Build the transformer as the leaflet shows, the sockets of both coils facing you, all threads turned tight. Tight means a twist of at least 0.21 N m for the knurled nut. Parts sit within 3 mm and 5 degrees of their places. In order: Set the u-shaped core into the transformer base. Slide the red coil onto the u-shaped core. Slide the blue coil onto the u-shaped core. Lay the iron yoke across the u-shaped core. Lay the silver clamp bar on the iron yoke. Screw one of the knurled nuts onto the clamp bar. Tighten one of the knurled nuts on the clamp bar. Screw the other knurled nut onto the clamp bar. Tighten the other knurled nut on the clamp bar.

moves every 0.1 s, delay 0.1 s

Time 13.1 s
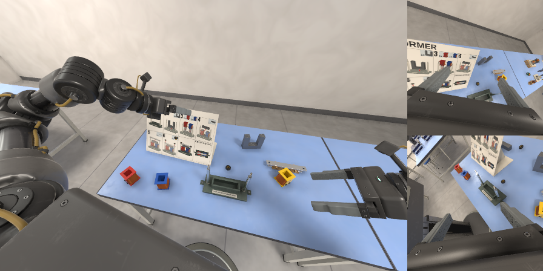C545 R572587290430565529558528577110e655566224 L477577364565557550573469440110e374555327 E523545

hold
R507505509500502499500
R517513523500505498500
R527521537500510497500
R533525546500514496500
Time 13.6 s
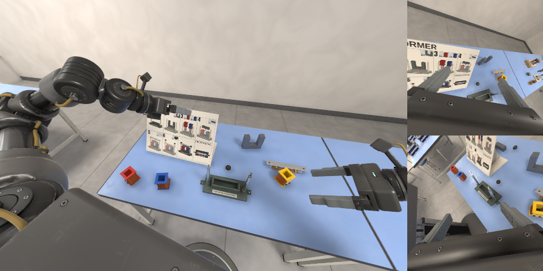C545 R578592298434567534564527572110e655568226 L477577364565557550573469440110e374555327 E523545

R536527548500518495500
R537527549500521493488
R538528549500524492500
R539528550499526492484
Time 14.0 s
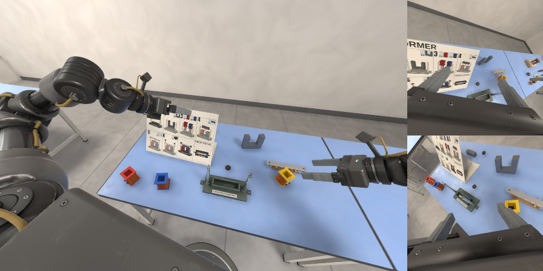C545 R593603318451572549583521552098e652572233 L477577364565557550573469440110e374555327 E523545

R540528549498528492500
R540527549497529492482
R540526548497528492500
R540527547496527492490
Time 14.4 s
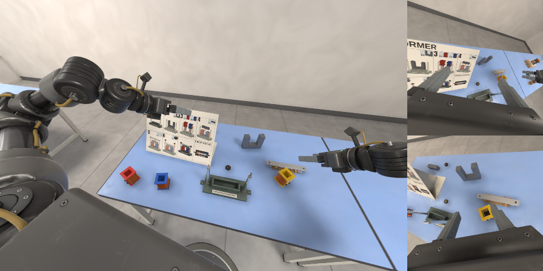C545 R609615339480578559598513516066e648576245 L477577364565557550573469440110e374555327 E523545

R539527546496526492500
R539527546496525493500
R539526546496523494500
R538526545496520496500
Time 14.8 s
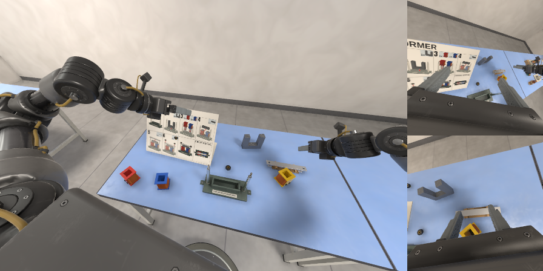C545 R625626357507582556598505482058e639577261 L477577364565557550573469440110e374555327 E523545

R534524541497516496500
R528519534498511497500
R519512523500507498500
R509504511
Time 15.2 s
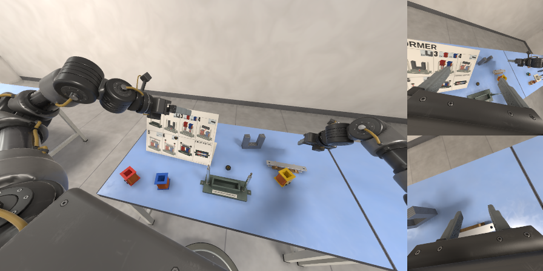C545 R637635371518584551594501465058e629576274 L477577364565557550573469440110e374555327 E523545

hold
hold
hold
hold
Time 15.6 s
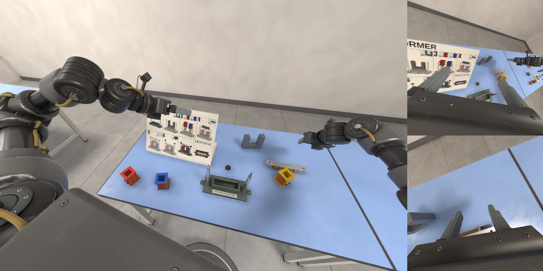C545 R637635372519584551594500465058e628576275 L477577364565557550573469440110e374555327 E523545

B500500502
R500500500 B497500510
B492500526
R498499500 L498499499 B486499543
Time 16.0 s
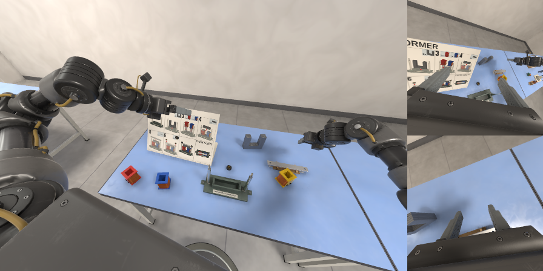C545 R637635372519584551593500464058e627576274 L477577364565557550573469440110e373555327 E523545

R496497500 B482499558
L495499498 B479499566
R498499500 B478499570
B478499569
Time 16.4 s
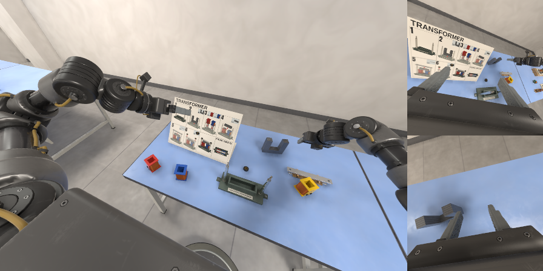C545 R637635373519584551594500465058e628576275 L477577364565557550573469440110e374555326 E523545

B479499565
B483499554
R501500499 B488499540
B493500521
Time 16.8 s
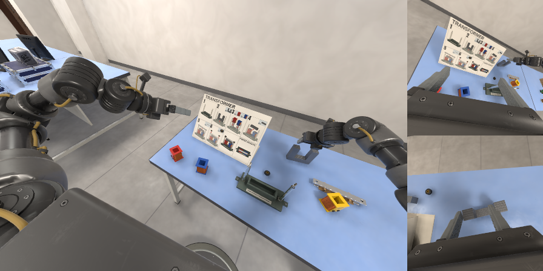C545 R637634373520584551593500465058e629576276 L477577364565557550573469439110e375555327 E523545

R504502500 L504501501
R505502499 L505500501
hold
hold
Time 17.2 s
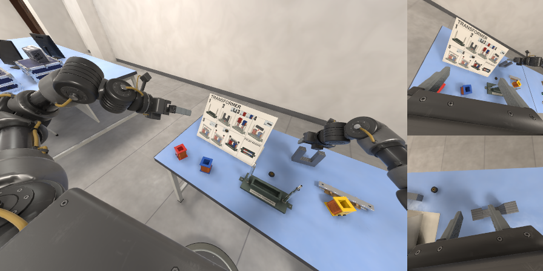C545 R637635372519584551593500464058e628576275 L477577364565557550573469440110e374555327 E523545

hold
hold
hold
hold
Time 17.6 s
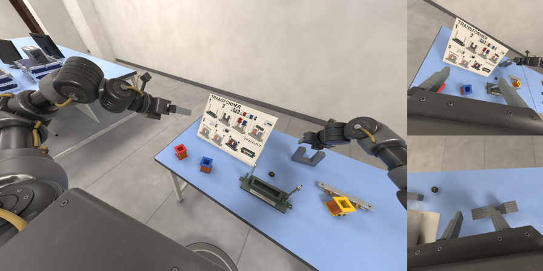C545 R637635372519584551593500464058e628576275 L477577364565557550573469440110e374555327 E523545

E491501
E468503
E435507
E407510
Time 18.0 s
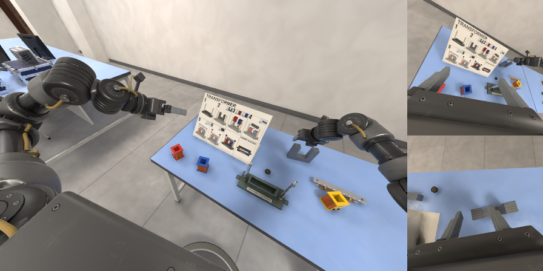C545 R622635385514584553597500474058e623576288 L464577361560557556579469447110e365555314 E517545

E394511
E404510
E433507
hold
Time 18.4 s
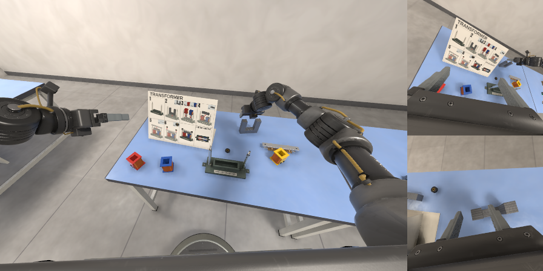C548 R552634421492584554599500514058e591575332 L416576337533557575593469482110e344554255 E494548

hold
hold
hold
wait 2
R500513500
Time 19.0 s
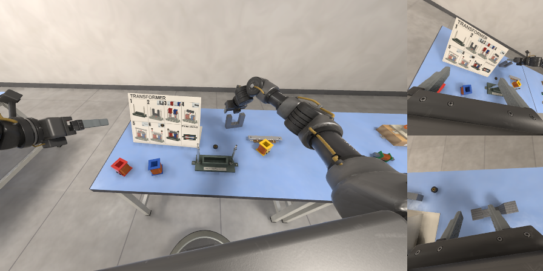C548 R543634424489584554598500519058e586575336 L411576333529557577594469487110e343554247 E491548

R500525501
R500531502
R500527503
R500526502
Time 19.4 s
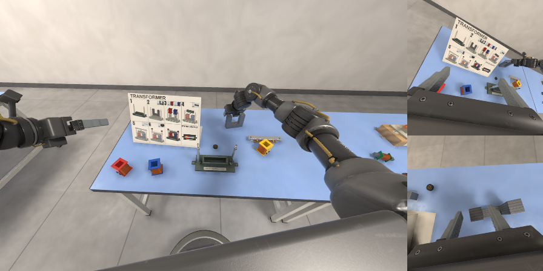C548 R543643425489584553598500519058e584580335 L411576333529557577594469487110e343554247 E491548

R499522501
R499514501
hold
hold
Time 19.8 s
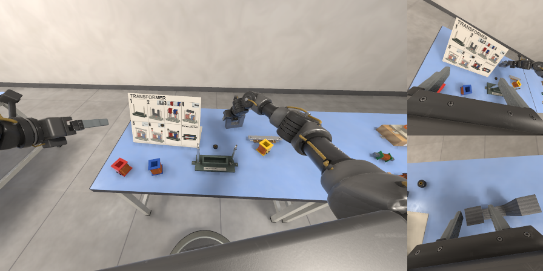C548 R542651425489584554598500519058e581582335 L411576333529557577594469487110e343554247 E491548

hold
hold
R500500500500500500460
R500500500500500500460
R500500500500500500460
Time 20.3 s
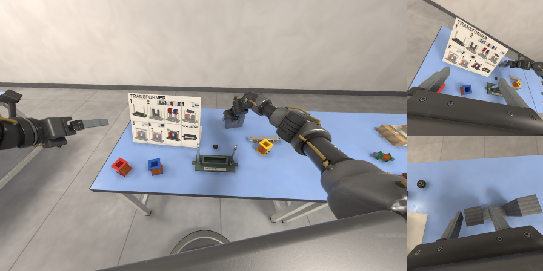C548 R542651425489584554598500519049e581582335 L411576333529557577594469487110e343554247 E491548

R500500500500500500460
R500500500500500500470
hold
R500493499
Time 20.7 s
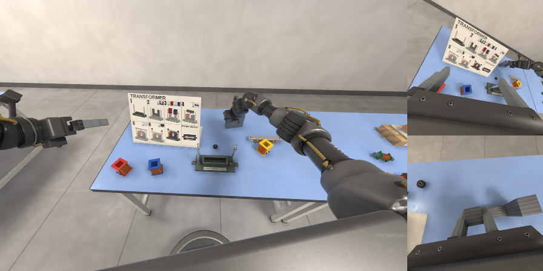C548 R542651425490584554598500519030e581582335 L411576333529557577594469487110e343554247 E491548

R500480499
R499463497500501500500
R497445494501502499500
R493437486
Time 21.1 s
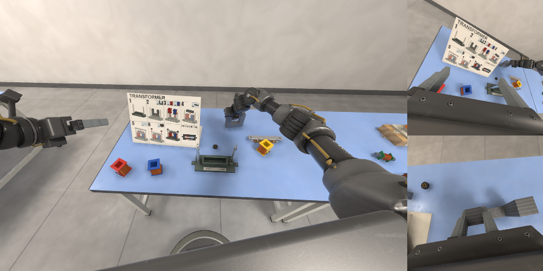C548 R542642423489585552598502517030e584578334 L411576333529557576594469487110e342554246 E491548

R490432478502501498500
R488437472502502498500
R487444469502503497500
R485452465e502471505
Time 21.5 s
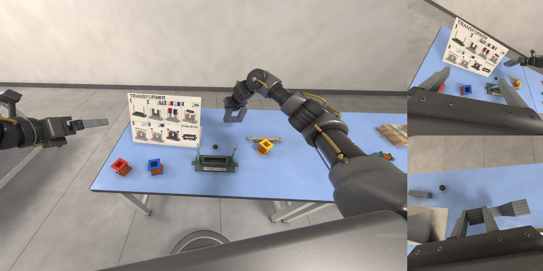C548 R537621413490584553599502515032e589571336 L411576333529557577594469487110e342554246 E491548

R482456461502502498500e501461506
R479458457502503499500e501450505 Le500502502
R478470455501502500500e499444503
R483483459499502499500e496448501
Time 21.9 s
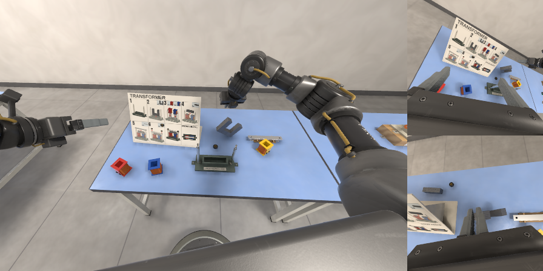C548 R529606397493583555599500511000e590552339 L411576333529557577594469487110e343555248 E491548

R493496477e496471500
R499499493
hold
hold
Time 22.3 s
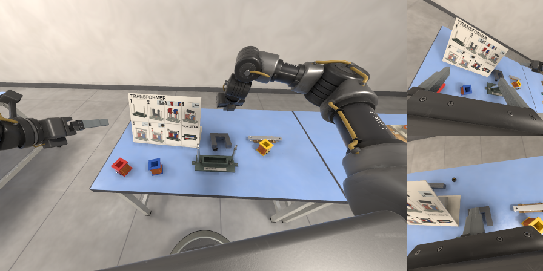C548 R528604391495584554600500510000e588545338 L411576333529557577594469487110e343555247 E491548

hold
hold
hold
R516499487499501500500e516486494
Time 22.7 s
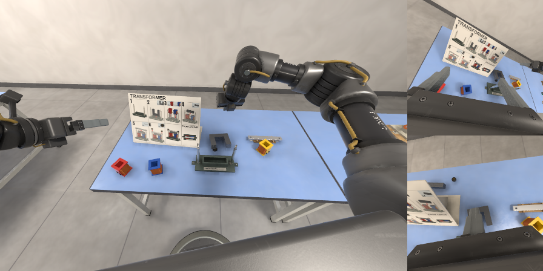C548 R528604391495584554599500510000e588545339 L411576333529557577594469487110e343555248 E491548

R532497473498502500500e532473487
R545490462496503500500e540460480
R549486458494504500514e540453474
R551484456492505500500e539451468
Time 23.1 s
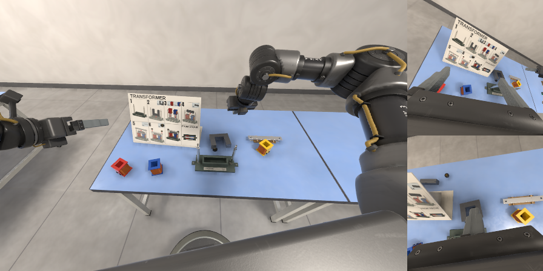C548 R543601378497586551600500506000e602531331 L411576333529557577594469487110e342555247 E491548

R550487456491506499532e537454465
R546495460491506500500e532465466
R540504465492505500521e529484473
R531515475493504500500e523502484
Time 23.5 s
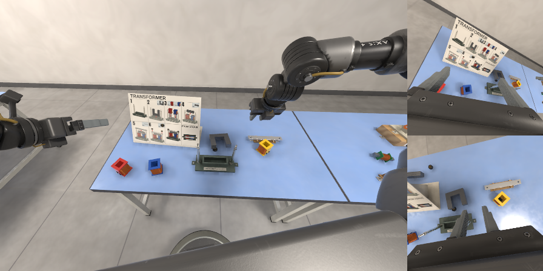C548 R562599362500591541600500499044e617517318 L411576333529557577594469487110e343555248 E491548

R522524485494503500510
R513534490494503500500
R507541490494504500500
R503545492495504500500
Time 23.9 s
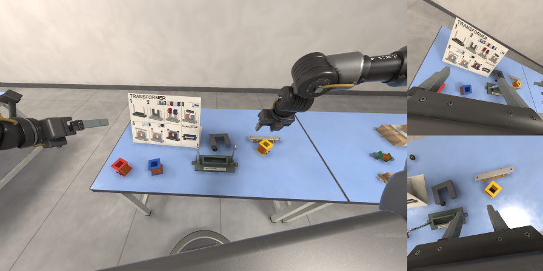C548 R568612356502594533600500494054e621524318 L411576333529557577594469487110e343555247 E491548

R502546496496503500500e495525512
R501546498496502500500e494525512
R501541500497502501500e496524509
R500526500
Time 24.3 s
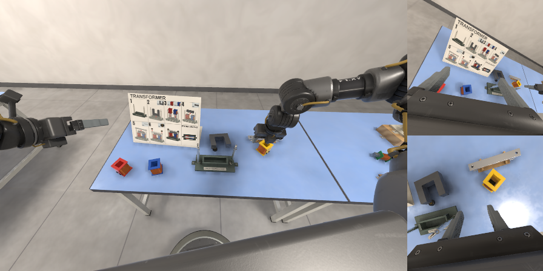C548 R569630355503596528599500490054e618535323 L411576333529557577594469487110e343555247 E491548

R500510499
hold
hold
hold
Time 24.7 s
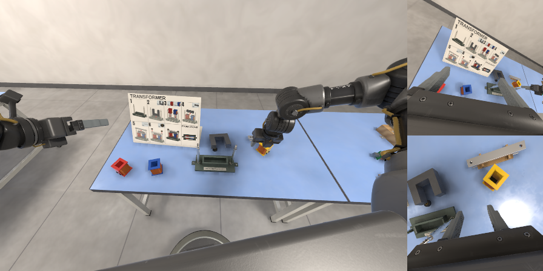C548 R569633355503596528599500490054e619537323 L411576333529557577594469487110e343555248 E491548

R500500501
B501500501
B507500511
B518500528
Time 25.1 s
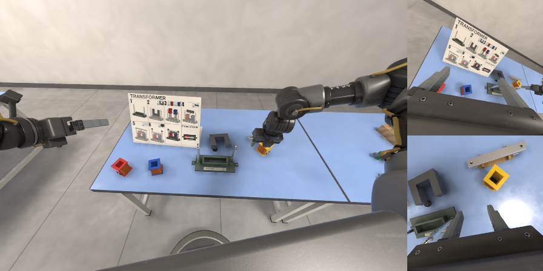C548 R569633355502596528599501490054e618537324 L411576333529557577594469487110e342555248 E491548

R498500502 L498501501 B529501546
B535502553
R497501503 L497503503 B534501552
R499500500 B527501539
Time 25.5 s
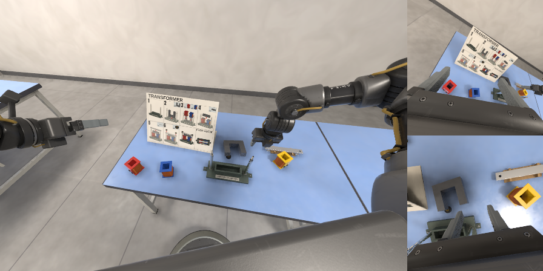C548 R568633355503596527599500490054e619536322 L411577333529557577594469487110e343555246 E491548

B514500522
hold
R504498496 L504497497
hold
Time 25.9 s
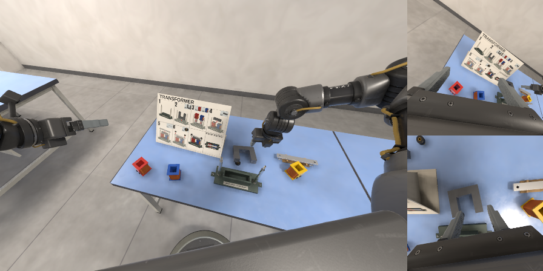C548 R568633355503596528599500490054e618537324 L411576333529557577594469487110e342555248 E491548

hold
hold
R499500500
hold
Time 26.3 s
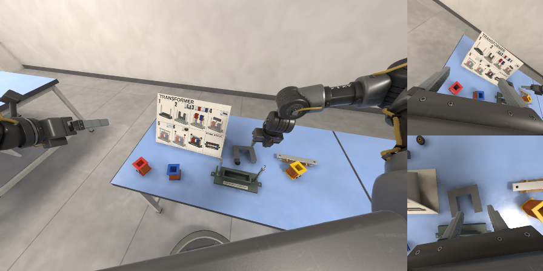C548 R569633355503596527599500490054e619537323 L411577333529557577594469487110e343555247 E491548

hold
hold
hold
hold
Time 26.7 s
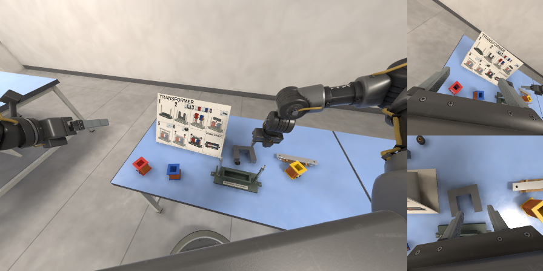C548 R569633355503596528599500490054e619537323 L411576333529557577594469487110e343555247 E491548

hold
hold
hold
hold
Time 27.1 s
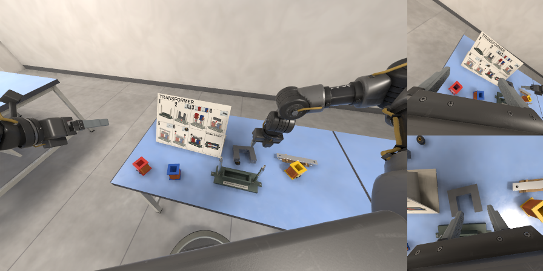C548 R569633355502596528599500490054e618537323 L411576333529557577594469487110e343555248 E491548

R500514500
R501529499
R502538499
R501539500
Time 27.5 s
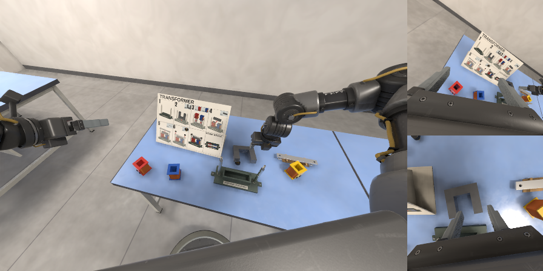C548 R569642355503596527599500490054e618543325 L411576333529557577594469487110e343555248 E491548

R501536500
R501531499e499528501
R500526500e500525500 Le501500499
R500524500
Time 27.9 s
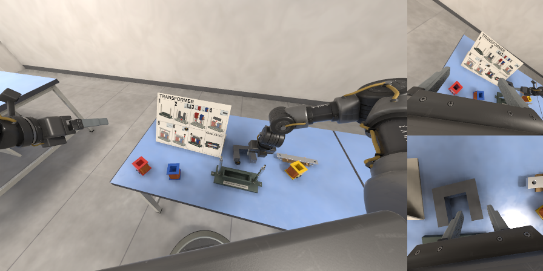C548 R569654355503596527599500489054e617553325 L411575333529557576594469487110e343554248 E491548

R500522502
R501523500
R500512501
R500505500
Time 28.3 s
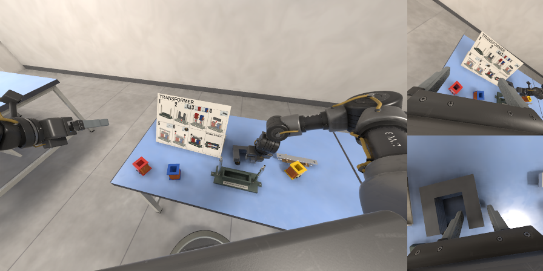C548 R569664355503596527599500490054e616560326 L411576333529557577594469487110e343555247 E491548

hold
hold
hold
hold
R499500500500501499500
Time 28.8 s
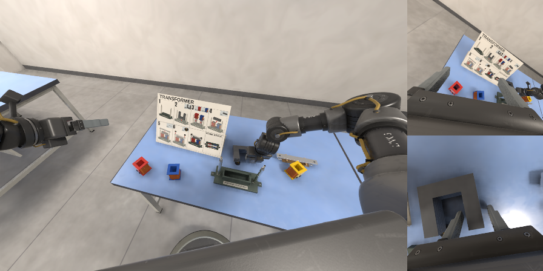C548 R569664355503596528599500490054e616560325 L411576333529557577594469487110e343555248 E491548

R499500500500501499460
R499499500500501500460
R500499500500500500460
R500500500500500500465
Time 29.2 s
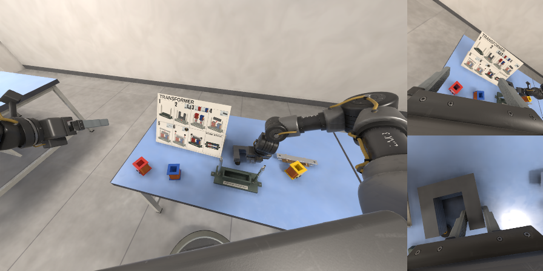C548 R569664355503596527599500488030e616560326 L411576333529557577594469487110e343555248 E491548

R500500500
hold
R499499499499501500500
R497496497493504501500
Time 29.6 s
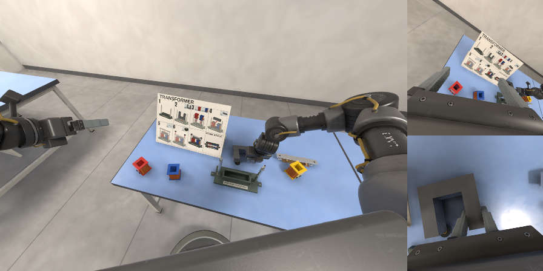C548 R569664355503596527599500488030e616560326 L411576333529557577594469487110e343555248 E491548

R494492495487508502500
R492488496484511503500
R492486496483511503500
R493486498484511504500
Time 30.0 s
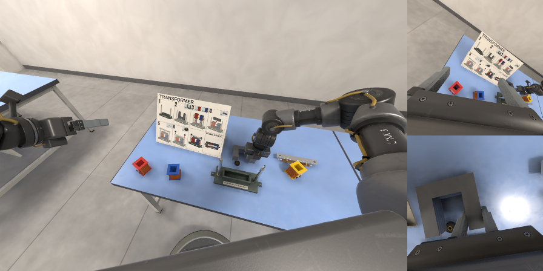C548 R566661353502600506597500476030e611557329 L411576333529557577594469487110e343555247 E491548

R493487498485511505500
R494488499485511505500
R495488500485511505500
R495488500486512506500
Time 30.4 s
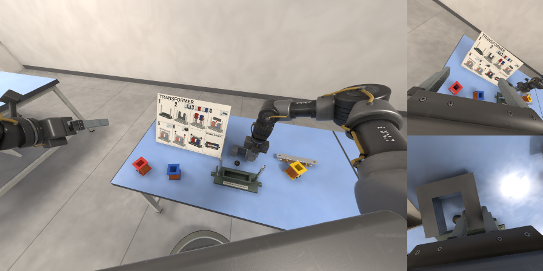C548 R564657352493598483593500462030e608557330 L411576333529557577594469487110e343555247 E491548

R496489501486512506500
R497489502486512507500
R499490502486512508500
R499491503486512508500
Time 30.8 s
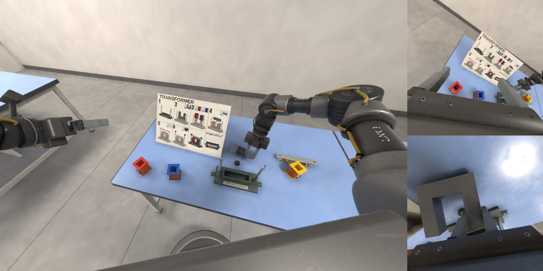C548 R562654352479592465586500448030e606558331 L411576333529557577594469487110e343555247 E491548

R500492503487511508500
R500492503487511509500
R500493503487512510500
R502494503488512510500
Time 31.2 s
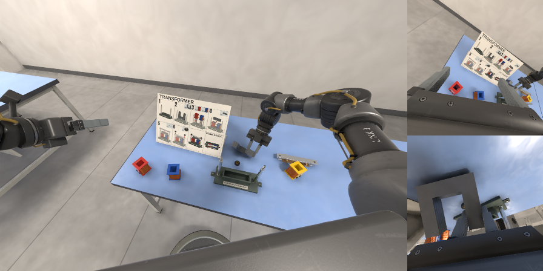C548 R562651354461579453577500436030e602562333 L411576333529557577594469487110e343555247 E491548

R503495503488511510500
R503496503488511511500e483511505
R502497504489511511500e483513504
R503497504490511511500
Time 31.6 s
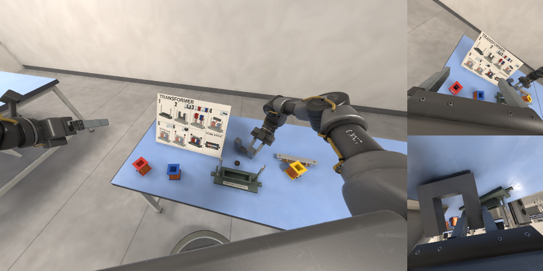C548 R563650355442563449566500425030e595567335 L411576333529557577594469487110e343555247 E491548

R505498504490511512500
R506499504491511512500
R505499503492510511500e508520492
R504499501495507507500e510512493
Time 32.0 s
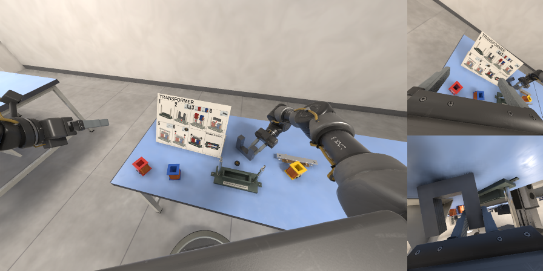C548 R565650357425544451554500416030e594576333 L411576333529557577594469487110e343555247 E491548

R502499500498503503500e509503496
hold
R500499500500501500526
hold
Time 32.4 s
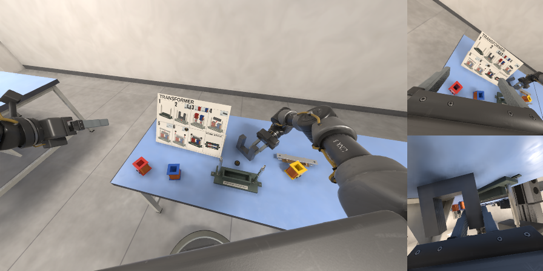C548 R566649357423541452553500415030e597577332 L411576333529557577594469487110e343555247 E491548

hold
hold
hold
hold
R500487499e511485500
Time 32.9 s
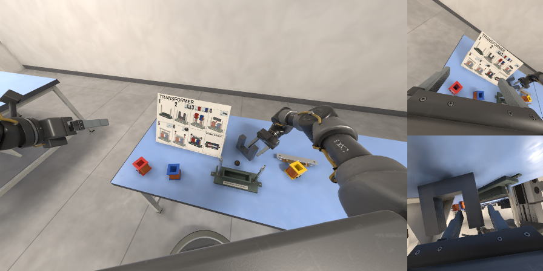C548 R566649357422541453552500415056e597577332 L411576333529557577594469487110e343555248 E491548

R500473499e518473499
R501463500500500500503e520466499
R500465500e515470499
R500476501e510480499
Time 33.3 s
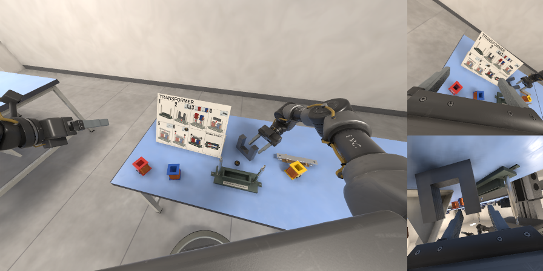C548 R566639357422541453552500414059e604565332 L411576333529557577594469487110e343555248 E491548

R500490500e503492500
Re500499500
hold
hold
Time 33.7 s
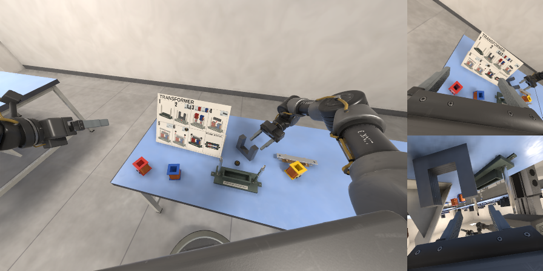C548 R566634357422541453552500415059e605563332 L411576333529557577594469487110e343555247 E491548

hold
B496500497
B484500487
B468501472
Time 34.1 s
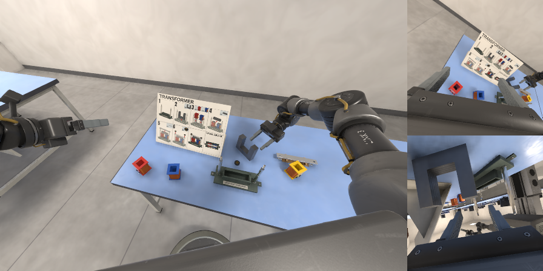C548 R566635357422541452552499415059e605563330 L411577333529557576594469487110e343555246 E491548

R502498496 L502497495 B454502457
L504496494 B446503450
R503498496 B445503452
L500500500 B452502458
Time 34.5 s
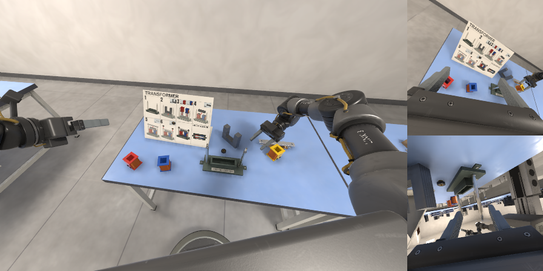C548 R566634358422541453552500415059e604563333 L411576334529557577594469487110e342555249 E491548

B464502469
R496501504 B480501483
L497502503
R498502504 L498502503
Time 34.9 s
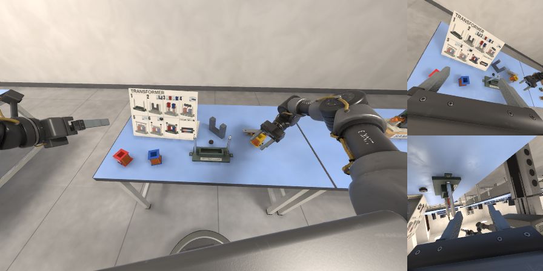C548 R566634358422541453552500414059e605563333 L411576334529557577594469487110e342555249 E491548

hold
hold
hold
hold
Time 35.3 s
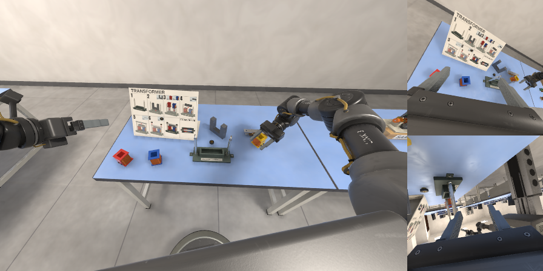C548 R566634357422541452552500415059e605563332 L411576333529557577594469487110e343555248 E491548

hold
hold
R500500500
hold
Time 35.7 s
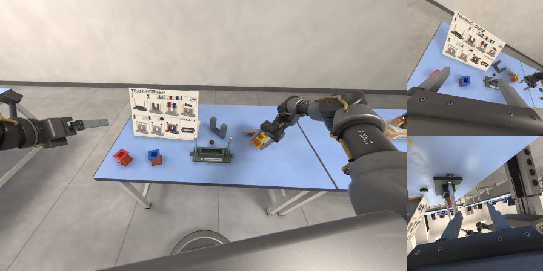C548 R566634357422541452552499415059e605563332 L411576333529557577594469487110e343555247 E491548

R496498503501500498500
R484493516505499492500
R471488528510498485500
R463484536515496476500
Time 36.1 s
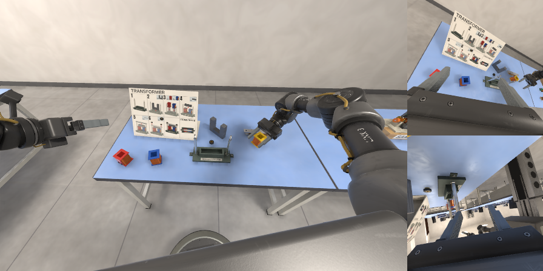C548 R559632363428552455553500415059e601559334 L411576333529557577594469487110e342555247 E491548

R463482539519496470500
R467481539523496467500
R471483537524496467500
R474484537525495467500
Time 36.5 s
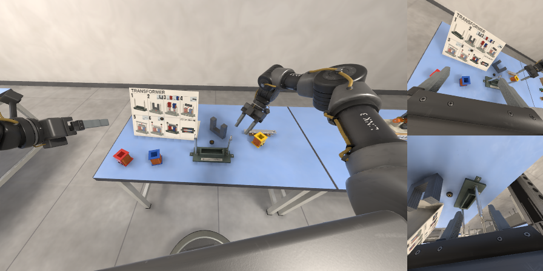C548 R546625379462588473558500418059e588544339 L411576333529557577594469487110e343555248 E491548

R474484537525495467500
R473485538525496467500
R473490536524496470500
R478499530520496476500
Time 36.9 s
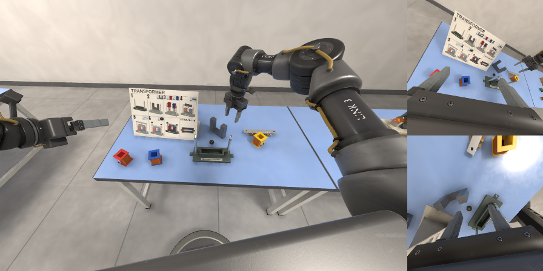C548 R535619394506600505563500422059e562534340 L411576333529557577594469487110e343555248 E491548

R487511521516497481500
R497527513515498482500
R503539507516498482500
R504544503514497485500
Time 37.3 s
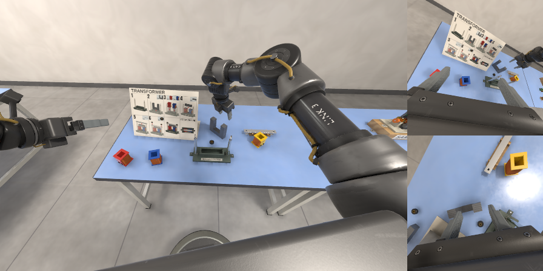C548 R532627401532591527566500425059e546540340 L411576333529557577594469487110e343555248 E491548

R503539502511498489500
R502525500506499493500
R502510500
hold
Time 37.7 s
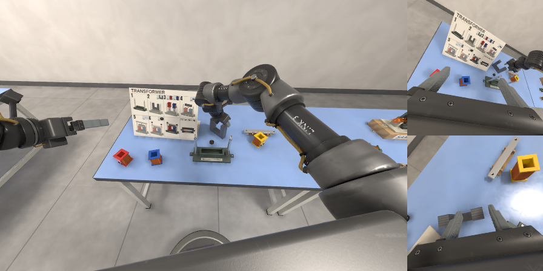C548 R533638401541584537567500426059e541549339 L411576333529557577594469487110e343555247 E491548

hold
hold
hold
R502514500
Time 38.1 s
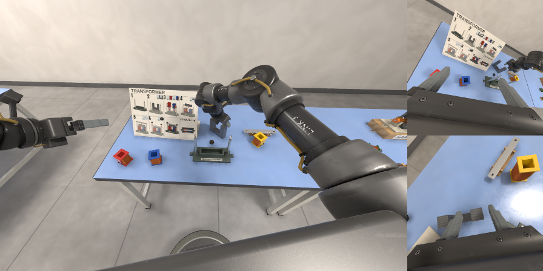C548 R533638401541584537567500426059e541549339 L411576333529557577594469487110e343555247 E491548

R503526501500499501500e503524502
R503532501e504532501
R503529502e502529499
R503527501e498526498
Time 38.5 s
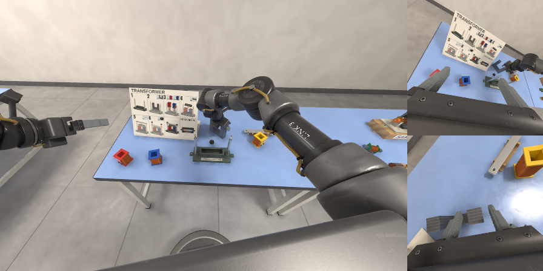C548 R534649402540584537568500426059e542560339 L411576333529557577594469487110e343555247 E491548

R502522501e497522497
R501513500
R500506500500500500500
hold
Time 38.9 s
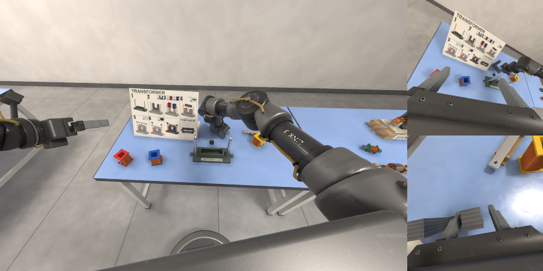C548 R534656402540584537568500426059e541567338 L411577333529557577594469487110e343555247 E491548

hold
hold
R500499501
R500499501500500500460
R499500501500500500460
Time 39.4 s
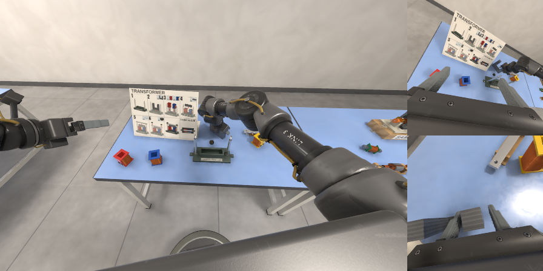C548 R534656402540584537568500427058e541567338 L411577333529557577594469487110e343555247 E491548

R500500500500500500460
R500500500500500500460
R500500500500500500470
hold
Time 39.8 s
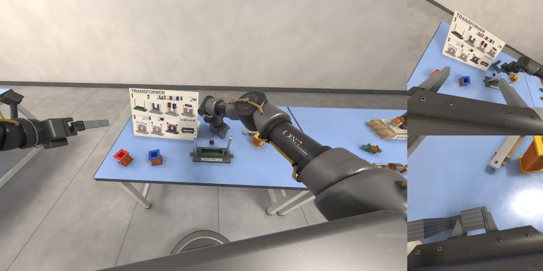C548 R534656402540584537568500427030e540567338 L411577333529557577594469487110e343555247 E491548

hold
R500497500
R500495500
R500490500
R500486500
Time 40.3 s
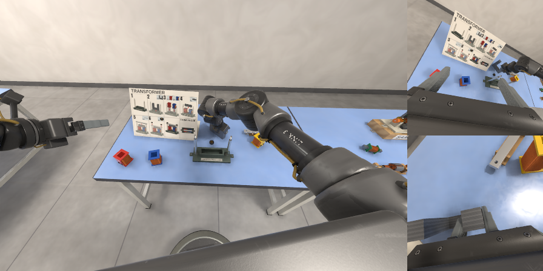C548 R534656402540584536568499427030e541566337 L411577333529557577594469487110e343555247 E491548

R499483500
R498482501
R496481500
hold
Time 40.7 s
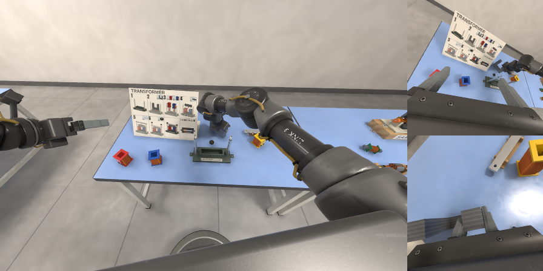C548 R534652402541584535568497427030e541563338 L411577333529557577594469487110e343555247 E491548

hold
hold
R499494500504500502500
hold
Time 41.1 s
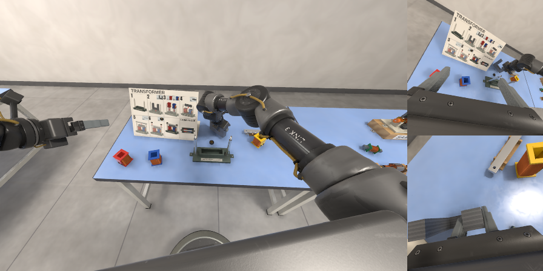C548 R534651401541584536568498427030e541563338 L411577333529557577594469487110e343555246 E491548

hold
R498480498
R497465498503500502500
R498452497
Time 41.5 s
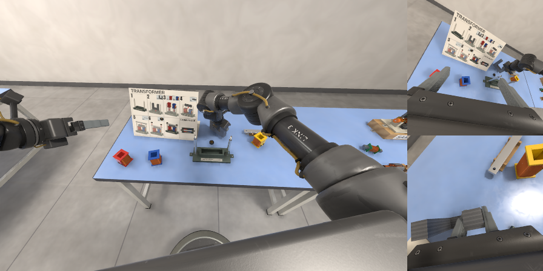C548 R534646401541584536568499427031e543558338 L411577333529557577594469487110e343555246 E491548

R498447493
R497446489
R496446485e508454499
R495449479e503447495 Le501501500
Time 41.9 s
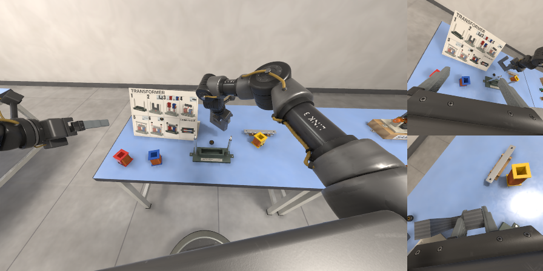C548 R533626398540584537568500427030e548542339 L411576333529557577594469487110e342555247 E491548

R495450474e501444492
R493453469502499502500e500442488
R494458465503497502500e501446485
R493464460502494502500e503449482
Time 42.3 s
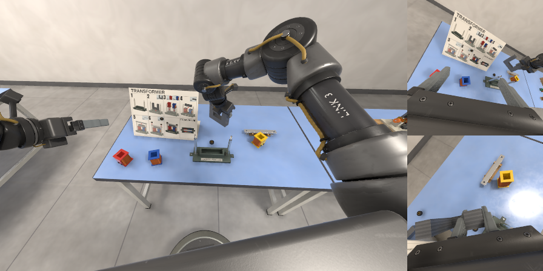C548 R531610387540583538569500428030e548520335 L411577333529557577594469487110e343555247 E491548

R493469458502491502500e507456483
R491476454502487502500e510465485
R490483453502485502500e510474488
R489493451501483502500e506482490
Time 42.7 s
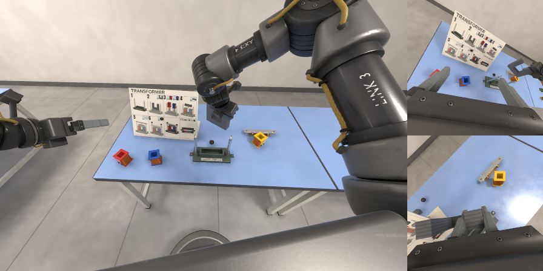C548 R528601370532583545581501441030e552506329 L411577333529557577594469487110e343555247 E491548

R490503453501482502500e500492494
R490516458501481502500e496503500
R491527464501481502500e490514505
R493537474501482502500e489527511
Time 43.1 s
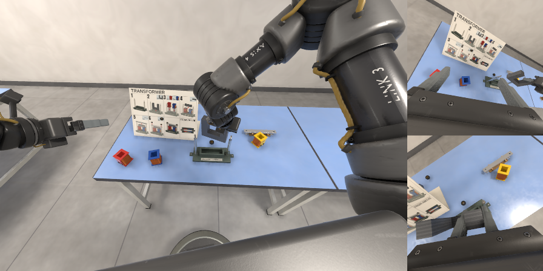C548 R524608354519583553594501465030e550507329 L411576333529557577594469487110e343555247 E491548

R494541484501482502500e492534514
R496543492501484502500e499541517
R498543496501486502500
R499540497501490502500
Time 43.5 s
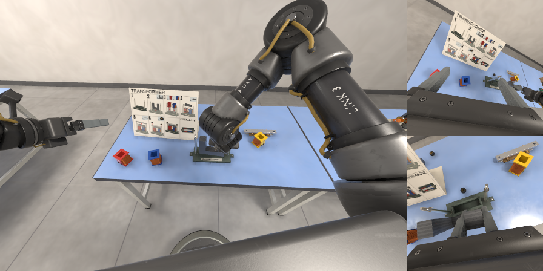C548 R523628350506583556599501488030e547524336 L411577333529557577594469487110e343555247 E491548

R499533497501493503500
R498518497500496503500
R498504498
hold
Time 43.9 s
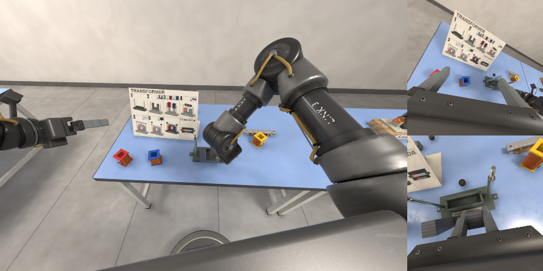C548 R522639350503583556600500495031e549535339 L411577333529557577594469487110e343555247 E491548

hold
hold
hold
hold
R500496497
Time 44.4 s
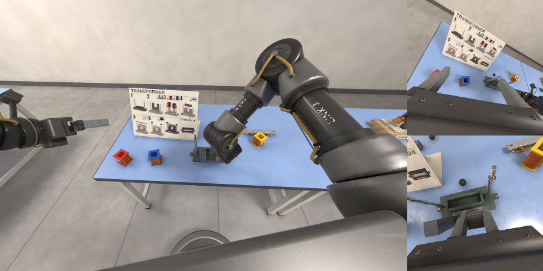C548 R522639350502583556600501495031e549535339 L411577333529557577594469487110e343555247 E491548

R500497496500500503500
R500500495498500504500
R499502495498501505500
R500505494497501505500e520511504
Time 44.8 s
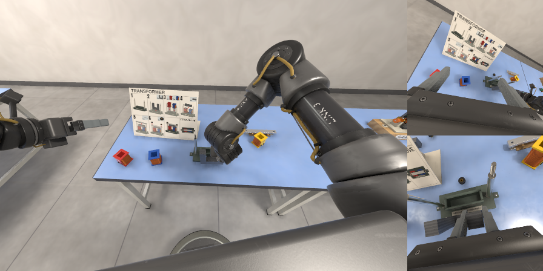C548 R522641349501584554600502494031e552537340 L411577333529557577594469487110e343555247 E491548

R500506494497501505500e521515504
R500508495497501505500e523517504
R499508496498500505500e520518504
R499511497497500503500e516513502
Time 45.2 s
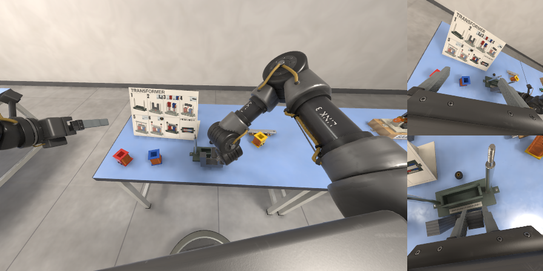C548 R523646348500587550600504493032e558544341 L411576333529557577594469487110e343555247 E491548

R499506496e510506501
R499503494
R499510496499500502519
hold
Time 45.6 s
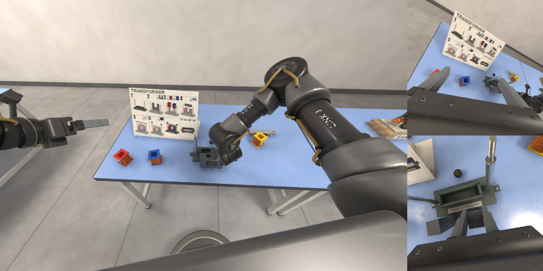C548 R523648349499587550600505493031e559546342 L411576333529557577594469487110e343555248 E491548

hold
hold
R501501498
R501506498500499499500
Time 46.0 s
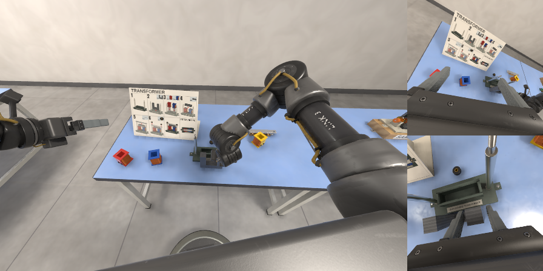C548 R522650347498588548600506493050e560548342 L411576333529557577594469487110e343555247 E491548

R501511498501498497500
R500513499502498496500
R500511499503499496500
hold
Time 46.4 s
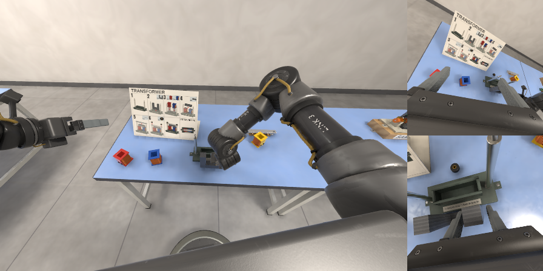C548 R522655347501586550600502495050e555552341 L411576333529557577594469487110e343555247 E491548

hold
R500500500
hold
hold
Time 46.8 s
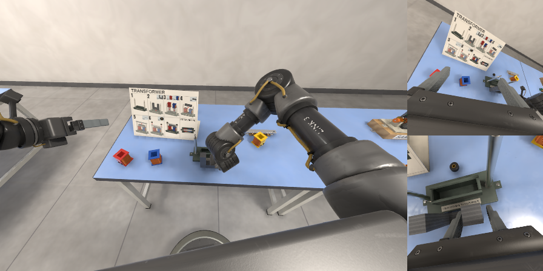C548 R522655347502586551600501495050e554553342 L411576333529557577594469487110e343555247 E491548

hold
R501501503500501499490
R502502505500502499460
R501502504500501499460
R501500502500500499460
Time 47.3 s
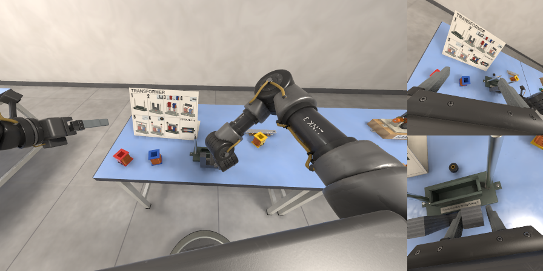C548 R523656348503586551600500493034e554553342 L411576333529557577594469487110e343555247 E491548

hold
hold
hold
R500497500
R500494500
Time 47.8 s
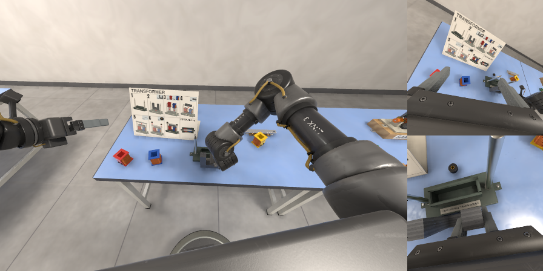C548 R523656348503586551600500493030e554553341 L411576333529557577594469487110e343555247 E491548

R500491500
R500485500
R499480500
R499477499
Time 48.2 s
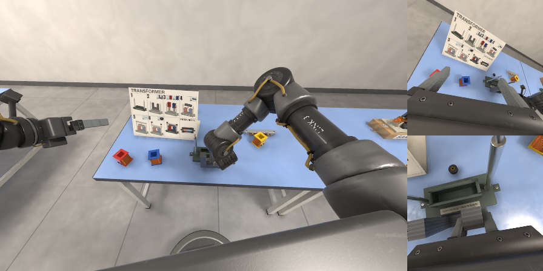C548 R523653348506586550600497494030e553550341 L411576333529557577594469487110e343555247 E491548

R498476498
R499471497501500503500
R499473498501499503500
R498479498e506484499
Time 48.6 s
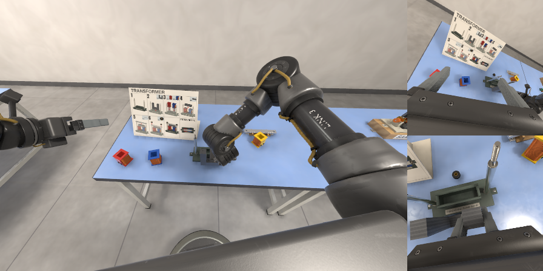C548 R523644348505586551600497494030e554542340 L411576333529557577594469487110e343555247 E491548

R499486498501499503500e503491499
R499489498e503493499
R499491499e507495500
Re505497500
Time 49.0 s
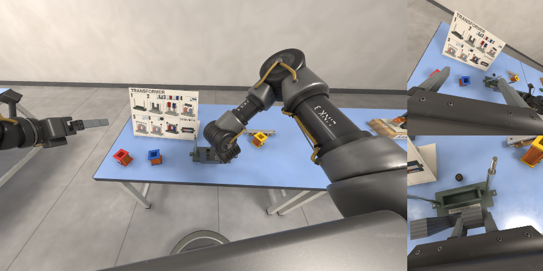C548 R523641348505586551600497495030e554540340 L411576333529557577594469487110e343555247 E491548

Re504497500
R500495497501500504500e504499500
Re503497500
Re502497500
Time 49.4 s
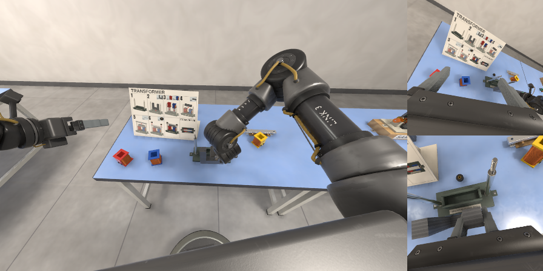C548 R523642348504586552600499495030e555541340 L411577333529557577594469487110e343555247 E491548

R499494498500500503500e501497499
Re502497500
R499494498500500504500
hold
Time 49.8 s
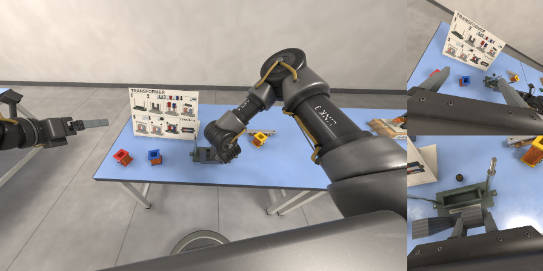C548 R523641348504586551600499495030e555540340 L411577333529557577594469487110e343555247 E491548

hold
hold
hold
R498494497
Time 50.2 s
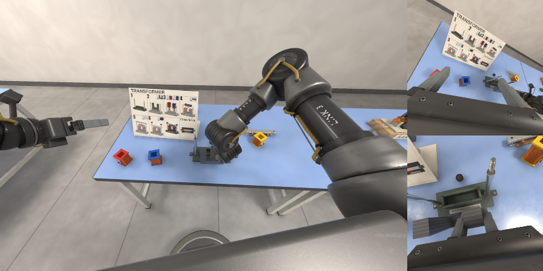C548 R523641348503586551600499495030e555540340 L411576333529557577594469487110e343555247 E491548

hold
hold
R499494498
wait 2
R499492500501500503500
R499491503
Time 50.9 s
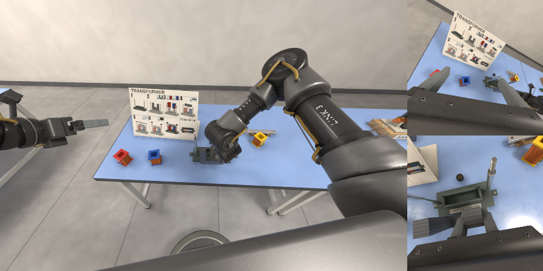C548 R523641348503586551600499495030e555540340 L411577333529557577594469487110e343555247 E491548

R500494511501500501500
R501489515501500502500
R502487521501500504500e522494500
R500488524501500506500e525495500
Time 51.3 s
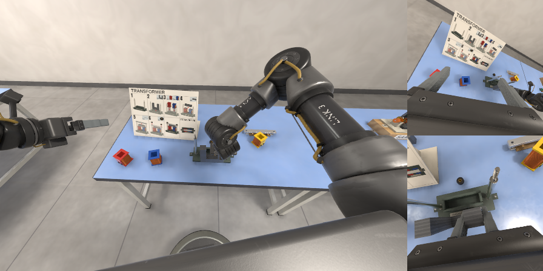C548 R523639353505586552600498494030e560538340 L411577333529557577594469487110e343555247 E491548

R501493523501500506500e521499500
R501493520502500505500e516501500
R501493515e514503500
R500495510e513508501
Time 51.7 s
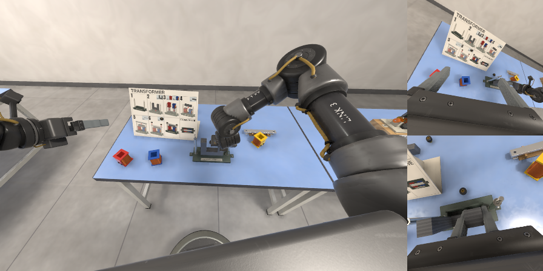C548 R524639364503585553600501494030e566539340 L411577333529557577594469487110e343555247 E491548

R499497504500500504500e512512502
R499498500e509512502
R500499498e506509502
R500500497e503505501
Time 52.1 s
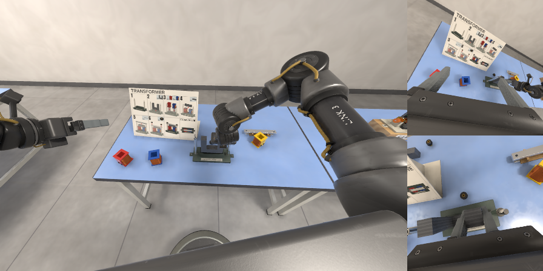C548 R524640366502585553600501494030e569543341 L411577333529557577594469487110e343555247 E491548

R499502498
R498504497
R499506498
R499507498
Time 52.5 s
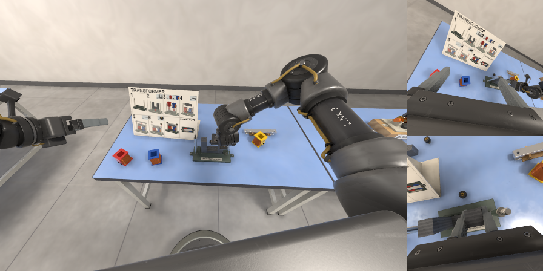C548 R524643366502585553600502494030e569545341 L411576333529557577594469487110e343554247 E491548

R499506497
R499504497
R499501497
hold
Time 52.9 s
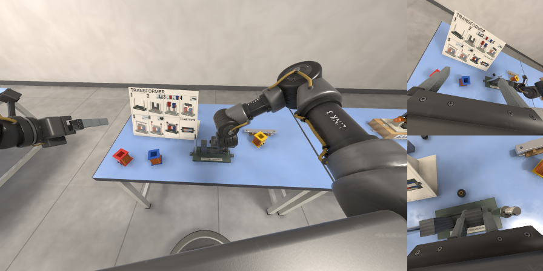C548 R524646366502585553600502494030e569548341 L411576333529557577594469487110e343554247 E491548

hold
hold
R500495499501500503500
hold
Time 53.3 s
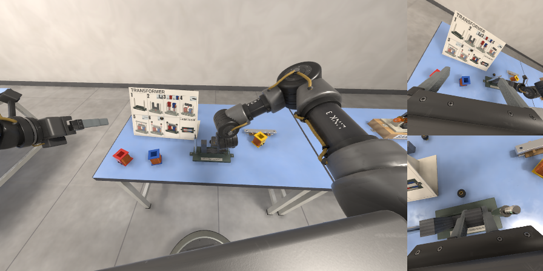C548 R524646366502585553600502494030e569548341 L411576333529557577594469487110e343555247 E491548

hold
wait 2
R500494498
hold
R500495498500500503500
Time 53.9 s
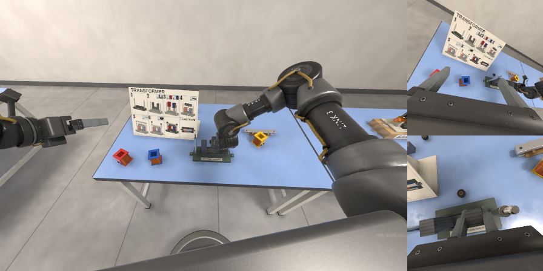C548 R524646366501585553600502494030e569548341 L411576333529557577594469487110e343554247 E491548

hold
R500494497
hold
hold
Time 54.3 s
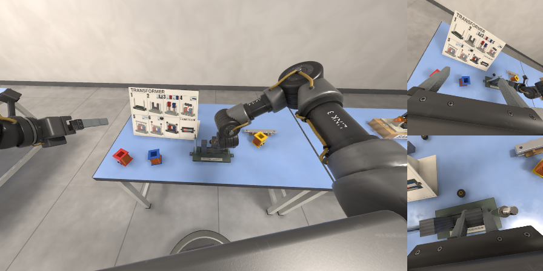C548 R524646366501585553600502494030e570548341 L411576333529557577594469487110e343554247 E491548

hold
R500499499501500500511
hold
hold
hold
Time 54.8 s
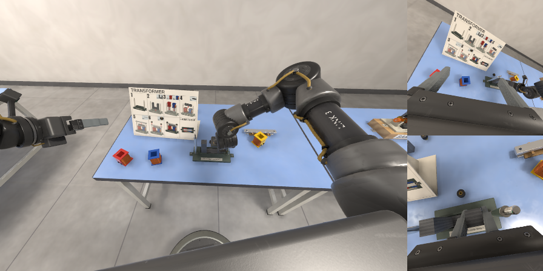C548 R524646367502584554600501494039e569548342 L411576333529557577594469487110e343554248 E491548

R501501499
hold
hold
hold
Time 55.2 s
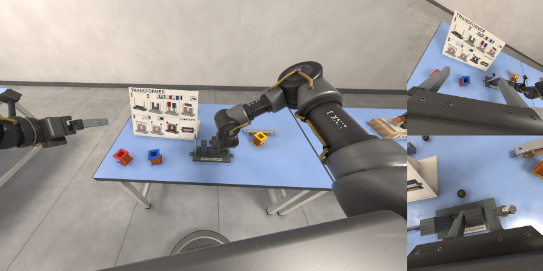C548 R524646366501584554600502494041e569548342 L411576333529557577594469487110e343554247 E491548

hold
hold
hold
hold
R501500501499500500500
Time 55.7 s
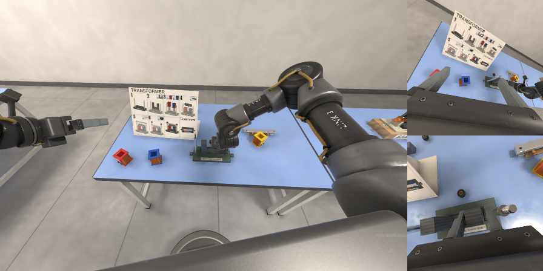C548 R524646366501584554600502494041e569548342 L411576333529557577594469487110e343554248 E491548

hold
hold
R500490500 L494515505498502502500
R499478500 L488532510496504503500
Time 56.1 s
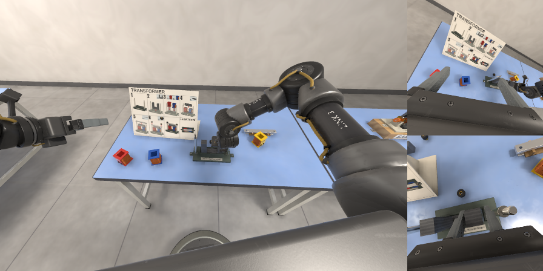C548 R524645366501585553600502494041e570547342 L410578334529558576594470487110e343555247 E491548

R499460501 L483546512493507506500
R499446500500499500503 L480552513491509509491
R504437500500493499503e520449489 L479555514490512511500
R510436500499487499507e536451484 L479556514489513512480
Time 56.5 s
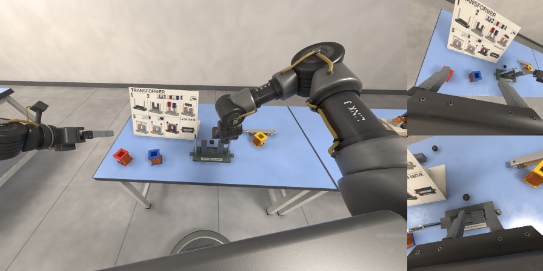C548 R525625366499585553600502498044e574531339 L402598340531570564595478477102e344562248 E491548

R518437501499481499500e557457477 L479555514489513514500
R526439501500476500507e572467469 L479554514490513515497
R533443501500473500500 L479554514492512515500
R538445501500472499500 L479552514493510513500
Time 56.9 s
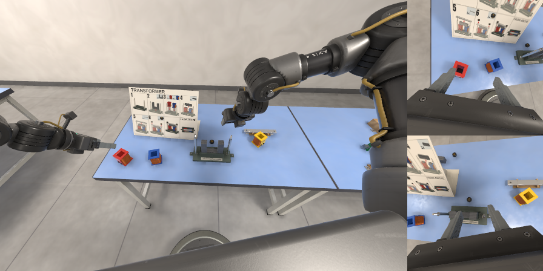C548 R534600367484585550596501529057e601517327 L393621345527584548592493462087e348569258 E491548

R540447501500473499500 L481545513495507510500
R539449501500476499500 L484534511498504506500
R533454500500482500500 L490520506
R525462500500489500500 L496507502500500502500
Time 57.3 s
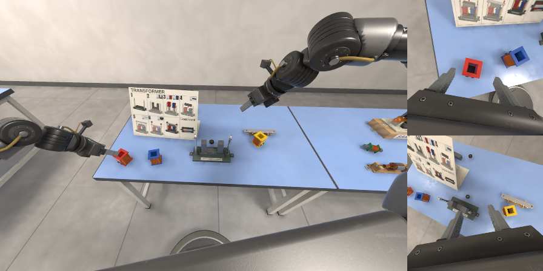C548 R549579367469585543581500559057e625516310 L387636350522588542589499455087e351574264 E491548

R514477500499495500500
R505491501499498500500
R501499501
hold
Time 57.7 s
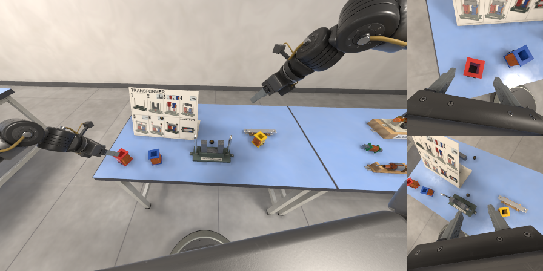C548 R553573367467585540578500563057e628515307 L387636350521588542589500455087e351573264 E491548

hold
hold
hold
L501513502
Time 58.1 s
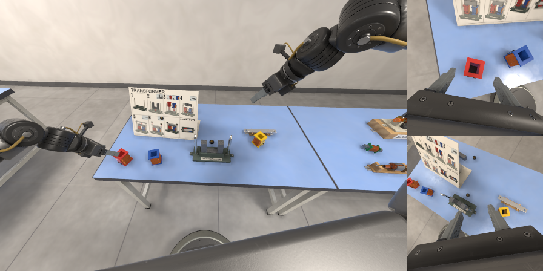C548 R553573367467585541578500563057e628515307 L387636350521588542589500455087e351573264 E491548

L502526504
L502532504
L501529503
L501526502
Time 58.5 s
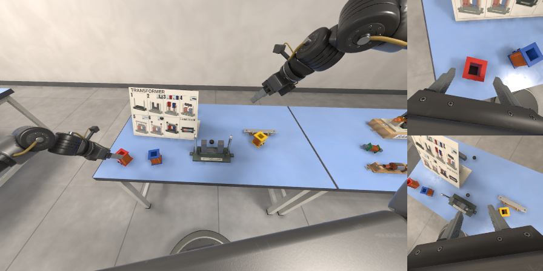C548 R553573367467585540578500563057e628515306 L387647351521588542589500455087e353579265 E491548

L501523501
L501514501
L500506500
L500501500
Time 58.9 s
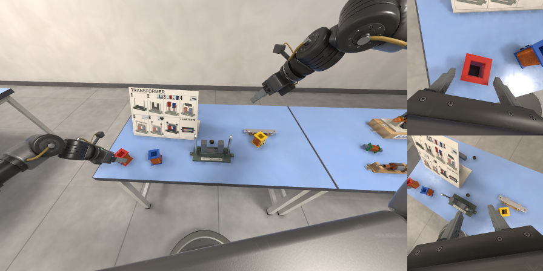C548 R553573367467585540578500563057e628515307 L388654352521588542589500455087e354582265 E491548

hold
hold
L500499500500501499460
L500499500500501499460
L500500500500500500460
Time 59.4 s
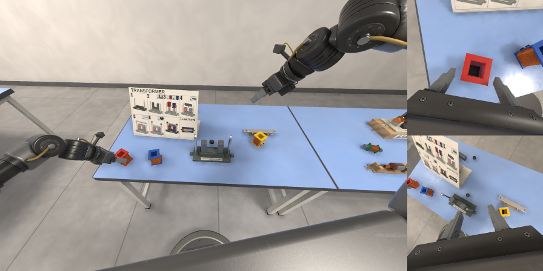C548 R553573367467585541578500563057e628515307 L388654352522588542589499454086e354582265 E491548

L500500500500500500460
L501500500500500500460
L500500500500500500490
L501493500500500500490
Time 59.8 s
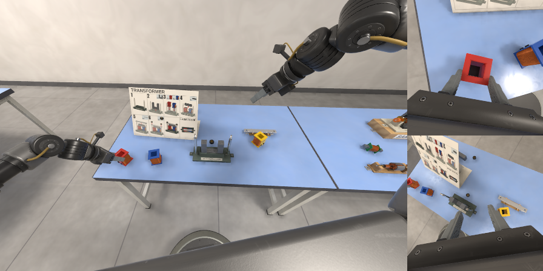C548 R553573367467585541578500563057e628515307 L388654352522588542589500455056e354582265 E491548

L501481499500500500490
L508468500501499500500
L519460498501498500500
L534460497500497500500
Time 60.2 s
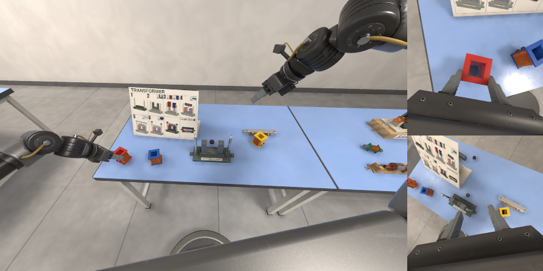C548 R553573367467585540578500563057e628515306 L390646351521588542590500455056e353578266 E491548

L547461497500496500500e506488519
L555467497501495499500e512489527
L559471496501494499500e514479533
L561474495500493499500e519467541
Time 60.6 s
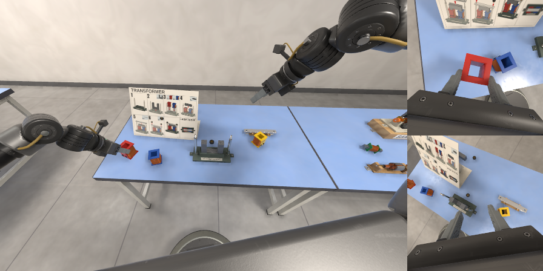C548 R553573367467585540578500563057e628515307 L409632350518588543592500462056e357572276 E491548

L562475495500493500500e525458547
L561479494500493500500e534454549
L562482494500493500500e545448551
Re499496498 L562483494500492499500e556443549
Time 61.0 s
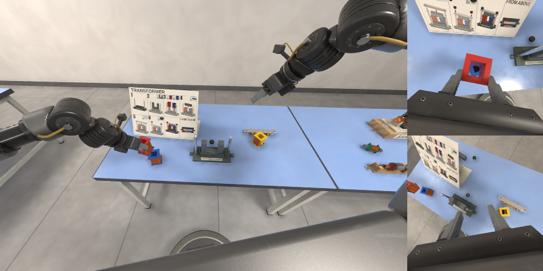C548 R553573367467585540578500563057e628515307 L434623348514588545596500471056e372553297 E491548

L562485494500492499500e567444545
L562485494500492500500e573450538
L562487493500493500500e581458531
L563489494500493500500e581466523
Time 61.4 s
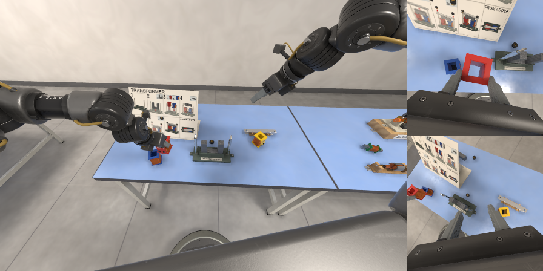C548 R553573367467585540578500563057e628514306 L460617346508588546598500482056e401533313 E491548

L563491494501493499500e582469514
L562495494501494499500e578480508
L563498494501495500500e578485502
L554502494500497500500e565491498
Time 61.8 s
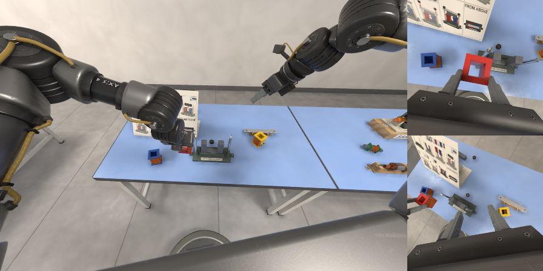C548 R553573367467585540578500563057e628514306 L485615343504588547600500492056e434524317 E491548

L540508495500498499500e547499497
L521508498e525505499
L507505499e510505500
L500500500501500500500
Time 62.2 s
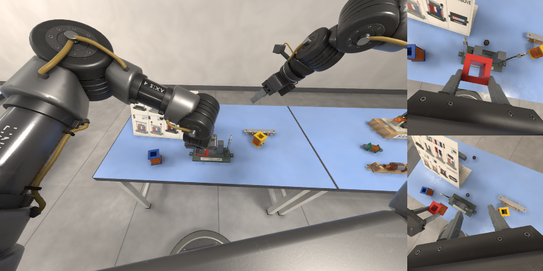C548 R553573367467585540578500563057e627514306 L500618342503588546600499494056e447524317 E491548

hold
hold
hold
hold
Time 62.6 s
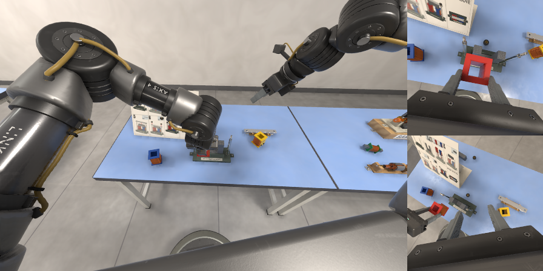C548 R553573367467585540578500563057e628514306 L500619342503588547600500494056e448524317 E491548

L499499500
hold
hold
hold
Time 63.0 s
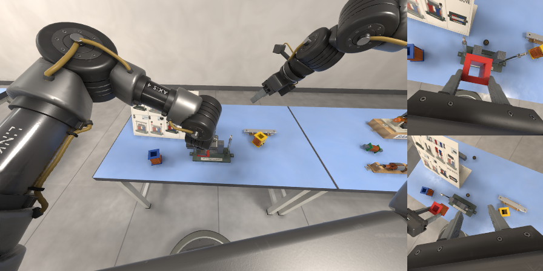C548 R553573367467585540578500563057e628514306 L500619342503588547600500494056e448524317 E491548

L500499514
L500500529
L500501538
L500502538
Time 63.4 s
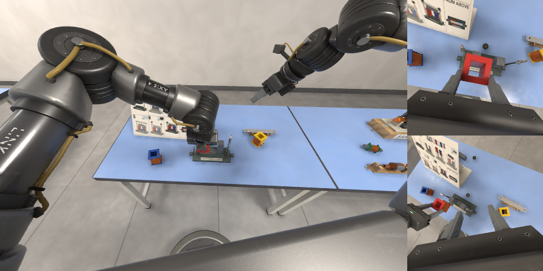C548 R553573367467585541578500563057e628514306 L500619352503589546600500494056e446527317 E491548

L501503530501499500500
L501506520
L501510509
L500514503
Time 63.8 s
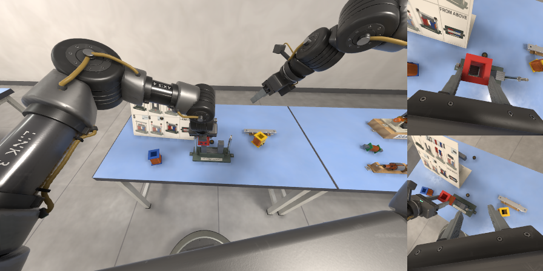C548 R553573367467585540578500563057e628514306 L500622361502588547600500495056e447531318 E491548

L500519499
L499523499e504514502
L500527499
L500530500
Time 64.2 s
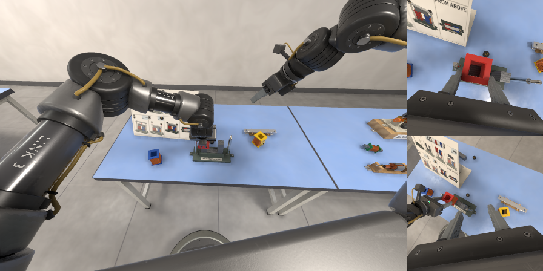C548 R553573367467585540578500563057e628514306 L501632361503588547600500495056e448538319 E491548

L500530499e501529503
L499527499e496529502
L499516499e497520502
L500505499
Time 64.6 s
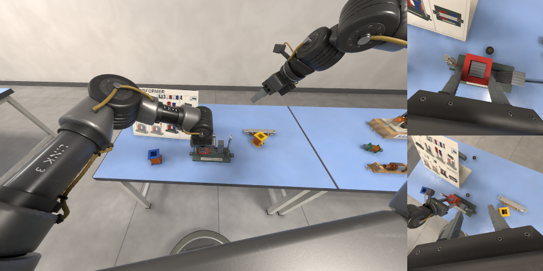C548 R553573367467585540578500563057e628514306 L501643361503588547600500495056e448548320 E491548

hold
hold
L500501499500500500514
L500500498
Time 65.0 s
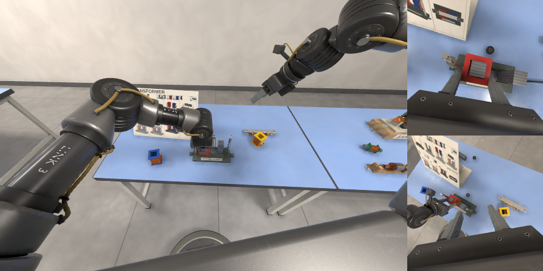C548 R553573367467585540578500563057e628514306 L501643361502588547600500495056e448549321 E491548

hold
L500499499
hold
hold
hold
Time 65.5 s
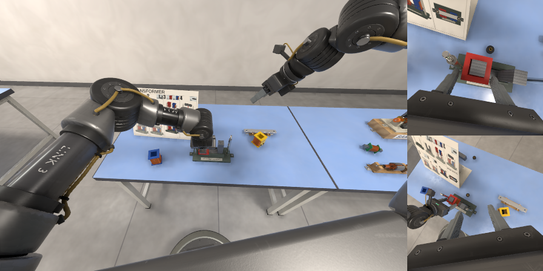C548 R553573367467585541578500563057e628514306 L501643361502588547600500495070e448549321 E491548

hold
L500487500
L500472500
L499455500
L498444499500499500500
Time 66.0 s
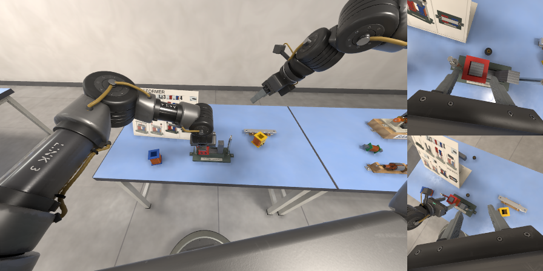C548 R553573367467585540578500563057e628514306 L501633361503588547600500495070e446542320 E491548

L493438500500491500500
L487439500500483500503e505456490
L477450500500477501500e507455487
L468464499500475501505e506459486
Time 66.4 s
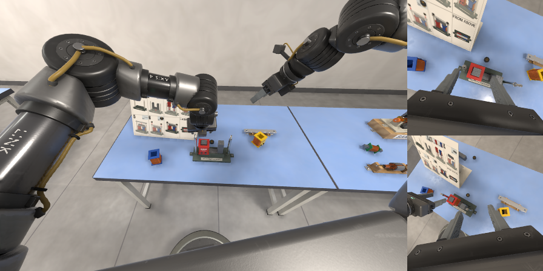C548 R553573367467585540578500563057e628514306 L495609361493588547599500515073e447524317 E491548

L456481499501470501500e503468488
L446495498501466501504e502478491
L442509497501462501500e504489495
L442518497501459501505e503504501
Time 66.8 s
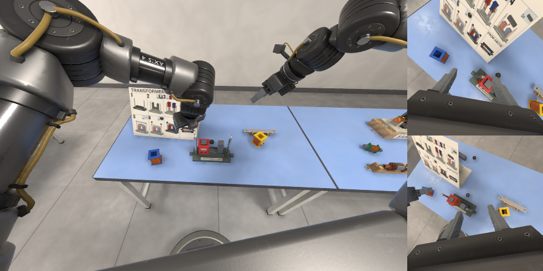C548 R553573367467585541578500563057e628514306 L475606360472587540581499558079e447514313 E491548

L446524496500458502500e504514505
L448528495500458502500e501524509
L450533494500459502500e496532512
L451538494500459502500
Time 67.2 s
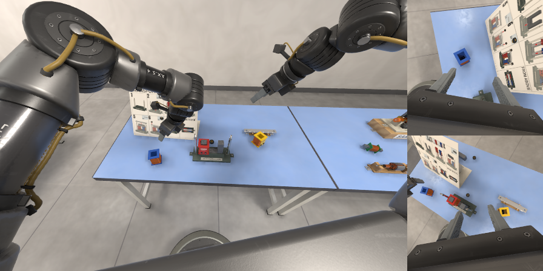C548 R553573367467585541578500563057e628514306 L453617358452586517534500594084e447523316 E491548

L452542494500462502500
L454547494500465502503
L464545495500474501500
L476539497500483501500
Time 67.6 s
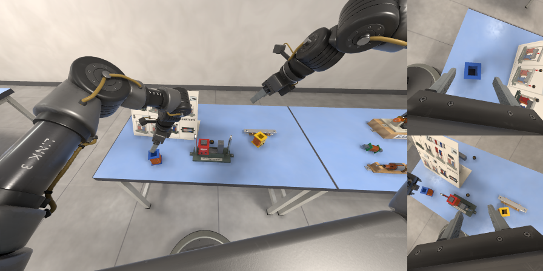C548 R553573367467585541578500563057e628514306 L435636356448585492486501599088e442543321 E491548

L488523498500492501500
L496509499501497500500
L500500500501500500500
hold
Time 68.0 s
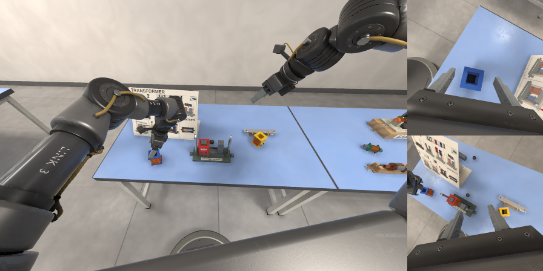C548 R553573367467585541578500563057e628514306 L432642355449585488478500597087e441549321 E491548

hold
hold
L499513499
L498526498
L498532498500501500500
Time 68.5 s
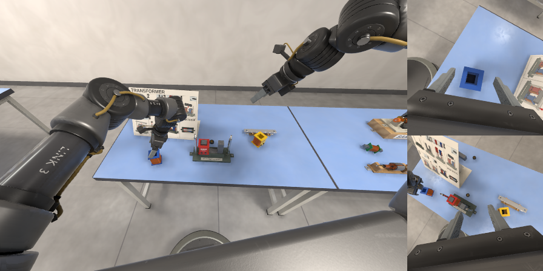C548 R553573367467585541578500563057e628514306 L432645355448585488478500598087e442553321 E491548

L497529499
L498526499
L498522499
L499514500
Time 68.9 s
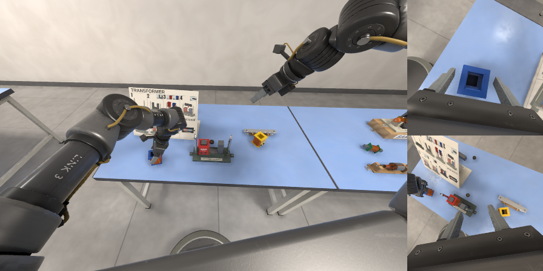C548 R553573367467585540578500563057e628514306 L431657355448585489479500598087e444562320 E491548

L500506500
hold
hold
hold
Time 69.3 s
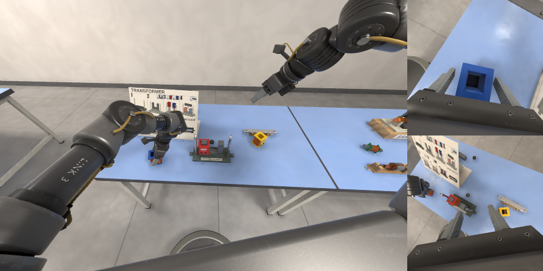C548 R553573367467585541578500563057e628514306 L431659355448585489479500598087e444563320 E491548

hold
L500500500500500500460
L500500500500500500460
L500500500500500500460
L499500500500500500460
L500500500500500500460
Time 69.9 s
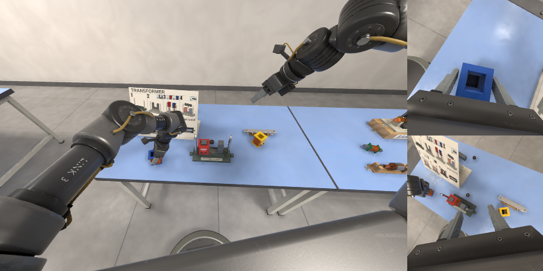C548 R553573367467585540578500563057e628514306 L431659355448585489479500598058e444563320 E491548

L500500499500500500490
L500498500500500500490
L499487500500501500490
L499472501500504500500e491470503
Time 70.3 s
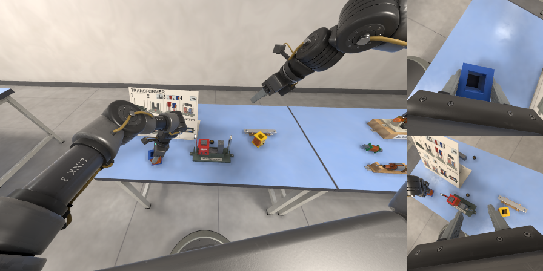C548 R553573367467585540578500563057e628514306 L431659355448585489479500598056e443562320 E491548

L499456502500511500500e485452504
L501448501500518500500e481443500
L503452499500520500500e484450498
L508463496500519500500e490459496
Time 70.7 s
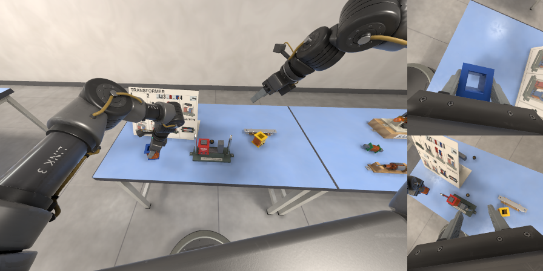C548 R553573367467585540578500563057e628514306 L431641355447585499498500600056e436541321 E491548

L518472491500523500500e497465495
L529475485500528500500e503465493
L536479480500531500500
L537481479500533500500
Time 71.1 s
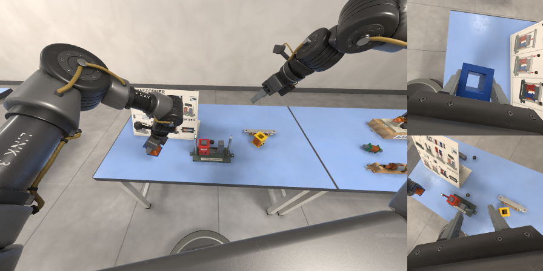C548 R553573367467585540578500563057e628514306 L440630351450585518533499594056e437527318 E491548

L536484480499534500500
L535486481499533500500
L536487482500533500500
L536488481500534500500e510482493
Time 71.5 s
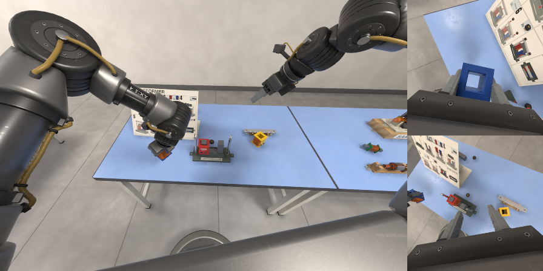C548 R553573367467585540578500563057e628514306 L455624343464585539573500568056e440519315 E491548

L536488480500534500500e508484493
L535488480500533500500e505487494
L531490483500529500500e502491496
L529491487500526500500e499494497
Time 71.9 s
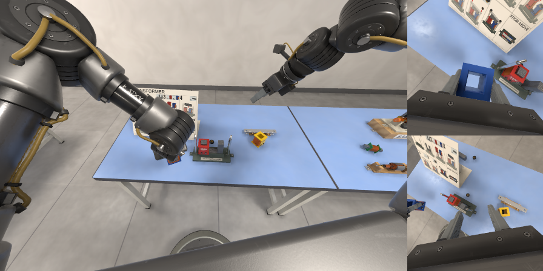C548 R553573367467585540578500563057e628514306 L469619335486585551597500526056e443513313 E491548

L532493491500526500500e496497499
L538493493500528500500e494500500
L543491491500530499500e492501501
L544490486500531499500e491501501
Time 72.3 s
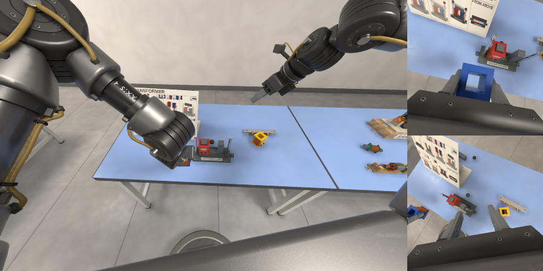C548 R553573367467585540578500563057e628514306 L483617331506585553599500488056e441513313 E491548

L544487479500532499500e491501501
L544485470500533500500e496499500
L544481462500532500500e503494497
L542480456500530500500e510491495
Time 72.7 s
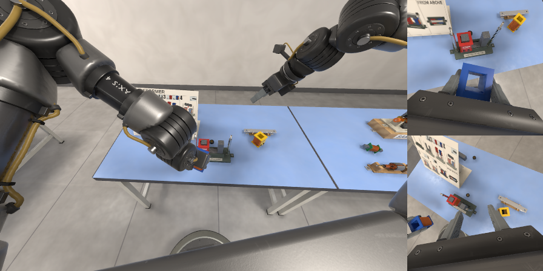C548 R553573367467585540578500563057e628514306 L502612321529585544583500444056e440512313 E491548

L534482458500522499500e515489493
L525485465500515499500e517488492
L514490479500508500500
L505495491
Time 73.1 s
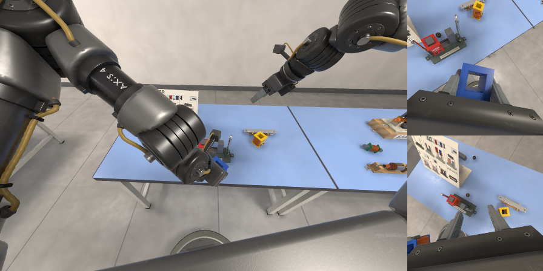C548 R553573367467585540578500563057e628514306 L515605306541584534563500423056e446508310 E491548

L500499498
hold
hold
hold
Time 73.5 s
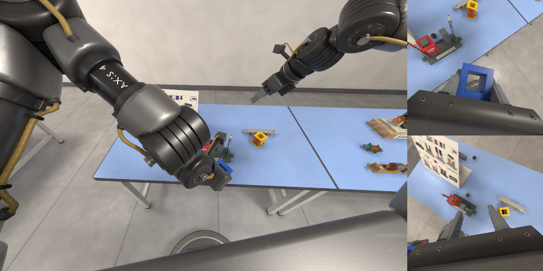C548 R553573367467585540578500563057e628514306 L515604305541585534563500422056e447507310 E491548

hold
B504500506
B512500516
B521500527
L497500504499500499500 B530501534
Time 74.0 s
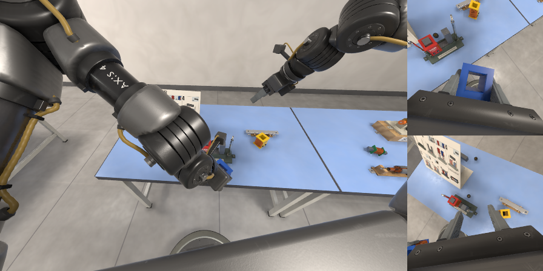C548 R553573367467585541578500563057e625514311 L515604305541585534563501422056e445508312 E491548

R496502505 L497500504 B538501542
B544501550
B549502559
B554502569
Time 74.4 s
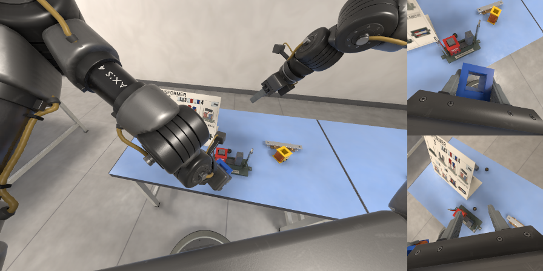C548 R553573367467585540578500563057e624514312 L515604305542585533563500422056e443508311 E491548

B558503575
B560503577
R497500500 L497499500 B561504581
R498499499 B561504581
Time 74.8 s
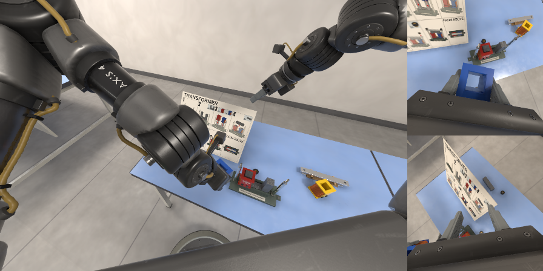C548 R553573367467585540578500563057e624514313 L515604305542585533563500422056e442508311 E491548

B559503578
B556503574
B551503570
B545502563
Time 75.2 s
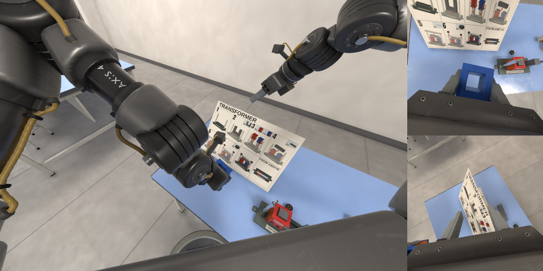C548 R553573367467585540578500563057e624514312 L515604305542585533563499422056e443508311 E491548

L500498498 B538502551
R501498496 L501498497 B531501543
R502498496501500500500 B523501532
B514500519
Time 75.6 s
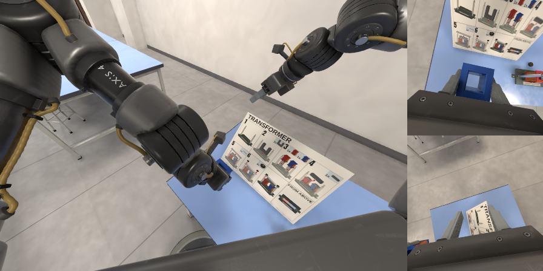C548 R553573367467586540578500563057e627514308 L515604305542585533563499422056e446508310 E491548

L502498497
R503498496 B501500499
B499500492
B500500484
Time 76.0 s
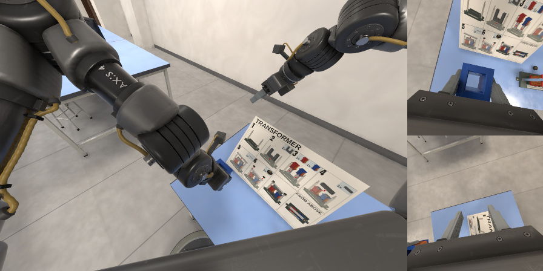C548 R553573367467585541578500563057e628514305 L515604305542585533563500422056e447508310 E491548

B500500476
B500500468
R501500500 L501499500 B500500461
B500500454
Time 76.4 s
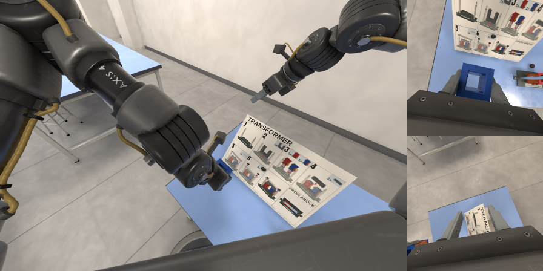C548 R553573367467585541578500563057e630514304 L516604305542585533563499422056e448508310 E491548

B500500447
R501500499 B500500441
B500500437
L500499499500501500500 B500500431
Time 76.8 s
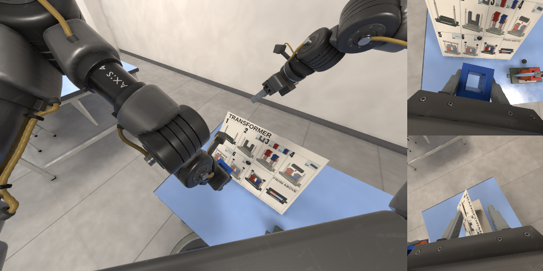C548 R554573367467585541578500563057e630514303 L516604305542585533563500422056e449508311 E491548

B500500427
R501499499 B500500423
B500500420
B500500416
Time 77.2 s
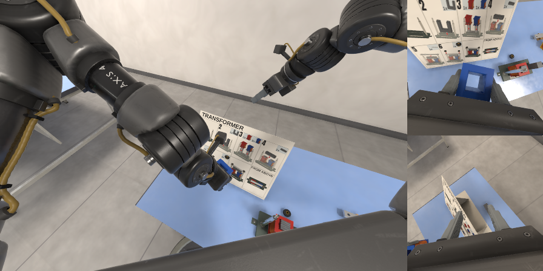C548 R554573367467585541578500563057e631514302 L516604305542585533562500422056e449508312 E491548

B500500413
B500500413
B501500411
B501500411
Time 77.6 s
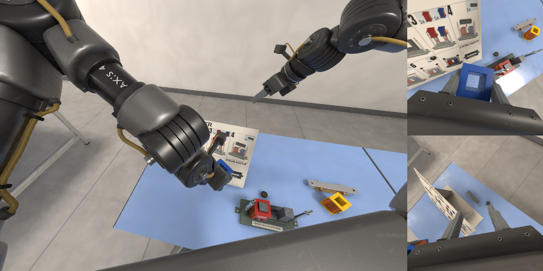C548 R554573367467585541578500563057e631514301 L516604305542585533562500422056e449508312 E491548

B500500412
B500500412
B500500414
B500500416
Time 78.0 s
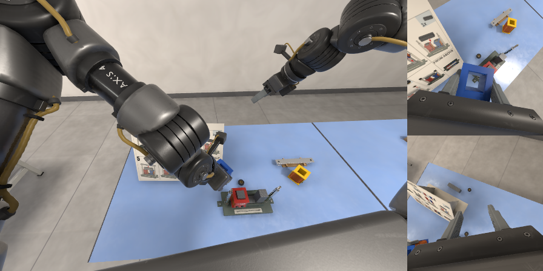C548 R554573367467585541578500563057e631514302 L516604305542585533562500422056e449508312 E491548

B500500419
B500500421
B500500426
B500500430
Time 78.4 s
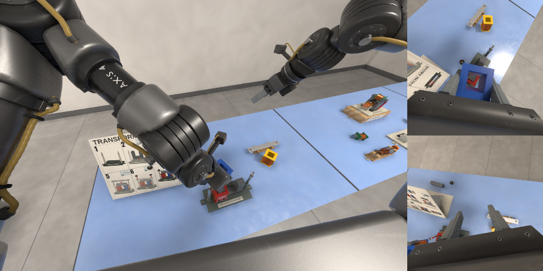C548 R554573367467585541578500563057e630514302 L516604305542585533562500422056e448508311 E491548

R499499499 B500500435
B500500440
B501500447
B501500453
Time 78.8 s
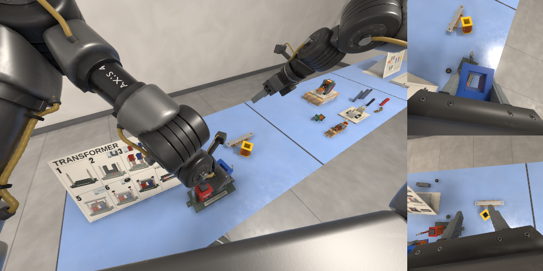C548 R554573367467585541578500563057e630514304 L516604305542585533562500422056e448508311 E491548

R498500500 B500500459
L499499500 B500500466
B500500473
R499499500 B500500480
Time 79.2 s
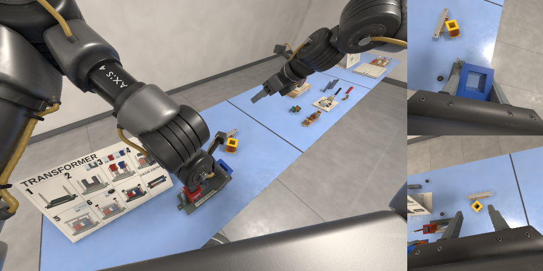C548 R553573367467585541578500563057e629514305 L516604305542585533562500422056e447508311 E491548

L498499500 B500500488
R498500500 L498499500500499500500 B500500495
R498500500
hold
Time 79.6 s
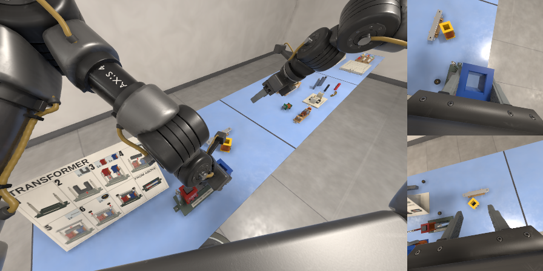C548 R553573367467585541578500563057e628514306 L515604305541585533563500422056e446508310 E491548

hold
hold
L502492502
L505489504
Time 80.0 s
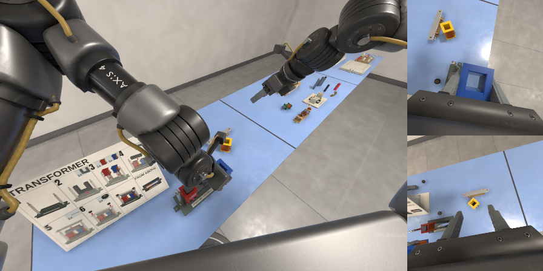C548 R553573367467585541578500563057e628514306 L516604305541585533563500422056e446507310 E491548

L507502505
L508522504
L507533504
L505534504
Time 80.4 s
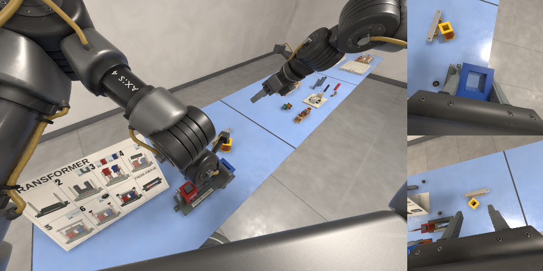C548 R553573367467585541578500563057e628514306 L519610307541585533563500422056e449514313 E491548

L500530501
L496525496
L493520493e505515504
L492516491
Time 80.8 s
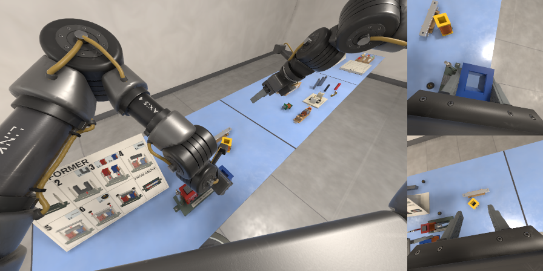C548 R553573367467585541578500563057e628514306 L518622306542585533563500422056e452525316 E491548

L495510494
L498504497
hold
hold
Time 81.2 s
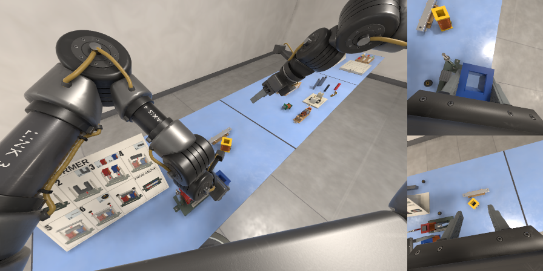C548 R553573367467585541578500563057e628514306 L517625305541585533563500422056e452527317 E491548

hold
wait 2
L490499511
L480499522
L473499529
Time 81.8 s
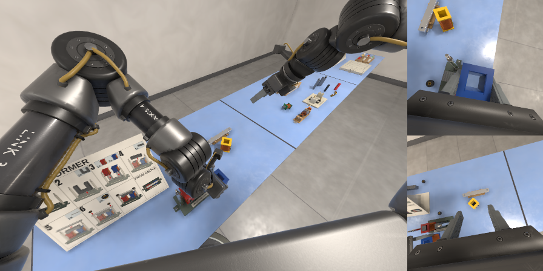C548 R553573367467585541578500563057e627514306 L513625309541585533563500422056e444528318 E491548

L473500529501500500500
L479503524
L487507515
L494511507
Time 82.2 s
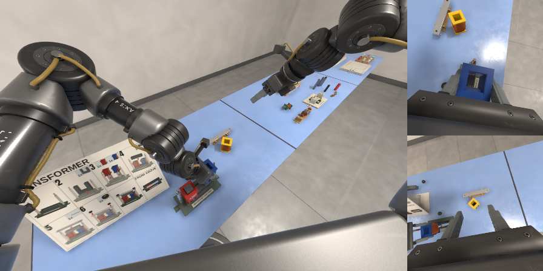C548 R553573367467585541578500563057e628514306 L505626319541585534563500422056e429533319 E491548

L499513502e498512502
L500519500e502518503
L499523500e500522503
L499528499
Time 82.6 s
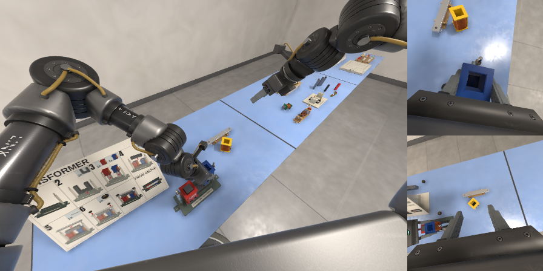C548 R553573367467585541578500563057e628514306 L504634320541585534563501422056e428540321 E491548

L499530500
L499531500
L499528500
L499517499
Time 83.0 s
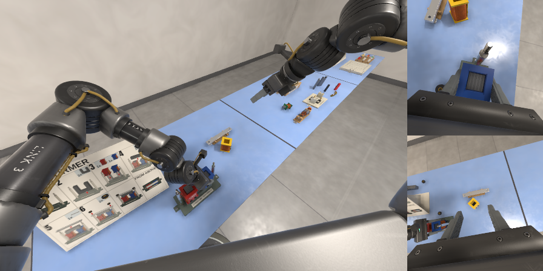C548 R553573367467585541578500563057e628514306 L504647320541585534563500422056e427554321 E491548

hold
hold
hold
L500500500500500500514
L500499500
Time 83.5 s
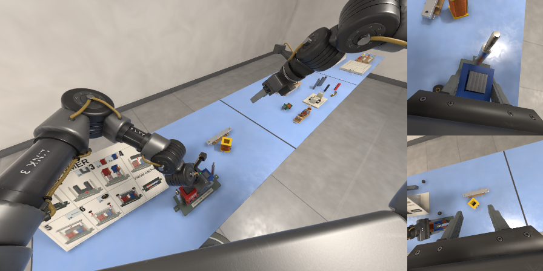C548 R553573367467585541578500563057e628514306 L504648320541585534563500422057e426555321 E491548

hold
hold
hold
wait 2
L500487500
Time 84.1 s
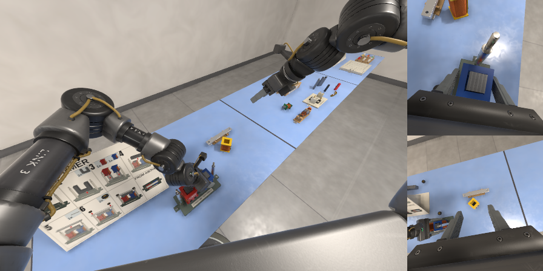C548 R553573367467585541578500563057e628514306 L504648320541585534563500422070e427555321 E491548

L499473500e504470501
L497456500
L495447501500501501500
L489448503
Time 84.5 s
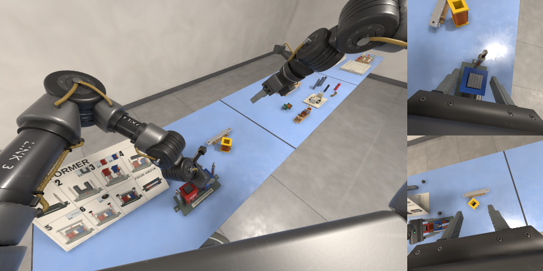C548 R553573367467585541578500563057e628514306 L503633320541585534562501422070e426539320 E491548

L483454506
L477458513e467461485
L472460519499501500500e459465481
L463460521
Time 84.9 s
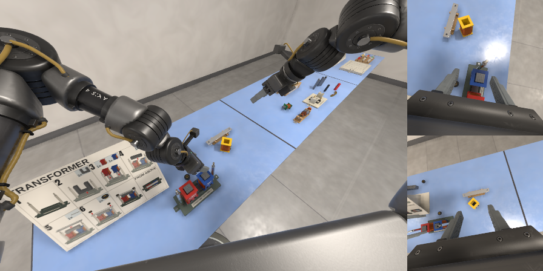C548 R553573367467585541578500563057e628514306 L495614325541585533562501421070e414522314 E491548

L455460521499502501500
L448463517
L444466513
L441472508500502500500e442490458
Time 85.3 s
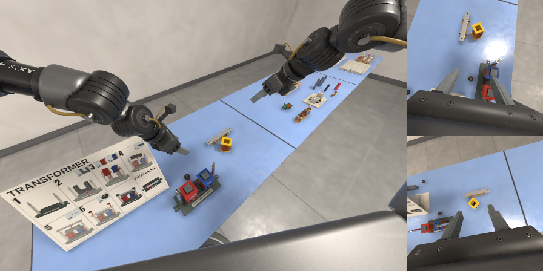C548 R553573367467585541578500563057e628514306 L474599332541586532560501420070e390514301 E491548

L439475504499502501497
L443480500499502501500
L448485498
L451489501499501501500
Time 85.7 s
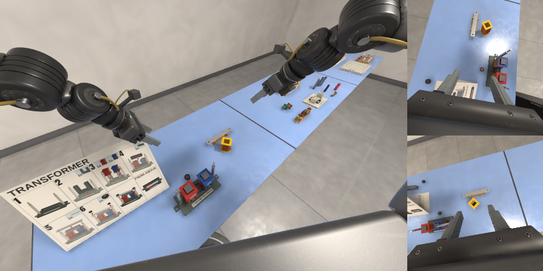C548 R553573367467585541578500563057e628514306 L451590333541586530558500419067e369513283 E491548

L452490507499501501497e475503469
L446491512499502501500e477505470
L439493514500502501500e479507471
L435497514500502501500
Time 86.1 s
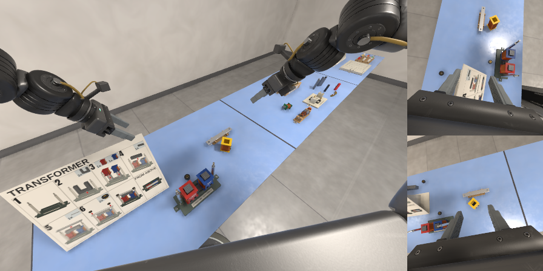C548 R553573367467585541578500563057e628514306 L428586337541587528556500417064e359516270 E491548

L434500514499501501497
L435507515499501502500
L439513514499502502500
L446523513
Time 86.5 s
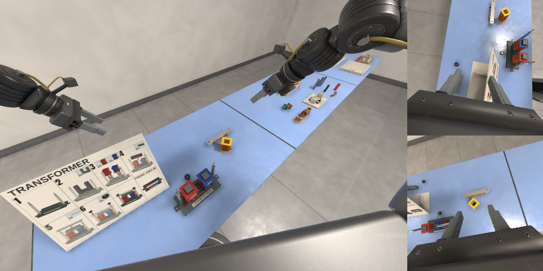C548 R553573367467585541578500563057e628514306 L402589343541587526554500416061e354520264 E491548

L453531511500501501500e494523504
L469539507500501501500
L483546503500501501500
L494555501500501502500
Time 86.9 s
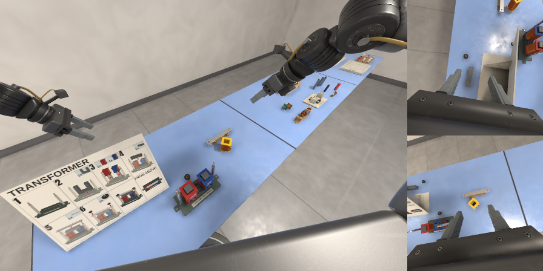C548 R553573367467585541578500563057e628514306 L388604346541588525552500415061e352530266 E491548

L499563500
L501565500500501501500
L500565500
L499558500
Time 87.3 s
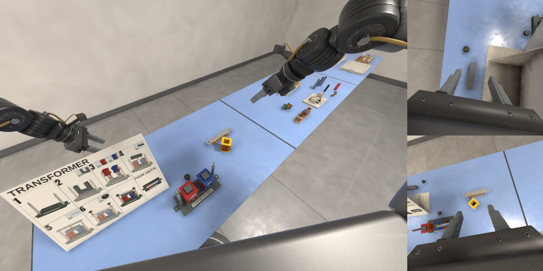C548 R553573367467585541578500563057e628514306 L387630346540589523551500414061e352543271 E491548

L500548499
L501528500e501520504
L501511500
hold
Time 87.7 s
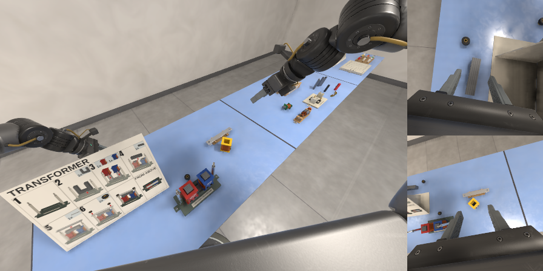C548 R553573367467585541578500563057e628514306 L387644346540588524551500414061e353551274 E491548

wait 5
L501499500
hold
hold
hold
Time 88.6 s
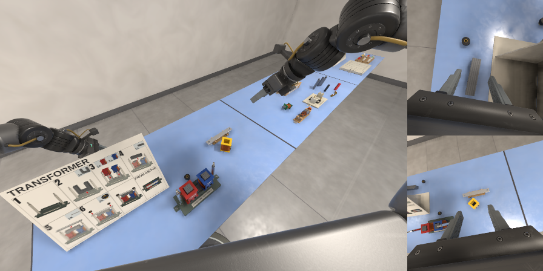C548 R553573367467585541578500563057e628514306 L387643346540588524551500414061e353551274 E491548

L501517500
L502533499
L502539499
L502535501500499500500
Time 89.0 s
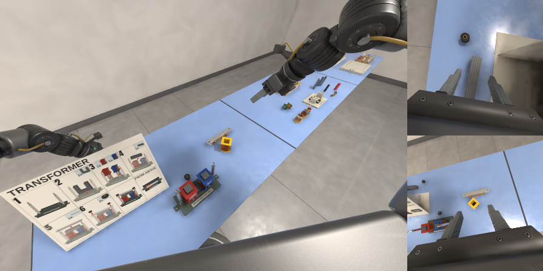C548 R553573367467585541578500563057e628514306 L388654346540588524551500414061e354557276 E491548

L502532500
L502528500
L501517500
L500507500500500500500
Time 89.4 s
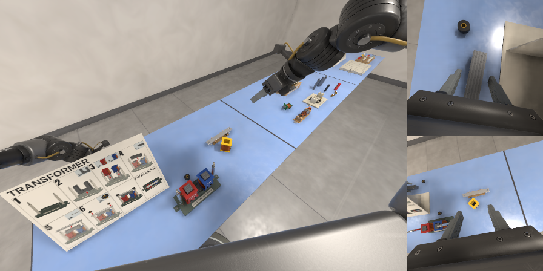C548 R553573367467585541578500563057e628514306 L389665346540588524551500414061e357564279 E491548

hold
hold
hold
L500499500500500500460
L500499500500500500460
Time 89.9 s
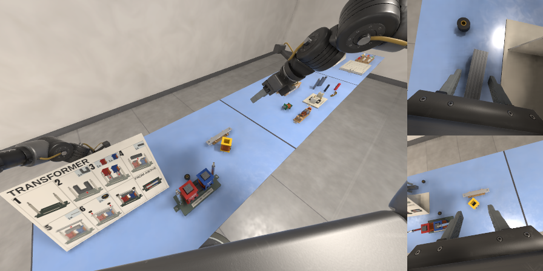C548 R553573367467585541578500563057e628514306 L388665346540588524551500414061e357564279 E491548

L500500500500500500460
L500500500500500500460
L500500500500500500464
hold
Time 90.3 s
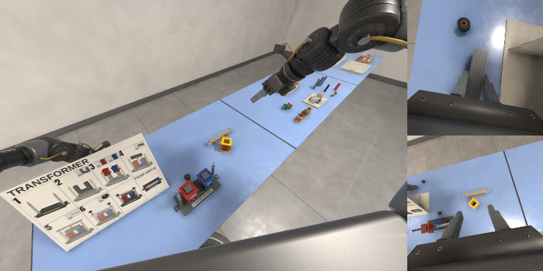C548 R553573367467585541578500563057e628514306 L388665346540588524551500414030e357564279 E491548

L501492500
L501479500
L500460502
L499444500
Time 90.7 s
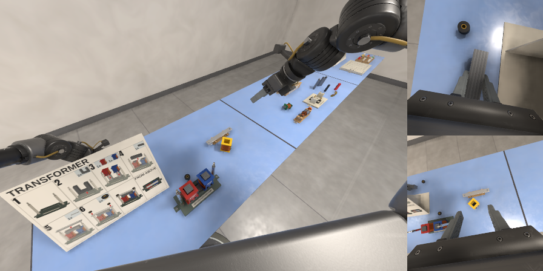C548 R553573367467585541578500563057e628514306 L389658345540589523551499414030e356559277 E491548

L500436499
L501436500500499500500e492464487
L501437501e494465488
L501438501500499500500e495469487
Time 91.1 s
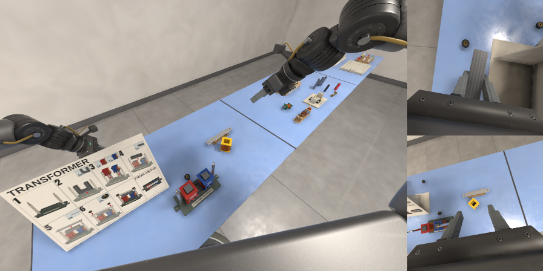C548 R553573367467585541578500563057e628514306 L388634346539589524552500415030e352546272 E491548

L501437500501499499500e497470487
L501437500
L501439500500499500500
L502443500500498500500
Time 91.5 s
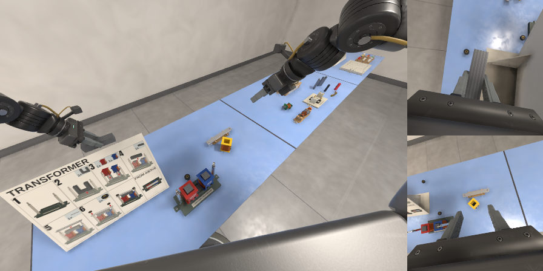C548 R553573367467585541578500563057e628514306 L389609346539589525554500416030e352534267 E491548

L508452498
L518463494
L531474488500499500500
L543481483
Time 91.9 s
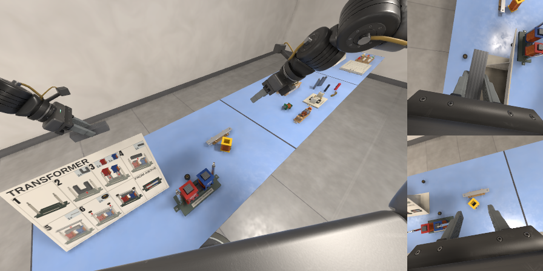C548 R553573367467585541578500563057e628514306 L395595343538589525555500417030e352528265 E491548

L552487479500499499500
L555493478501499499500e504494504
L556498478500499499500e507493510
L556501478500499500500e510492516
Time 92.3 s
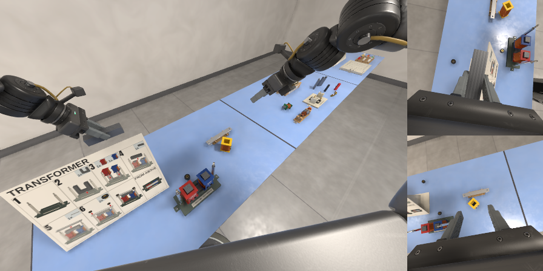C548 R553573367467585541578500563057e628514306 L417593335538589527557500418030e353526267 E491548

L550503481500498500500e512494519
L542503486e512494519
L539503494500499499500e517494524
L542504503e525493533
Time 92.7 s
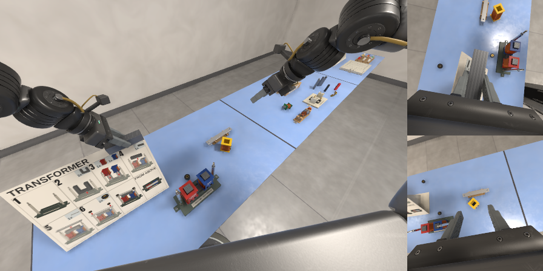C548 R553573367467585541578500563057e628514306 L436595329537589527559500419030e359523276 E491548

L548507507500499499500e533493539
L554509507e539495542
L557511502500499500500e545497543
L557510499500499500500e549497541
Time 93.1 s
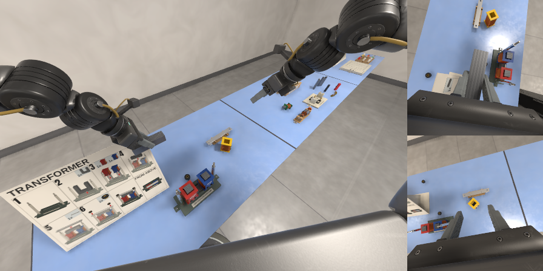C548 R553573367467585541578500563057e628514306 L457600332537589528560500420030e375521293 E491548

L556512494501499500500e553501539
L555513490501499500500e554502535
L552514485500499499500e554501529
L544512483
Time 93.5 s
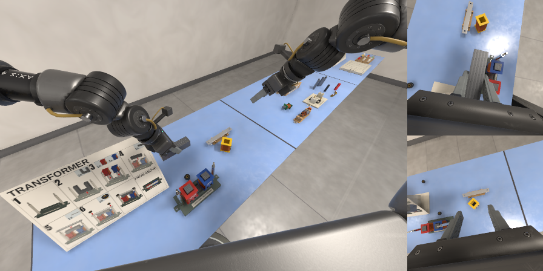C548 R553573367467585541578500563057e628514306 L480606328536589529562500421030e397522308 E491548

L539511477500499500500
L537512469
L536514461
L534515456
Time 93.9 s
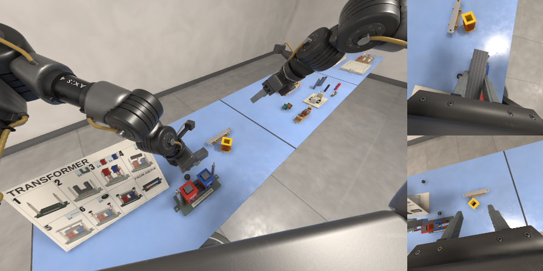C548 R553573367467585541578500563057e628514306 L496612317536589529562500422030e420523315 E491548

L528517457500500500500e566501505
L518518462e556504502
L509514472e540505500
L502506486e519503499
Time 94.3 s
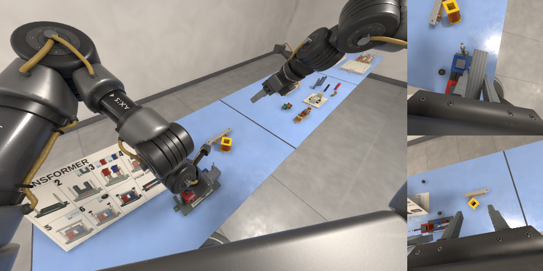C548 R553573367467585541578500563057e627514306 L504620301536589529563500422030e442525317 E491548

L499500496e505501499
Le500499499
hold
hold
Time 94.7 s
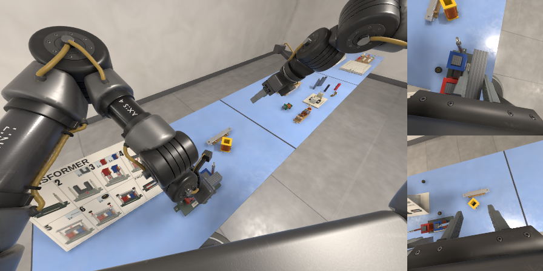C548 R553573367467585541578500563057e628514306 L505621300536589529563500422030e444526317 E491548

hold
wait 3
L499498499
hold
hold
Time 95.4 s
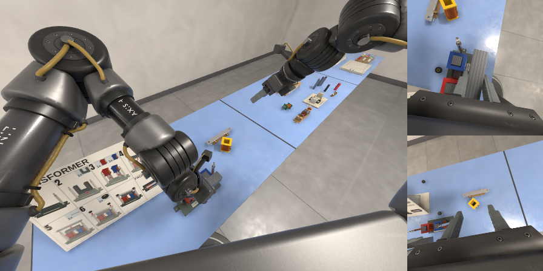C548 R553573367467585541578500563057e628514306 L505621300536589529562500422030e443526317 E491548

hold
L490503509501499499500
L481509520e464517505
L476514526e452524505
L477515524e455526503
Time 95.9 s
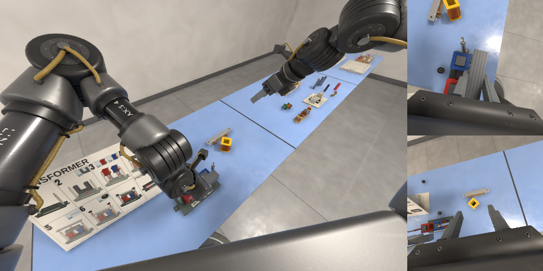C548 R553573367467585541578500563057e627514306 L500624306536588530563501422030e431532319 E491548

L484516516e469524501
L492517507e483522501
L498515501e493517501
L500511500e498515502
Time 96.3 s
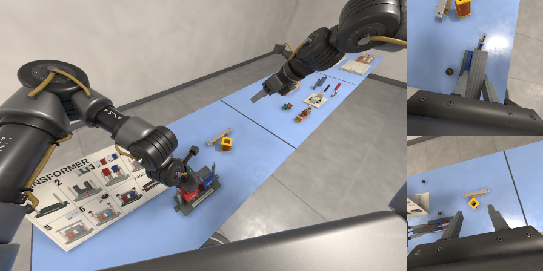C548 R553573367467585541578500563057e628514306 L495632311536588530563500422030e422542320 E491548

L500509499e501511502
L499506499e501505501
L499502499
hold
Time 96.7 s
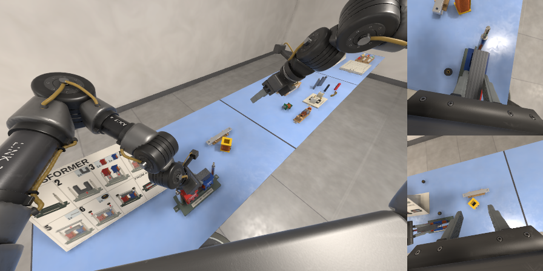C548 R553573367467585541578500563057e628514306 L495636312537588530563500423030e422545320 E491548

hold
hold
L500501499500500500516
L500500499
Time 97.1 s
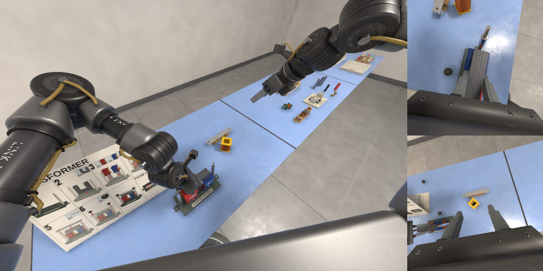C548 R553573367467585541578500563057e628514306 L495636312537588530563500422030e422545320 E491548

hold
L500499500
hold
hold
hold
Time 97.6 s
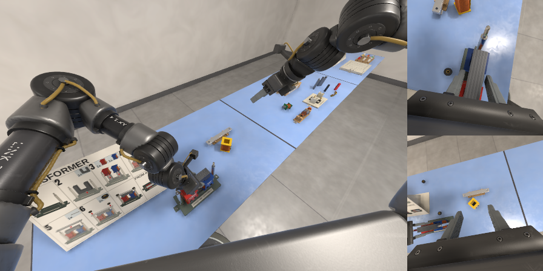C548 R553573367467585541578500563057e628514306 L495635312537588530563500422046e422545320 E491548

hold
R494516509500506500500 L500486500500499500500
R488534519500514500500 L500471500500498500500
R483548527500524500500 L499454501499493501500
R483551530501532500500 L497444502498486502500
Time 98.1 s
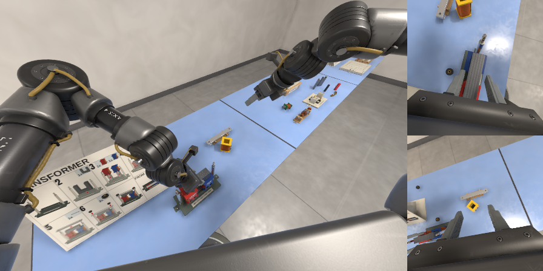C548 R549584374475585546588500548057e620517315 L495625312535588531566500425046e424533319 E491548

R483551529501537500500e441507544 L494436504498480503500e521417476
R485549526501540500495e432509542 L489436506497476503500e512421468
R486545524502540500500e427515538 L479443512496473503500e495436467
R486545523502540500491 L468450520495470502500e481451468
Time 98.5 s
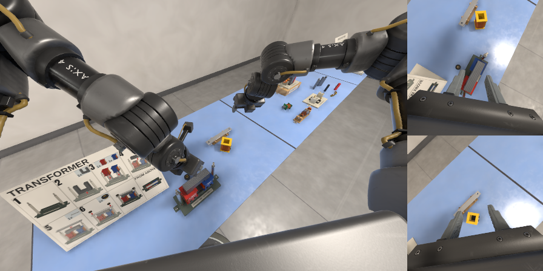C548 R543605385502585553600500495052e594522332 L490600315521591537587500450046e428503308 E491548

R485546524501541499500 L456460529494466502500
R485548524501540499500e418537521 L450470533494463502503
R485547522501536499500e423539512 L450482532494464501500
R485544521501531499500e428542504 L453490530494467500500
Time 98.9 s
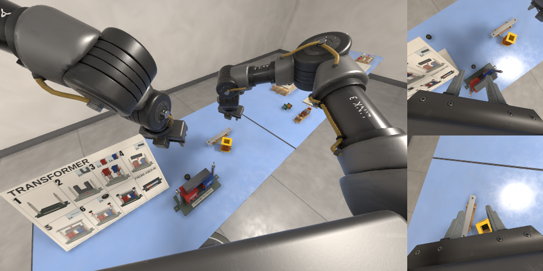C548 R538624395531584544582500443048e563536340 L471587327501594534600500498049e417493299 E491548

R486541519501525500500e434547499 L454496530494466500500
R486538518501519500500e441548493 L450500532494463499500
R489528514501512500500 L448505533494460498500
R494514507 L448509533495459497500
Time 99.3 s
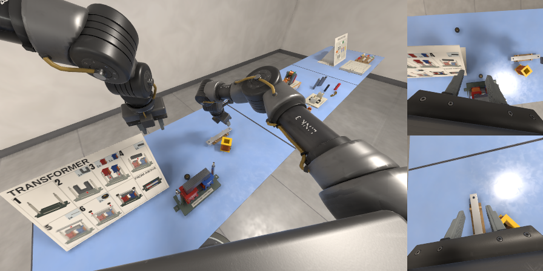C548 R532639402542584534563500423048e539554339 L451587340488597522588500548049e408497299 E491548

R498505502501502500500 L450514532495459496504e488518507
L452516531496460496500e490519508
L452520532497460495506
L452526532498461495500
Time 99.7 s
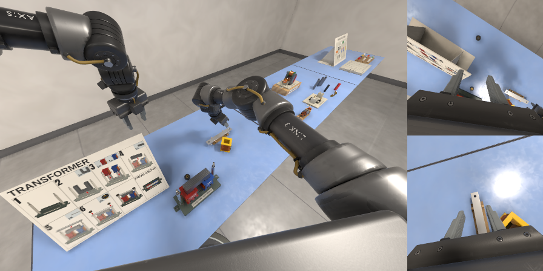C548 R532640403543584534562500421048e537556338 L430593354486599507546500589055e402506303 E491548

L453532532499461495500
L456537531499463494500
L461543528500465495500
L468550524501469495500
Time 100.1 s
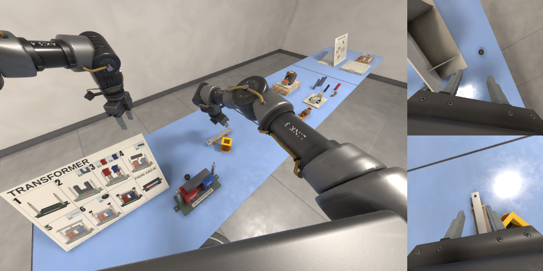C548 R532640403543584534562500422048e537556338 L412608366493600499494501600055e400522309 E491548

L478556517502473496500
L489560510502476497500
L497558504502481498500
L501553501502486498500
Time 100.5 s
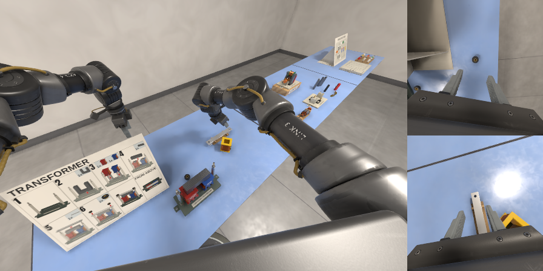C548 R532641403543584534562500422048e537556338 L406631371499600499460501592055e399542313 E491548

L501539500502491499500e497525501
L501519500
L502504501501499500500
L501500500
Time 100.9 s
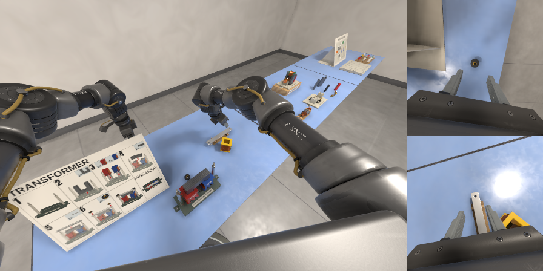C548 R532641403543584534562500421048e537556338 L406642371500600500452500588055e398548314 E491548

hold
hold
hold
hold
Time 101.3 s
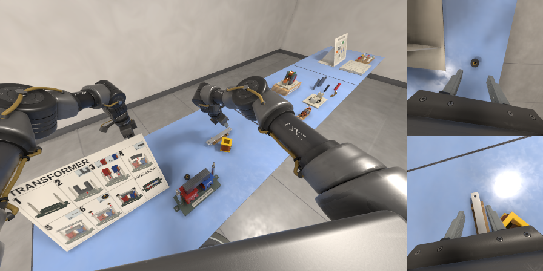C548 R532641403543584534562500421048e537556338 L406642371500600500452500588055e398548314 E491548

hold
L501499500
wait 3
R502516500
R504531501500499500500
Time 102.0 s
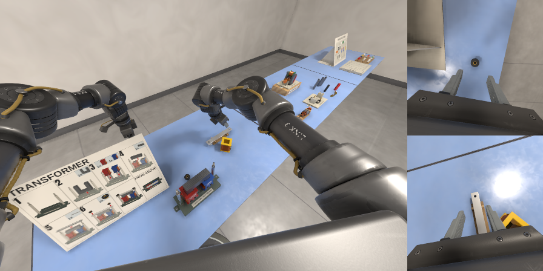C548 R532642403543584534562500421048e537557338 L406642371500600500452499588055e398548314 E491548

R504538502e494536495
R503534503e492537492
R502531501e489536490
R502527500
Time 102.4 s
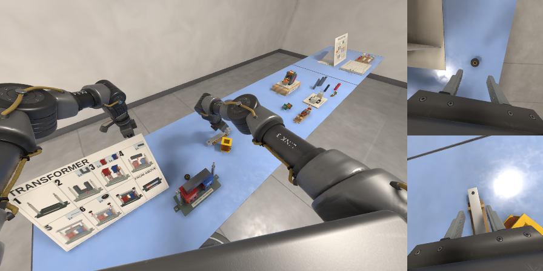C548 R533657403542584534562500422048e533572334 L406642371500600500452500588055e398548314 E491548

R501517500
R501507501
R500501501500500500500
R500500500
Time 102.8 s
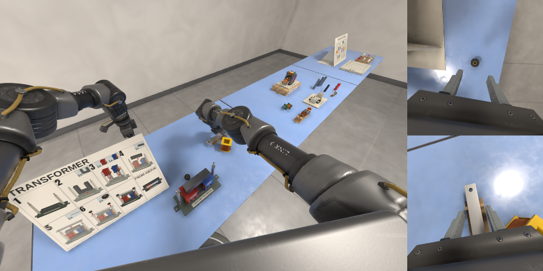C548 R534662404542584534563500422048e530577332 L406641371500600500452500588055e398548314 E491548

hold
hold
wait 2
R500500500500500500460
R500500500500500500460
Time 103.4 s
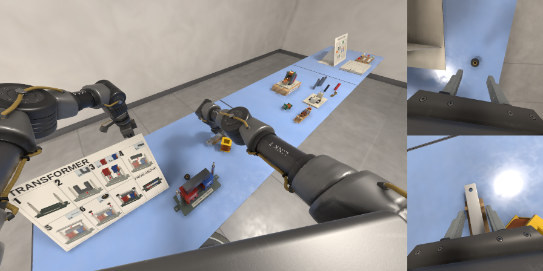C548 R534662404542584534562500422048e530578332 L406641371500600500452500588055e398548314 E491548

R500500500500500500460
hold
R500500500500500500466
hold
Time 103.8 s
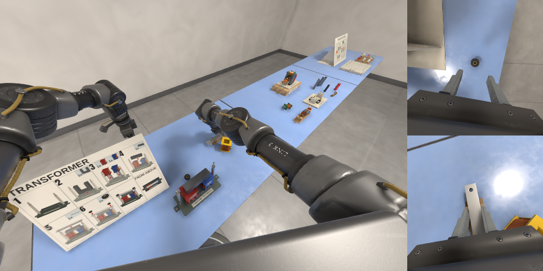C548 R534662404542584534562500422028e530578332 L406642371500600500452500588055e398548314 E491548

R500498499
R500486500500498500500
R500471501500496500500
R499456501500489500500
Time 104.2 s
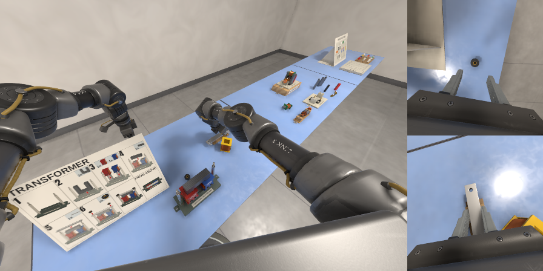C548 R534656404542584535565500424027e536571336 L406642371500600500452500588055e398548314 E491548

R498449500500482500500e553449519
R497448498500477500500
R495454493499475500500
R491461483499472500500
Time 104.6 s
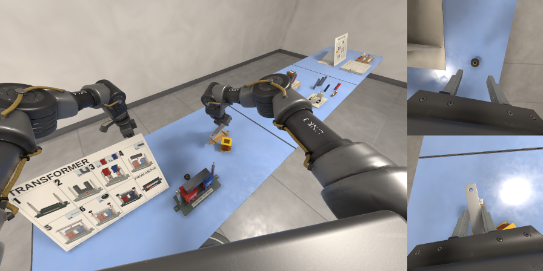C548 R532636403530583546584500446027e556551342 L406641371500600500452500588055e398548314 E491548

R487466472499468500500 L500500500
R485471465500465500500
R485477463499465500500
R484482463499465500500
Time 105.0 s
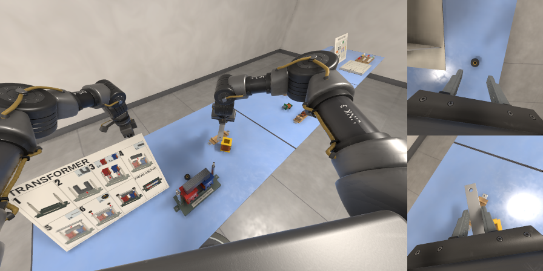C548 R526624390506583555600499491027e575539340 L406641371500600500452500588055e398548314 E491548

R483485462499464500500
R484487462499465500500
R484488462499465501500
R484489461499464501500
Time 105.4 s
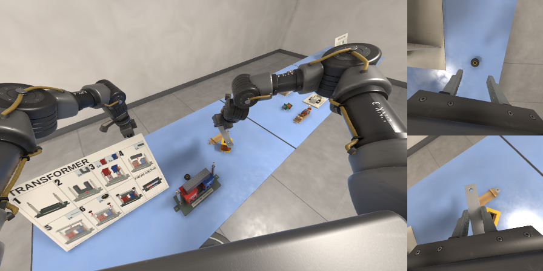C548 R520618374479584550592499539027e591536337 L406641371500600500452500588055e398548314 E491548

R485490461500464500500
R485491461500464500500
R485492459499464500500
R485493458499464500500
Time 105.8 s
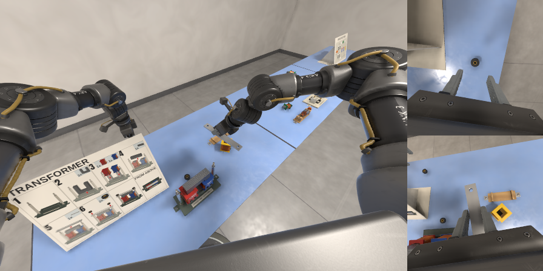C548 R514615358458584534561499579027e602537333 L406641371500600500452500588055e398548314 E491548

R485493458499464500500
R486494457499464500500
R486494455499464500500e501499500
R486495452500464501500e495497502
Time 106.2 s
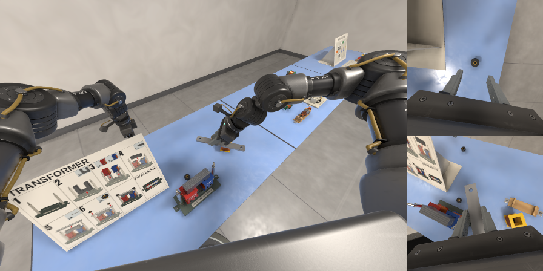C548 R508612341447584509516500599027e604537332 L406641371500600500452500588055e398548314 E491548

R486496450500464500500e488496505
R486497451499466500500e482496507
R486499453499468500500e476495508
R486501453499471500500e474499510
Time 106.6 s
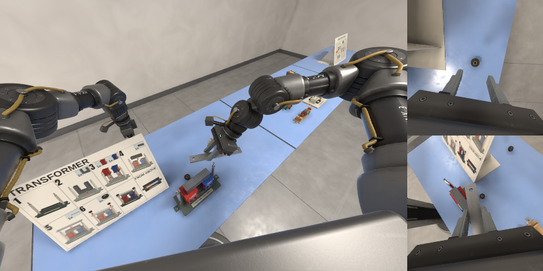C548 R502611321448584483468499595027e598535334 L406641371500600500452499588055e398548314 E491548

R486504451500474500500e470501511
R489508455500479500500e470504510
R492512462500484500500e472508508
R496511475499491500500e482509505
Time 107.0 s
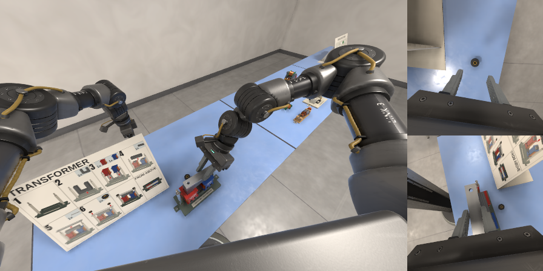C548 R498615303456584468440499580027e586537338 L406642371500600500452500588055e398548314 E491548

R499506489
R501501497500499500500
hold
hold
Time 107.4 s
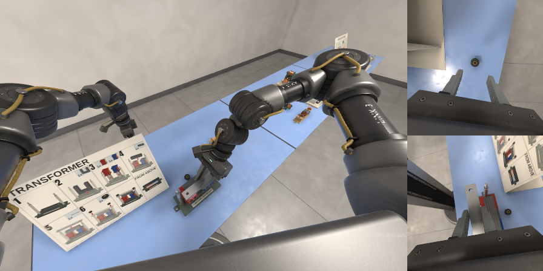C548 R497616299458584466437500578027e584539339 L406642371500600500452500588055e398548314 E491548

hold
hold
R500500501
hold
hold
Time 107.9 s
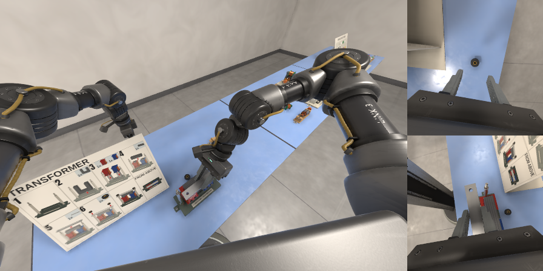C548 R497616300458584466437500578027e584539339 L406642371500600500452500588055e398548314 E491548

hold
R485502507
R471505514
R471509514
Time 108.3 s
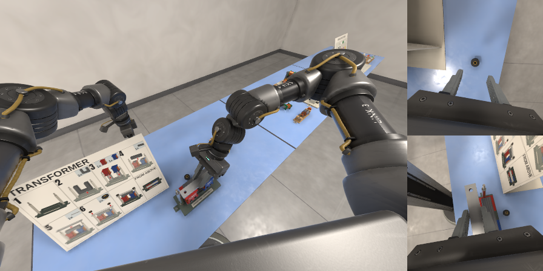C548 R491617303458584466437500578027e578540340 L406641371500600500452499588055e398548314 E491548

R480511509
R491508504
R499504501
hold
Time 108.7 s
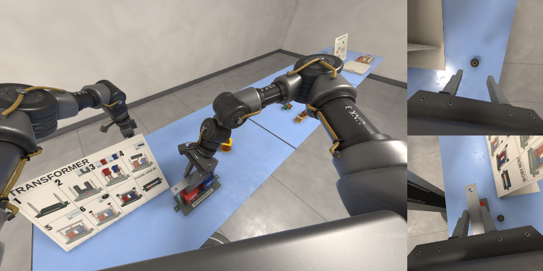C548 R486621305458584466437500578027e574543341 L406642371500600500452500588055e398548314 E491548

R500501500
R499502500499500500500
R500503500
R501502500
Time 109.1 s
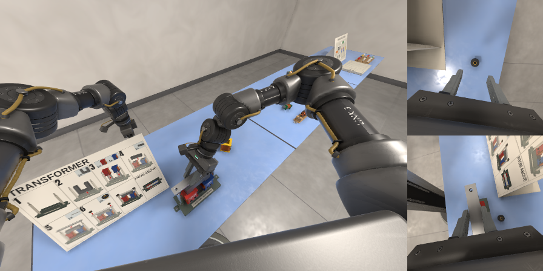C548 R487622305458584465437501578027e574544341 L406642371500600500452500588055e399548314 E491548

R501502500
hold
hold
hold
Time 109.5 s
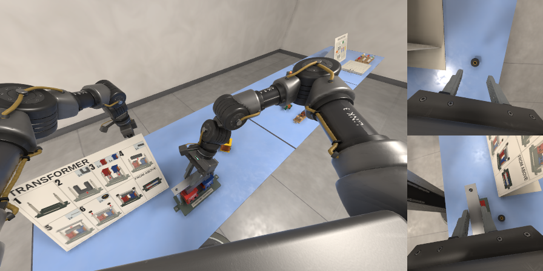C548 R487622305457584465437501578027e574544341 L406642371500600500452500588055e398548314 E491548

R500501500
R500503499
R500505499
R500506500
R500506500
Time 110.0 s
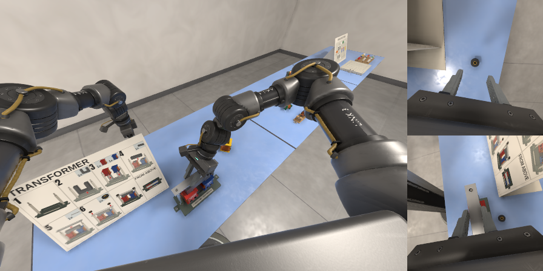C548 R486624305457584465437500578027e574546341 L406642371500600500452500588055e398548314 E491548

R500505500
R500505500
R500505500
R500506499
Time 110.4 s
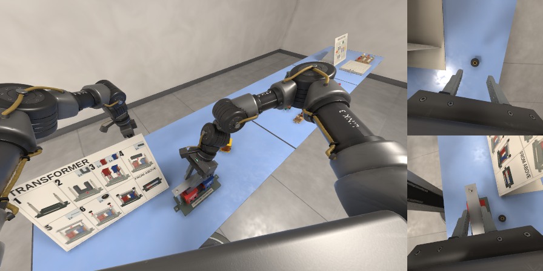C548 R486626305457584465437501578027e573548341 L406642371500600500452500588055e398548314 E491548

R501506500
R501506500
R500505500
R500499500
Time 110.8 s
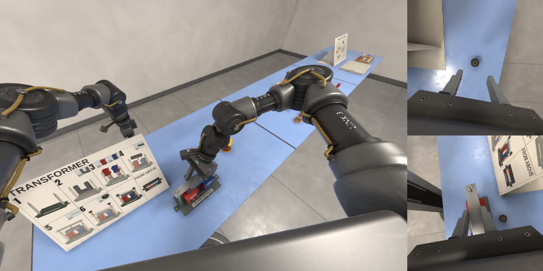C548 R486629305457584465437500578027e573549341 L406642371500600500452500588055e398548314 E491548

hold
R500500500
hold
hold
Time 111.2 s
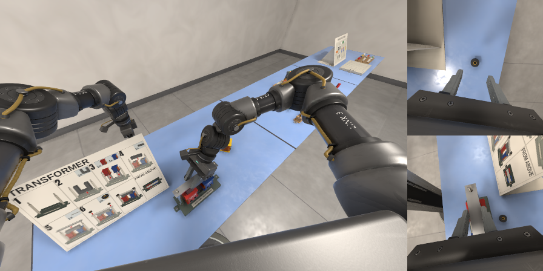C548 R487629305457584465437500578027e574549341 L406642371500600500452500588055e398548314 E491548

hold
R500500500500500500517
hold
hold
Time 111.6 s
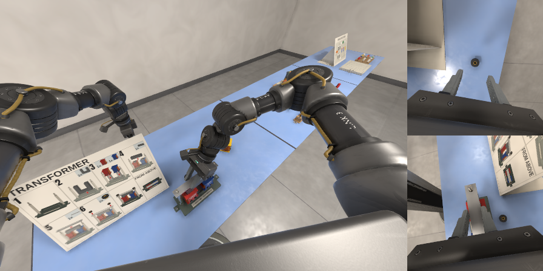C548 R486629305457584465437500578029e574549341 L406642371500600500452500588055e398548314 E491548

hold
hold
hold
R506490504500503500500 L499510499
R513480510501506500500 L499521499
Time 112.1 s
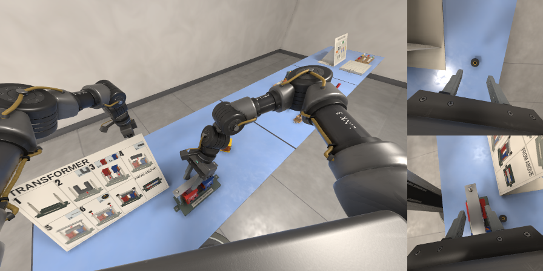C548 R487628305457584465437500578044e575548341 L406642371500600500452499588055e398549314 E491548

R525476520501511499500 L499525498
R536477528501516499503 L499520499
R542480532501520499500 L499513499500500500500
R541484532501521499503
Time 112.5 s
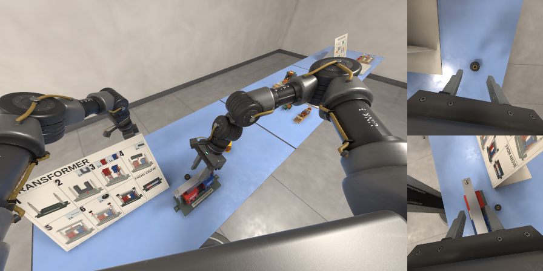C548 R498619314453584475453500588047e594541336 L405651371500600500452500588055e400555314 E491548

R535488529500519498500e540487482
R530490527500517498505
R534489530500519498500
R541487533501522498500
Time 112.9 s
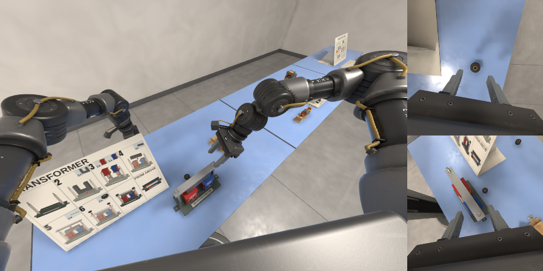C548 R513613326449586489479500598056e610537329 L405651371500600500452500588055e399555314 E491548

R541488529501519498500
R536488523500515498500
R529489520500510499500
R525490519500507499500e517494485 L499501500
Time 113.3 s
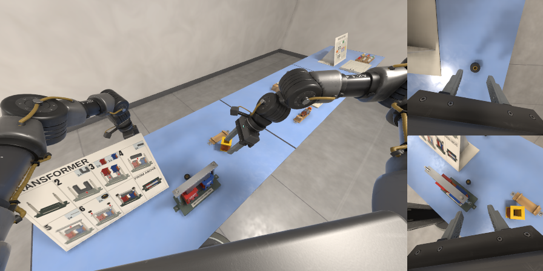C548 R528608338450587502504500600056e622535320 L405651371500600500452500588055e399555314 E491548

R515494512500504499500e511493491
R507497505e502496497
hold
hold
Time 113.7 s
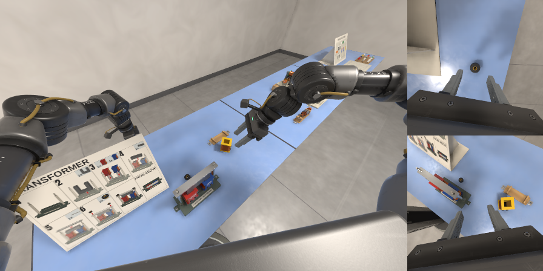C548 R534606342451587505509500600056e625534317 L405652371500600500452500588055e399556314 E491548

hold
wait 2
L499500500
hold
hold
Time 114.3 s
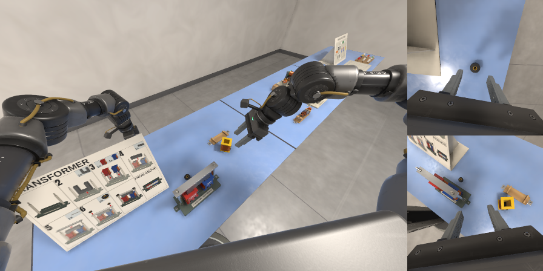C548 R534606342451587505509500600056e625534317 L405652371500600500452500588055e399556314 E491548

L500500499
hold
L500501500
L500510500
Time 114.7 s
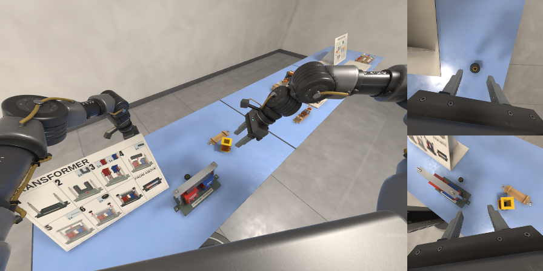C548 R534606342451587505509500600056e625534317 L405652371500600500452500588055e399556314 E491548

L501521499
L501526499
L500525500
L500522500
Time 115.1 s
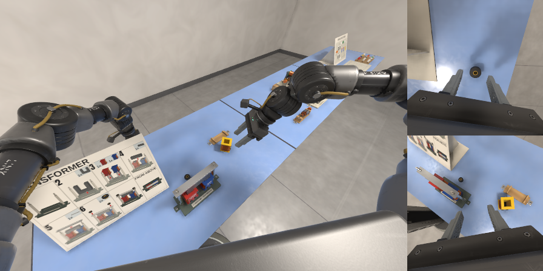C548 R534607342451587505509500600056e625534317 L405661370500600500452500588055e402563315 E491548

L500519500
L500512500
L500505500
L500501500
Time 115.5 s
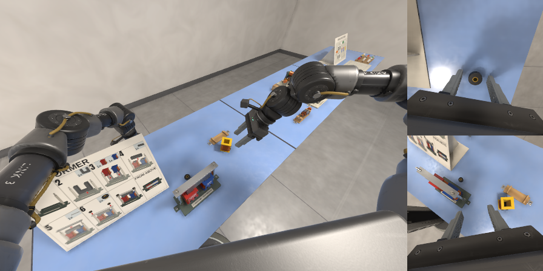C548 R534607342451587505509500600056e625534317 L405667370500600500452500588055e405567315 E491548

hold
hold
L500500500500500500460
L500500500500500500460
L500500500500500500460
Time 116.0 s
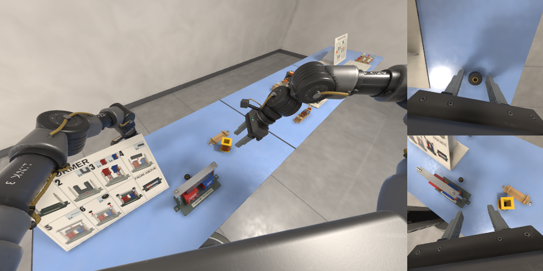C548 R534607342451587505509500600056e625534317 L405667370500600500452500588035e405567315 E491548

L500500500500500500465
hold
hold
L500492500
L500478500
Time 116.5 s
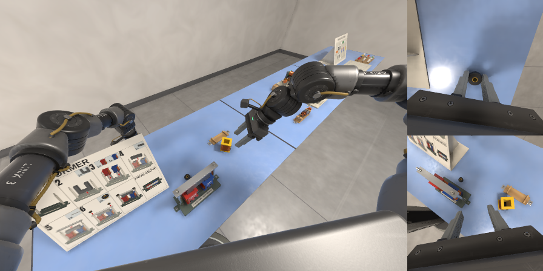C548 R534607342451587505509500600056e625534317 L406666370500600500452500588028e404567315 E491548

L500461500
L500446499
L499437499e485454496
L500433500499499500500e489451496
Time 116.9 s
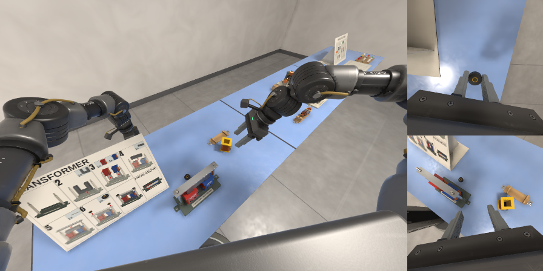C548 R534606342451587505509500600056e625534317 L405646371500600501452499588028e397552314 E491548

L500434499499499500500e495455495
L500434500e499455494
L500435499499499499500
L500433500
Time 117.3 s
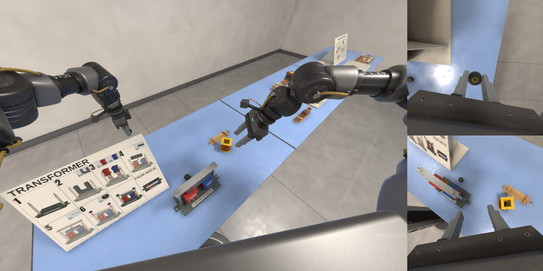C548 R534607342451587505509500600056e625534317 L405619370500600500451500587028e396533311 E491548

L502435498500498500500e510456492
L505437495e512454490
L510444489e510456488
L517453482499499500500e505460483
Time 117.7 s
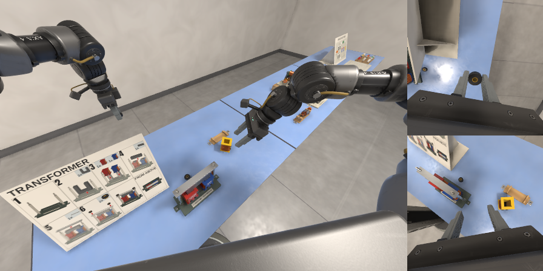C548 R534606342451587505509500600056e625534317 L407593368500600501449499586028e399515306 E491548

L526466473e497465480
L534477464e489472478
L541488458500499500500e489475478
L544498455499498499500e490484483
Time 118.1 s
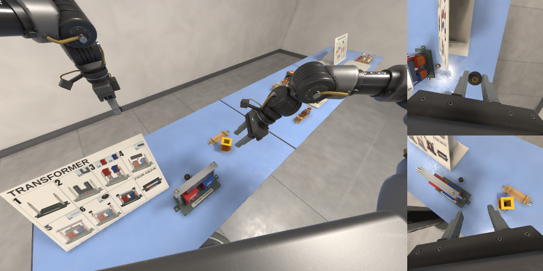C548 R534606342451587505509500600056e625534317 L420582355499600501448499585028e396502298 E491548

L547506453499498499500e492493490
L546512454e494500497
L545517455500499499500e500503503
L545520456499499499500e506506508
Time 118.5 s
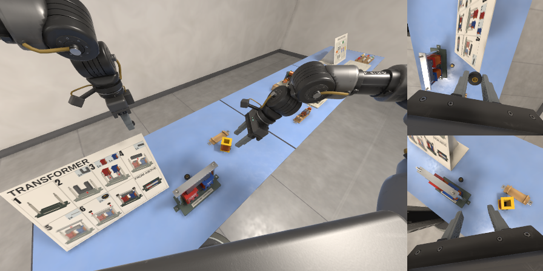C548 R534607342451587505509500600056e625534317 L439586336499600501446499584028e394500295 E491548

L545523456499499499500e512508512
L545526456499499499500e518510516
L541526460500499499500e522510518
L536525466e525510518
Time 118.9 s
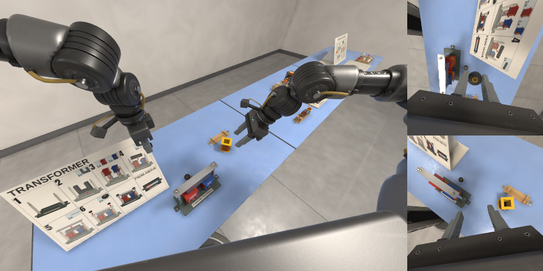C548 R534606342451587505509500600056e625534317 L456596318499600501445499583028e402503301 E491548

L532523474499499499500
L530522481
L528522483
L527525478
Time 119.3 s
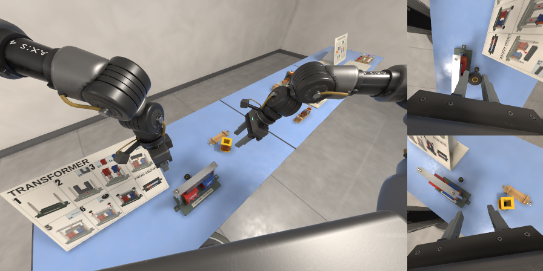C548 R534607342451587505509500600056e625534317 L469606309500600500444500583028e414508308 E491548

L524528472
L518530471
L511524477
L505513489500499500500
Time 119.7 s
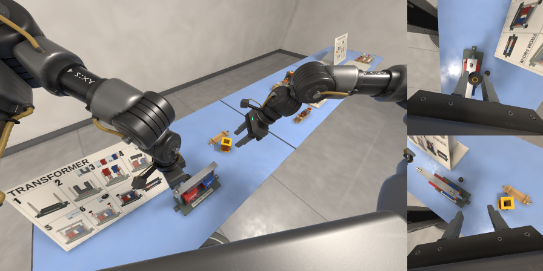C548 R534607342451587505509500600056e625534317 L477617298500600500444500583028e426517315 E491548

L501504497
hold
hold
hold
hold
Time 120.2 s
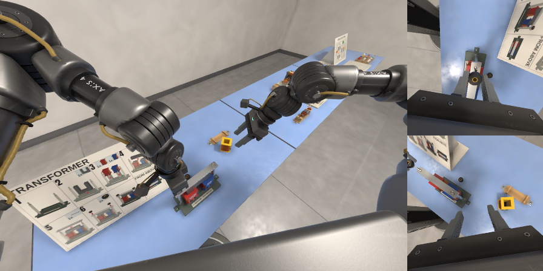C548 R534607342451587505509500600056e625534317 L477618298500600500443500582028e427518315 E491548

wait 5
L499501500
L498503499
L497504498
L497504497
L497505498
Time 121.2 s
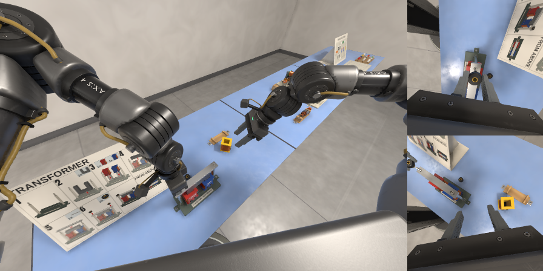C548 R534607342451587505509500600056e625534317 L476620297500600500443500582028e427519315 E491548

L498505499
L498505499501500500500
L499505499
L499506499
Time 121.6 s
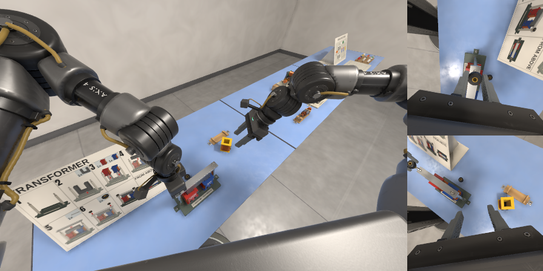C548 R534607342451587505509500600056e625534317 L475622297500600501443499582028e427521316 E491548

L499506499
L499506500
L500500500
hold
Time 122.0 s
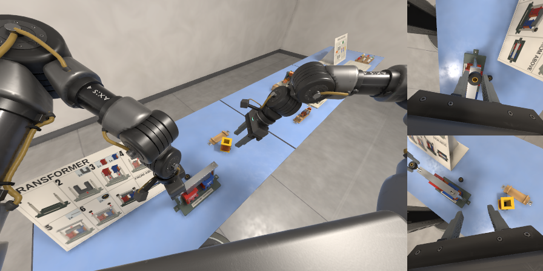C548 R534607342451587505509500600056e625534317 L475624297500600501443499582028e427522317 E491548

hold
hold
hold
hold
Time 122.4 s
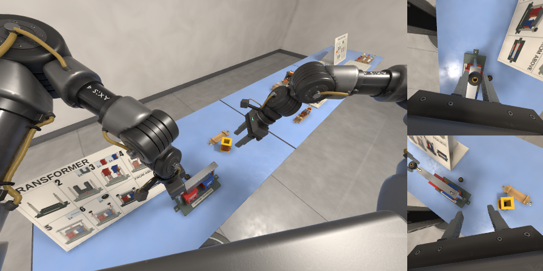C548 R534606342451587505509500600056e625534317 L475623296500600501443499582028e427522316 E491548

hold
L499501500
L499502499
L500503499
L500503500
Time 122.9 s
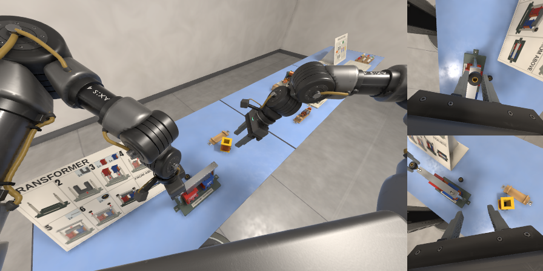C548 R534607342451587505509500600056e625534317 L475623296500600501443499582028e427522317 E491548

L500503500
L499502499
L500502499
L500503499
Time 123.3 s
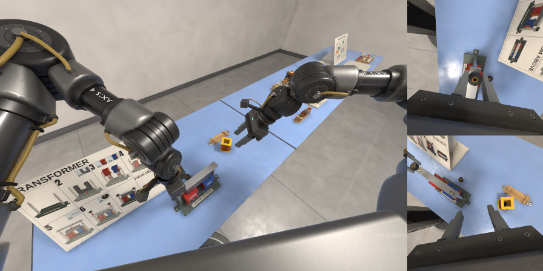C548 R534607342451587505509500600056e625534317 L475624296500600501443499582028e427523317 E491548

L499503499
L499502499
L499502499
hold
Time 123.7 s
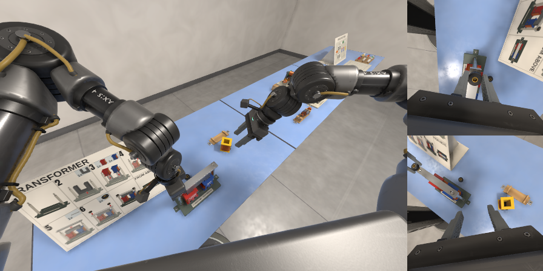C548 R534607342451587505509500600056e625534317 L475625297500600501443499582028e427524317 E491548

hold
L499502499
hold
hold
L499501499
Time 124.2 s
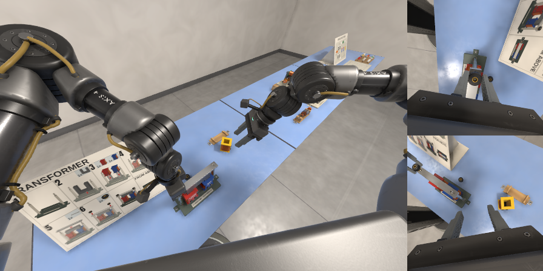C548 R534607342451587505509500600056e625534317 L475626297500600501443499582028e428525317 E491548

L499502499
hold
L499501499
L499501499
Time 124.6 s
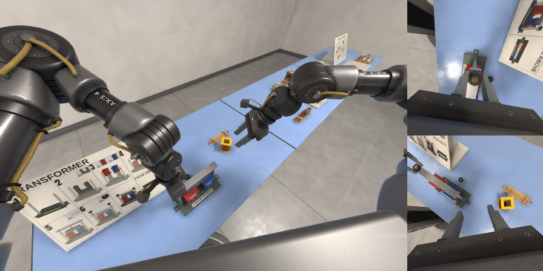C548 R534607342451587505509500600056e625534317 L475626297500600501443499582028e428525317 E491548

L499502499
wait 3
L499503499
hold
L498502499
hold
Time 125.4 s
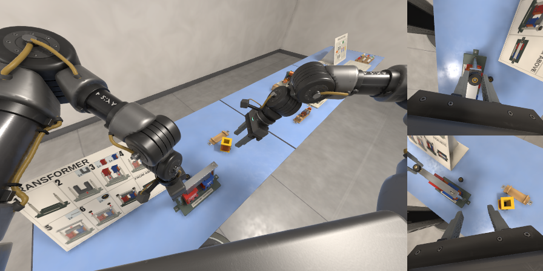C548 R534607342451587505509500600056e625534317 L475627297500600501444499583028e428526318 E491548

L499502500
L499502500499501500500
L499503500
hold
hold
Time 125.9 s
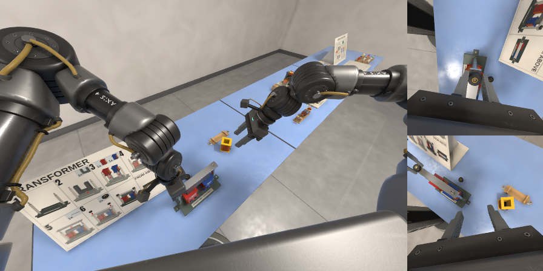C548 R534607342451587505509500600056e625534317 L475627297500600500444500583028e427526318 E491548

hold
L500502500
L500502500500500500500
hold
L499503500
hold
L499502501
L500502501
hold
L501502500
hold
L501503500
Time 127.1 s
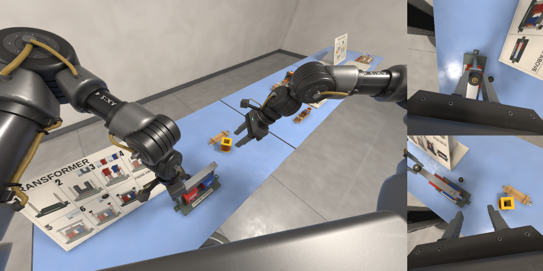C548 R534607342451587505509500600056e625534317 L476627297500600500445500583028e428526318 E491548

L502503499
L501502498
L501502498500500500500
L501502497
L500502497
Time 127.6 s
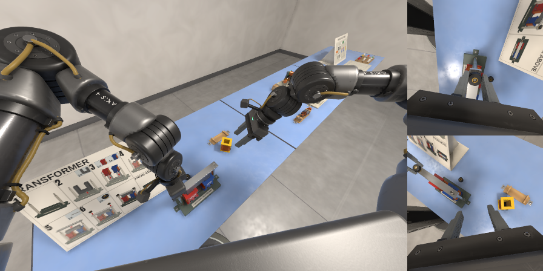C548 R534607342451587505509500600056e625534317 L476627296500600501445499583028e428526317 E491548

L499502497
hold
L498502497
hold
L497503498
hold
L497502499
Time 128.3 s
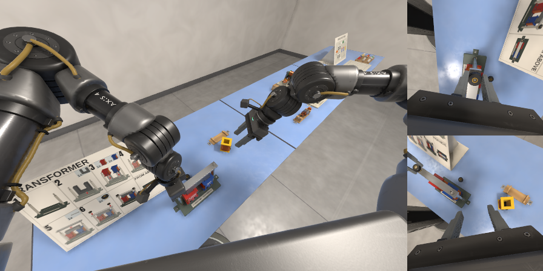C548 R534607342451587505509500600056e625534317 L475627297501600501445499583028e427526318 E491548

L497502500
L497503500
L498503501
hold
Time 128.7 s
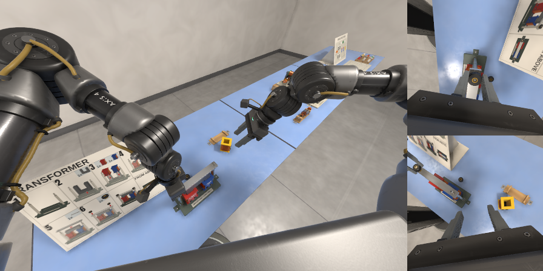C548 R534607342451587505509500600056e625534317 L475627297501600501445500584028e427526318 E491548

L499503502
L500502502
L500502501
L501503501
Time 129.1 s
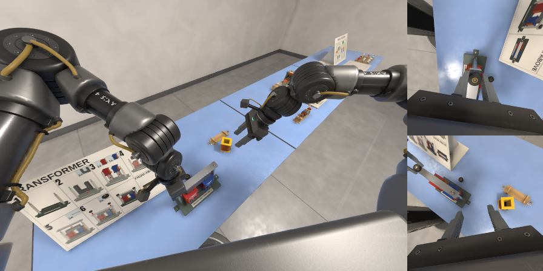C548 R534606342451587505509500600056e625534317 L475627297500600500445500584028e427526318 E491548

L502503502
L503502501
L503502500
L503502499
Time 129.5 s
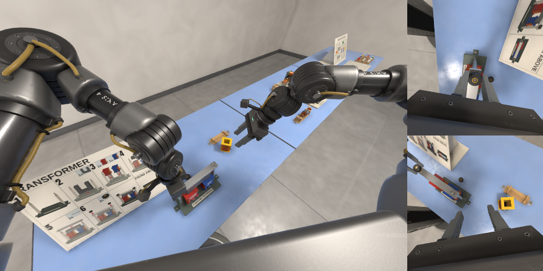C548 R534606342451587505509500600056e625534317 L476627297500600500445499584028e429526318 E491548

L504502499
L504502498
L504502496
hold
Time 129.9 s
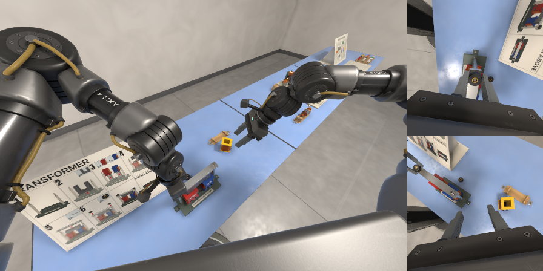C548 R534607342451587505509500600056e626534317 L476627297499600501445499583028e429526318 E491548

L503502496
L502502497499501499500
L501502498
L500502499499502499500
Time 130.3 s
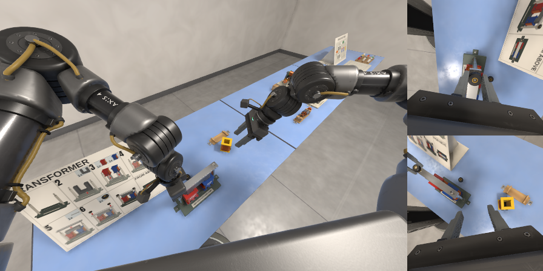C548 R534607342451587505509500600056e625534317 L476627297500600501446499584028e428526318 E491548

L499502500
L498502501
L498502502
hold
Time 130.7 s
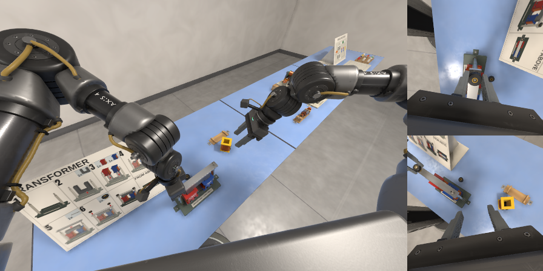C548 R534606342451587505509500600056e625534317 L475627297501600500447500585028e427526318 E491548

L498502502500500500500
L498503502
L497503501
L496503502501500501500
L495502502
L494503503
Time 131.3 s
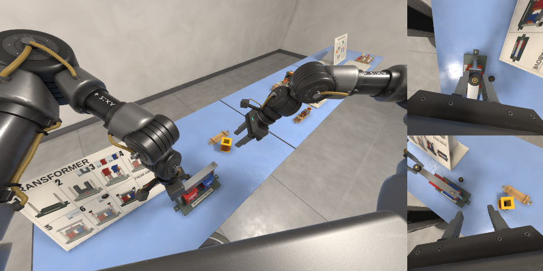C548 R534607342451587505509500600056e625534317 L475627297501600501448500585027e426527318 E491548

hold
L498500501500500500500
hold
hold
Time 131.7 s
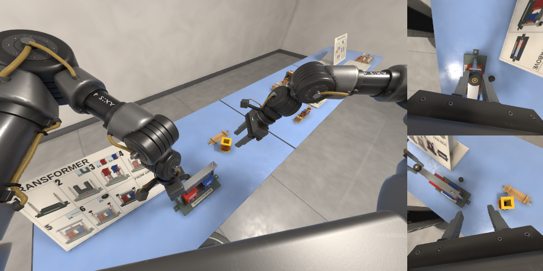C548 R534607342451587505509500600056e625534317 L475627297501600501448500586027e426527318 E491548

hold
hold
L498500501500503500500
L498500501500523500500
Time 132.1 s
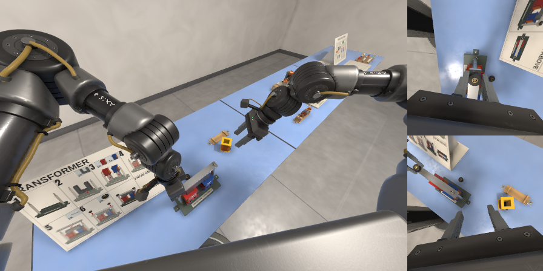C548 R534606342451587505509500600056e625534317 L475627297501600500449500586027e426527318 E491548

L498500501501544500500
L499500501501556500500e502500499
L499500500501559500500
L499500500501560501500
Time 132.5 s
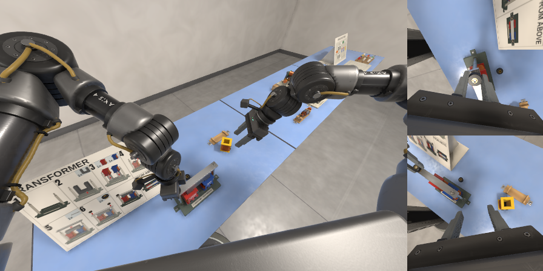C548 R534607342451587505509500600056e625534317 L475627297501600500508500600027e426527318 E491548

L499500499502559500500
L499500499502559500500e502500500
L499500498501559500500
L499500498501559500500
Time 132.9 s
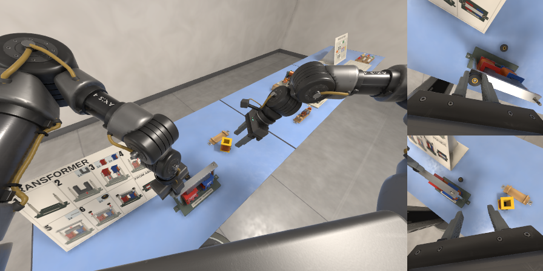C548 R534607342451587505509500600056e625534317 L475627297501600500580499560027e426528318 E491548

L498500497501559500500
L498500497501559500500e501500500
L497500497501559500500
L496500497501559500500
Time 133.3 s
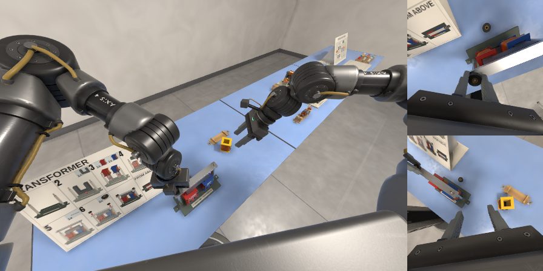C548 R534607342451587505509500600056e625534317 L476627297501600500598499481027e426528318 E491548

L496500497501559500500
L495500497501559501500e500499500
L495500498501559501500e501497499
L494500498501559501500
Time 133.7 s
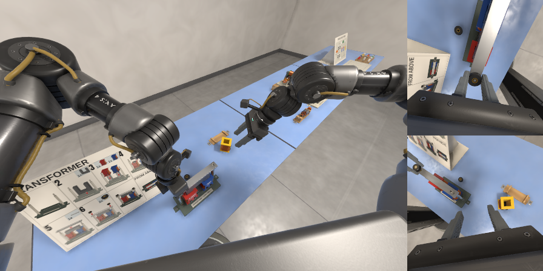C548 R534607342451587505509500600056e625534317 L476627297502600501551500414027e425529318 E491548

L494500498501558502500
L494500499501559502500
L494500500501559502500
L494500500502558501500e500499500
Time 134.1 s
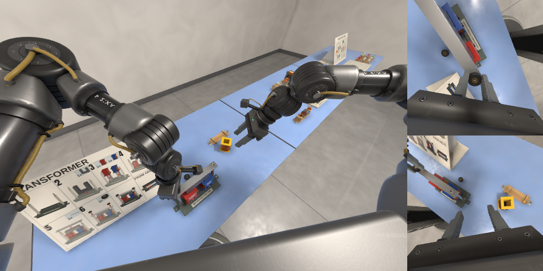C548 R534607342451587505509500600056e625534317 L476627297502600500470500405027e425530318 E491548

L494500501502558501500e501497499
L494500501502558501500e501497499
L495500501502558501500
L495500502502559501500
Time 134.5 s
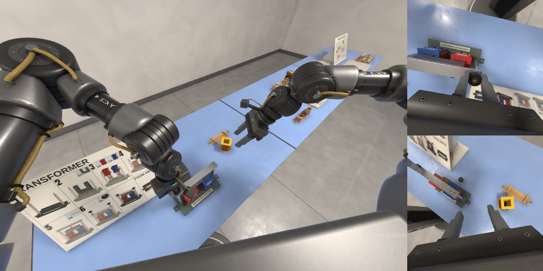C548 R534606342451587505509500600056e625534317 L476627297502600500409502458027e425530318 E491548

L496500502502555501500
L496500502502535501500
L497500502501514500500
L497500502
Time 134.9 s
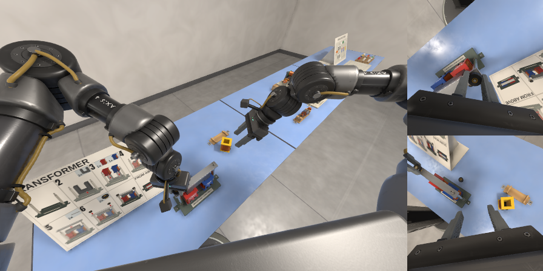C548 R534606342451587505509500600056e625534317 L476627297501600500402501520027e425531319 E491548

hold
L499500500500500500500
hold
hold
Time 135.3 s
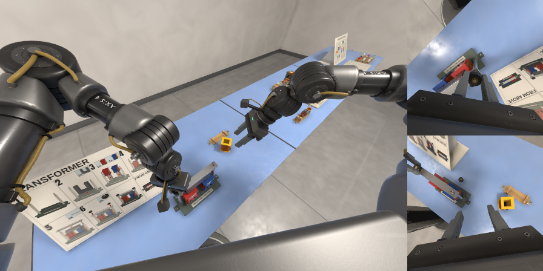C548 R534607342451587505509500600056e625534317 L476627296502600500402502521027e425531319 E491548

hold
L500500500500500500500
hold
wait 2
L500500500500495500511
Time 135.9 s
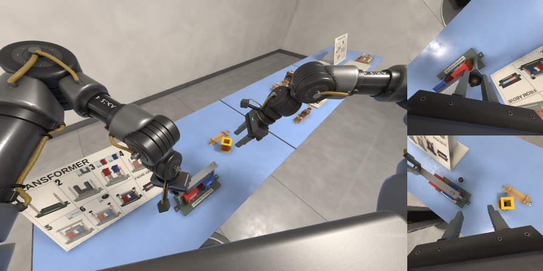C548 R534607342451587505509500600056e625534317 L476627296501600500402501521027e425531319 E491548

L498500501500474500500
L497500502500452500500
L498500501500440500500
L500500500499438500500e502497499
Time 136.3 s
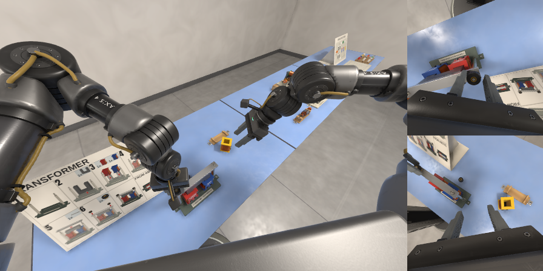C548 R534607342451587505509500600056e625534317 L475627297501600501406501466038e425531319 E491548

L500500500499437500500
L500500500499438500500
L500500499499437500500
L500500500500437500500e503497500
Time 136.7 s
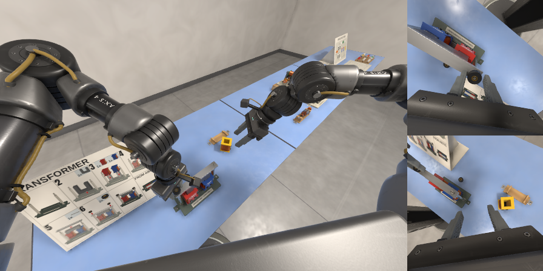C548 R534606342451587505509500600056e625534317 L475627297501600500469500405038e425530318 E491548

L500500500500437500500
L500500500499438500500
L500500499499438499500e500498499
L500500500500437500500
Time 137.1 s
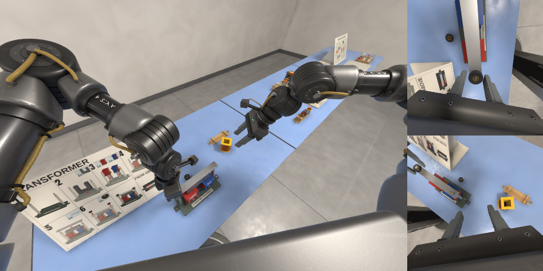C548 R534607342451587505509500600056e625534317 L475627297501600500554500416038e425530318 E491548

L500499500500437500500
L500499500499438500500
L499500500499438499500
L499500500499436500500e501497499
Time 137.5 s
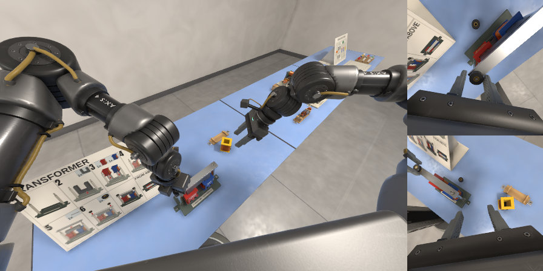C548 R534607342451587505509500600056e625534317 L475627297501600500599499490038e425529318 E491548

L500500500499437500500
L501500500500438500500
L500500500500437500500
L500500500499438500500e500497500
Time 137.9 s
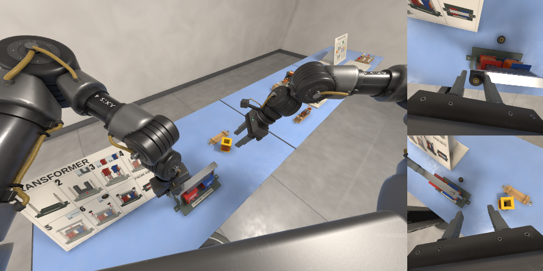C548 R534606342451587505509500600056e625534317 L475627297501600501570499572038e426529318 E491548

L499500500499437499500
L500500500499437500500
L500500499499437500500
L500500500499446500480e501497499
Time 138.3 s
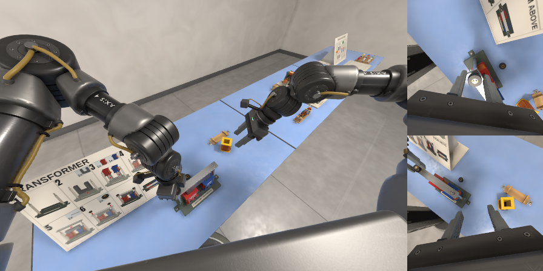C548 R534607342451587505509500600056e625534317 L475627297501600501487500599038e426528318 E491548

L500500500500487500500
L500499500500533500500
L499499500501558500500
L500500500501562500500
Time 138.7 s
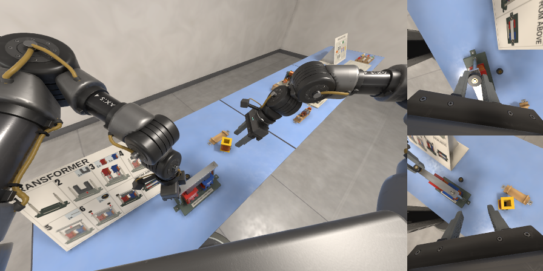C548 R534606342451587505509500600056e625534317 L475627297501600500509500600029e426528318 E491548

L500500499501563500500e501499500
L499500499501563500500
L499500498501563500500
L499500498501563500500
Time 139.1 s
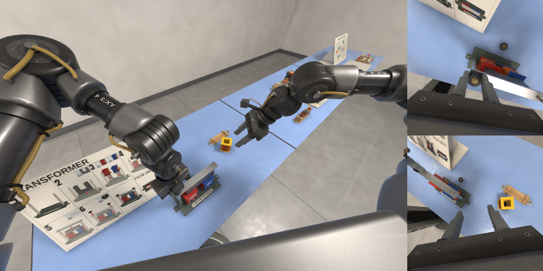C548 R534607342451587505509500600056e625534317 L475627297501600500583499555028e425529318 E491548

L498500497501563500500e501500500
L498500497501563500500
L497500497501563501500
L497500497500563501500
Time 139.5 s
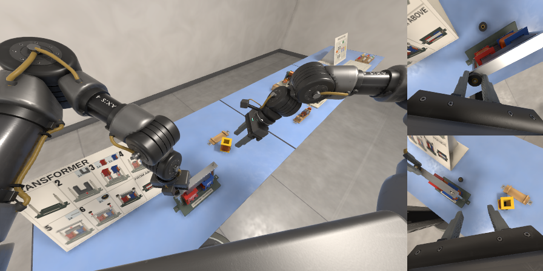C548 R534607342451587505509500600056e625534317 L476628297501600501595499469028e425530318 E491548

L496500497500563501500e499500500
L497500499501563500500e499498499
L497500499501564500500
L497500499501563501500
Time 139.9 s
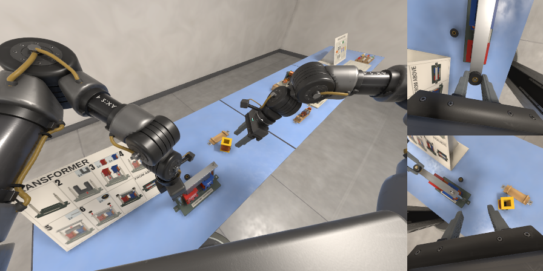C548 R534607342451587505509500600056e625534317 L476627297502600501534500406027e425529318 E491548

L497500499501562501500
L497500500501563501500e501500500
L497500500501564501500
L497500500501563500500
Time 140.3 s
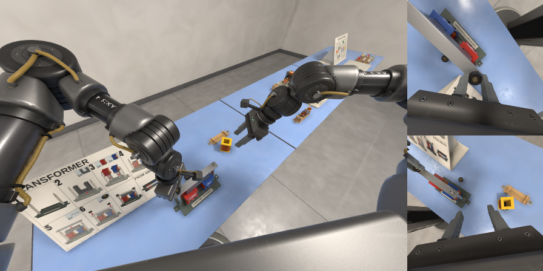C548 R534607342451587505509500600056e625534317 L476627297501600500448501414027e425530319 E491548

L497500499501562500500
L497500499502563500500e500498500
L497500499502563500500
L497500499501559500500
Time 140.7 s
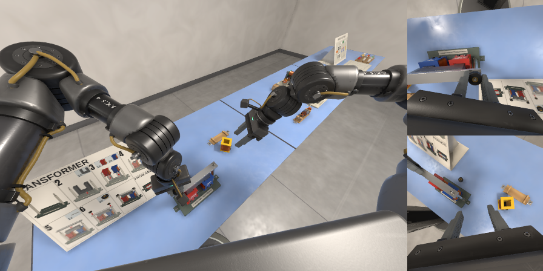C548 R534607342451587505509500600056e625534317 L476628297502600500401502486027e425531319 E491548

L497500499501538501500
L497500499501516501500
hold
hold
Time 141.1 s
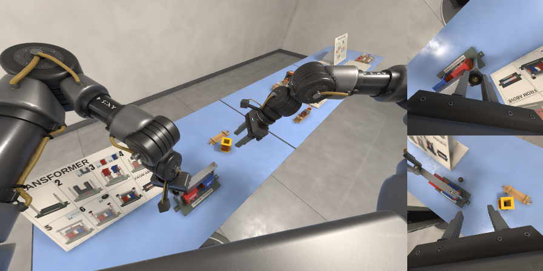C548 R534607342451587505509500600056e625534317 L476628297502600501402501521027e425531319 E491548

L499500499500500500500
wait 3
L500500500
hold
hold
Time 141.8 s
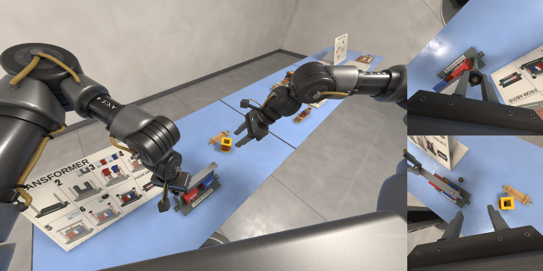C548 R534607342451587505509500600056e625534317 L476628297501600501402501521027e425531319 E491548

hold
L499500500500496500511
L498500499500474500500
L497500499499451500500
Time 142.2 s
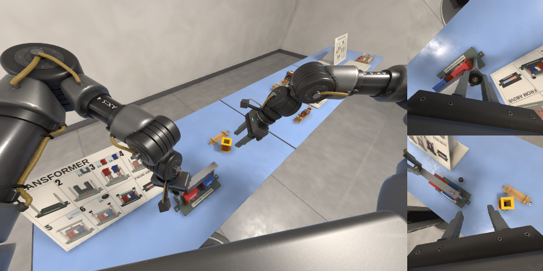C548 R534607342451587505509500600056e625534317 L476628297501600501401501516036e425532319 E491548

L498500500499440500500
L499500500499438500500e501497499
L500500500499437500500
L500499500499438500500
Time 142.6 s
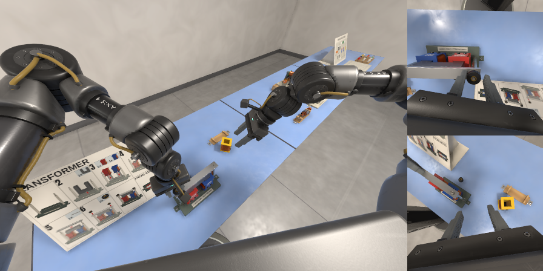C548 R534606342451587505509500600056e625534317 L475628297501600500423501437038e425531319 E491548

L500499500500437500500
L500500500500437500500e502497500
L500500499499437500500
L500500500499437499500
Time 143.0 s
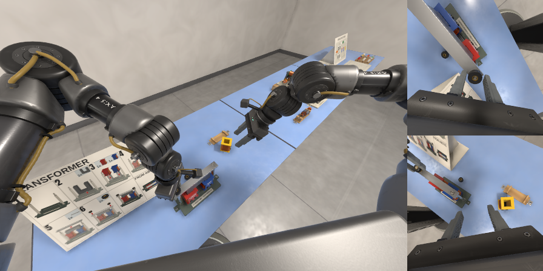C548 R534606342451587505509500600056e625534317 L475627297501600501502501400038e425530319 E491548

L500500500500437499500
L499500500500438500500e502497500
L500500500499438500500
L500500500499437500500
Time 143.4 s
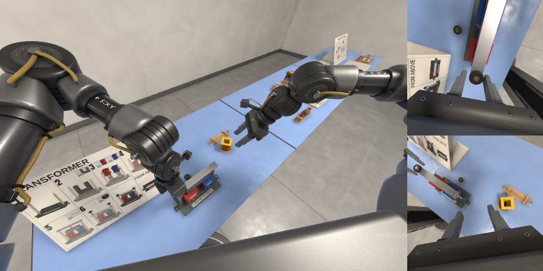C548 R534607342451587505509500600056e625534317 L475628297501600501579500439038e425530318 E491548

L500500499499437500500e500498500
L500499500499438500500
L500500500499437500500
L500500500499437500500e502498499
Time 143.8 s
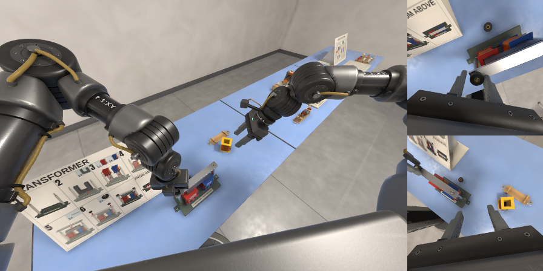C548 R534607342451587505509500600056e625534317 L475628297501600500597499524038e425530318 E491548

L500500499500438500500
L500499500500438500500
L500500500499438500500
L500500500499437499500e500497499
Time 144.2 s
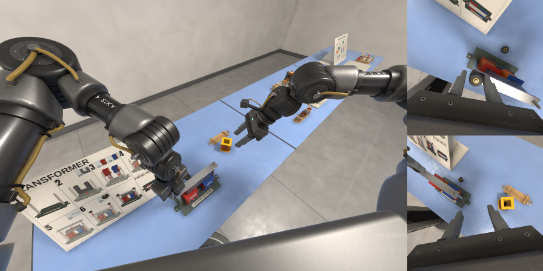C548 R534607342451587505509500600056e625534317 L475627297501600501542499591038e425529318 E491548

L500500500499437499500
L500500500499446500480
L500500500500488500500
L500500499501532500500
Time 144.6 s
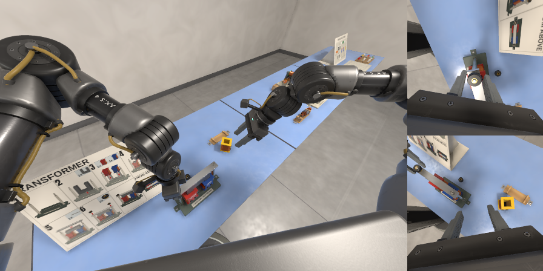C548 R534607342451587505509500600056e625534317 L475628297501600500465500594038e426529318 E491548

L499500499501557500500
L499500500501562501500e501500500
L500500500501563501500
L501500498500563501500
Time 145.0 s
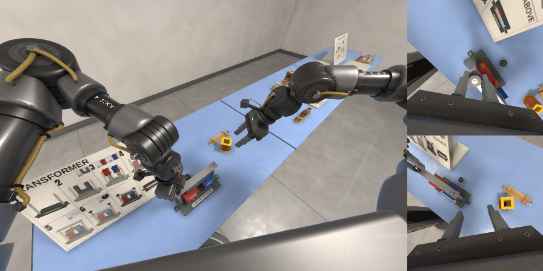C548 R534607342451587505509500600056e625534317 L475627297501600501542499591027e426529318 E491548

L500500498500563500500e499500500
L500500497501563500500
L499500496501562500500
L498500496501563500500
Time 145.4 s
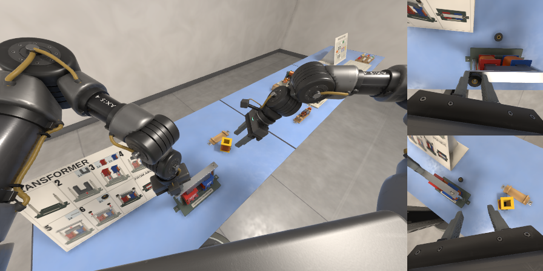C548 R534607342451587505509500600056e625534317 L475628298501600501597499524027e425530318 E491548

L497500496500563501500e500500500
L496500495500563501500e501499500
L496500496501563501500
L495500496501563501500
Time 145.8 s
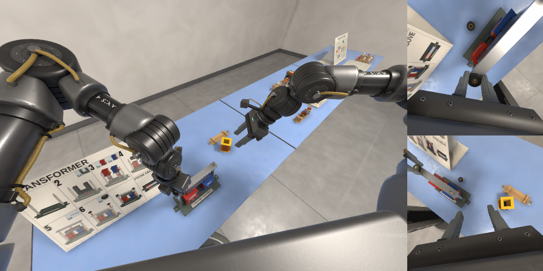C548 R534607342451587505509500600056e624534317 L476628297502600501580499439027e425531318 E491548

L494500497501563501500
L493500497501563502500e500500500
L493500498501563502500e502497499
L493500499501563502500e502496499
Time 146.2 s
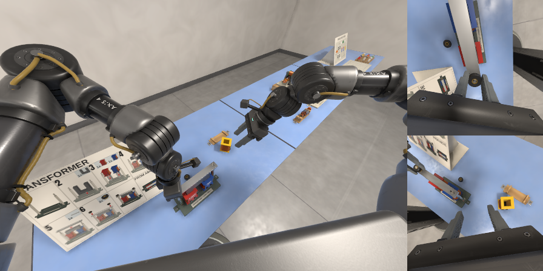C548 R534607342451587505509500600056e624534317 L476628297503600500502500400027e424531319 E491548

L493500500502563502500
L493500501502563501500
L493500502502563501500
L494500502502563501500
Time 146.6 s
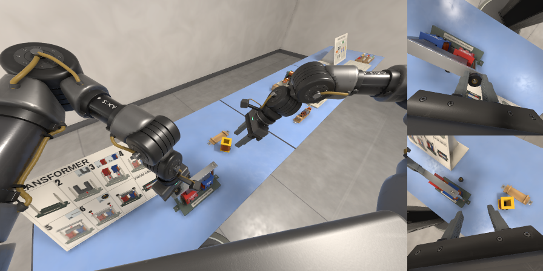C548 R534607342451587505509500600056e625534317 L476628296502600499423501436027e424532319 E491548

L494500503503562501500e500498500
L495500503502558500500e500497499
L496500504502537500500
L497500504502515500500
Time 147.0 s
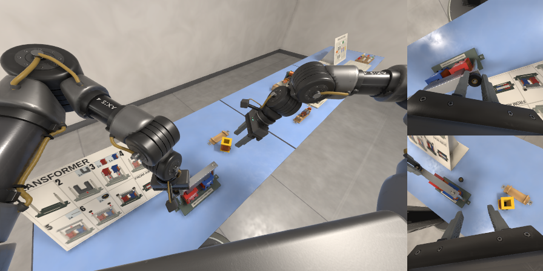C548 R534607342451587505509500600056e625534318 L475628296501600499401501515027e425532319 E491548

hold
hold
L499500501500500500500
hold
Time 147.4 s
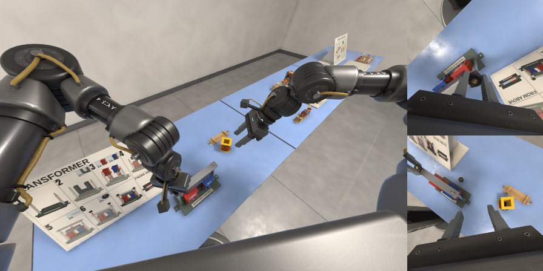C548 R534607342451587505509500600056e625534318 L476628296502600500402502521027e425532319 E491548

hold
hold
L500500500500500500500
hold
hold
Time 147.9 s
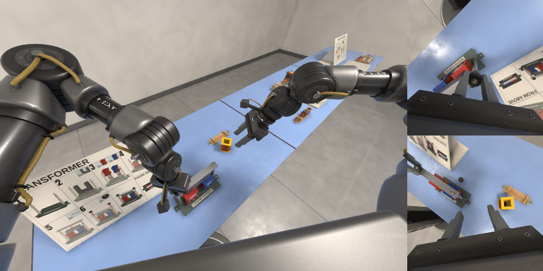C548 R534607342451587505509500600056e625534317 L476628296502600500402502522027e425532319 E491548

hold
L500500500500495500511
L499500502501476501500
L498500503500455501500
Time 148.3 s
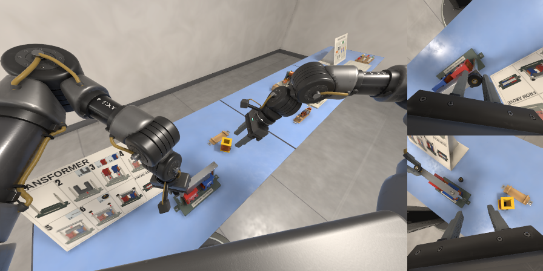C548 R534607342451587505509500600056e625534317 L476628296501600500400501509038e426532319 E491548

L498500502500443500500
L499500501499440499500e497497499
L500500500499438499500
L500500500499437500500
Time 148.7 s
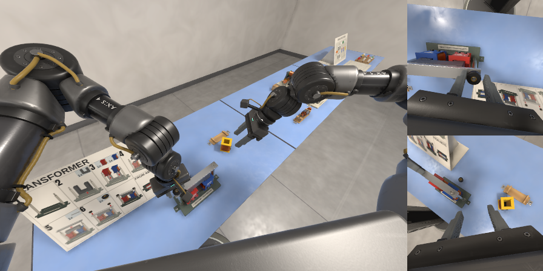C548 R534607342451587505509500600056e625534317 L475628297501600500428501431038e425531319 E491548

L500500499499438500500
L500500500500437500500
L499500500500437500500e503496499
L500500500499437500500
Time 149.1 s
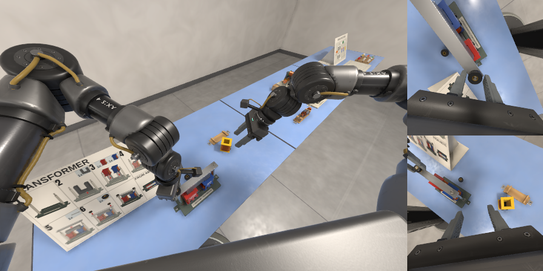C548 R534607342451587505509500600056e625534317 L475628297501600501508501400038e425531319 E491548

L500499500499437500500
L500499500499437500500
L500500500500437500500e502497500
L500500500500437500500
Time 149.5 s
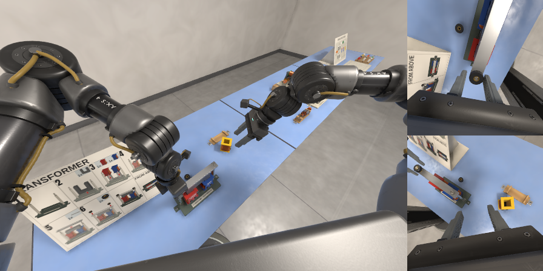C548 R534607342451587505509500600056e625534317 L475628297501600500583500445038e425530319 E491548

L500500499499438500500
L500500499499437499500
L500500500499437499500e500499499
L500500500499438500500
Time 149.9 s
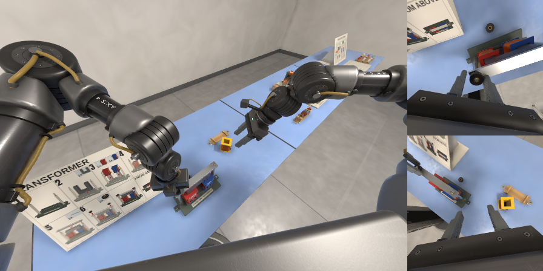C548 R534607342451587505509500600056e625534317 L475628297502600500595498530038e425530319 E491548

L500500500499437500500
L500500500499438500500
L500499500499438500500e502496499
L500500500499438500500
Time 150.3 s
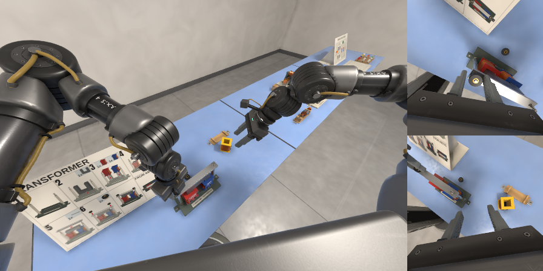C548 R534607342451587505509500600056e625534317 L475628297501600500536499593038e425530318 E491548

L499500500500438500500
L499500499499440500480
L500500500499477500500
L500500500500525500500e501497499
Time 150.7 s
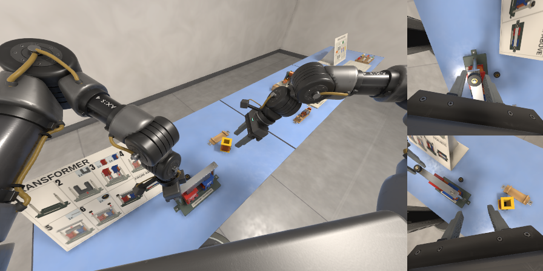C548 R534607342451587505509500600056e625534317 L475628297501600500468500595029e425530319 E491548

L500500501501554500500
L500500500501563500500
L500500499501563500500
L500500499501563500500
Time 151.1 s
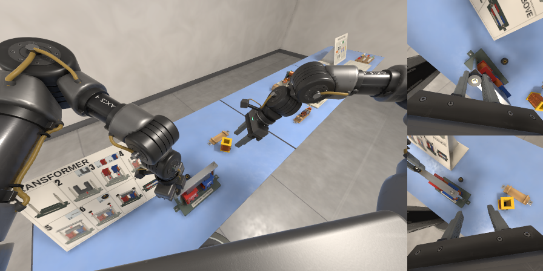C548 R534607342451587505509500600056e625534317 L475628297501600500548499588028e425530318 E491548

L499500498502563500500e502500500
L499500498501563500500
L499500497501564500500
L498500497501563500500
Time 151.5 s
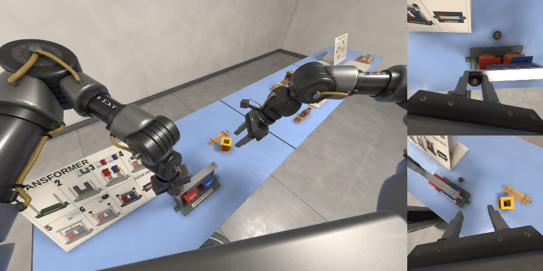C548 R534607342451587505509500600056e625534317 L475628297501600501598499518028e425530318 E491548

L497500497501563501500e501499500
L497500497500563501500
L496500498500563501500
L497500499500562500500
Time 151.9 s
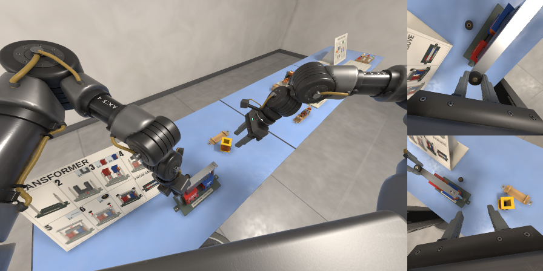C548 R534607342451587505509500600056e625534317 L475628297501600501575499434027e425531319 E491548

L497500499501563500500e499499500
L497500499501564500500
L497500499501564501500
L496500499501563501500
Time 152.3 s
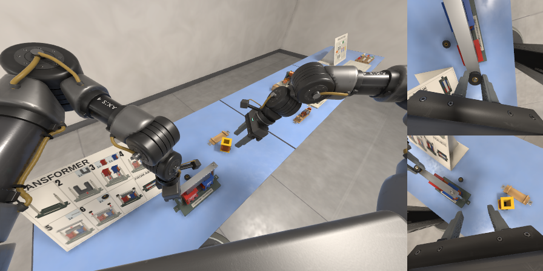C548 R534607342451587505509500600056e625534317 L476628297502600500495500400027e425532319 E491548

L496500500502562501500e501499500
L496500500502562500500e502498498
L497500500502563500500e501499499
L497500500501563501500
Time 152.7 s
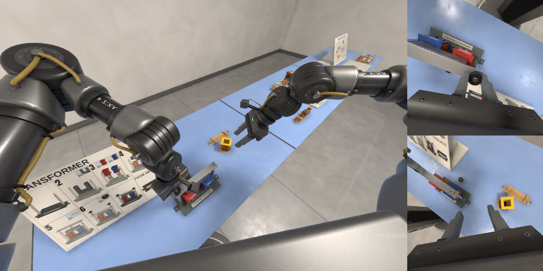C548 R534607342451587505509500600056e625534317 L476628297501600500419501441027e425531319 E491548

L497500500501563501500
L497500500501561500500
L497500500501543500500
L497500500501520500500
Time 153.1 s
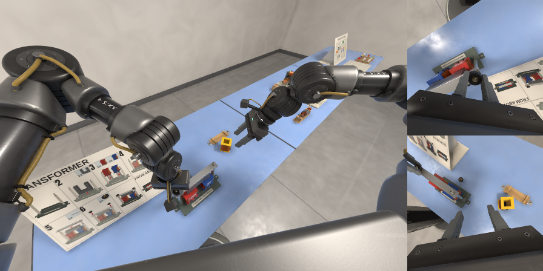C548 R534607342451587505509500600056e625534317 L476628297501600500401501517027e424533319 E491548

hold
hold
L499500500500500500500
hold
hold
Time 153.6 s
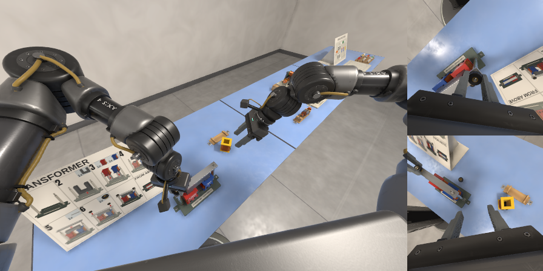C548 R534607342451587505509500600056e625534317 L476628297502600500402502521027e425533319 E491548

hold
L500500500
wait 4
L498500500500475500511
L497500500500450501500
L497500500499437500500
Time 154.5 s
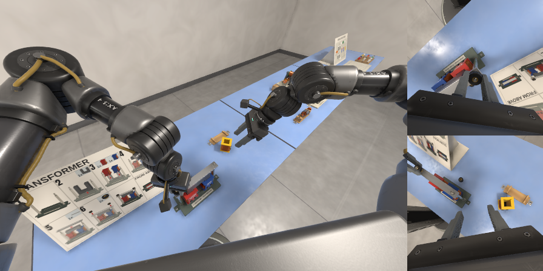C548 R534607342451587505509500600056e625534317 L475628297501600501400501499035e425533319 E491548

L499500500499437500500e499497500
L499500500499437500500
L500500500500437500500
L500500499500437500500
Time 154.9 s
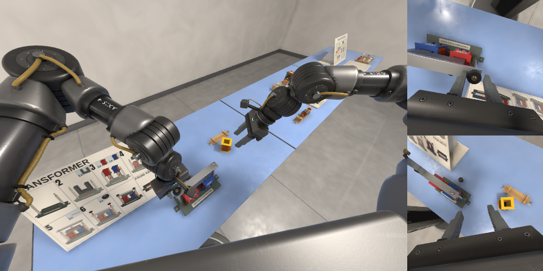C548 R534607342451587505509500600056e625534317 L475628297501600500439501421038e425533319 E491548

L500500499499437499500e500497499
L500500500499438499500
L500500500499438500500
L500500500499438500500
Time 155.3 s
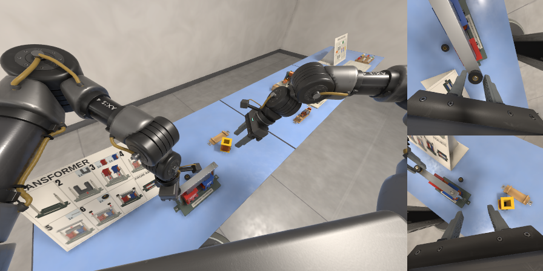C548 R534607342451587505509500600056e625534317 L475628297501600500523500403038e425532319 E491548

L500500500500437500500
L500500500500437500500e501497500
L500500499499437500500
L500499499499437500500
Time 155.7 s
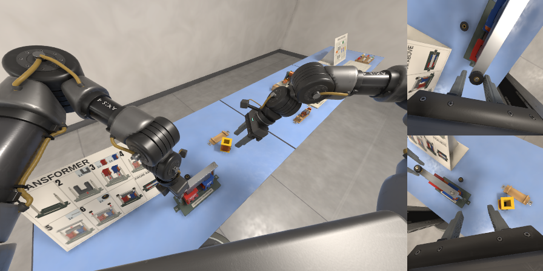C548 R534607342451587505509500600056e625534317 L475628297501600501591499458038e425532319 E491548

L500499500499438500500
L500500500499437500500e500497500
L499500500499437500500
L500500500500437500500
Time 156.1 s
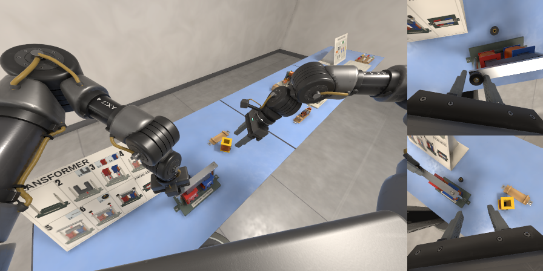C548 R534607342451587505509500600056e625534317 L475628297501600500589499545038e425531319 E491548

L500500500500438500500
L500500500499438500500e500497500
L500500500499437500500
L500500500499438500500
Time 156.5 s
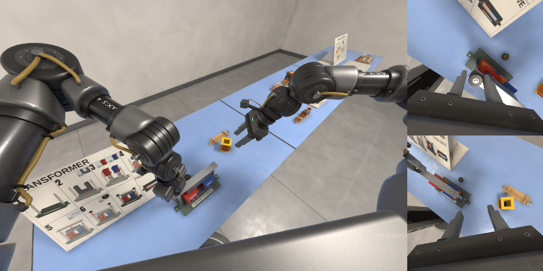C548 R534607342451587505509500600056e625534317 L475628297501600500520499598038e426531319 E491548

L500500499499446500480
L500500500500487500500
L500500500501533500500e500498500
L499500501501558500500
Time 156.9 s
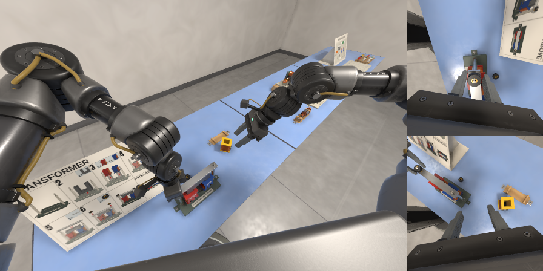C548 R534607342451587505509500600056e625534317 L475628297501600500477500597029e426531319 E491548

L499500500501563500500
L499500499501563500500e500500500
L499500499501563500500
L499500498501563500500
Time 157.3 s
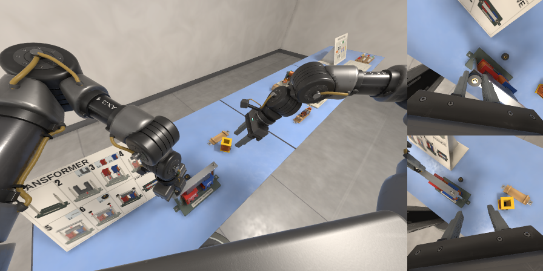C548 R534607342451587505509500600056e625534317 L475628297501600500561499579029e425531318 E491548

L499500498501563500500
L498500497501564500500e501499500
L498500497501563500500
L497500497501563500500
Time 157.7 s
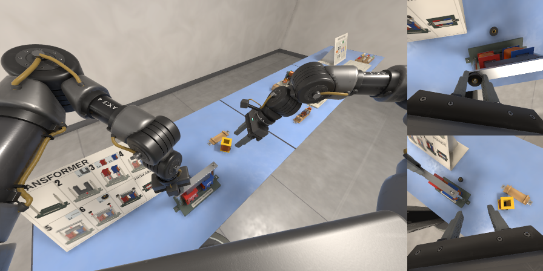C548 R534607342451587505509500600056e625534317 L476629297501600501600499502029e425532318 E491548

L497500497501563501500
L496500497501563501500e500499500
L495500497500563501500e499498499
L495500498500563502500
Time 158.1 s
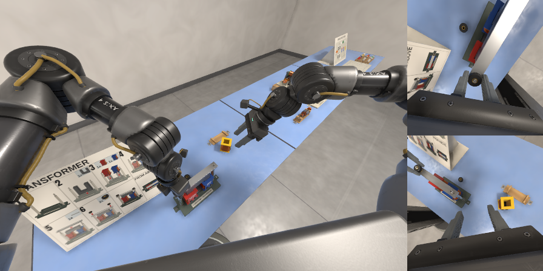C548 R534607342451587505509500600056e625534317 L476629297502600501564499423029e425532319 E491548

L494500498501563502500
L494500499501563501500
L494500499501563501500
L494500500501563502500e501498500
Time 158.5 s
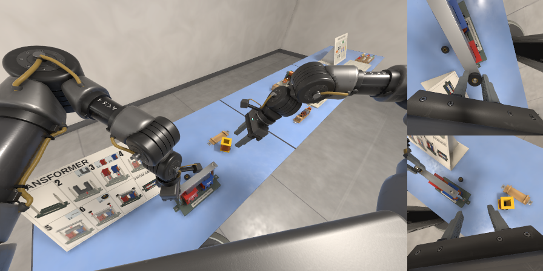C548 R534607342451587505509500600056e625534317 L476628297502600500480501402029e424533319 E491548

L495500500502563502500e503496500
L496500500501562501500e500498500
L497500499501562501500e498500501
L498500498501563501500
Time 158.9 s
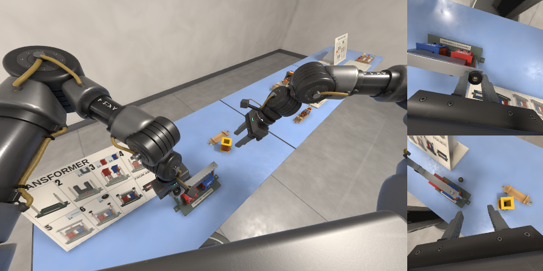C548 R534607342451587505509500600056e625534317 L476628297501600500411501454027e425533319 E491548

L497500498501559501500
L497500498500538500500
L499500499500494500500
hold
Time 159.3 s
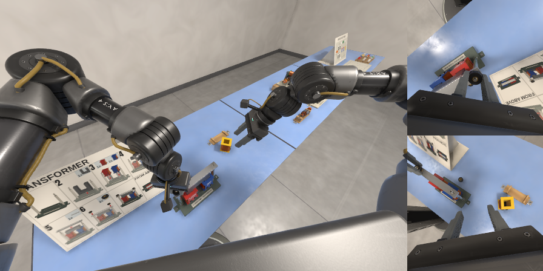C548 R534607342451587505509500600056e625534317 L476629297502600501401502516027e424534319 E491548

L499500500
hold
hold
L499500500500502500500
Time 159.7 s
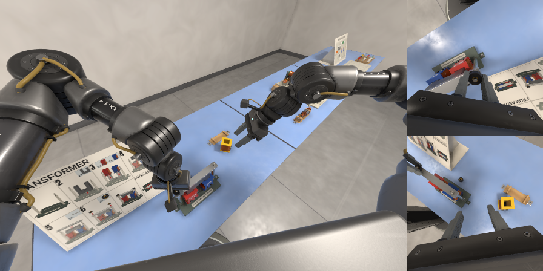C548 R534607342451587505509500600056e625534317 L476629297501600501400501502027e425534319 E491548

L499500500500506500500
hold
hold
hold
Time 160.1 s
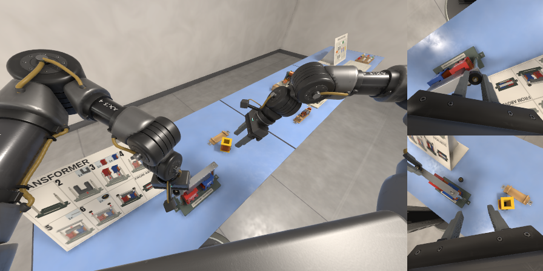C548 R534607342451587505509500600056e625534317 L476629297501600501400501506027e425534319 E491548

L499500500500502500517
hold
hold
hold
hold
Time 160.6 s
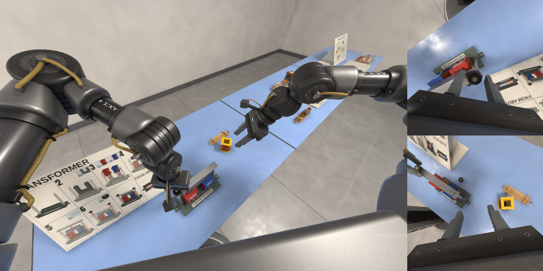C548 R534607342451587505509500600056e625534317 L476629297501600501400501508044e425534319 E491548

hold
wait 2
R494495499500501499500 L502489506500498500500
R487491497500503498500 L503477513500494500500
R478493496500505498500 L499466520499487500500
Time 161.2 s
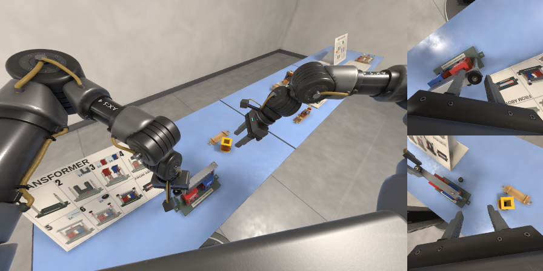C548 R533606342452587505510500600056e623532319 L476626299501600501400501506044e423530318 E491548

R470499495500507497500 L493460523498480500500e478466487
R461507495499511494500 L487459519497477500500e473467485
R457513494498514492500 L482460513497474499500e470471482
R460515491498515492500 L476457508497468499500
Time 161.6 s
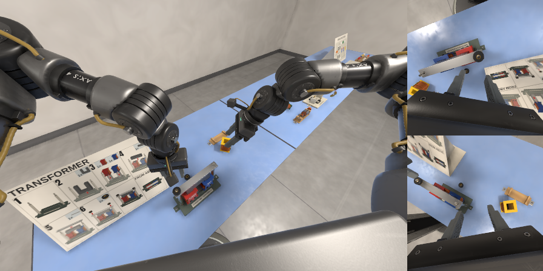C548 R519606340459590510523500597056e604528330 L473610307502600498402501478044e413517312 E491548

R466515489498515493497 L473454505496463498500
R468516489497516493497 L473453502496461498500
R467521490496519491500e428496514 L474456501497460498500e462469466
R463527491494522490497e419502510 L474461500497460497500e466470463
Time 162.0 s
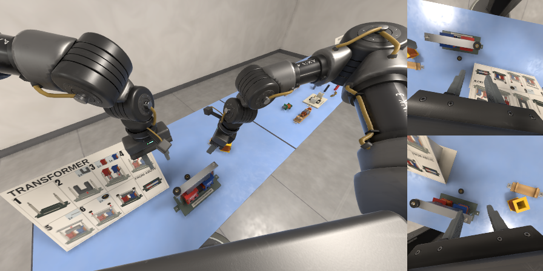C548 R505613336471595514544500590053e577526338 L462590309506600495427501432044e396506300 E491548

R458534490493525489494 L475462500497460496500
R458540489492525490500 L475463499498460496500
R462544489492524491500 L476465500499460496503
R469549490492522492500 L477466500499460496500
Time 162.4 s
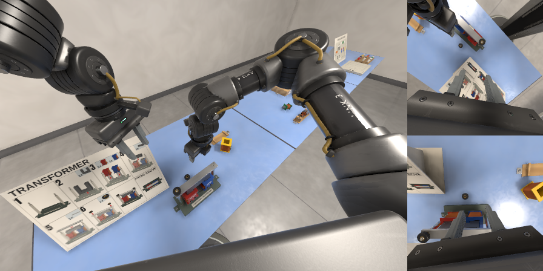C548 R489628332490599510572500570047e546535339 L452575309514599498477502403044e383499286 E491548

R476551492492519494500 L479467500499460496505e477489465
R485547495494514497500 L479468499500460497500e482483460
R493539497497509498500 L479469499501459497500e485484461
R498522499499504499500 L479470498502460496500e488486464
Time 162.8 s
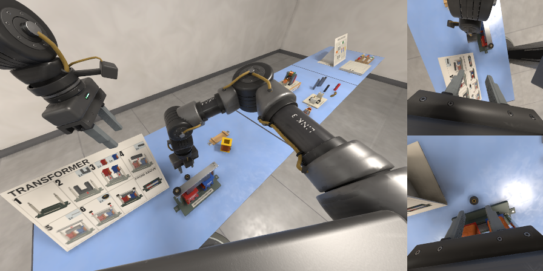C548 R480648329500600501587500550047e532551336 L443561309518598508534501406049e374494270 E491548

L479470498502460496503e491484463
L478472497502460497500e495485466
R501500500 L478473496503460498500e498488471
L479475496503460499500e503484470
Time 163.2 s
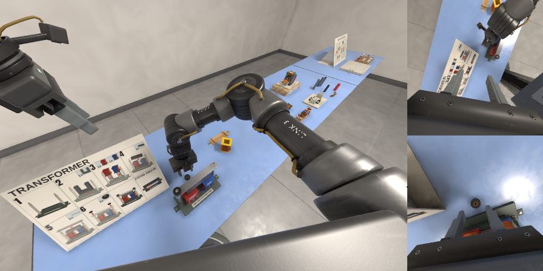C548 R479652329501600500588499548047e532553336 L433550308515597521580500440052e371489256 E491548

L478476495504460499504e507481470
L478478493504460499500e509483474
L478480492504461500500e513481473
L478484492504464500500e515481476
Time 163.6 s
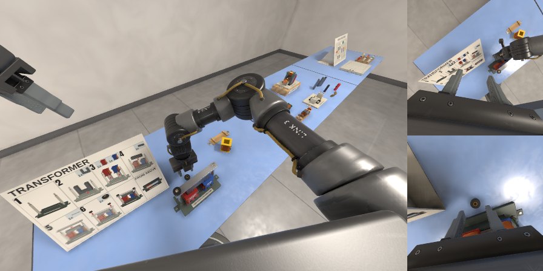C548 R479652329500600500588500548047e532553336 L424540306502595531600500493056e374481244 E491548

L480486493503468501503e515483480
R500500500 L479485496503470501500e518483484
L479485499502472501500e519484487
L484491501502478501500
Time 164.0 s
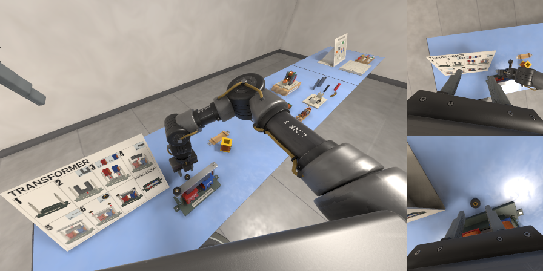C548 R479652329500600500588500548047e532553336 L415533303486593533592500539059e380475237 E491548

L489501501501484502500
L493512501501483502500e511493504
L496519502502480502500e515492508
L498520505502477502500e517493516
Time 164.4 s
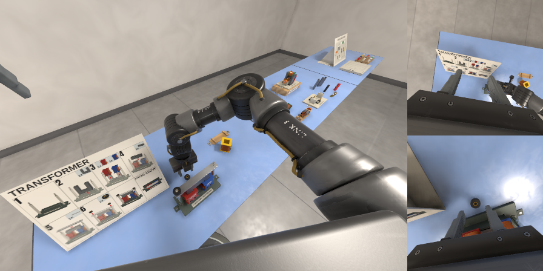C548 R479652329500600500588500548047e532553336 L411535304476592530578500562059e385472238 E491548

L499521507502475502500e518494525
L498526506502473502500
L498535501501472502500e517499532
L498548495501470503500e523499535
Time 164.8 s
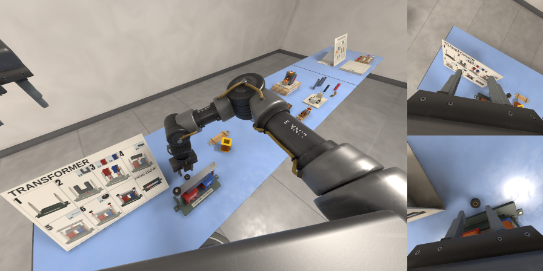C548 R479652329500600500588500548047e531553336 L410545306464591521550500586059e392470250 E491548

L499558491501468503500e523504544
L500555490501473503500e516511545
L500546491501480502500e508515539
L500527493501489501500e503510523
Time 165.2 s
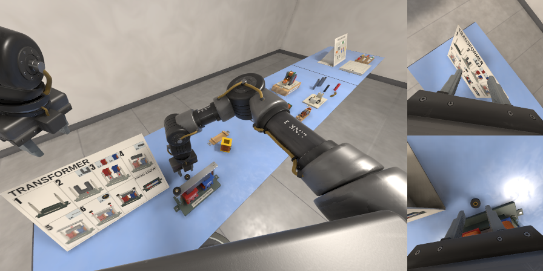C548 R479652329500600500588500548047e531553336 L409567302454589505512500599059e400474268 E491548

L500511496e500504509
hold
hold
hold
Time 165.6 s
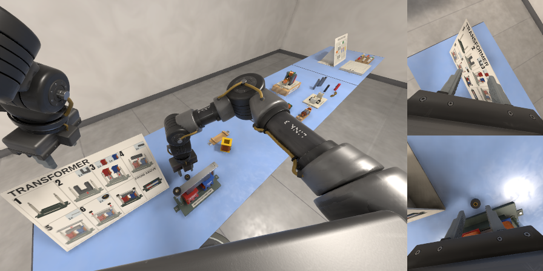C548 R479652329500600500588500548047e532553337 L409572301453588503506499600059e400475270 E491548

hold
hold
hold
R500510500
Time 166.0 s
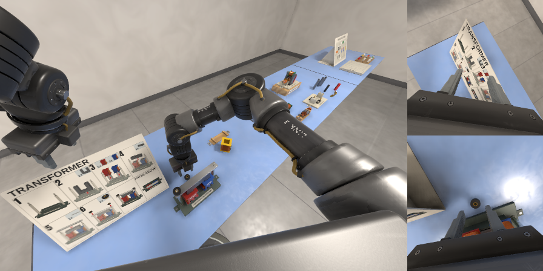C548 R479652329500600500588500548047e532553336 L409572301454589503506500600059e400475270 E491548

R501521500500500501500
R501527500
R501525501
R500522500
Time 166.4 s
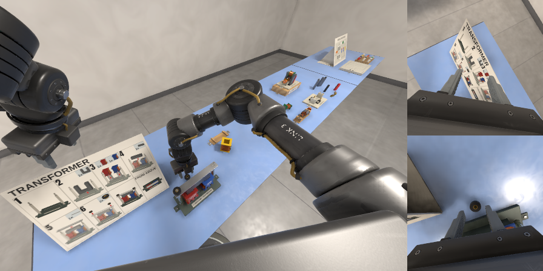C548 R479660329500600500588500548047e531560336 L409572301454588503506500600059e400475270 E491548

R500519499
R499512499
R499505500
R500501500
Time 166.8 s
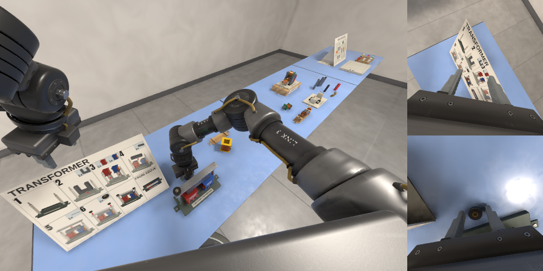C548 R479667329500600500588500548047e530564335 L409572301454588503506500600059e400475270 E491548

hold
hold
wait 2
R501499500500500499460
R501499500500500499460
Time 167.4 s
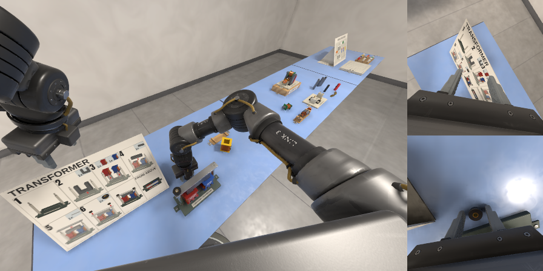C548 R479667329500600500588500548047e530564335 L409572301454588503506500600059e400475270 E491548

R501500500500500500460
R501500500500500500460
R500500500500500500470
hold
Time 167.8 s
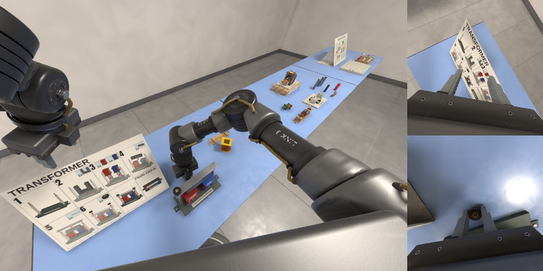C548 R480667329500600500588500548027e530564335 L409572301454588503506500600059e400475270 E491548

R500498499
R500487499500499500500
R500473500500495500500e501475503
R500456500500484500500
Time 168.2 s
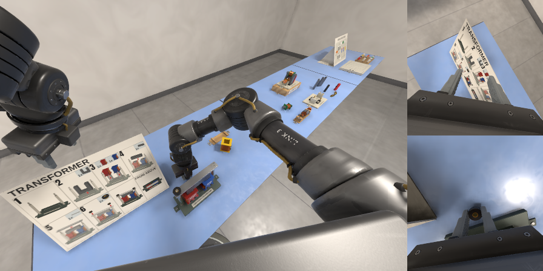C548 R479662329500600500586500551027e531560335 L409572301454588503506500600059e400475270 E491548

R500446500499473500500
R500444500499466500500
R501448500500462500500
R500452500500460500500
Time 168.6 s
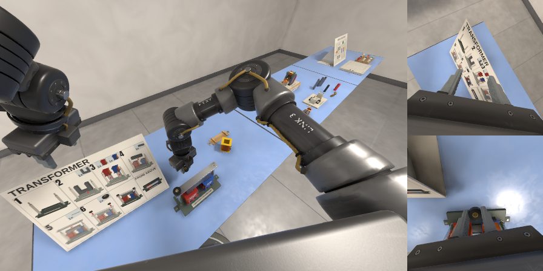C548 R480640329500600500556500583027e532540336 L409572301454588503506500600059e400475270 E491548

R500456500500460499500
R500459500499460499500
R500461500499461500500
R500462500500461500500
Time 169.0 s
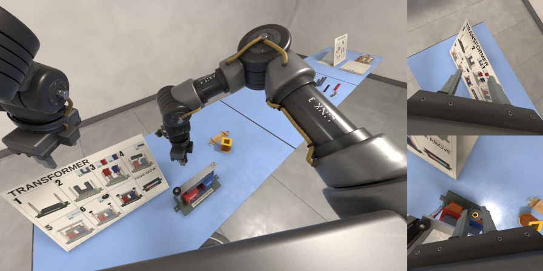C548 R480622329500600500501500600027e534524333 L409572301454588503506500600059e400475270 E491548

R500463500500461500500e503463487
R500463500500460500500
R500464500500462500500
R502471499500469500500
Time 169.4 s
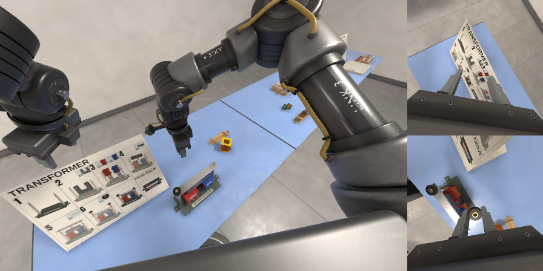C548 R479607329500600500448500585027e536510328 L409572301454588503506500600059e400475270 E491548

R505480500499476500500
R513493499499479500500
R521503499500477500500
R529512498500471500500
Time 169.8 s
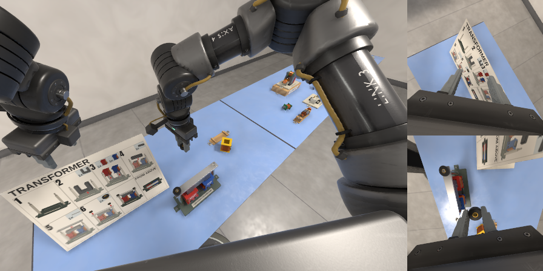C548 R484603328500600500422500563027e541504326 L409572301454589503506500600059e400475270 E491548

R536519497500464500500
R542526496500461500500
R545528496500463500500e528507509
R544527496500470499500
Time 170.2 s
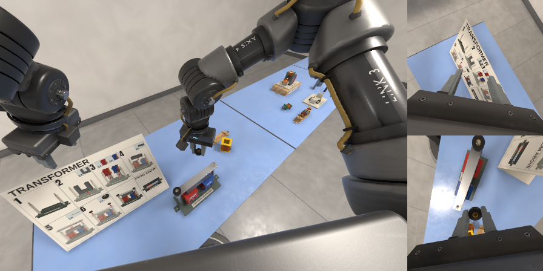C548 R501613327500600500401500515027e552507330 L409572301454589503506500600059e400475270 E491548

R536521496500479499500
R522513497500488500500
R508505499
hold
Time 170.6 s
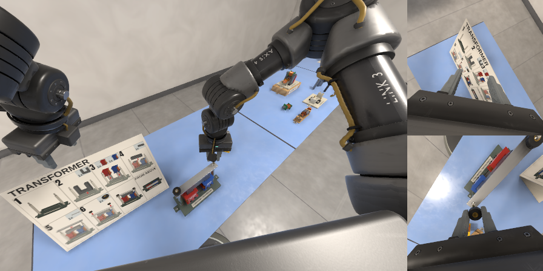C548 R511619326500600500400500495027e558509332 L409572301454588503506500600059e400475270 E491548

R500499500
R500499500
hold
hold
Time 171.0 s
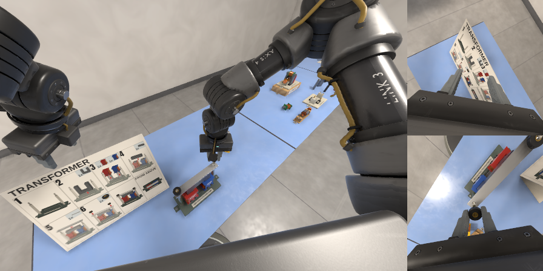C548 R511619326500600500400500495027e558509332 L409572301454588503506500600059e400475270 E491548

hold
hold
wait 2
R500501499
R501503498
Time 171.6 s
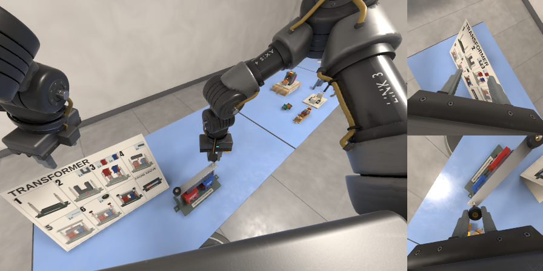C548 R511619326500600500400500495027e558509332 L409572301454588503506500600059e400475270 E491548

R501505498
R501505497
R501505498
R500505498
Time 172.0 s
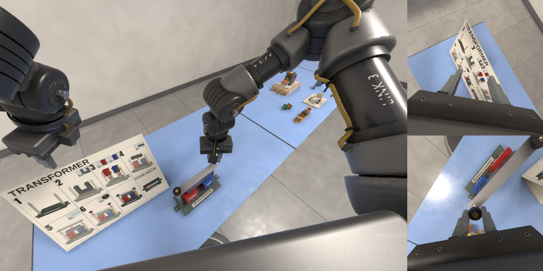C548 R511621325500600500400500495027e558511333 L409572301454588503506500600059e400475270 E491548

R500506499
R500506499
R500506499
R500506500
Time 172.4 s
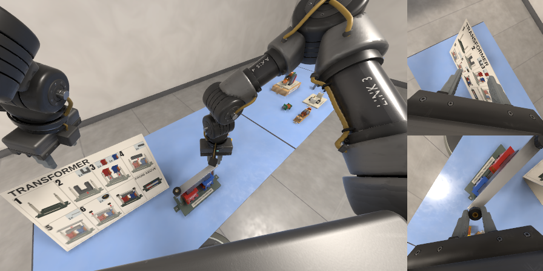C548 R511623324500600500400500495027e557513334 L409572301454588503506500600059e400475270 E491548

R500506500
R500506500
R501505500
R501506500
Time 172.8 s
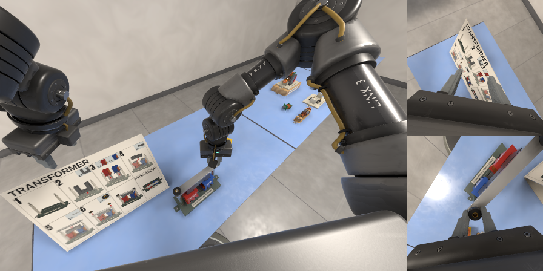C548 R511626325500600500400500495027e557515335 L409572301454588503506500600059e400475270 E491548

R500506500
R500505500
R500500500
hold
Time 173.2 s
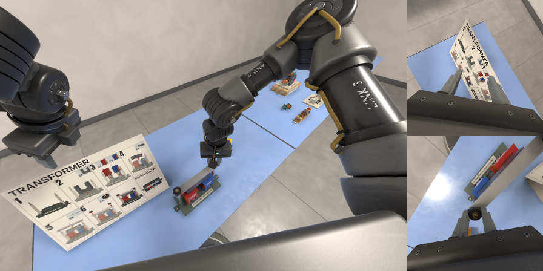C548 R511627325500600500400500495027e556516335 L409572301454588503506499600059e400475270 E491548

hold
hold
hold
hold
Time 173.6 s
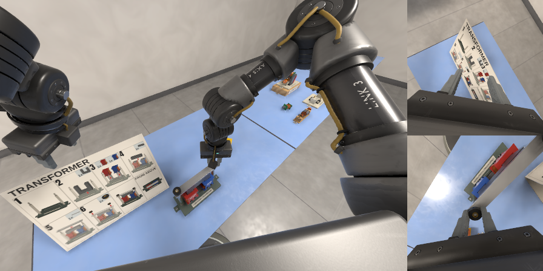C548 R511627325500600500400500495027e557516335 L409572301454588503506500600059e400475270 E491548

R500500500500524500500
R500500500500548500500
R500500500500560500500e502504502
R501500500500561500500
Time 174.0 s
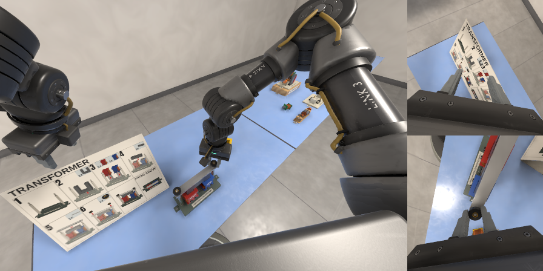C548 R511627325500600500412500547027e557517335 L409572301454588503506500600059e400475270 E491548

R501500500500561500500
R501500500500560500500e502504501
R501500500500561500500
R501500499500561500500
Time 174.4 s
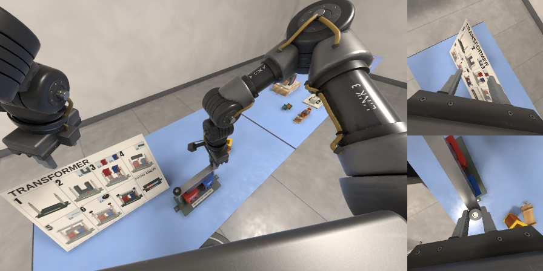C548 R511627325500600500479500598027e559519336 L409572301454589503506500600059e400475270 E491548

R501500499500561500500
R501500499499561500500e502504501
R501500499499560500500
R501500498500561500500
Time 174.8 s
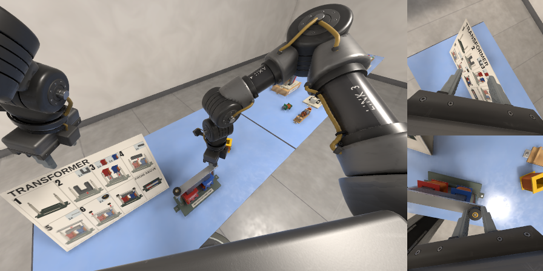C548 R511627325500600500561500579027e560521337 L409572301454588503506500600059e400475270 E491548

R501500498500561500500e503505502
R501500498499561500500
R501500498499561500500
R501500498500560500500e503504502
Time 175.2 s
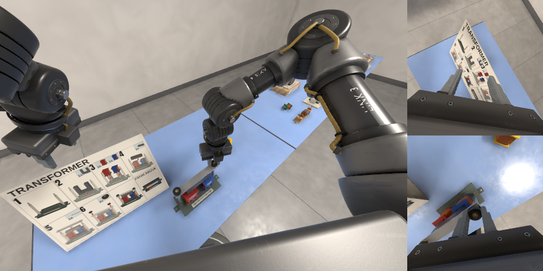C548 R511627325500600500600500505027e561523338 L409572301454589503506500600059e400475270 E491548

R500500498500561500500
R500500498499560500500e501503501
R500500498499560500500
R500500498500561500500
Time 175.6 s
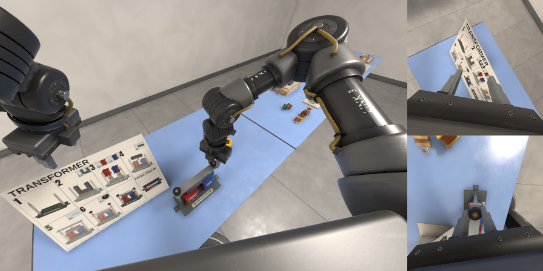C548 R511627325500600500568500427027e561525338 L409572301454588503506500600059e400475270 E491548

R499500498500561500500e503505502
R499500498500560500500
R499500498500560501500e502504501
R499500499500560501500
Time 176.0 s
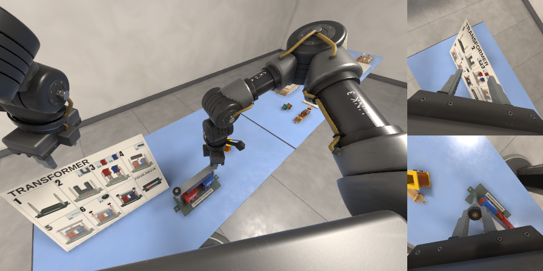C548 R511627325500600500488500401027e562527339 L409572301453588503506500600059e400475270 E491548

R499500499500561500500
R499500499500557500500e501504501
R499500499500537501500
hold
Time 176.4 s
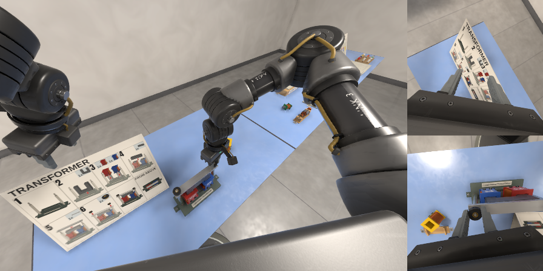C548 R511627325500600500425500434027e563529339 L409572301453588503506500600059e400475270 E491548

R499500500500503500500
hold
hold
R499500500500475500511
R499500500500450500500
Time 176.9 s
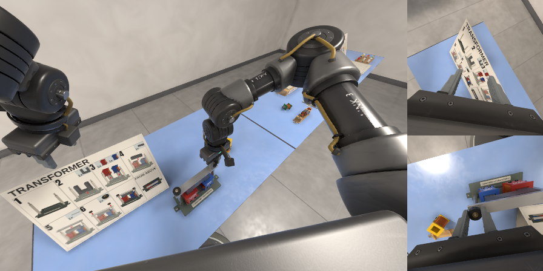C548 R511627325500600500425500434027e563529339 L409572301453588503506500600059e400475270 E491548

R500500500500438500500e499495499
R501500500500438500500
R501500499500437500500e498493498
R500500500500437500500
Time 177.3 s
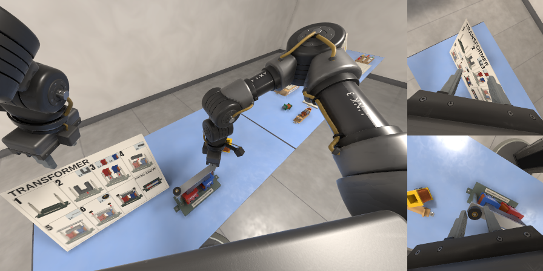C548 R511627325500600500502500400038e562527339 L409572301454588503506500600059e400475270 E491548

R500499500500438500500
R500499500500437500500e499495499
R500500500500437500500
R500500500500437500500e497493498
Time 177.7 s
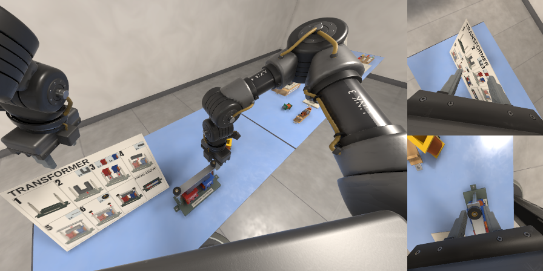C548 R511627325500600500580500440038e561525338 L409572301454588503506500600059e400475270 E491548

R500500500500438500500
R500500500500438500500
R500500499500438500500e498496499
R500500500500437500500
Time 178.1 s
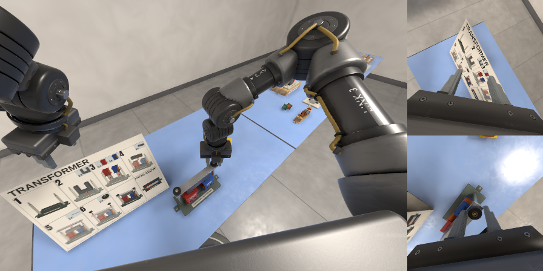C548 R511627325500600500597500524038e560523338 L409572301454588503506500600059e400475270 E491548

R500500500500437500500e497493498
R500500500500437500500
R500499500500438500500
R501499500500438500500e499494498
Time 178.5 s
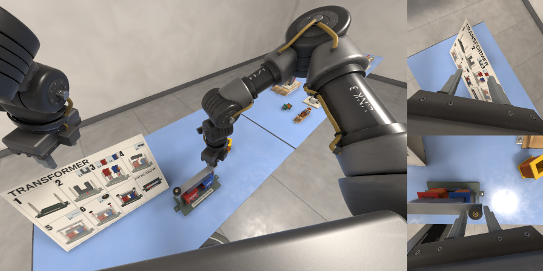C548 R511627325500600500542500591038e559521337 L409572301454588503506500600059e400475270 E491548

R501500500500437500500
R500500500500437500500e497494498
R500500500499438500500
R500500500499437500500
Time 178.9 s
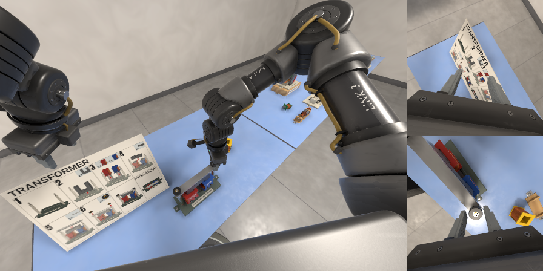C548 R511627325500600500455500589038e558519336 L409572301454588503506500600059e400475270 E491548

R499500500500437500500e497495498
R500500500500445500480
R500500500500487500500
R500500500500533500500e502501501
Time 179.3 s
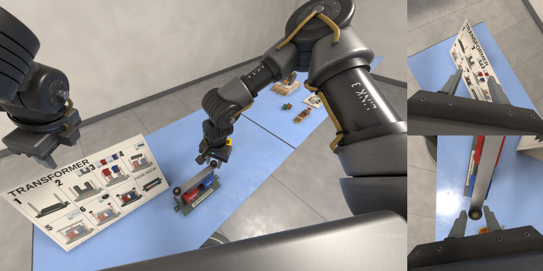C548 R511627325500600500405500531038e557518336 L409572301454588503506500600059e400475270 E491548

R500500500500558500500
R501500500500563500500
R501500500500562500500e504504502
R501500499500563500500
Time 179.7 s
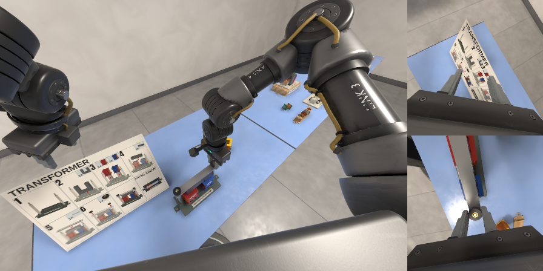C548 R511627325500600500455500589029e559519336 L409572301454589503506500600059e400475270 E491548

R501500499500563500500
R501500499500562500500e504504502
R501500499500562500500
R501500498500563500500
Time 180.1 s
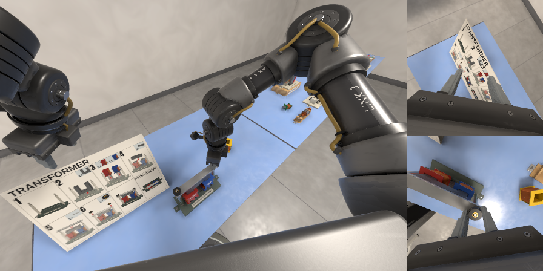C548 R511627325500600500541500591029e560521337 L409572301454589503506500600059e400475270 E491548

R501500498500563500500e501504501
R501500498499562500500
R501500498499562500500
R501500498499562500500e501504501
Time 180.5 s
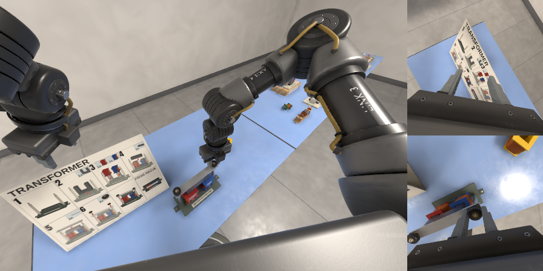C548 R511627325500600500597500524029e561524338 L409572301454589503506500600059e400475270 E491548

R500500498499563500500
R500500498499562500500
R500500498499563500500
R500500498500562500500e501504501
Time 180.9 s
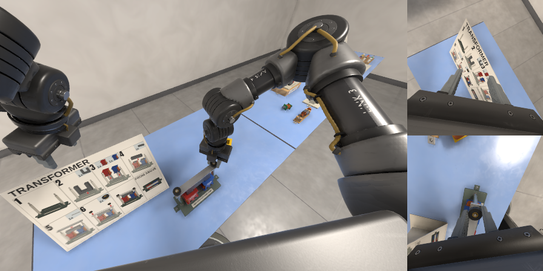C548 R511627325500600500579500439029e562526338 L409572301454588503506500600059e400475270 E491548

R500500498500562500500
R499500498499563500500
R499500498499563500500e501503501
R499500499500562500500
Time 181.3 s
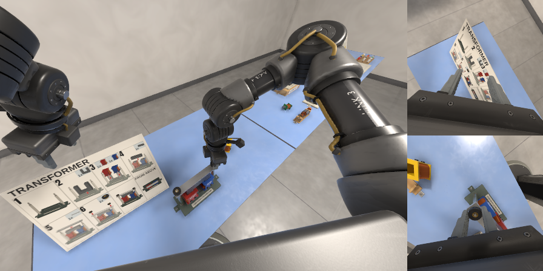C548 R512627325500600500502500400029e562527339 L409572301454588503506500600059e400475270 E491548

R499500499500563500500
R499500499500559501500
R499500499500538501500
hold
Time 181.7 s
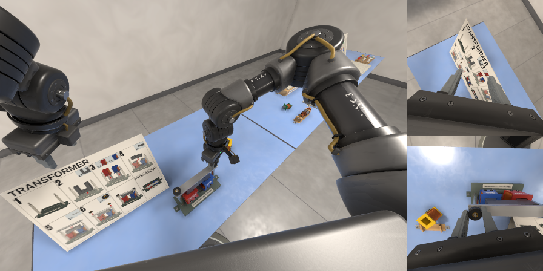C548 R511627325500600500426500432029e563529339 L409572301454588503506500600059e400475270 E491548

hold
hold
R500500500500475500510e499495499
R500500500500450500509
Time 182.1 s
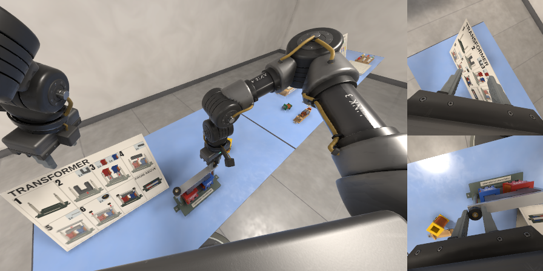C548 R511627325500600500425500434029e563529339 L409572301454588503506500600059e400475270 E491548

R500500500500438500500
R500500499499438500500e499495499
R500500500500437500500
R500499500500437500500
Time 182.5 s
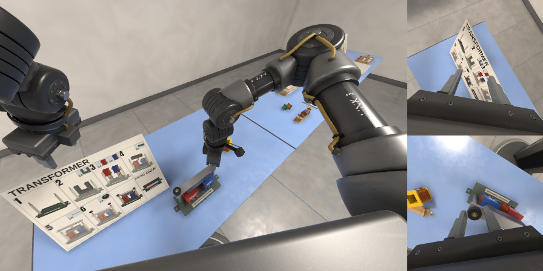C548 R511627325500600500502500400038e562527339 L409572301454588503506500600059e400475270 E491548

R500500500500437500500e497494498
R500500500500438500500
R500500500500437500500
R500499499500437500500e497494498
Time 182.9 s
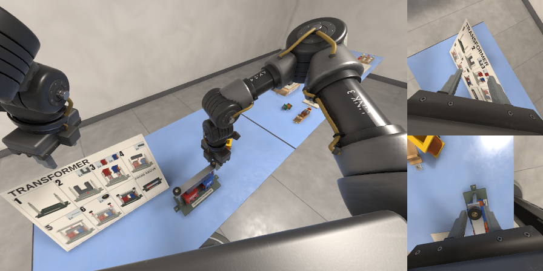C548 R511627325500600500579500439038e561525338 L409572301454588503506500600059e400475270 E491548

R500500500500438500500
R501500500500437500500
R500500500500437501500e499495498
R500499500500438501500
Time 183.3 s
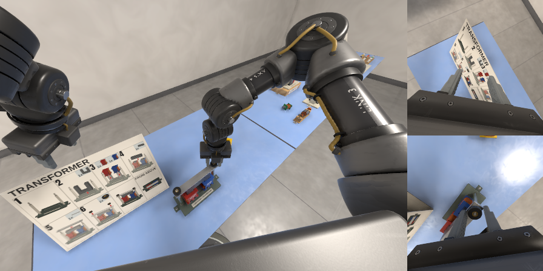C548 R511627325500600500597500524038e560523338 L409572301454588503506500600059e400475270 E491548

R500500500500437500500
R500500500500437500500e496495498
R500500500500437500500
R500499500500438500500
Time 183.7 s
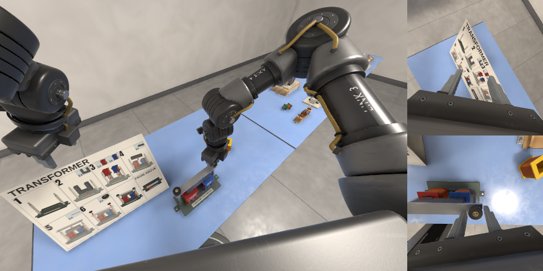C548 R511627325500600500542500591038e559521337 L409572301454588503506500600059e400475270 E491548

R500500500500437500500
R500500500500437500500e497494498
R500500500500437500500
R500500500500437500500
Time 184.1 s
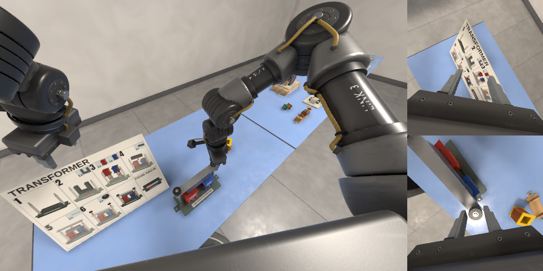C548 R511627325500600500455500589038e558519336 L409572301454588503506500600059e400475270 E491548

R500500500500437500500e498494498
R500500500500446500480
R500499500500488500500
R500500500500533500500e502502501
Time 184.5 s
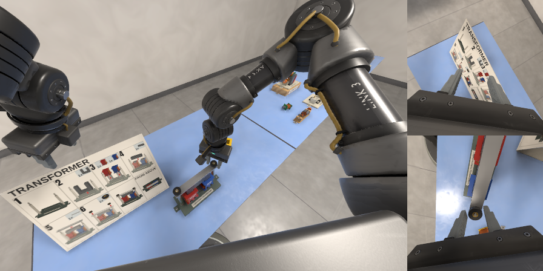C548 R511627325500600500405500531029e557518335 L409572301454588503506500600059e400475270 E491548

R501500500500558500500
R501500500500563500500
R501500500500563500500e503504502
R501500499500563500500
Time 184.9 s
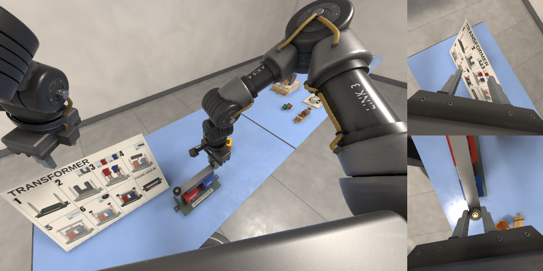C548 R511627325500600500455500589027e558519336 L409572301454589503506500600059e400475270 E491548

R501500499500563500500
R501500499500562500500e504504502
R501500499500563500500
R501500498500562500500
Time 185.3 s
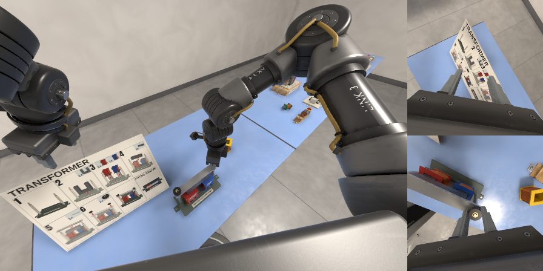C548 R511627325500600500541500591027e559521337 L409572301454589503506500600059e400475270 E491548

R501500498500563500500e503504502
R501500498500563500500
R501500498500563500500
R501500498500562500500e502504501
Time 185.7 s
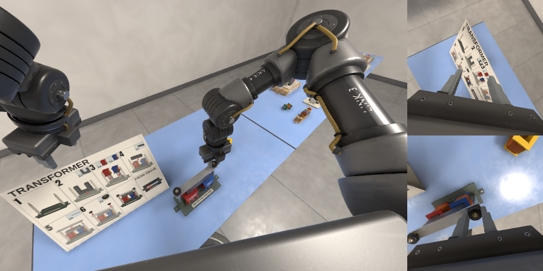C548 R511628325500600500597500524027e561524338 L409573301454589503506500600059e400475270 E491548

R500500498500563500500
R500500498500563500500
R500500498500563500500e503505502
R500500498500563500500
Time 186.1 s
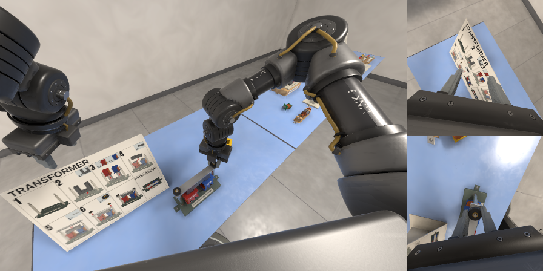C548 R511627325500600500579500439027e561526338 L409572301454588503506500600059e400475270 E491548

R500500498500562500500
R499500498500563500500e502505502
R499500498500562500500
R499500499500563500500e501502501
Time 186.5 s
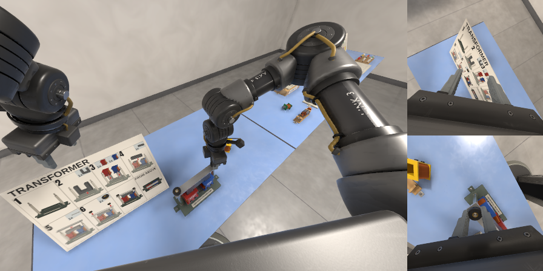C548 R511627325500600500502500400027e562528339 L409572301454588503506500600059e400475270 E491548

R499500499500563501500
R499500499500558501500
R499500499500538500500
R499500500500515500500
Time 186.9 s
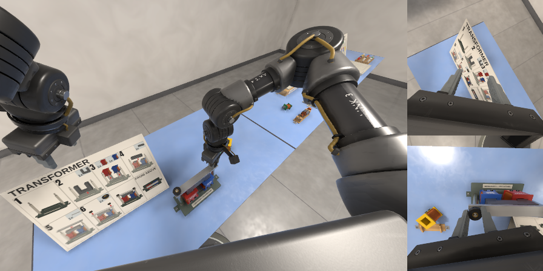C548 R511627325500600500427500432027e563530339 L409572301454588503506500600059e400475270 E491548

hold
hold
R500500500500475500511e499496499
R500500500500450500500
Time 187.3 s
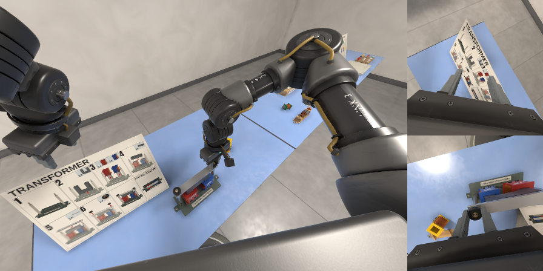C548 R511627325500600500425500434027e563529339 L409572301454588503506500600059e400475270 E491548

R500500500500438500500
R500500499500438500500e499494499
R500500499500438500500
R500499500500437500500
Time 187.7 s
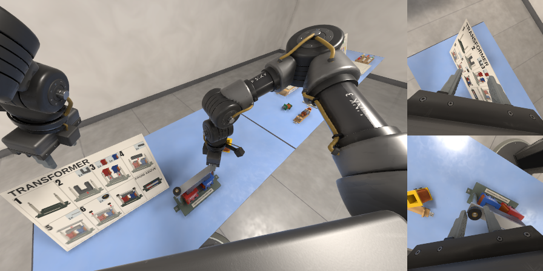C548 R511628325500600500502500400038e562527339 L409572301454588503506500600059e400475270 E491548

R500500500500437500500e497494498
R500500500500438500500
R500500500500438500500
R500499500500437500500e500495499
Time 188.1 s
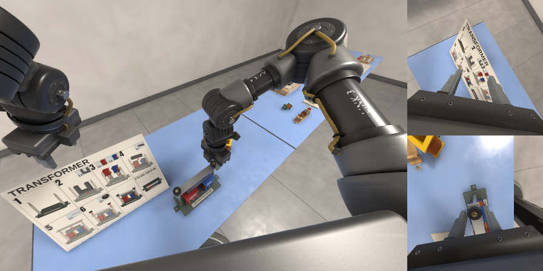C548 R511627325500600500579500439038e561525338 L409572301454588503506500600059e400475270 E491548

R501500500500437500500
R501500500500437500500e497493498
R500500500500437500500
R499499500500438500500
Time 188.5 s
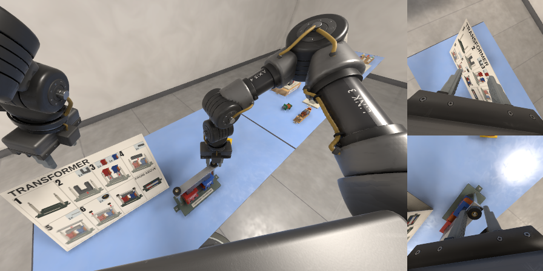C548 R511628325500600500597500524038e560523338 L409572301454588503506500600059e400475270 E491548

R500500499500437500500e497495498
R500500500500438500500
R500500500500437500500
R500499500500438500500e498495498
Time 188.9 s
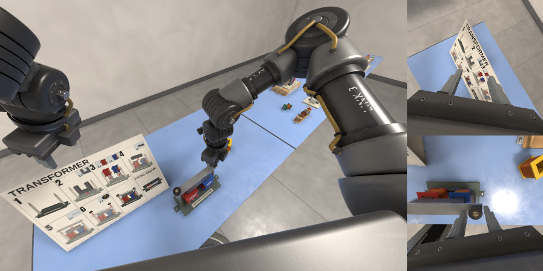C548 R511628325500600500542500591038e559521337 L409572301454588503506500600059e400475270 E491548

R500500500500437500500
R500500500500437500500e498494498
R500500500500437500500
R500500500500438500500e497494498
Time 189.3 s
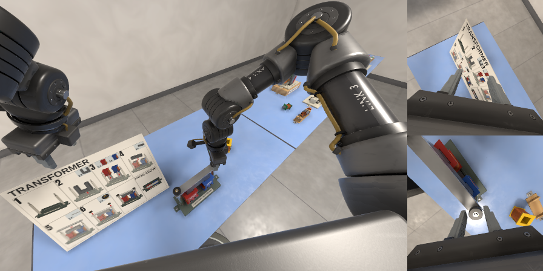C548 R511627325500600500455500589038e558519336 L409572301454588503506500600059e400475270 E491548

R500500500499438500500
R500499500500446500480
R500500500500486500500
R500500500500532500500e500500500
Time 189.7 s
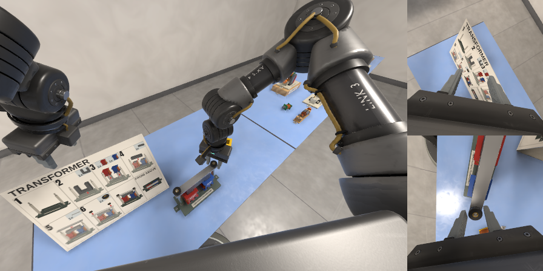C548 R511627325500600500405500531038e557518336 L409572301454588503506500600059e400475270 E491548

R500500500500558500500
R501500500500563500500
R501500500500563500500
R501500499500564500500e503504502
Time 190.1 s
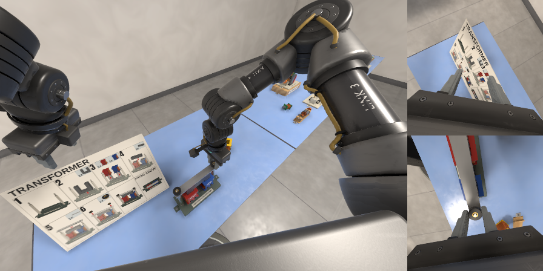C548 R511627325500600500454500589029e558520336 L409572301454589503506500600059e400475270 E491548

R501500499500564500500
R501500499500562500500
R501500499500563500500e502504501
R501500498500563500500
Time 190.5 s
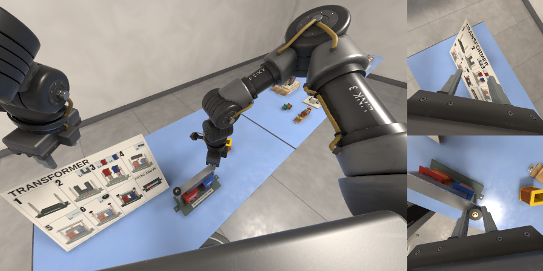C548 R511628325500600500542500591029e559522337 L409572301454589503506500600059e400475270 E491548

R501500498500562500500
R501500498500563500500e503505502
R501500498499562500500
R501500498499563500500
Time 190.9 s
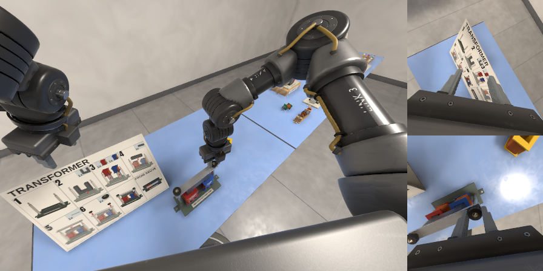C548 R511627325500600501597500524029e561524337 L409572301454588503506500600059e400475270 E491548

R500500498499563500500e501504501
R500500498500562500500
R500500498500562500500
R500500498500563500500
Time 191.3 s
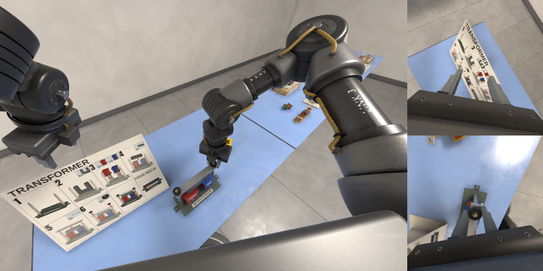C548 R511628325500600500579500439029e561526338 L409572301454588503506500600059e400475270 E491548

R500500498499562500500e502504501
R499500498500563501500
R499500498500562501500
R499500499500562500500e503504502
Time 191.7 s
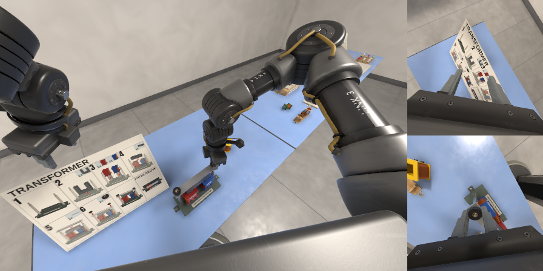C548 R511628325500600500502500400029e562528339 L409572301454588503506500600059e400475270 E491548

R499500499499563500500
R499500499500559500500
R499500499500538501500
R500500499500515501500
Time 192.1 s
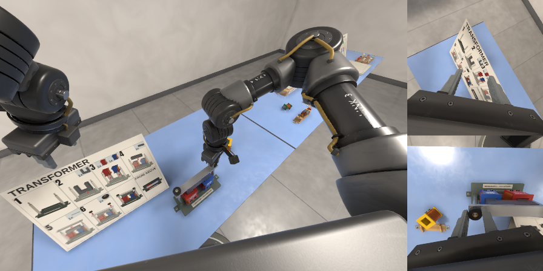C548 R511628325501600500427500432029e563530339 L409572301454588503506500600059e400475270 E491548

hold
hold
R500500499499475500510e499495499
R500500499499450500509
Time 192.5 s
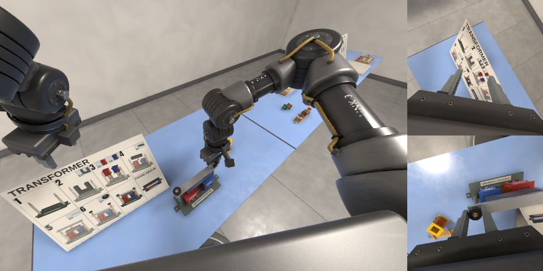C548 R511628325500600500424500434029e563529339 L409572301454588503506500600059e400475270 E491548

R500500500500438500500
R500500500500437500500e498495499
R500500500500437500500
R500500500500437500500
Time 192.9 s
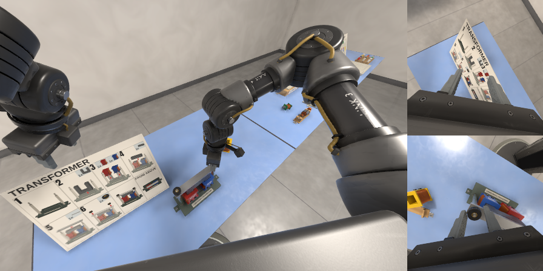C548 R511628325500600500502500400038e562528339 L409572301454588503506500600059e400475270 E491548

R500500500500437500500e497493498
R500499500500437500500
R500499500500438500500
R500500500500438501500
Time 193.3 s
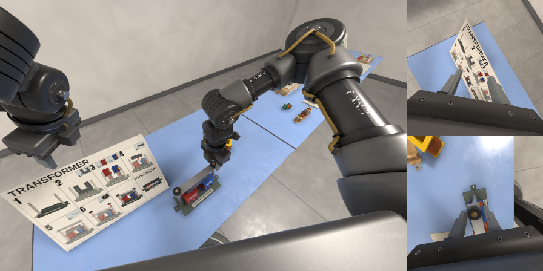C548 R511628325500600500580500440038e561525338 L409572301454588503506500600059e400475270 E491548

R500500500500438501500e498494498
R501500500500438500500
R500500500500438500500
R500500500500437500500
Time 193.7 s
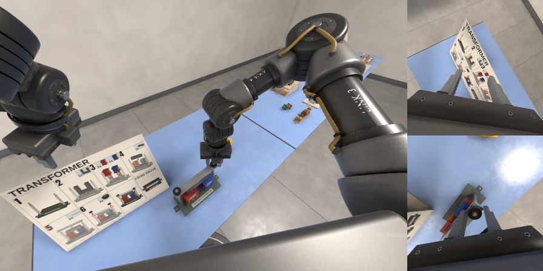C548 R511628325500600500597500524038e560524338 L409572301454588503506500600059e400475270 E491548

R500500500500437500500e497493498
R500500500500437500500
R500499500500437500500
R500499500500437500500e498495498
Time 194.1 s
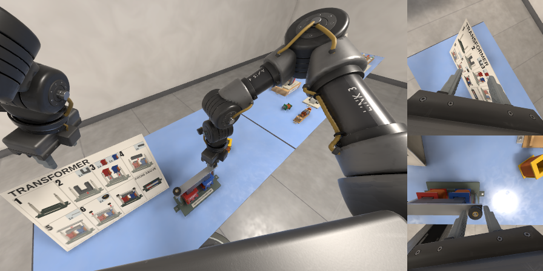C548 R511628325500600500541500591038e559522337 L409572301454588503506500600059e400475270 E491548

R500500500500438501500
R500500500500438501500e497493497
R500500500500438500500
R500500499500437500500
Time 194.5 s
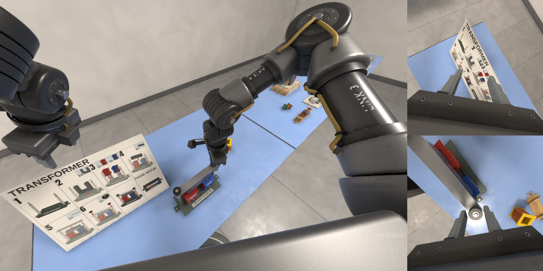C548 R511628325500600500455500589038e557519336 L409572301454588503506500600059e400475270 E491548

R500500500500438500500
R500500500500446500480
R500500500500488500500e498497499
R500500500500533500500
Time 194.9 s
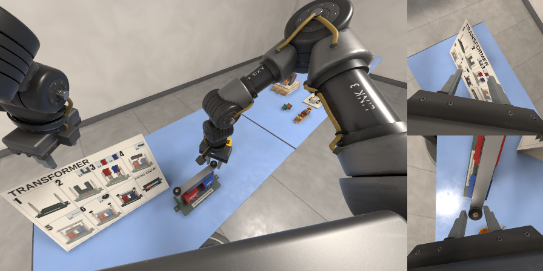C548 R511628325500600500405500531033e557518336 L409572301454588503506500600059e400475270 E491548

R501500500500557500500
R501500500500562500500
R501500500500564500500e502503501
R501500499500563500500
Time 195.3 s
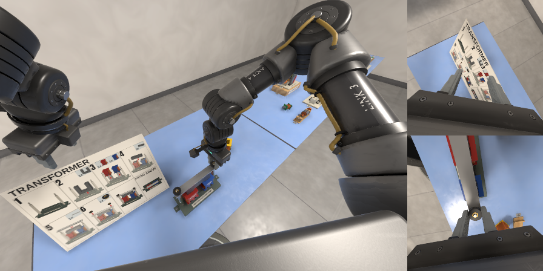C548 R511628325500600500454500589027e558520336 L409572301454589503506500600059e400475270 E491548

R501500499500563500500
R501500499500563500500
R501500499500563500500e502504502
R501500498499563500500
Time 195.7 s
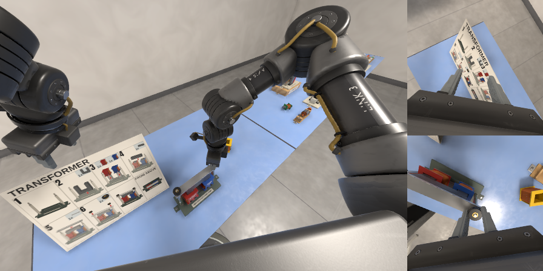C548 R511628325500600500542500591027e559522337 L409572301454589503506500600059e400475270 E491548

R501500498499562500500
R501500498499562500500e503504501
R501500498500563500500
R501500498500563500500
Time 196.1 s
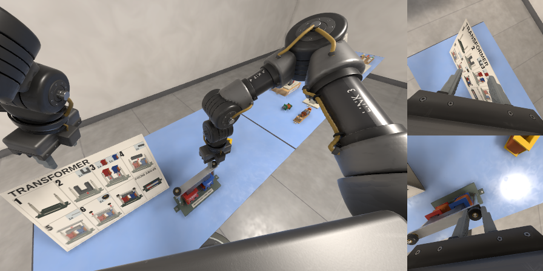C548 R511628325500600500597500525027e560524337 L409572301454588503506500600059e400475270 E491548

R500500498499563500500
R500500498499563500500e502504501
R500500498500563500500
R500500498500563500500
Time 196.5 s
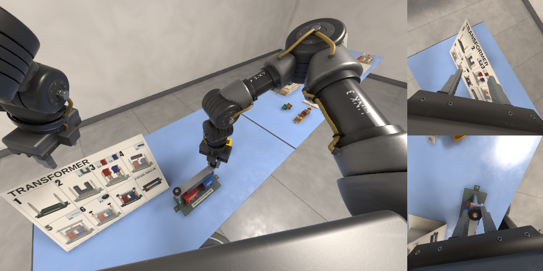C548 R511628325500600500579500439027e561526338 L409572301453588503506500600059e400475270 E491548

R499500498500562500500e503505502
R499500498500563501500
R499500498500563501500e502504501
R499500499500562500500
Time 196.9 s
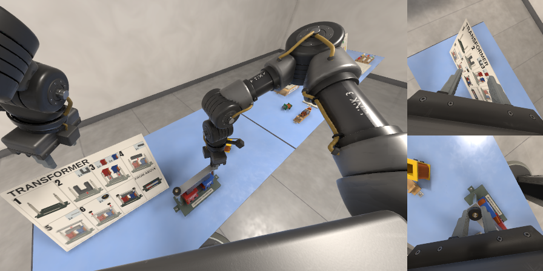C548 R511628325500600500502500400027e562528339 L409572301454588503506500600059e400475270 E491548

R499500499500563500500
R499500499500560500500e503505502
R500500500500492500500
hold
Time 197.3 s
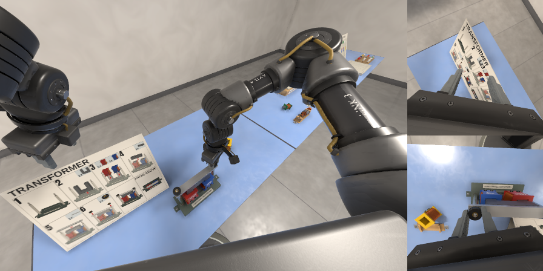C548 R511628325500600500431500428029e562530339 L409572301454588503506500600059e400475270 E491548

hold
hold
R500500500500500500500
hold
R500500500500504500500
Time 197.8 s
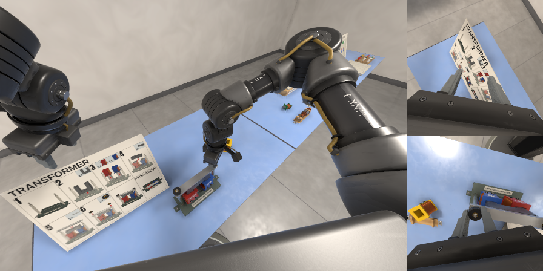C548 R511628325501600500456500410027e562529339 L409572301454588503506500600059e400475270 E491548

R500500500500507500500
R500500500500506500500
hold
hold
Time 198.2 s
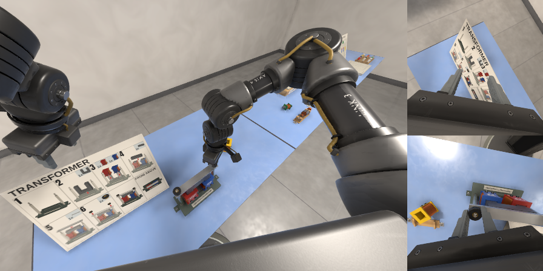C548 R511628325501600500451500413027e562530339 L409572301454588503506500600059e400475270 E491548

R500500500500502500517
hold
hold
hold
hold
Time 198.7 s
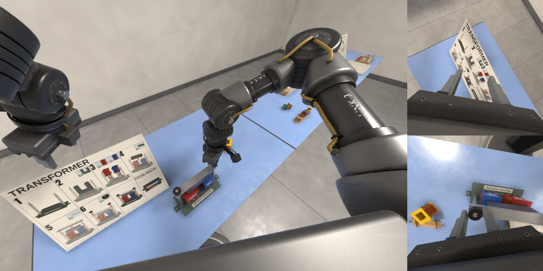C548 R511628325501600500450500414044e562530339 L409572301454588503506500600059e400475270 E491548

hold
hold
hold
R501488500500499500500
R504477500500497500500
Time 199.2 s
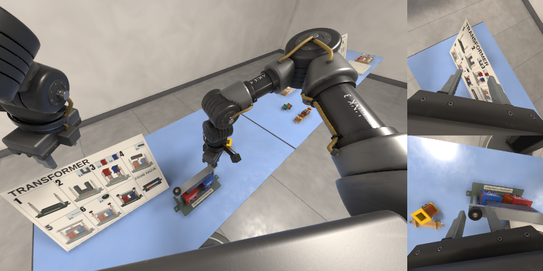C548 R512627325501600500450500414044e563529339 L409572301454588503506500600059e400475270 E491548

R514472501500492500500
R524474503500488500500
R528479505500486500500e532480491
R527485507500485500509
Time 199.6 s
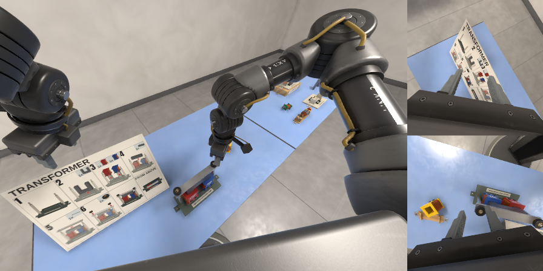C548 R520616326500600500463500407044e573520336 L409572301454589503506500600059e400475270 E491548

R531487512500480500500
R536485516500475499514
R538485516500474499500
R537487513500476500500
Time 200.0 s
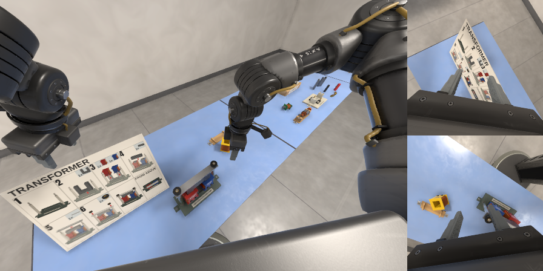C548 R534610332500600501495501400058e589516331 L409572301454589503506500600059e400475270 E491548

R535489506500480500500
R534488500500483499500e533492483
R534487496500487499500e533491480
R532487494500490500503e532494480
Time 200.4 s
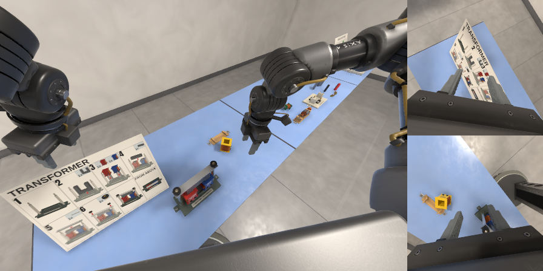C548 R548605333500600501520501402058e604513324 L409572301454589503506500600059e400475270 E491548

R521492495500494500500
R509497498
hold
hold
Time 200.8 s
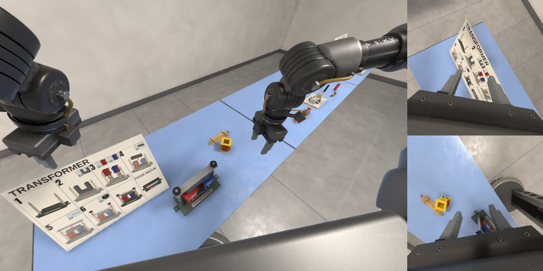C548 R553603331500600501525501403061e610513321 L409572301453588503506500600059e400475270 E491548

hold
hold
hold
hold
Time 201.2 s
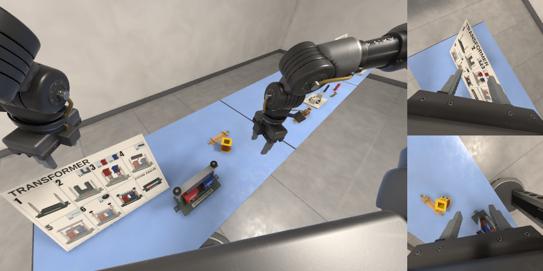C548 R553603331500600501525501403061e610513321 L409572301453588503506500600059e400475270 E491548

hold
hold
hold
hold
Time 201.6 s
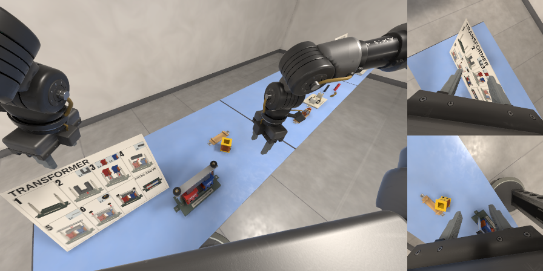C548 R553603331500600501525500403061e610513321 L409572301454588503506500600059e400475270 E491548

hold
hold
hold
hold
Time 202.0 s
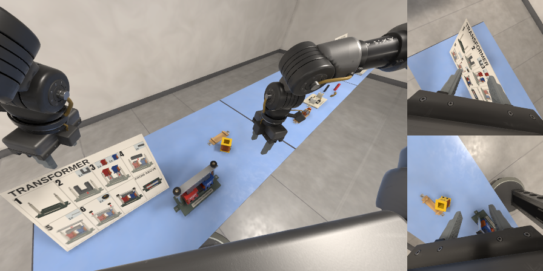C548 R553603331500600501525501403061e610513321 L409572301454588503506500600059e400475270 E491548

hold
hold
hold
hold
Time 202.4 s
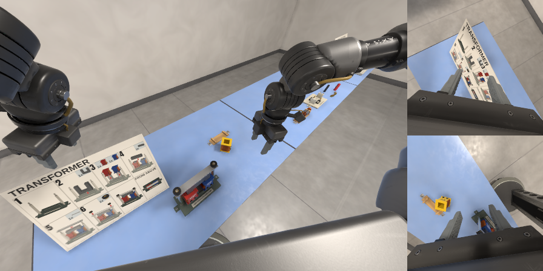C548 R553603331500600501525501403061e610513321 L409572301454588503506500600059e400475270 E491548

done
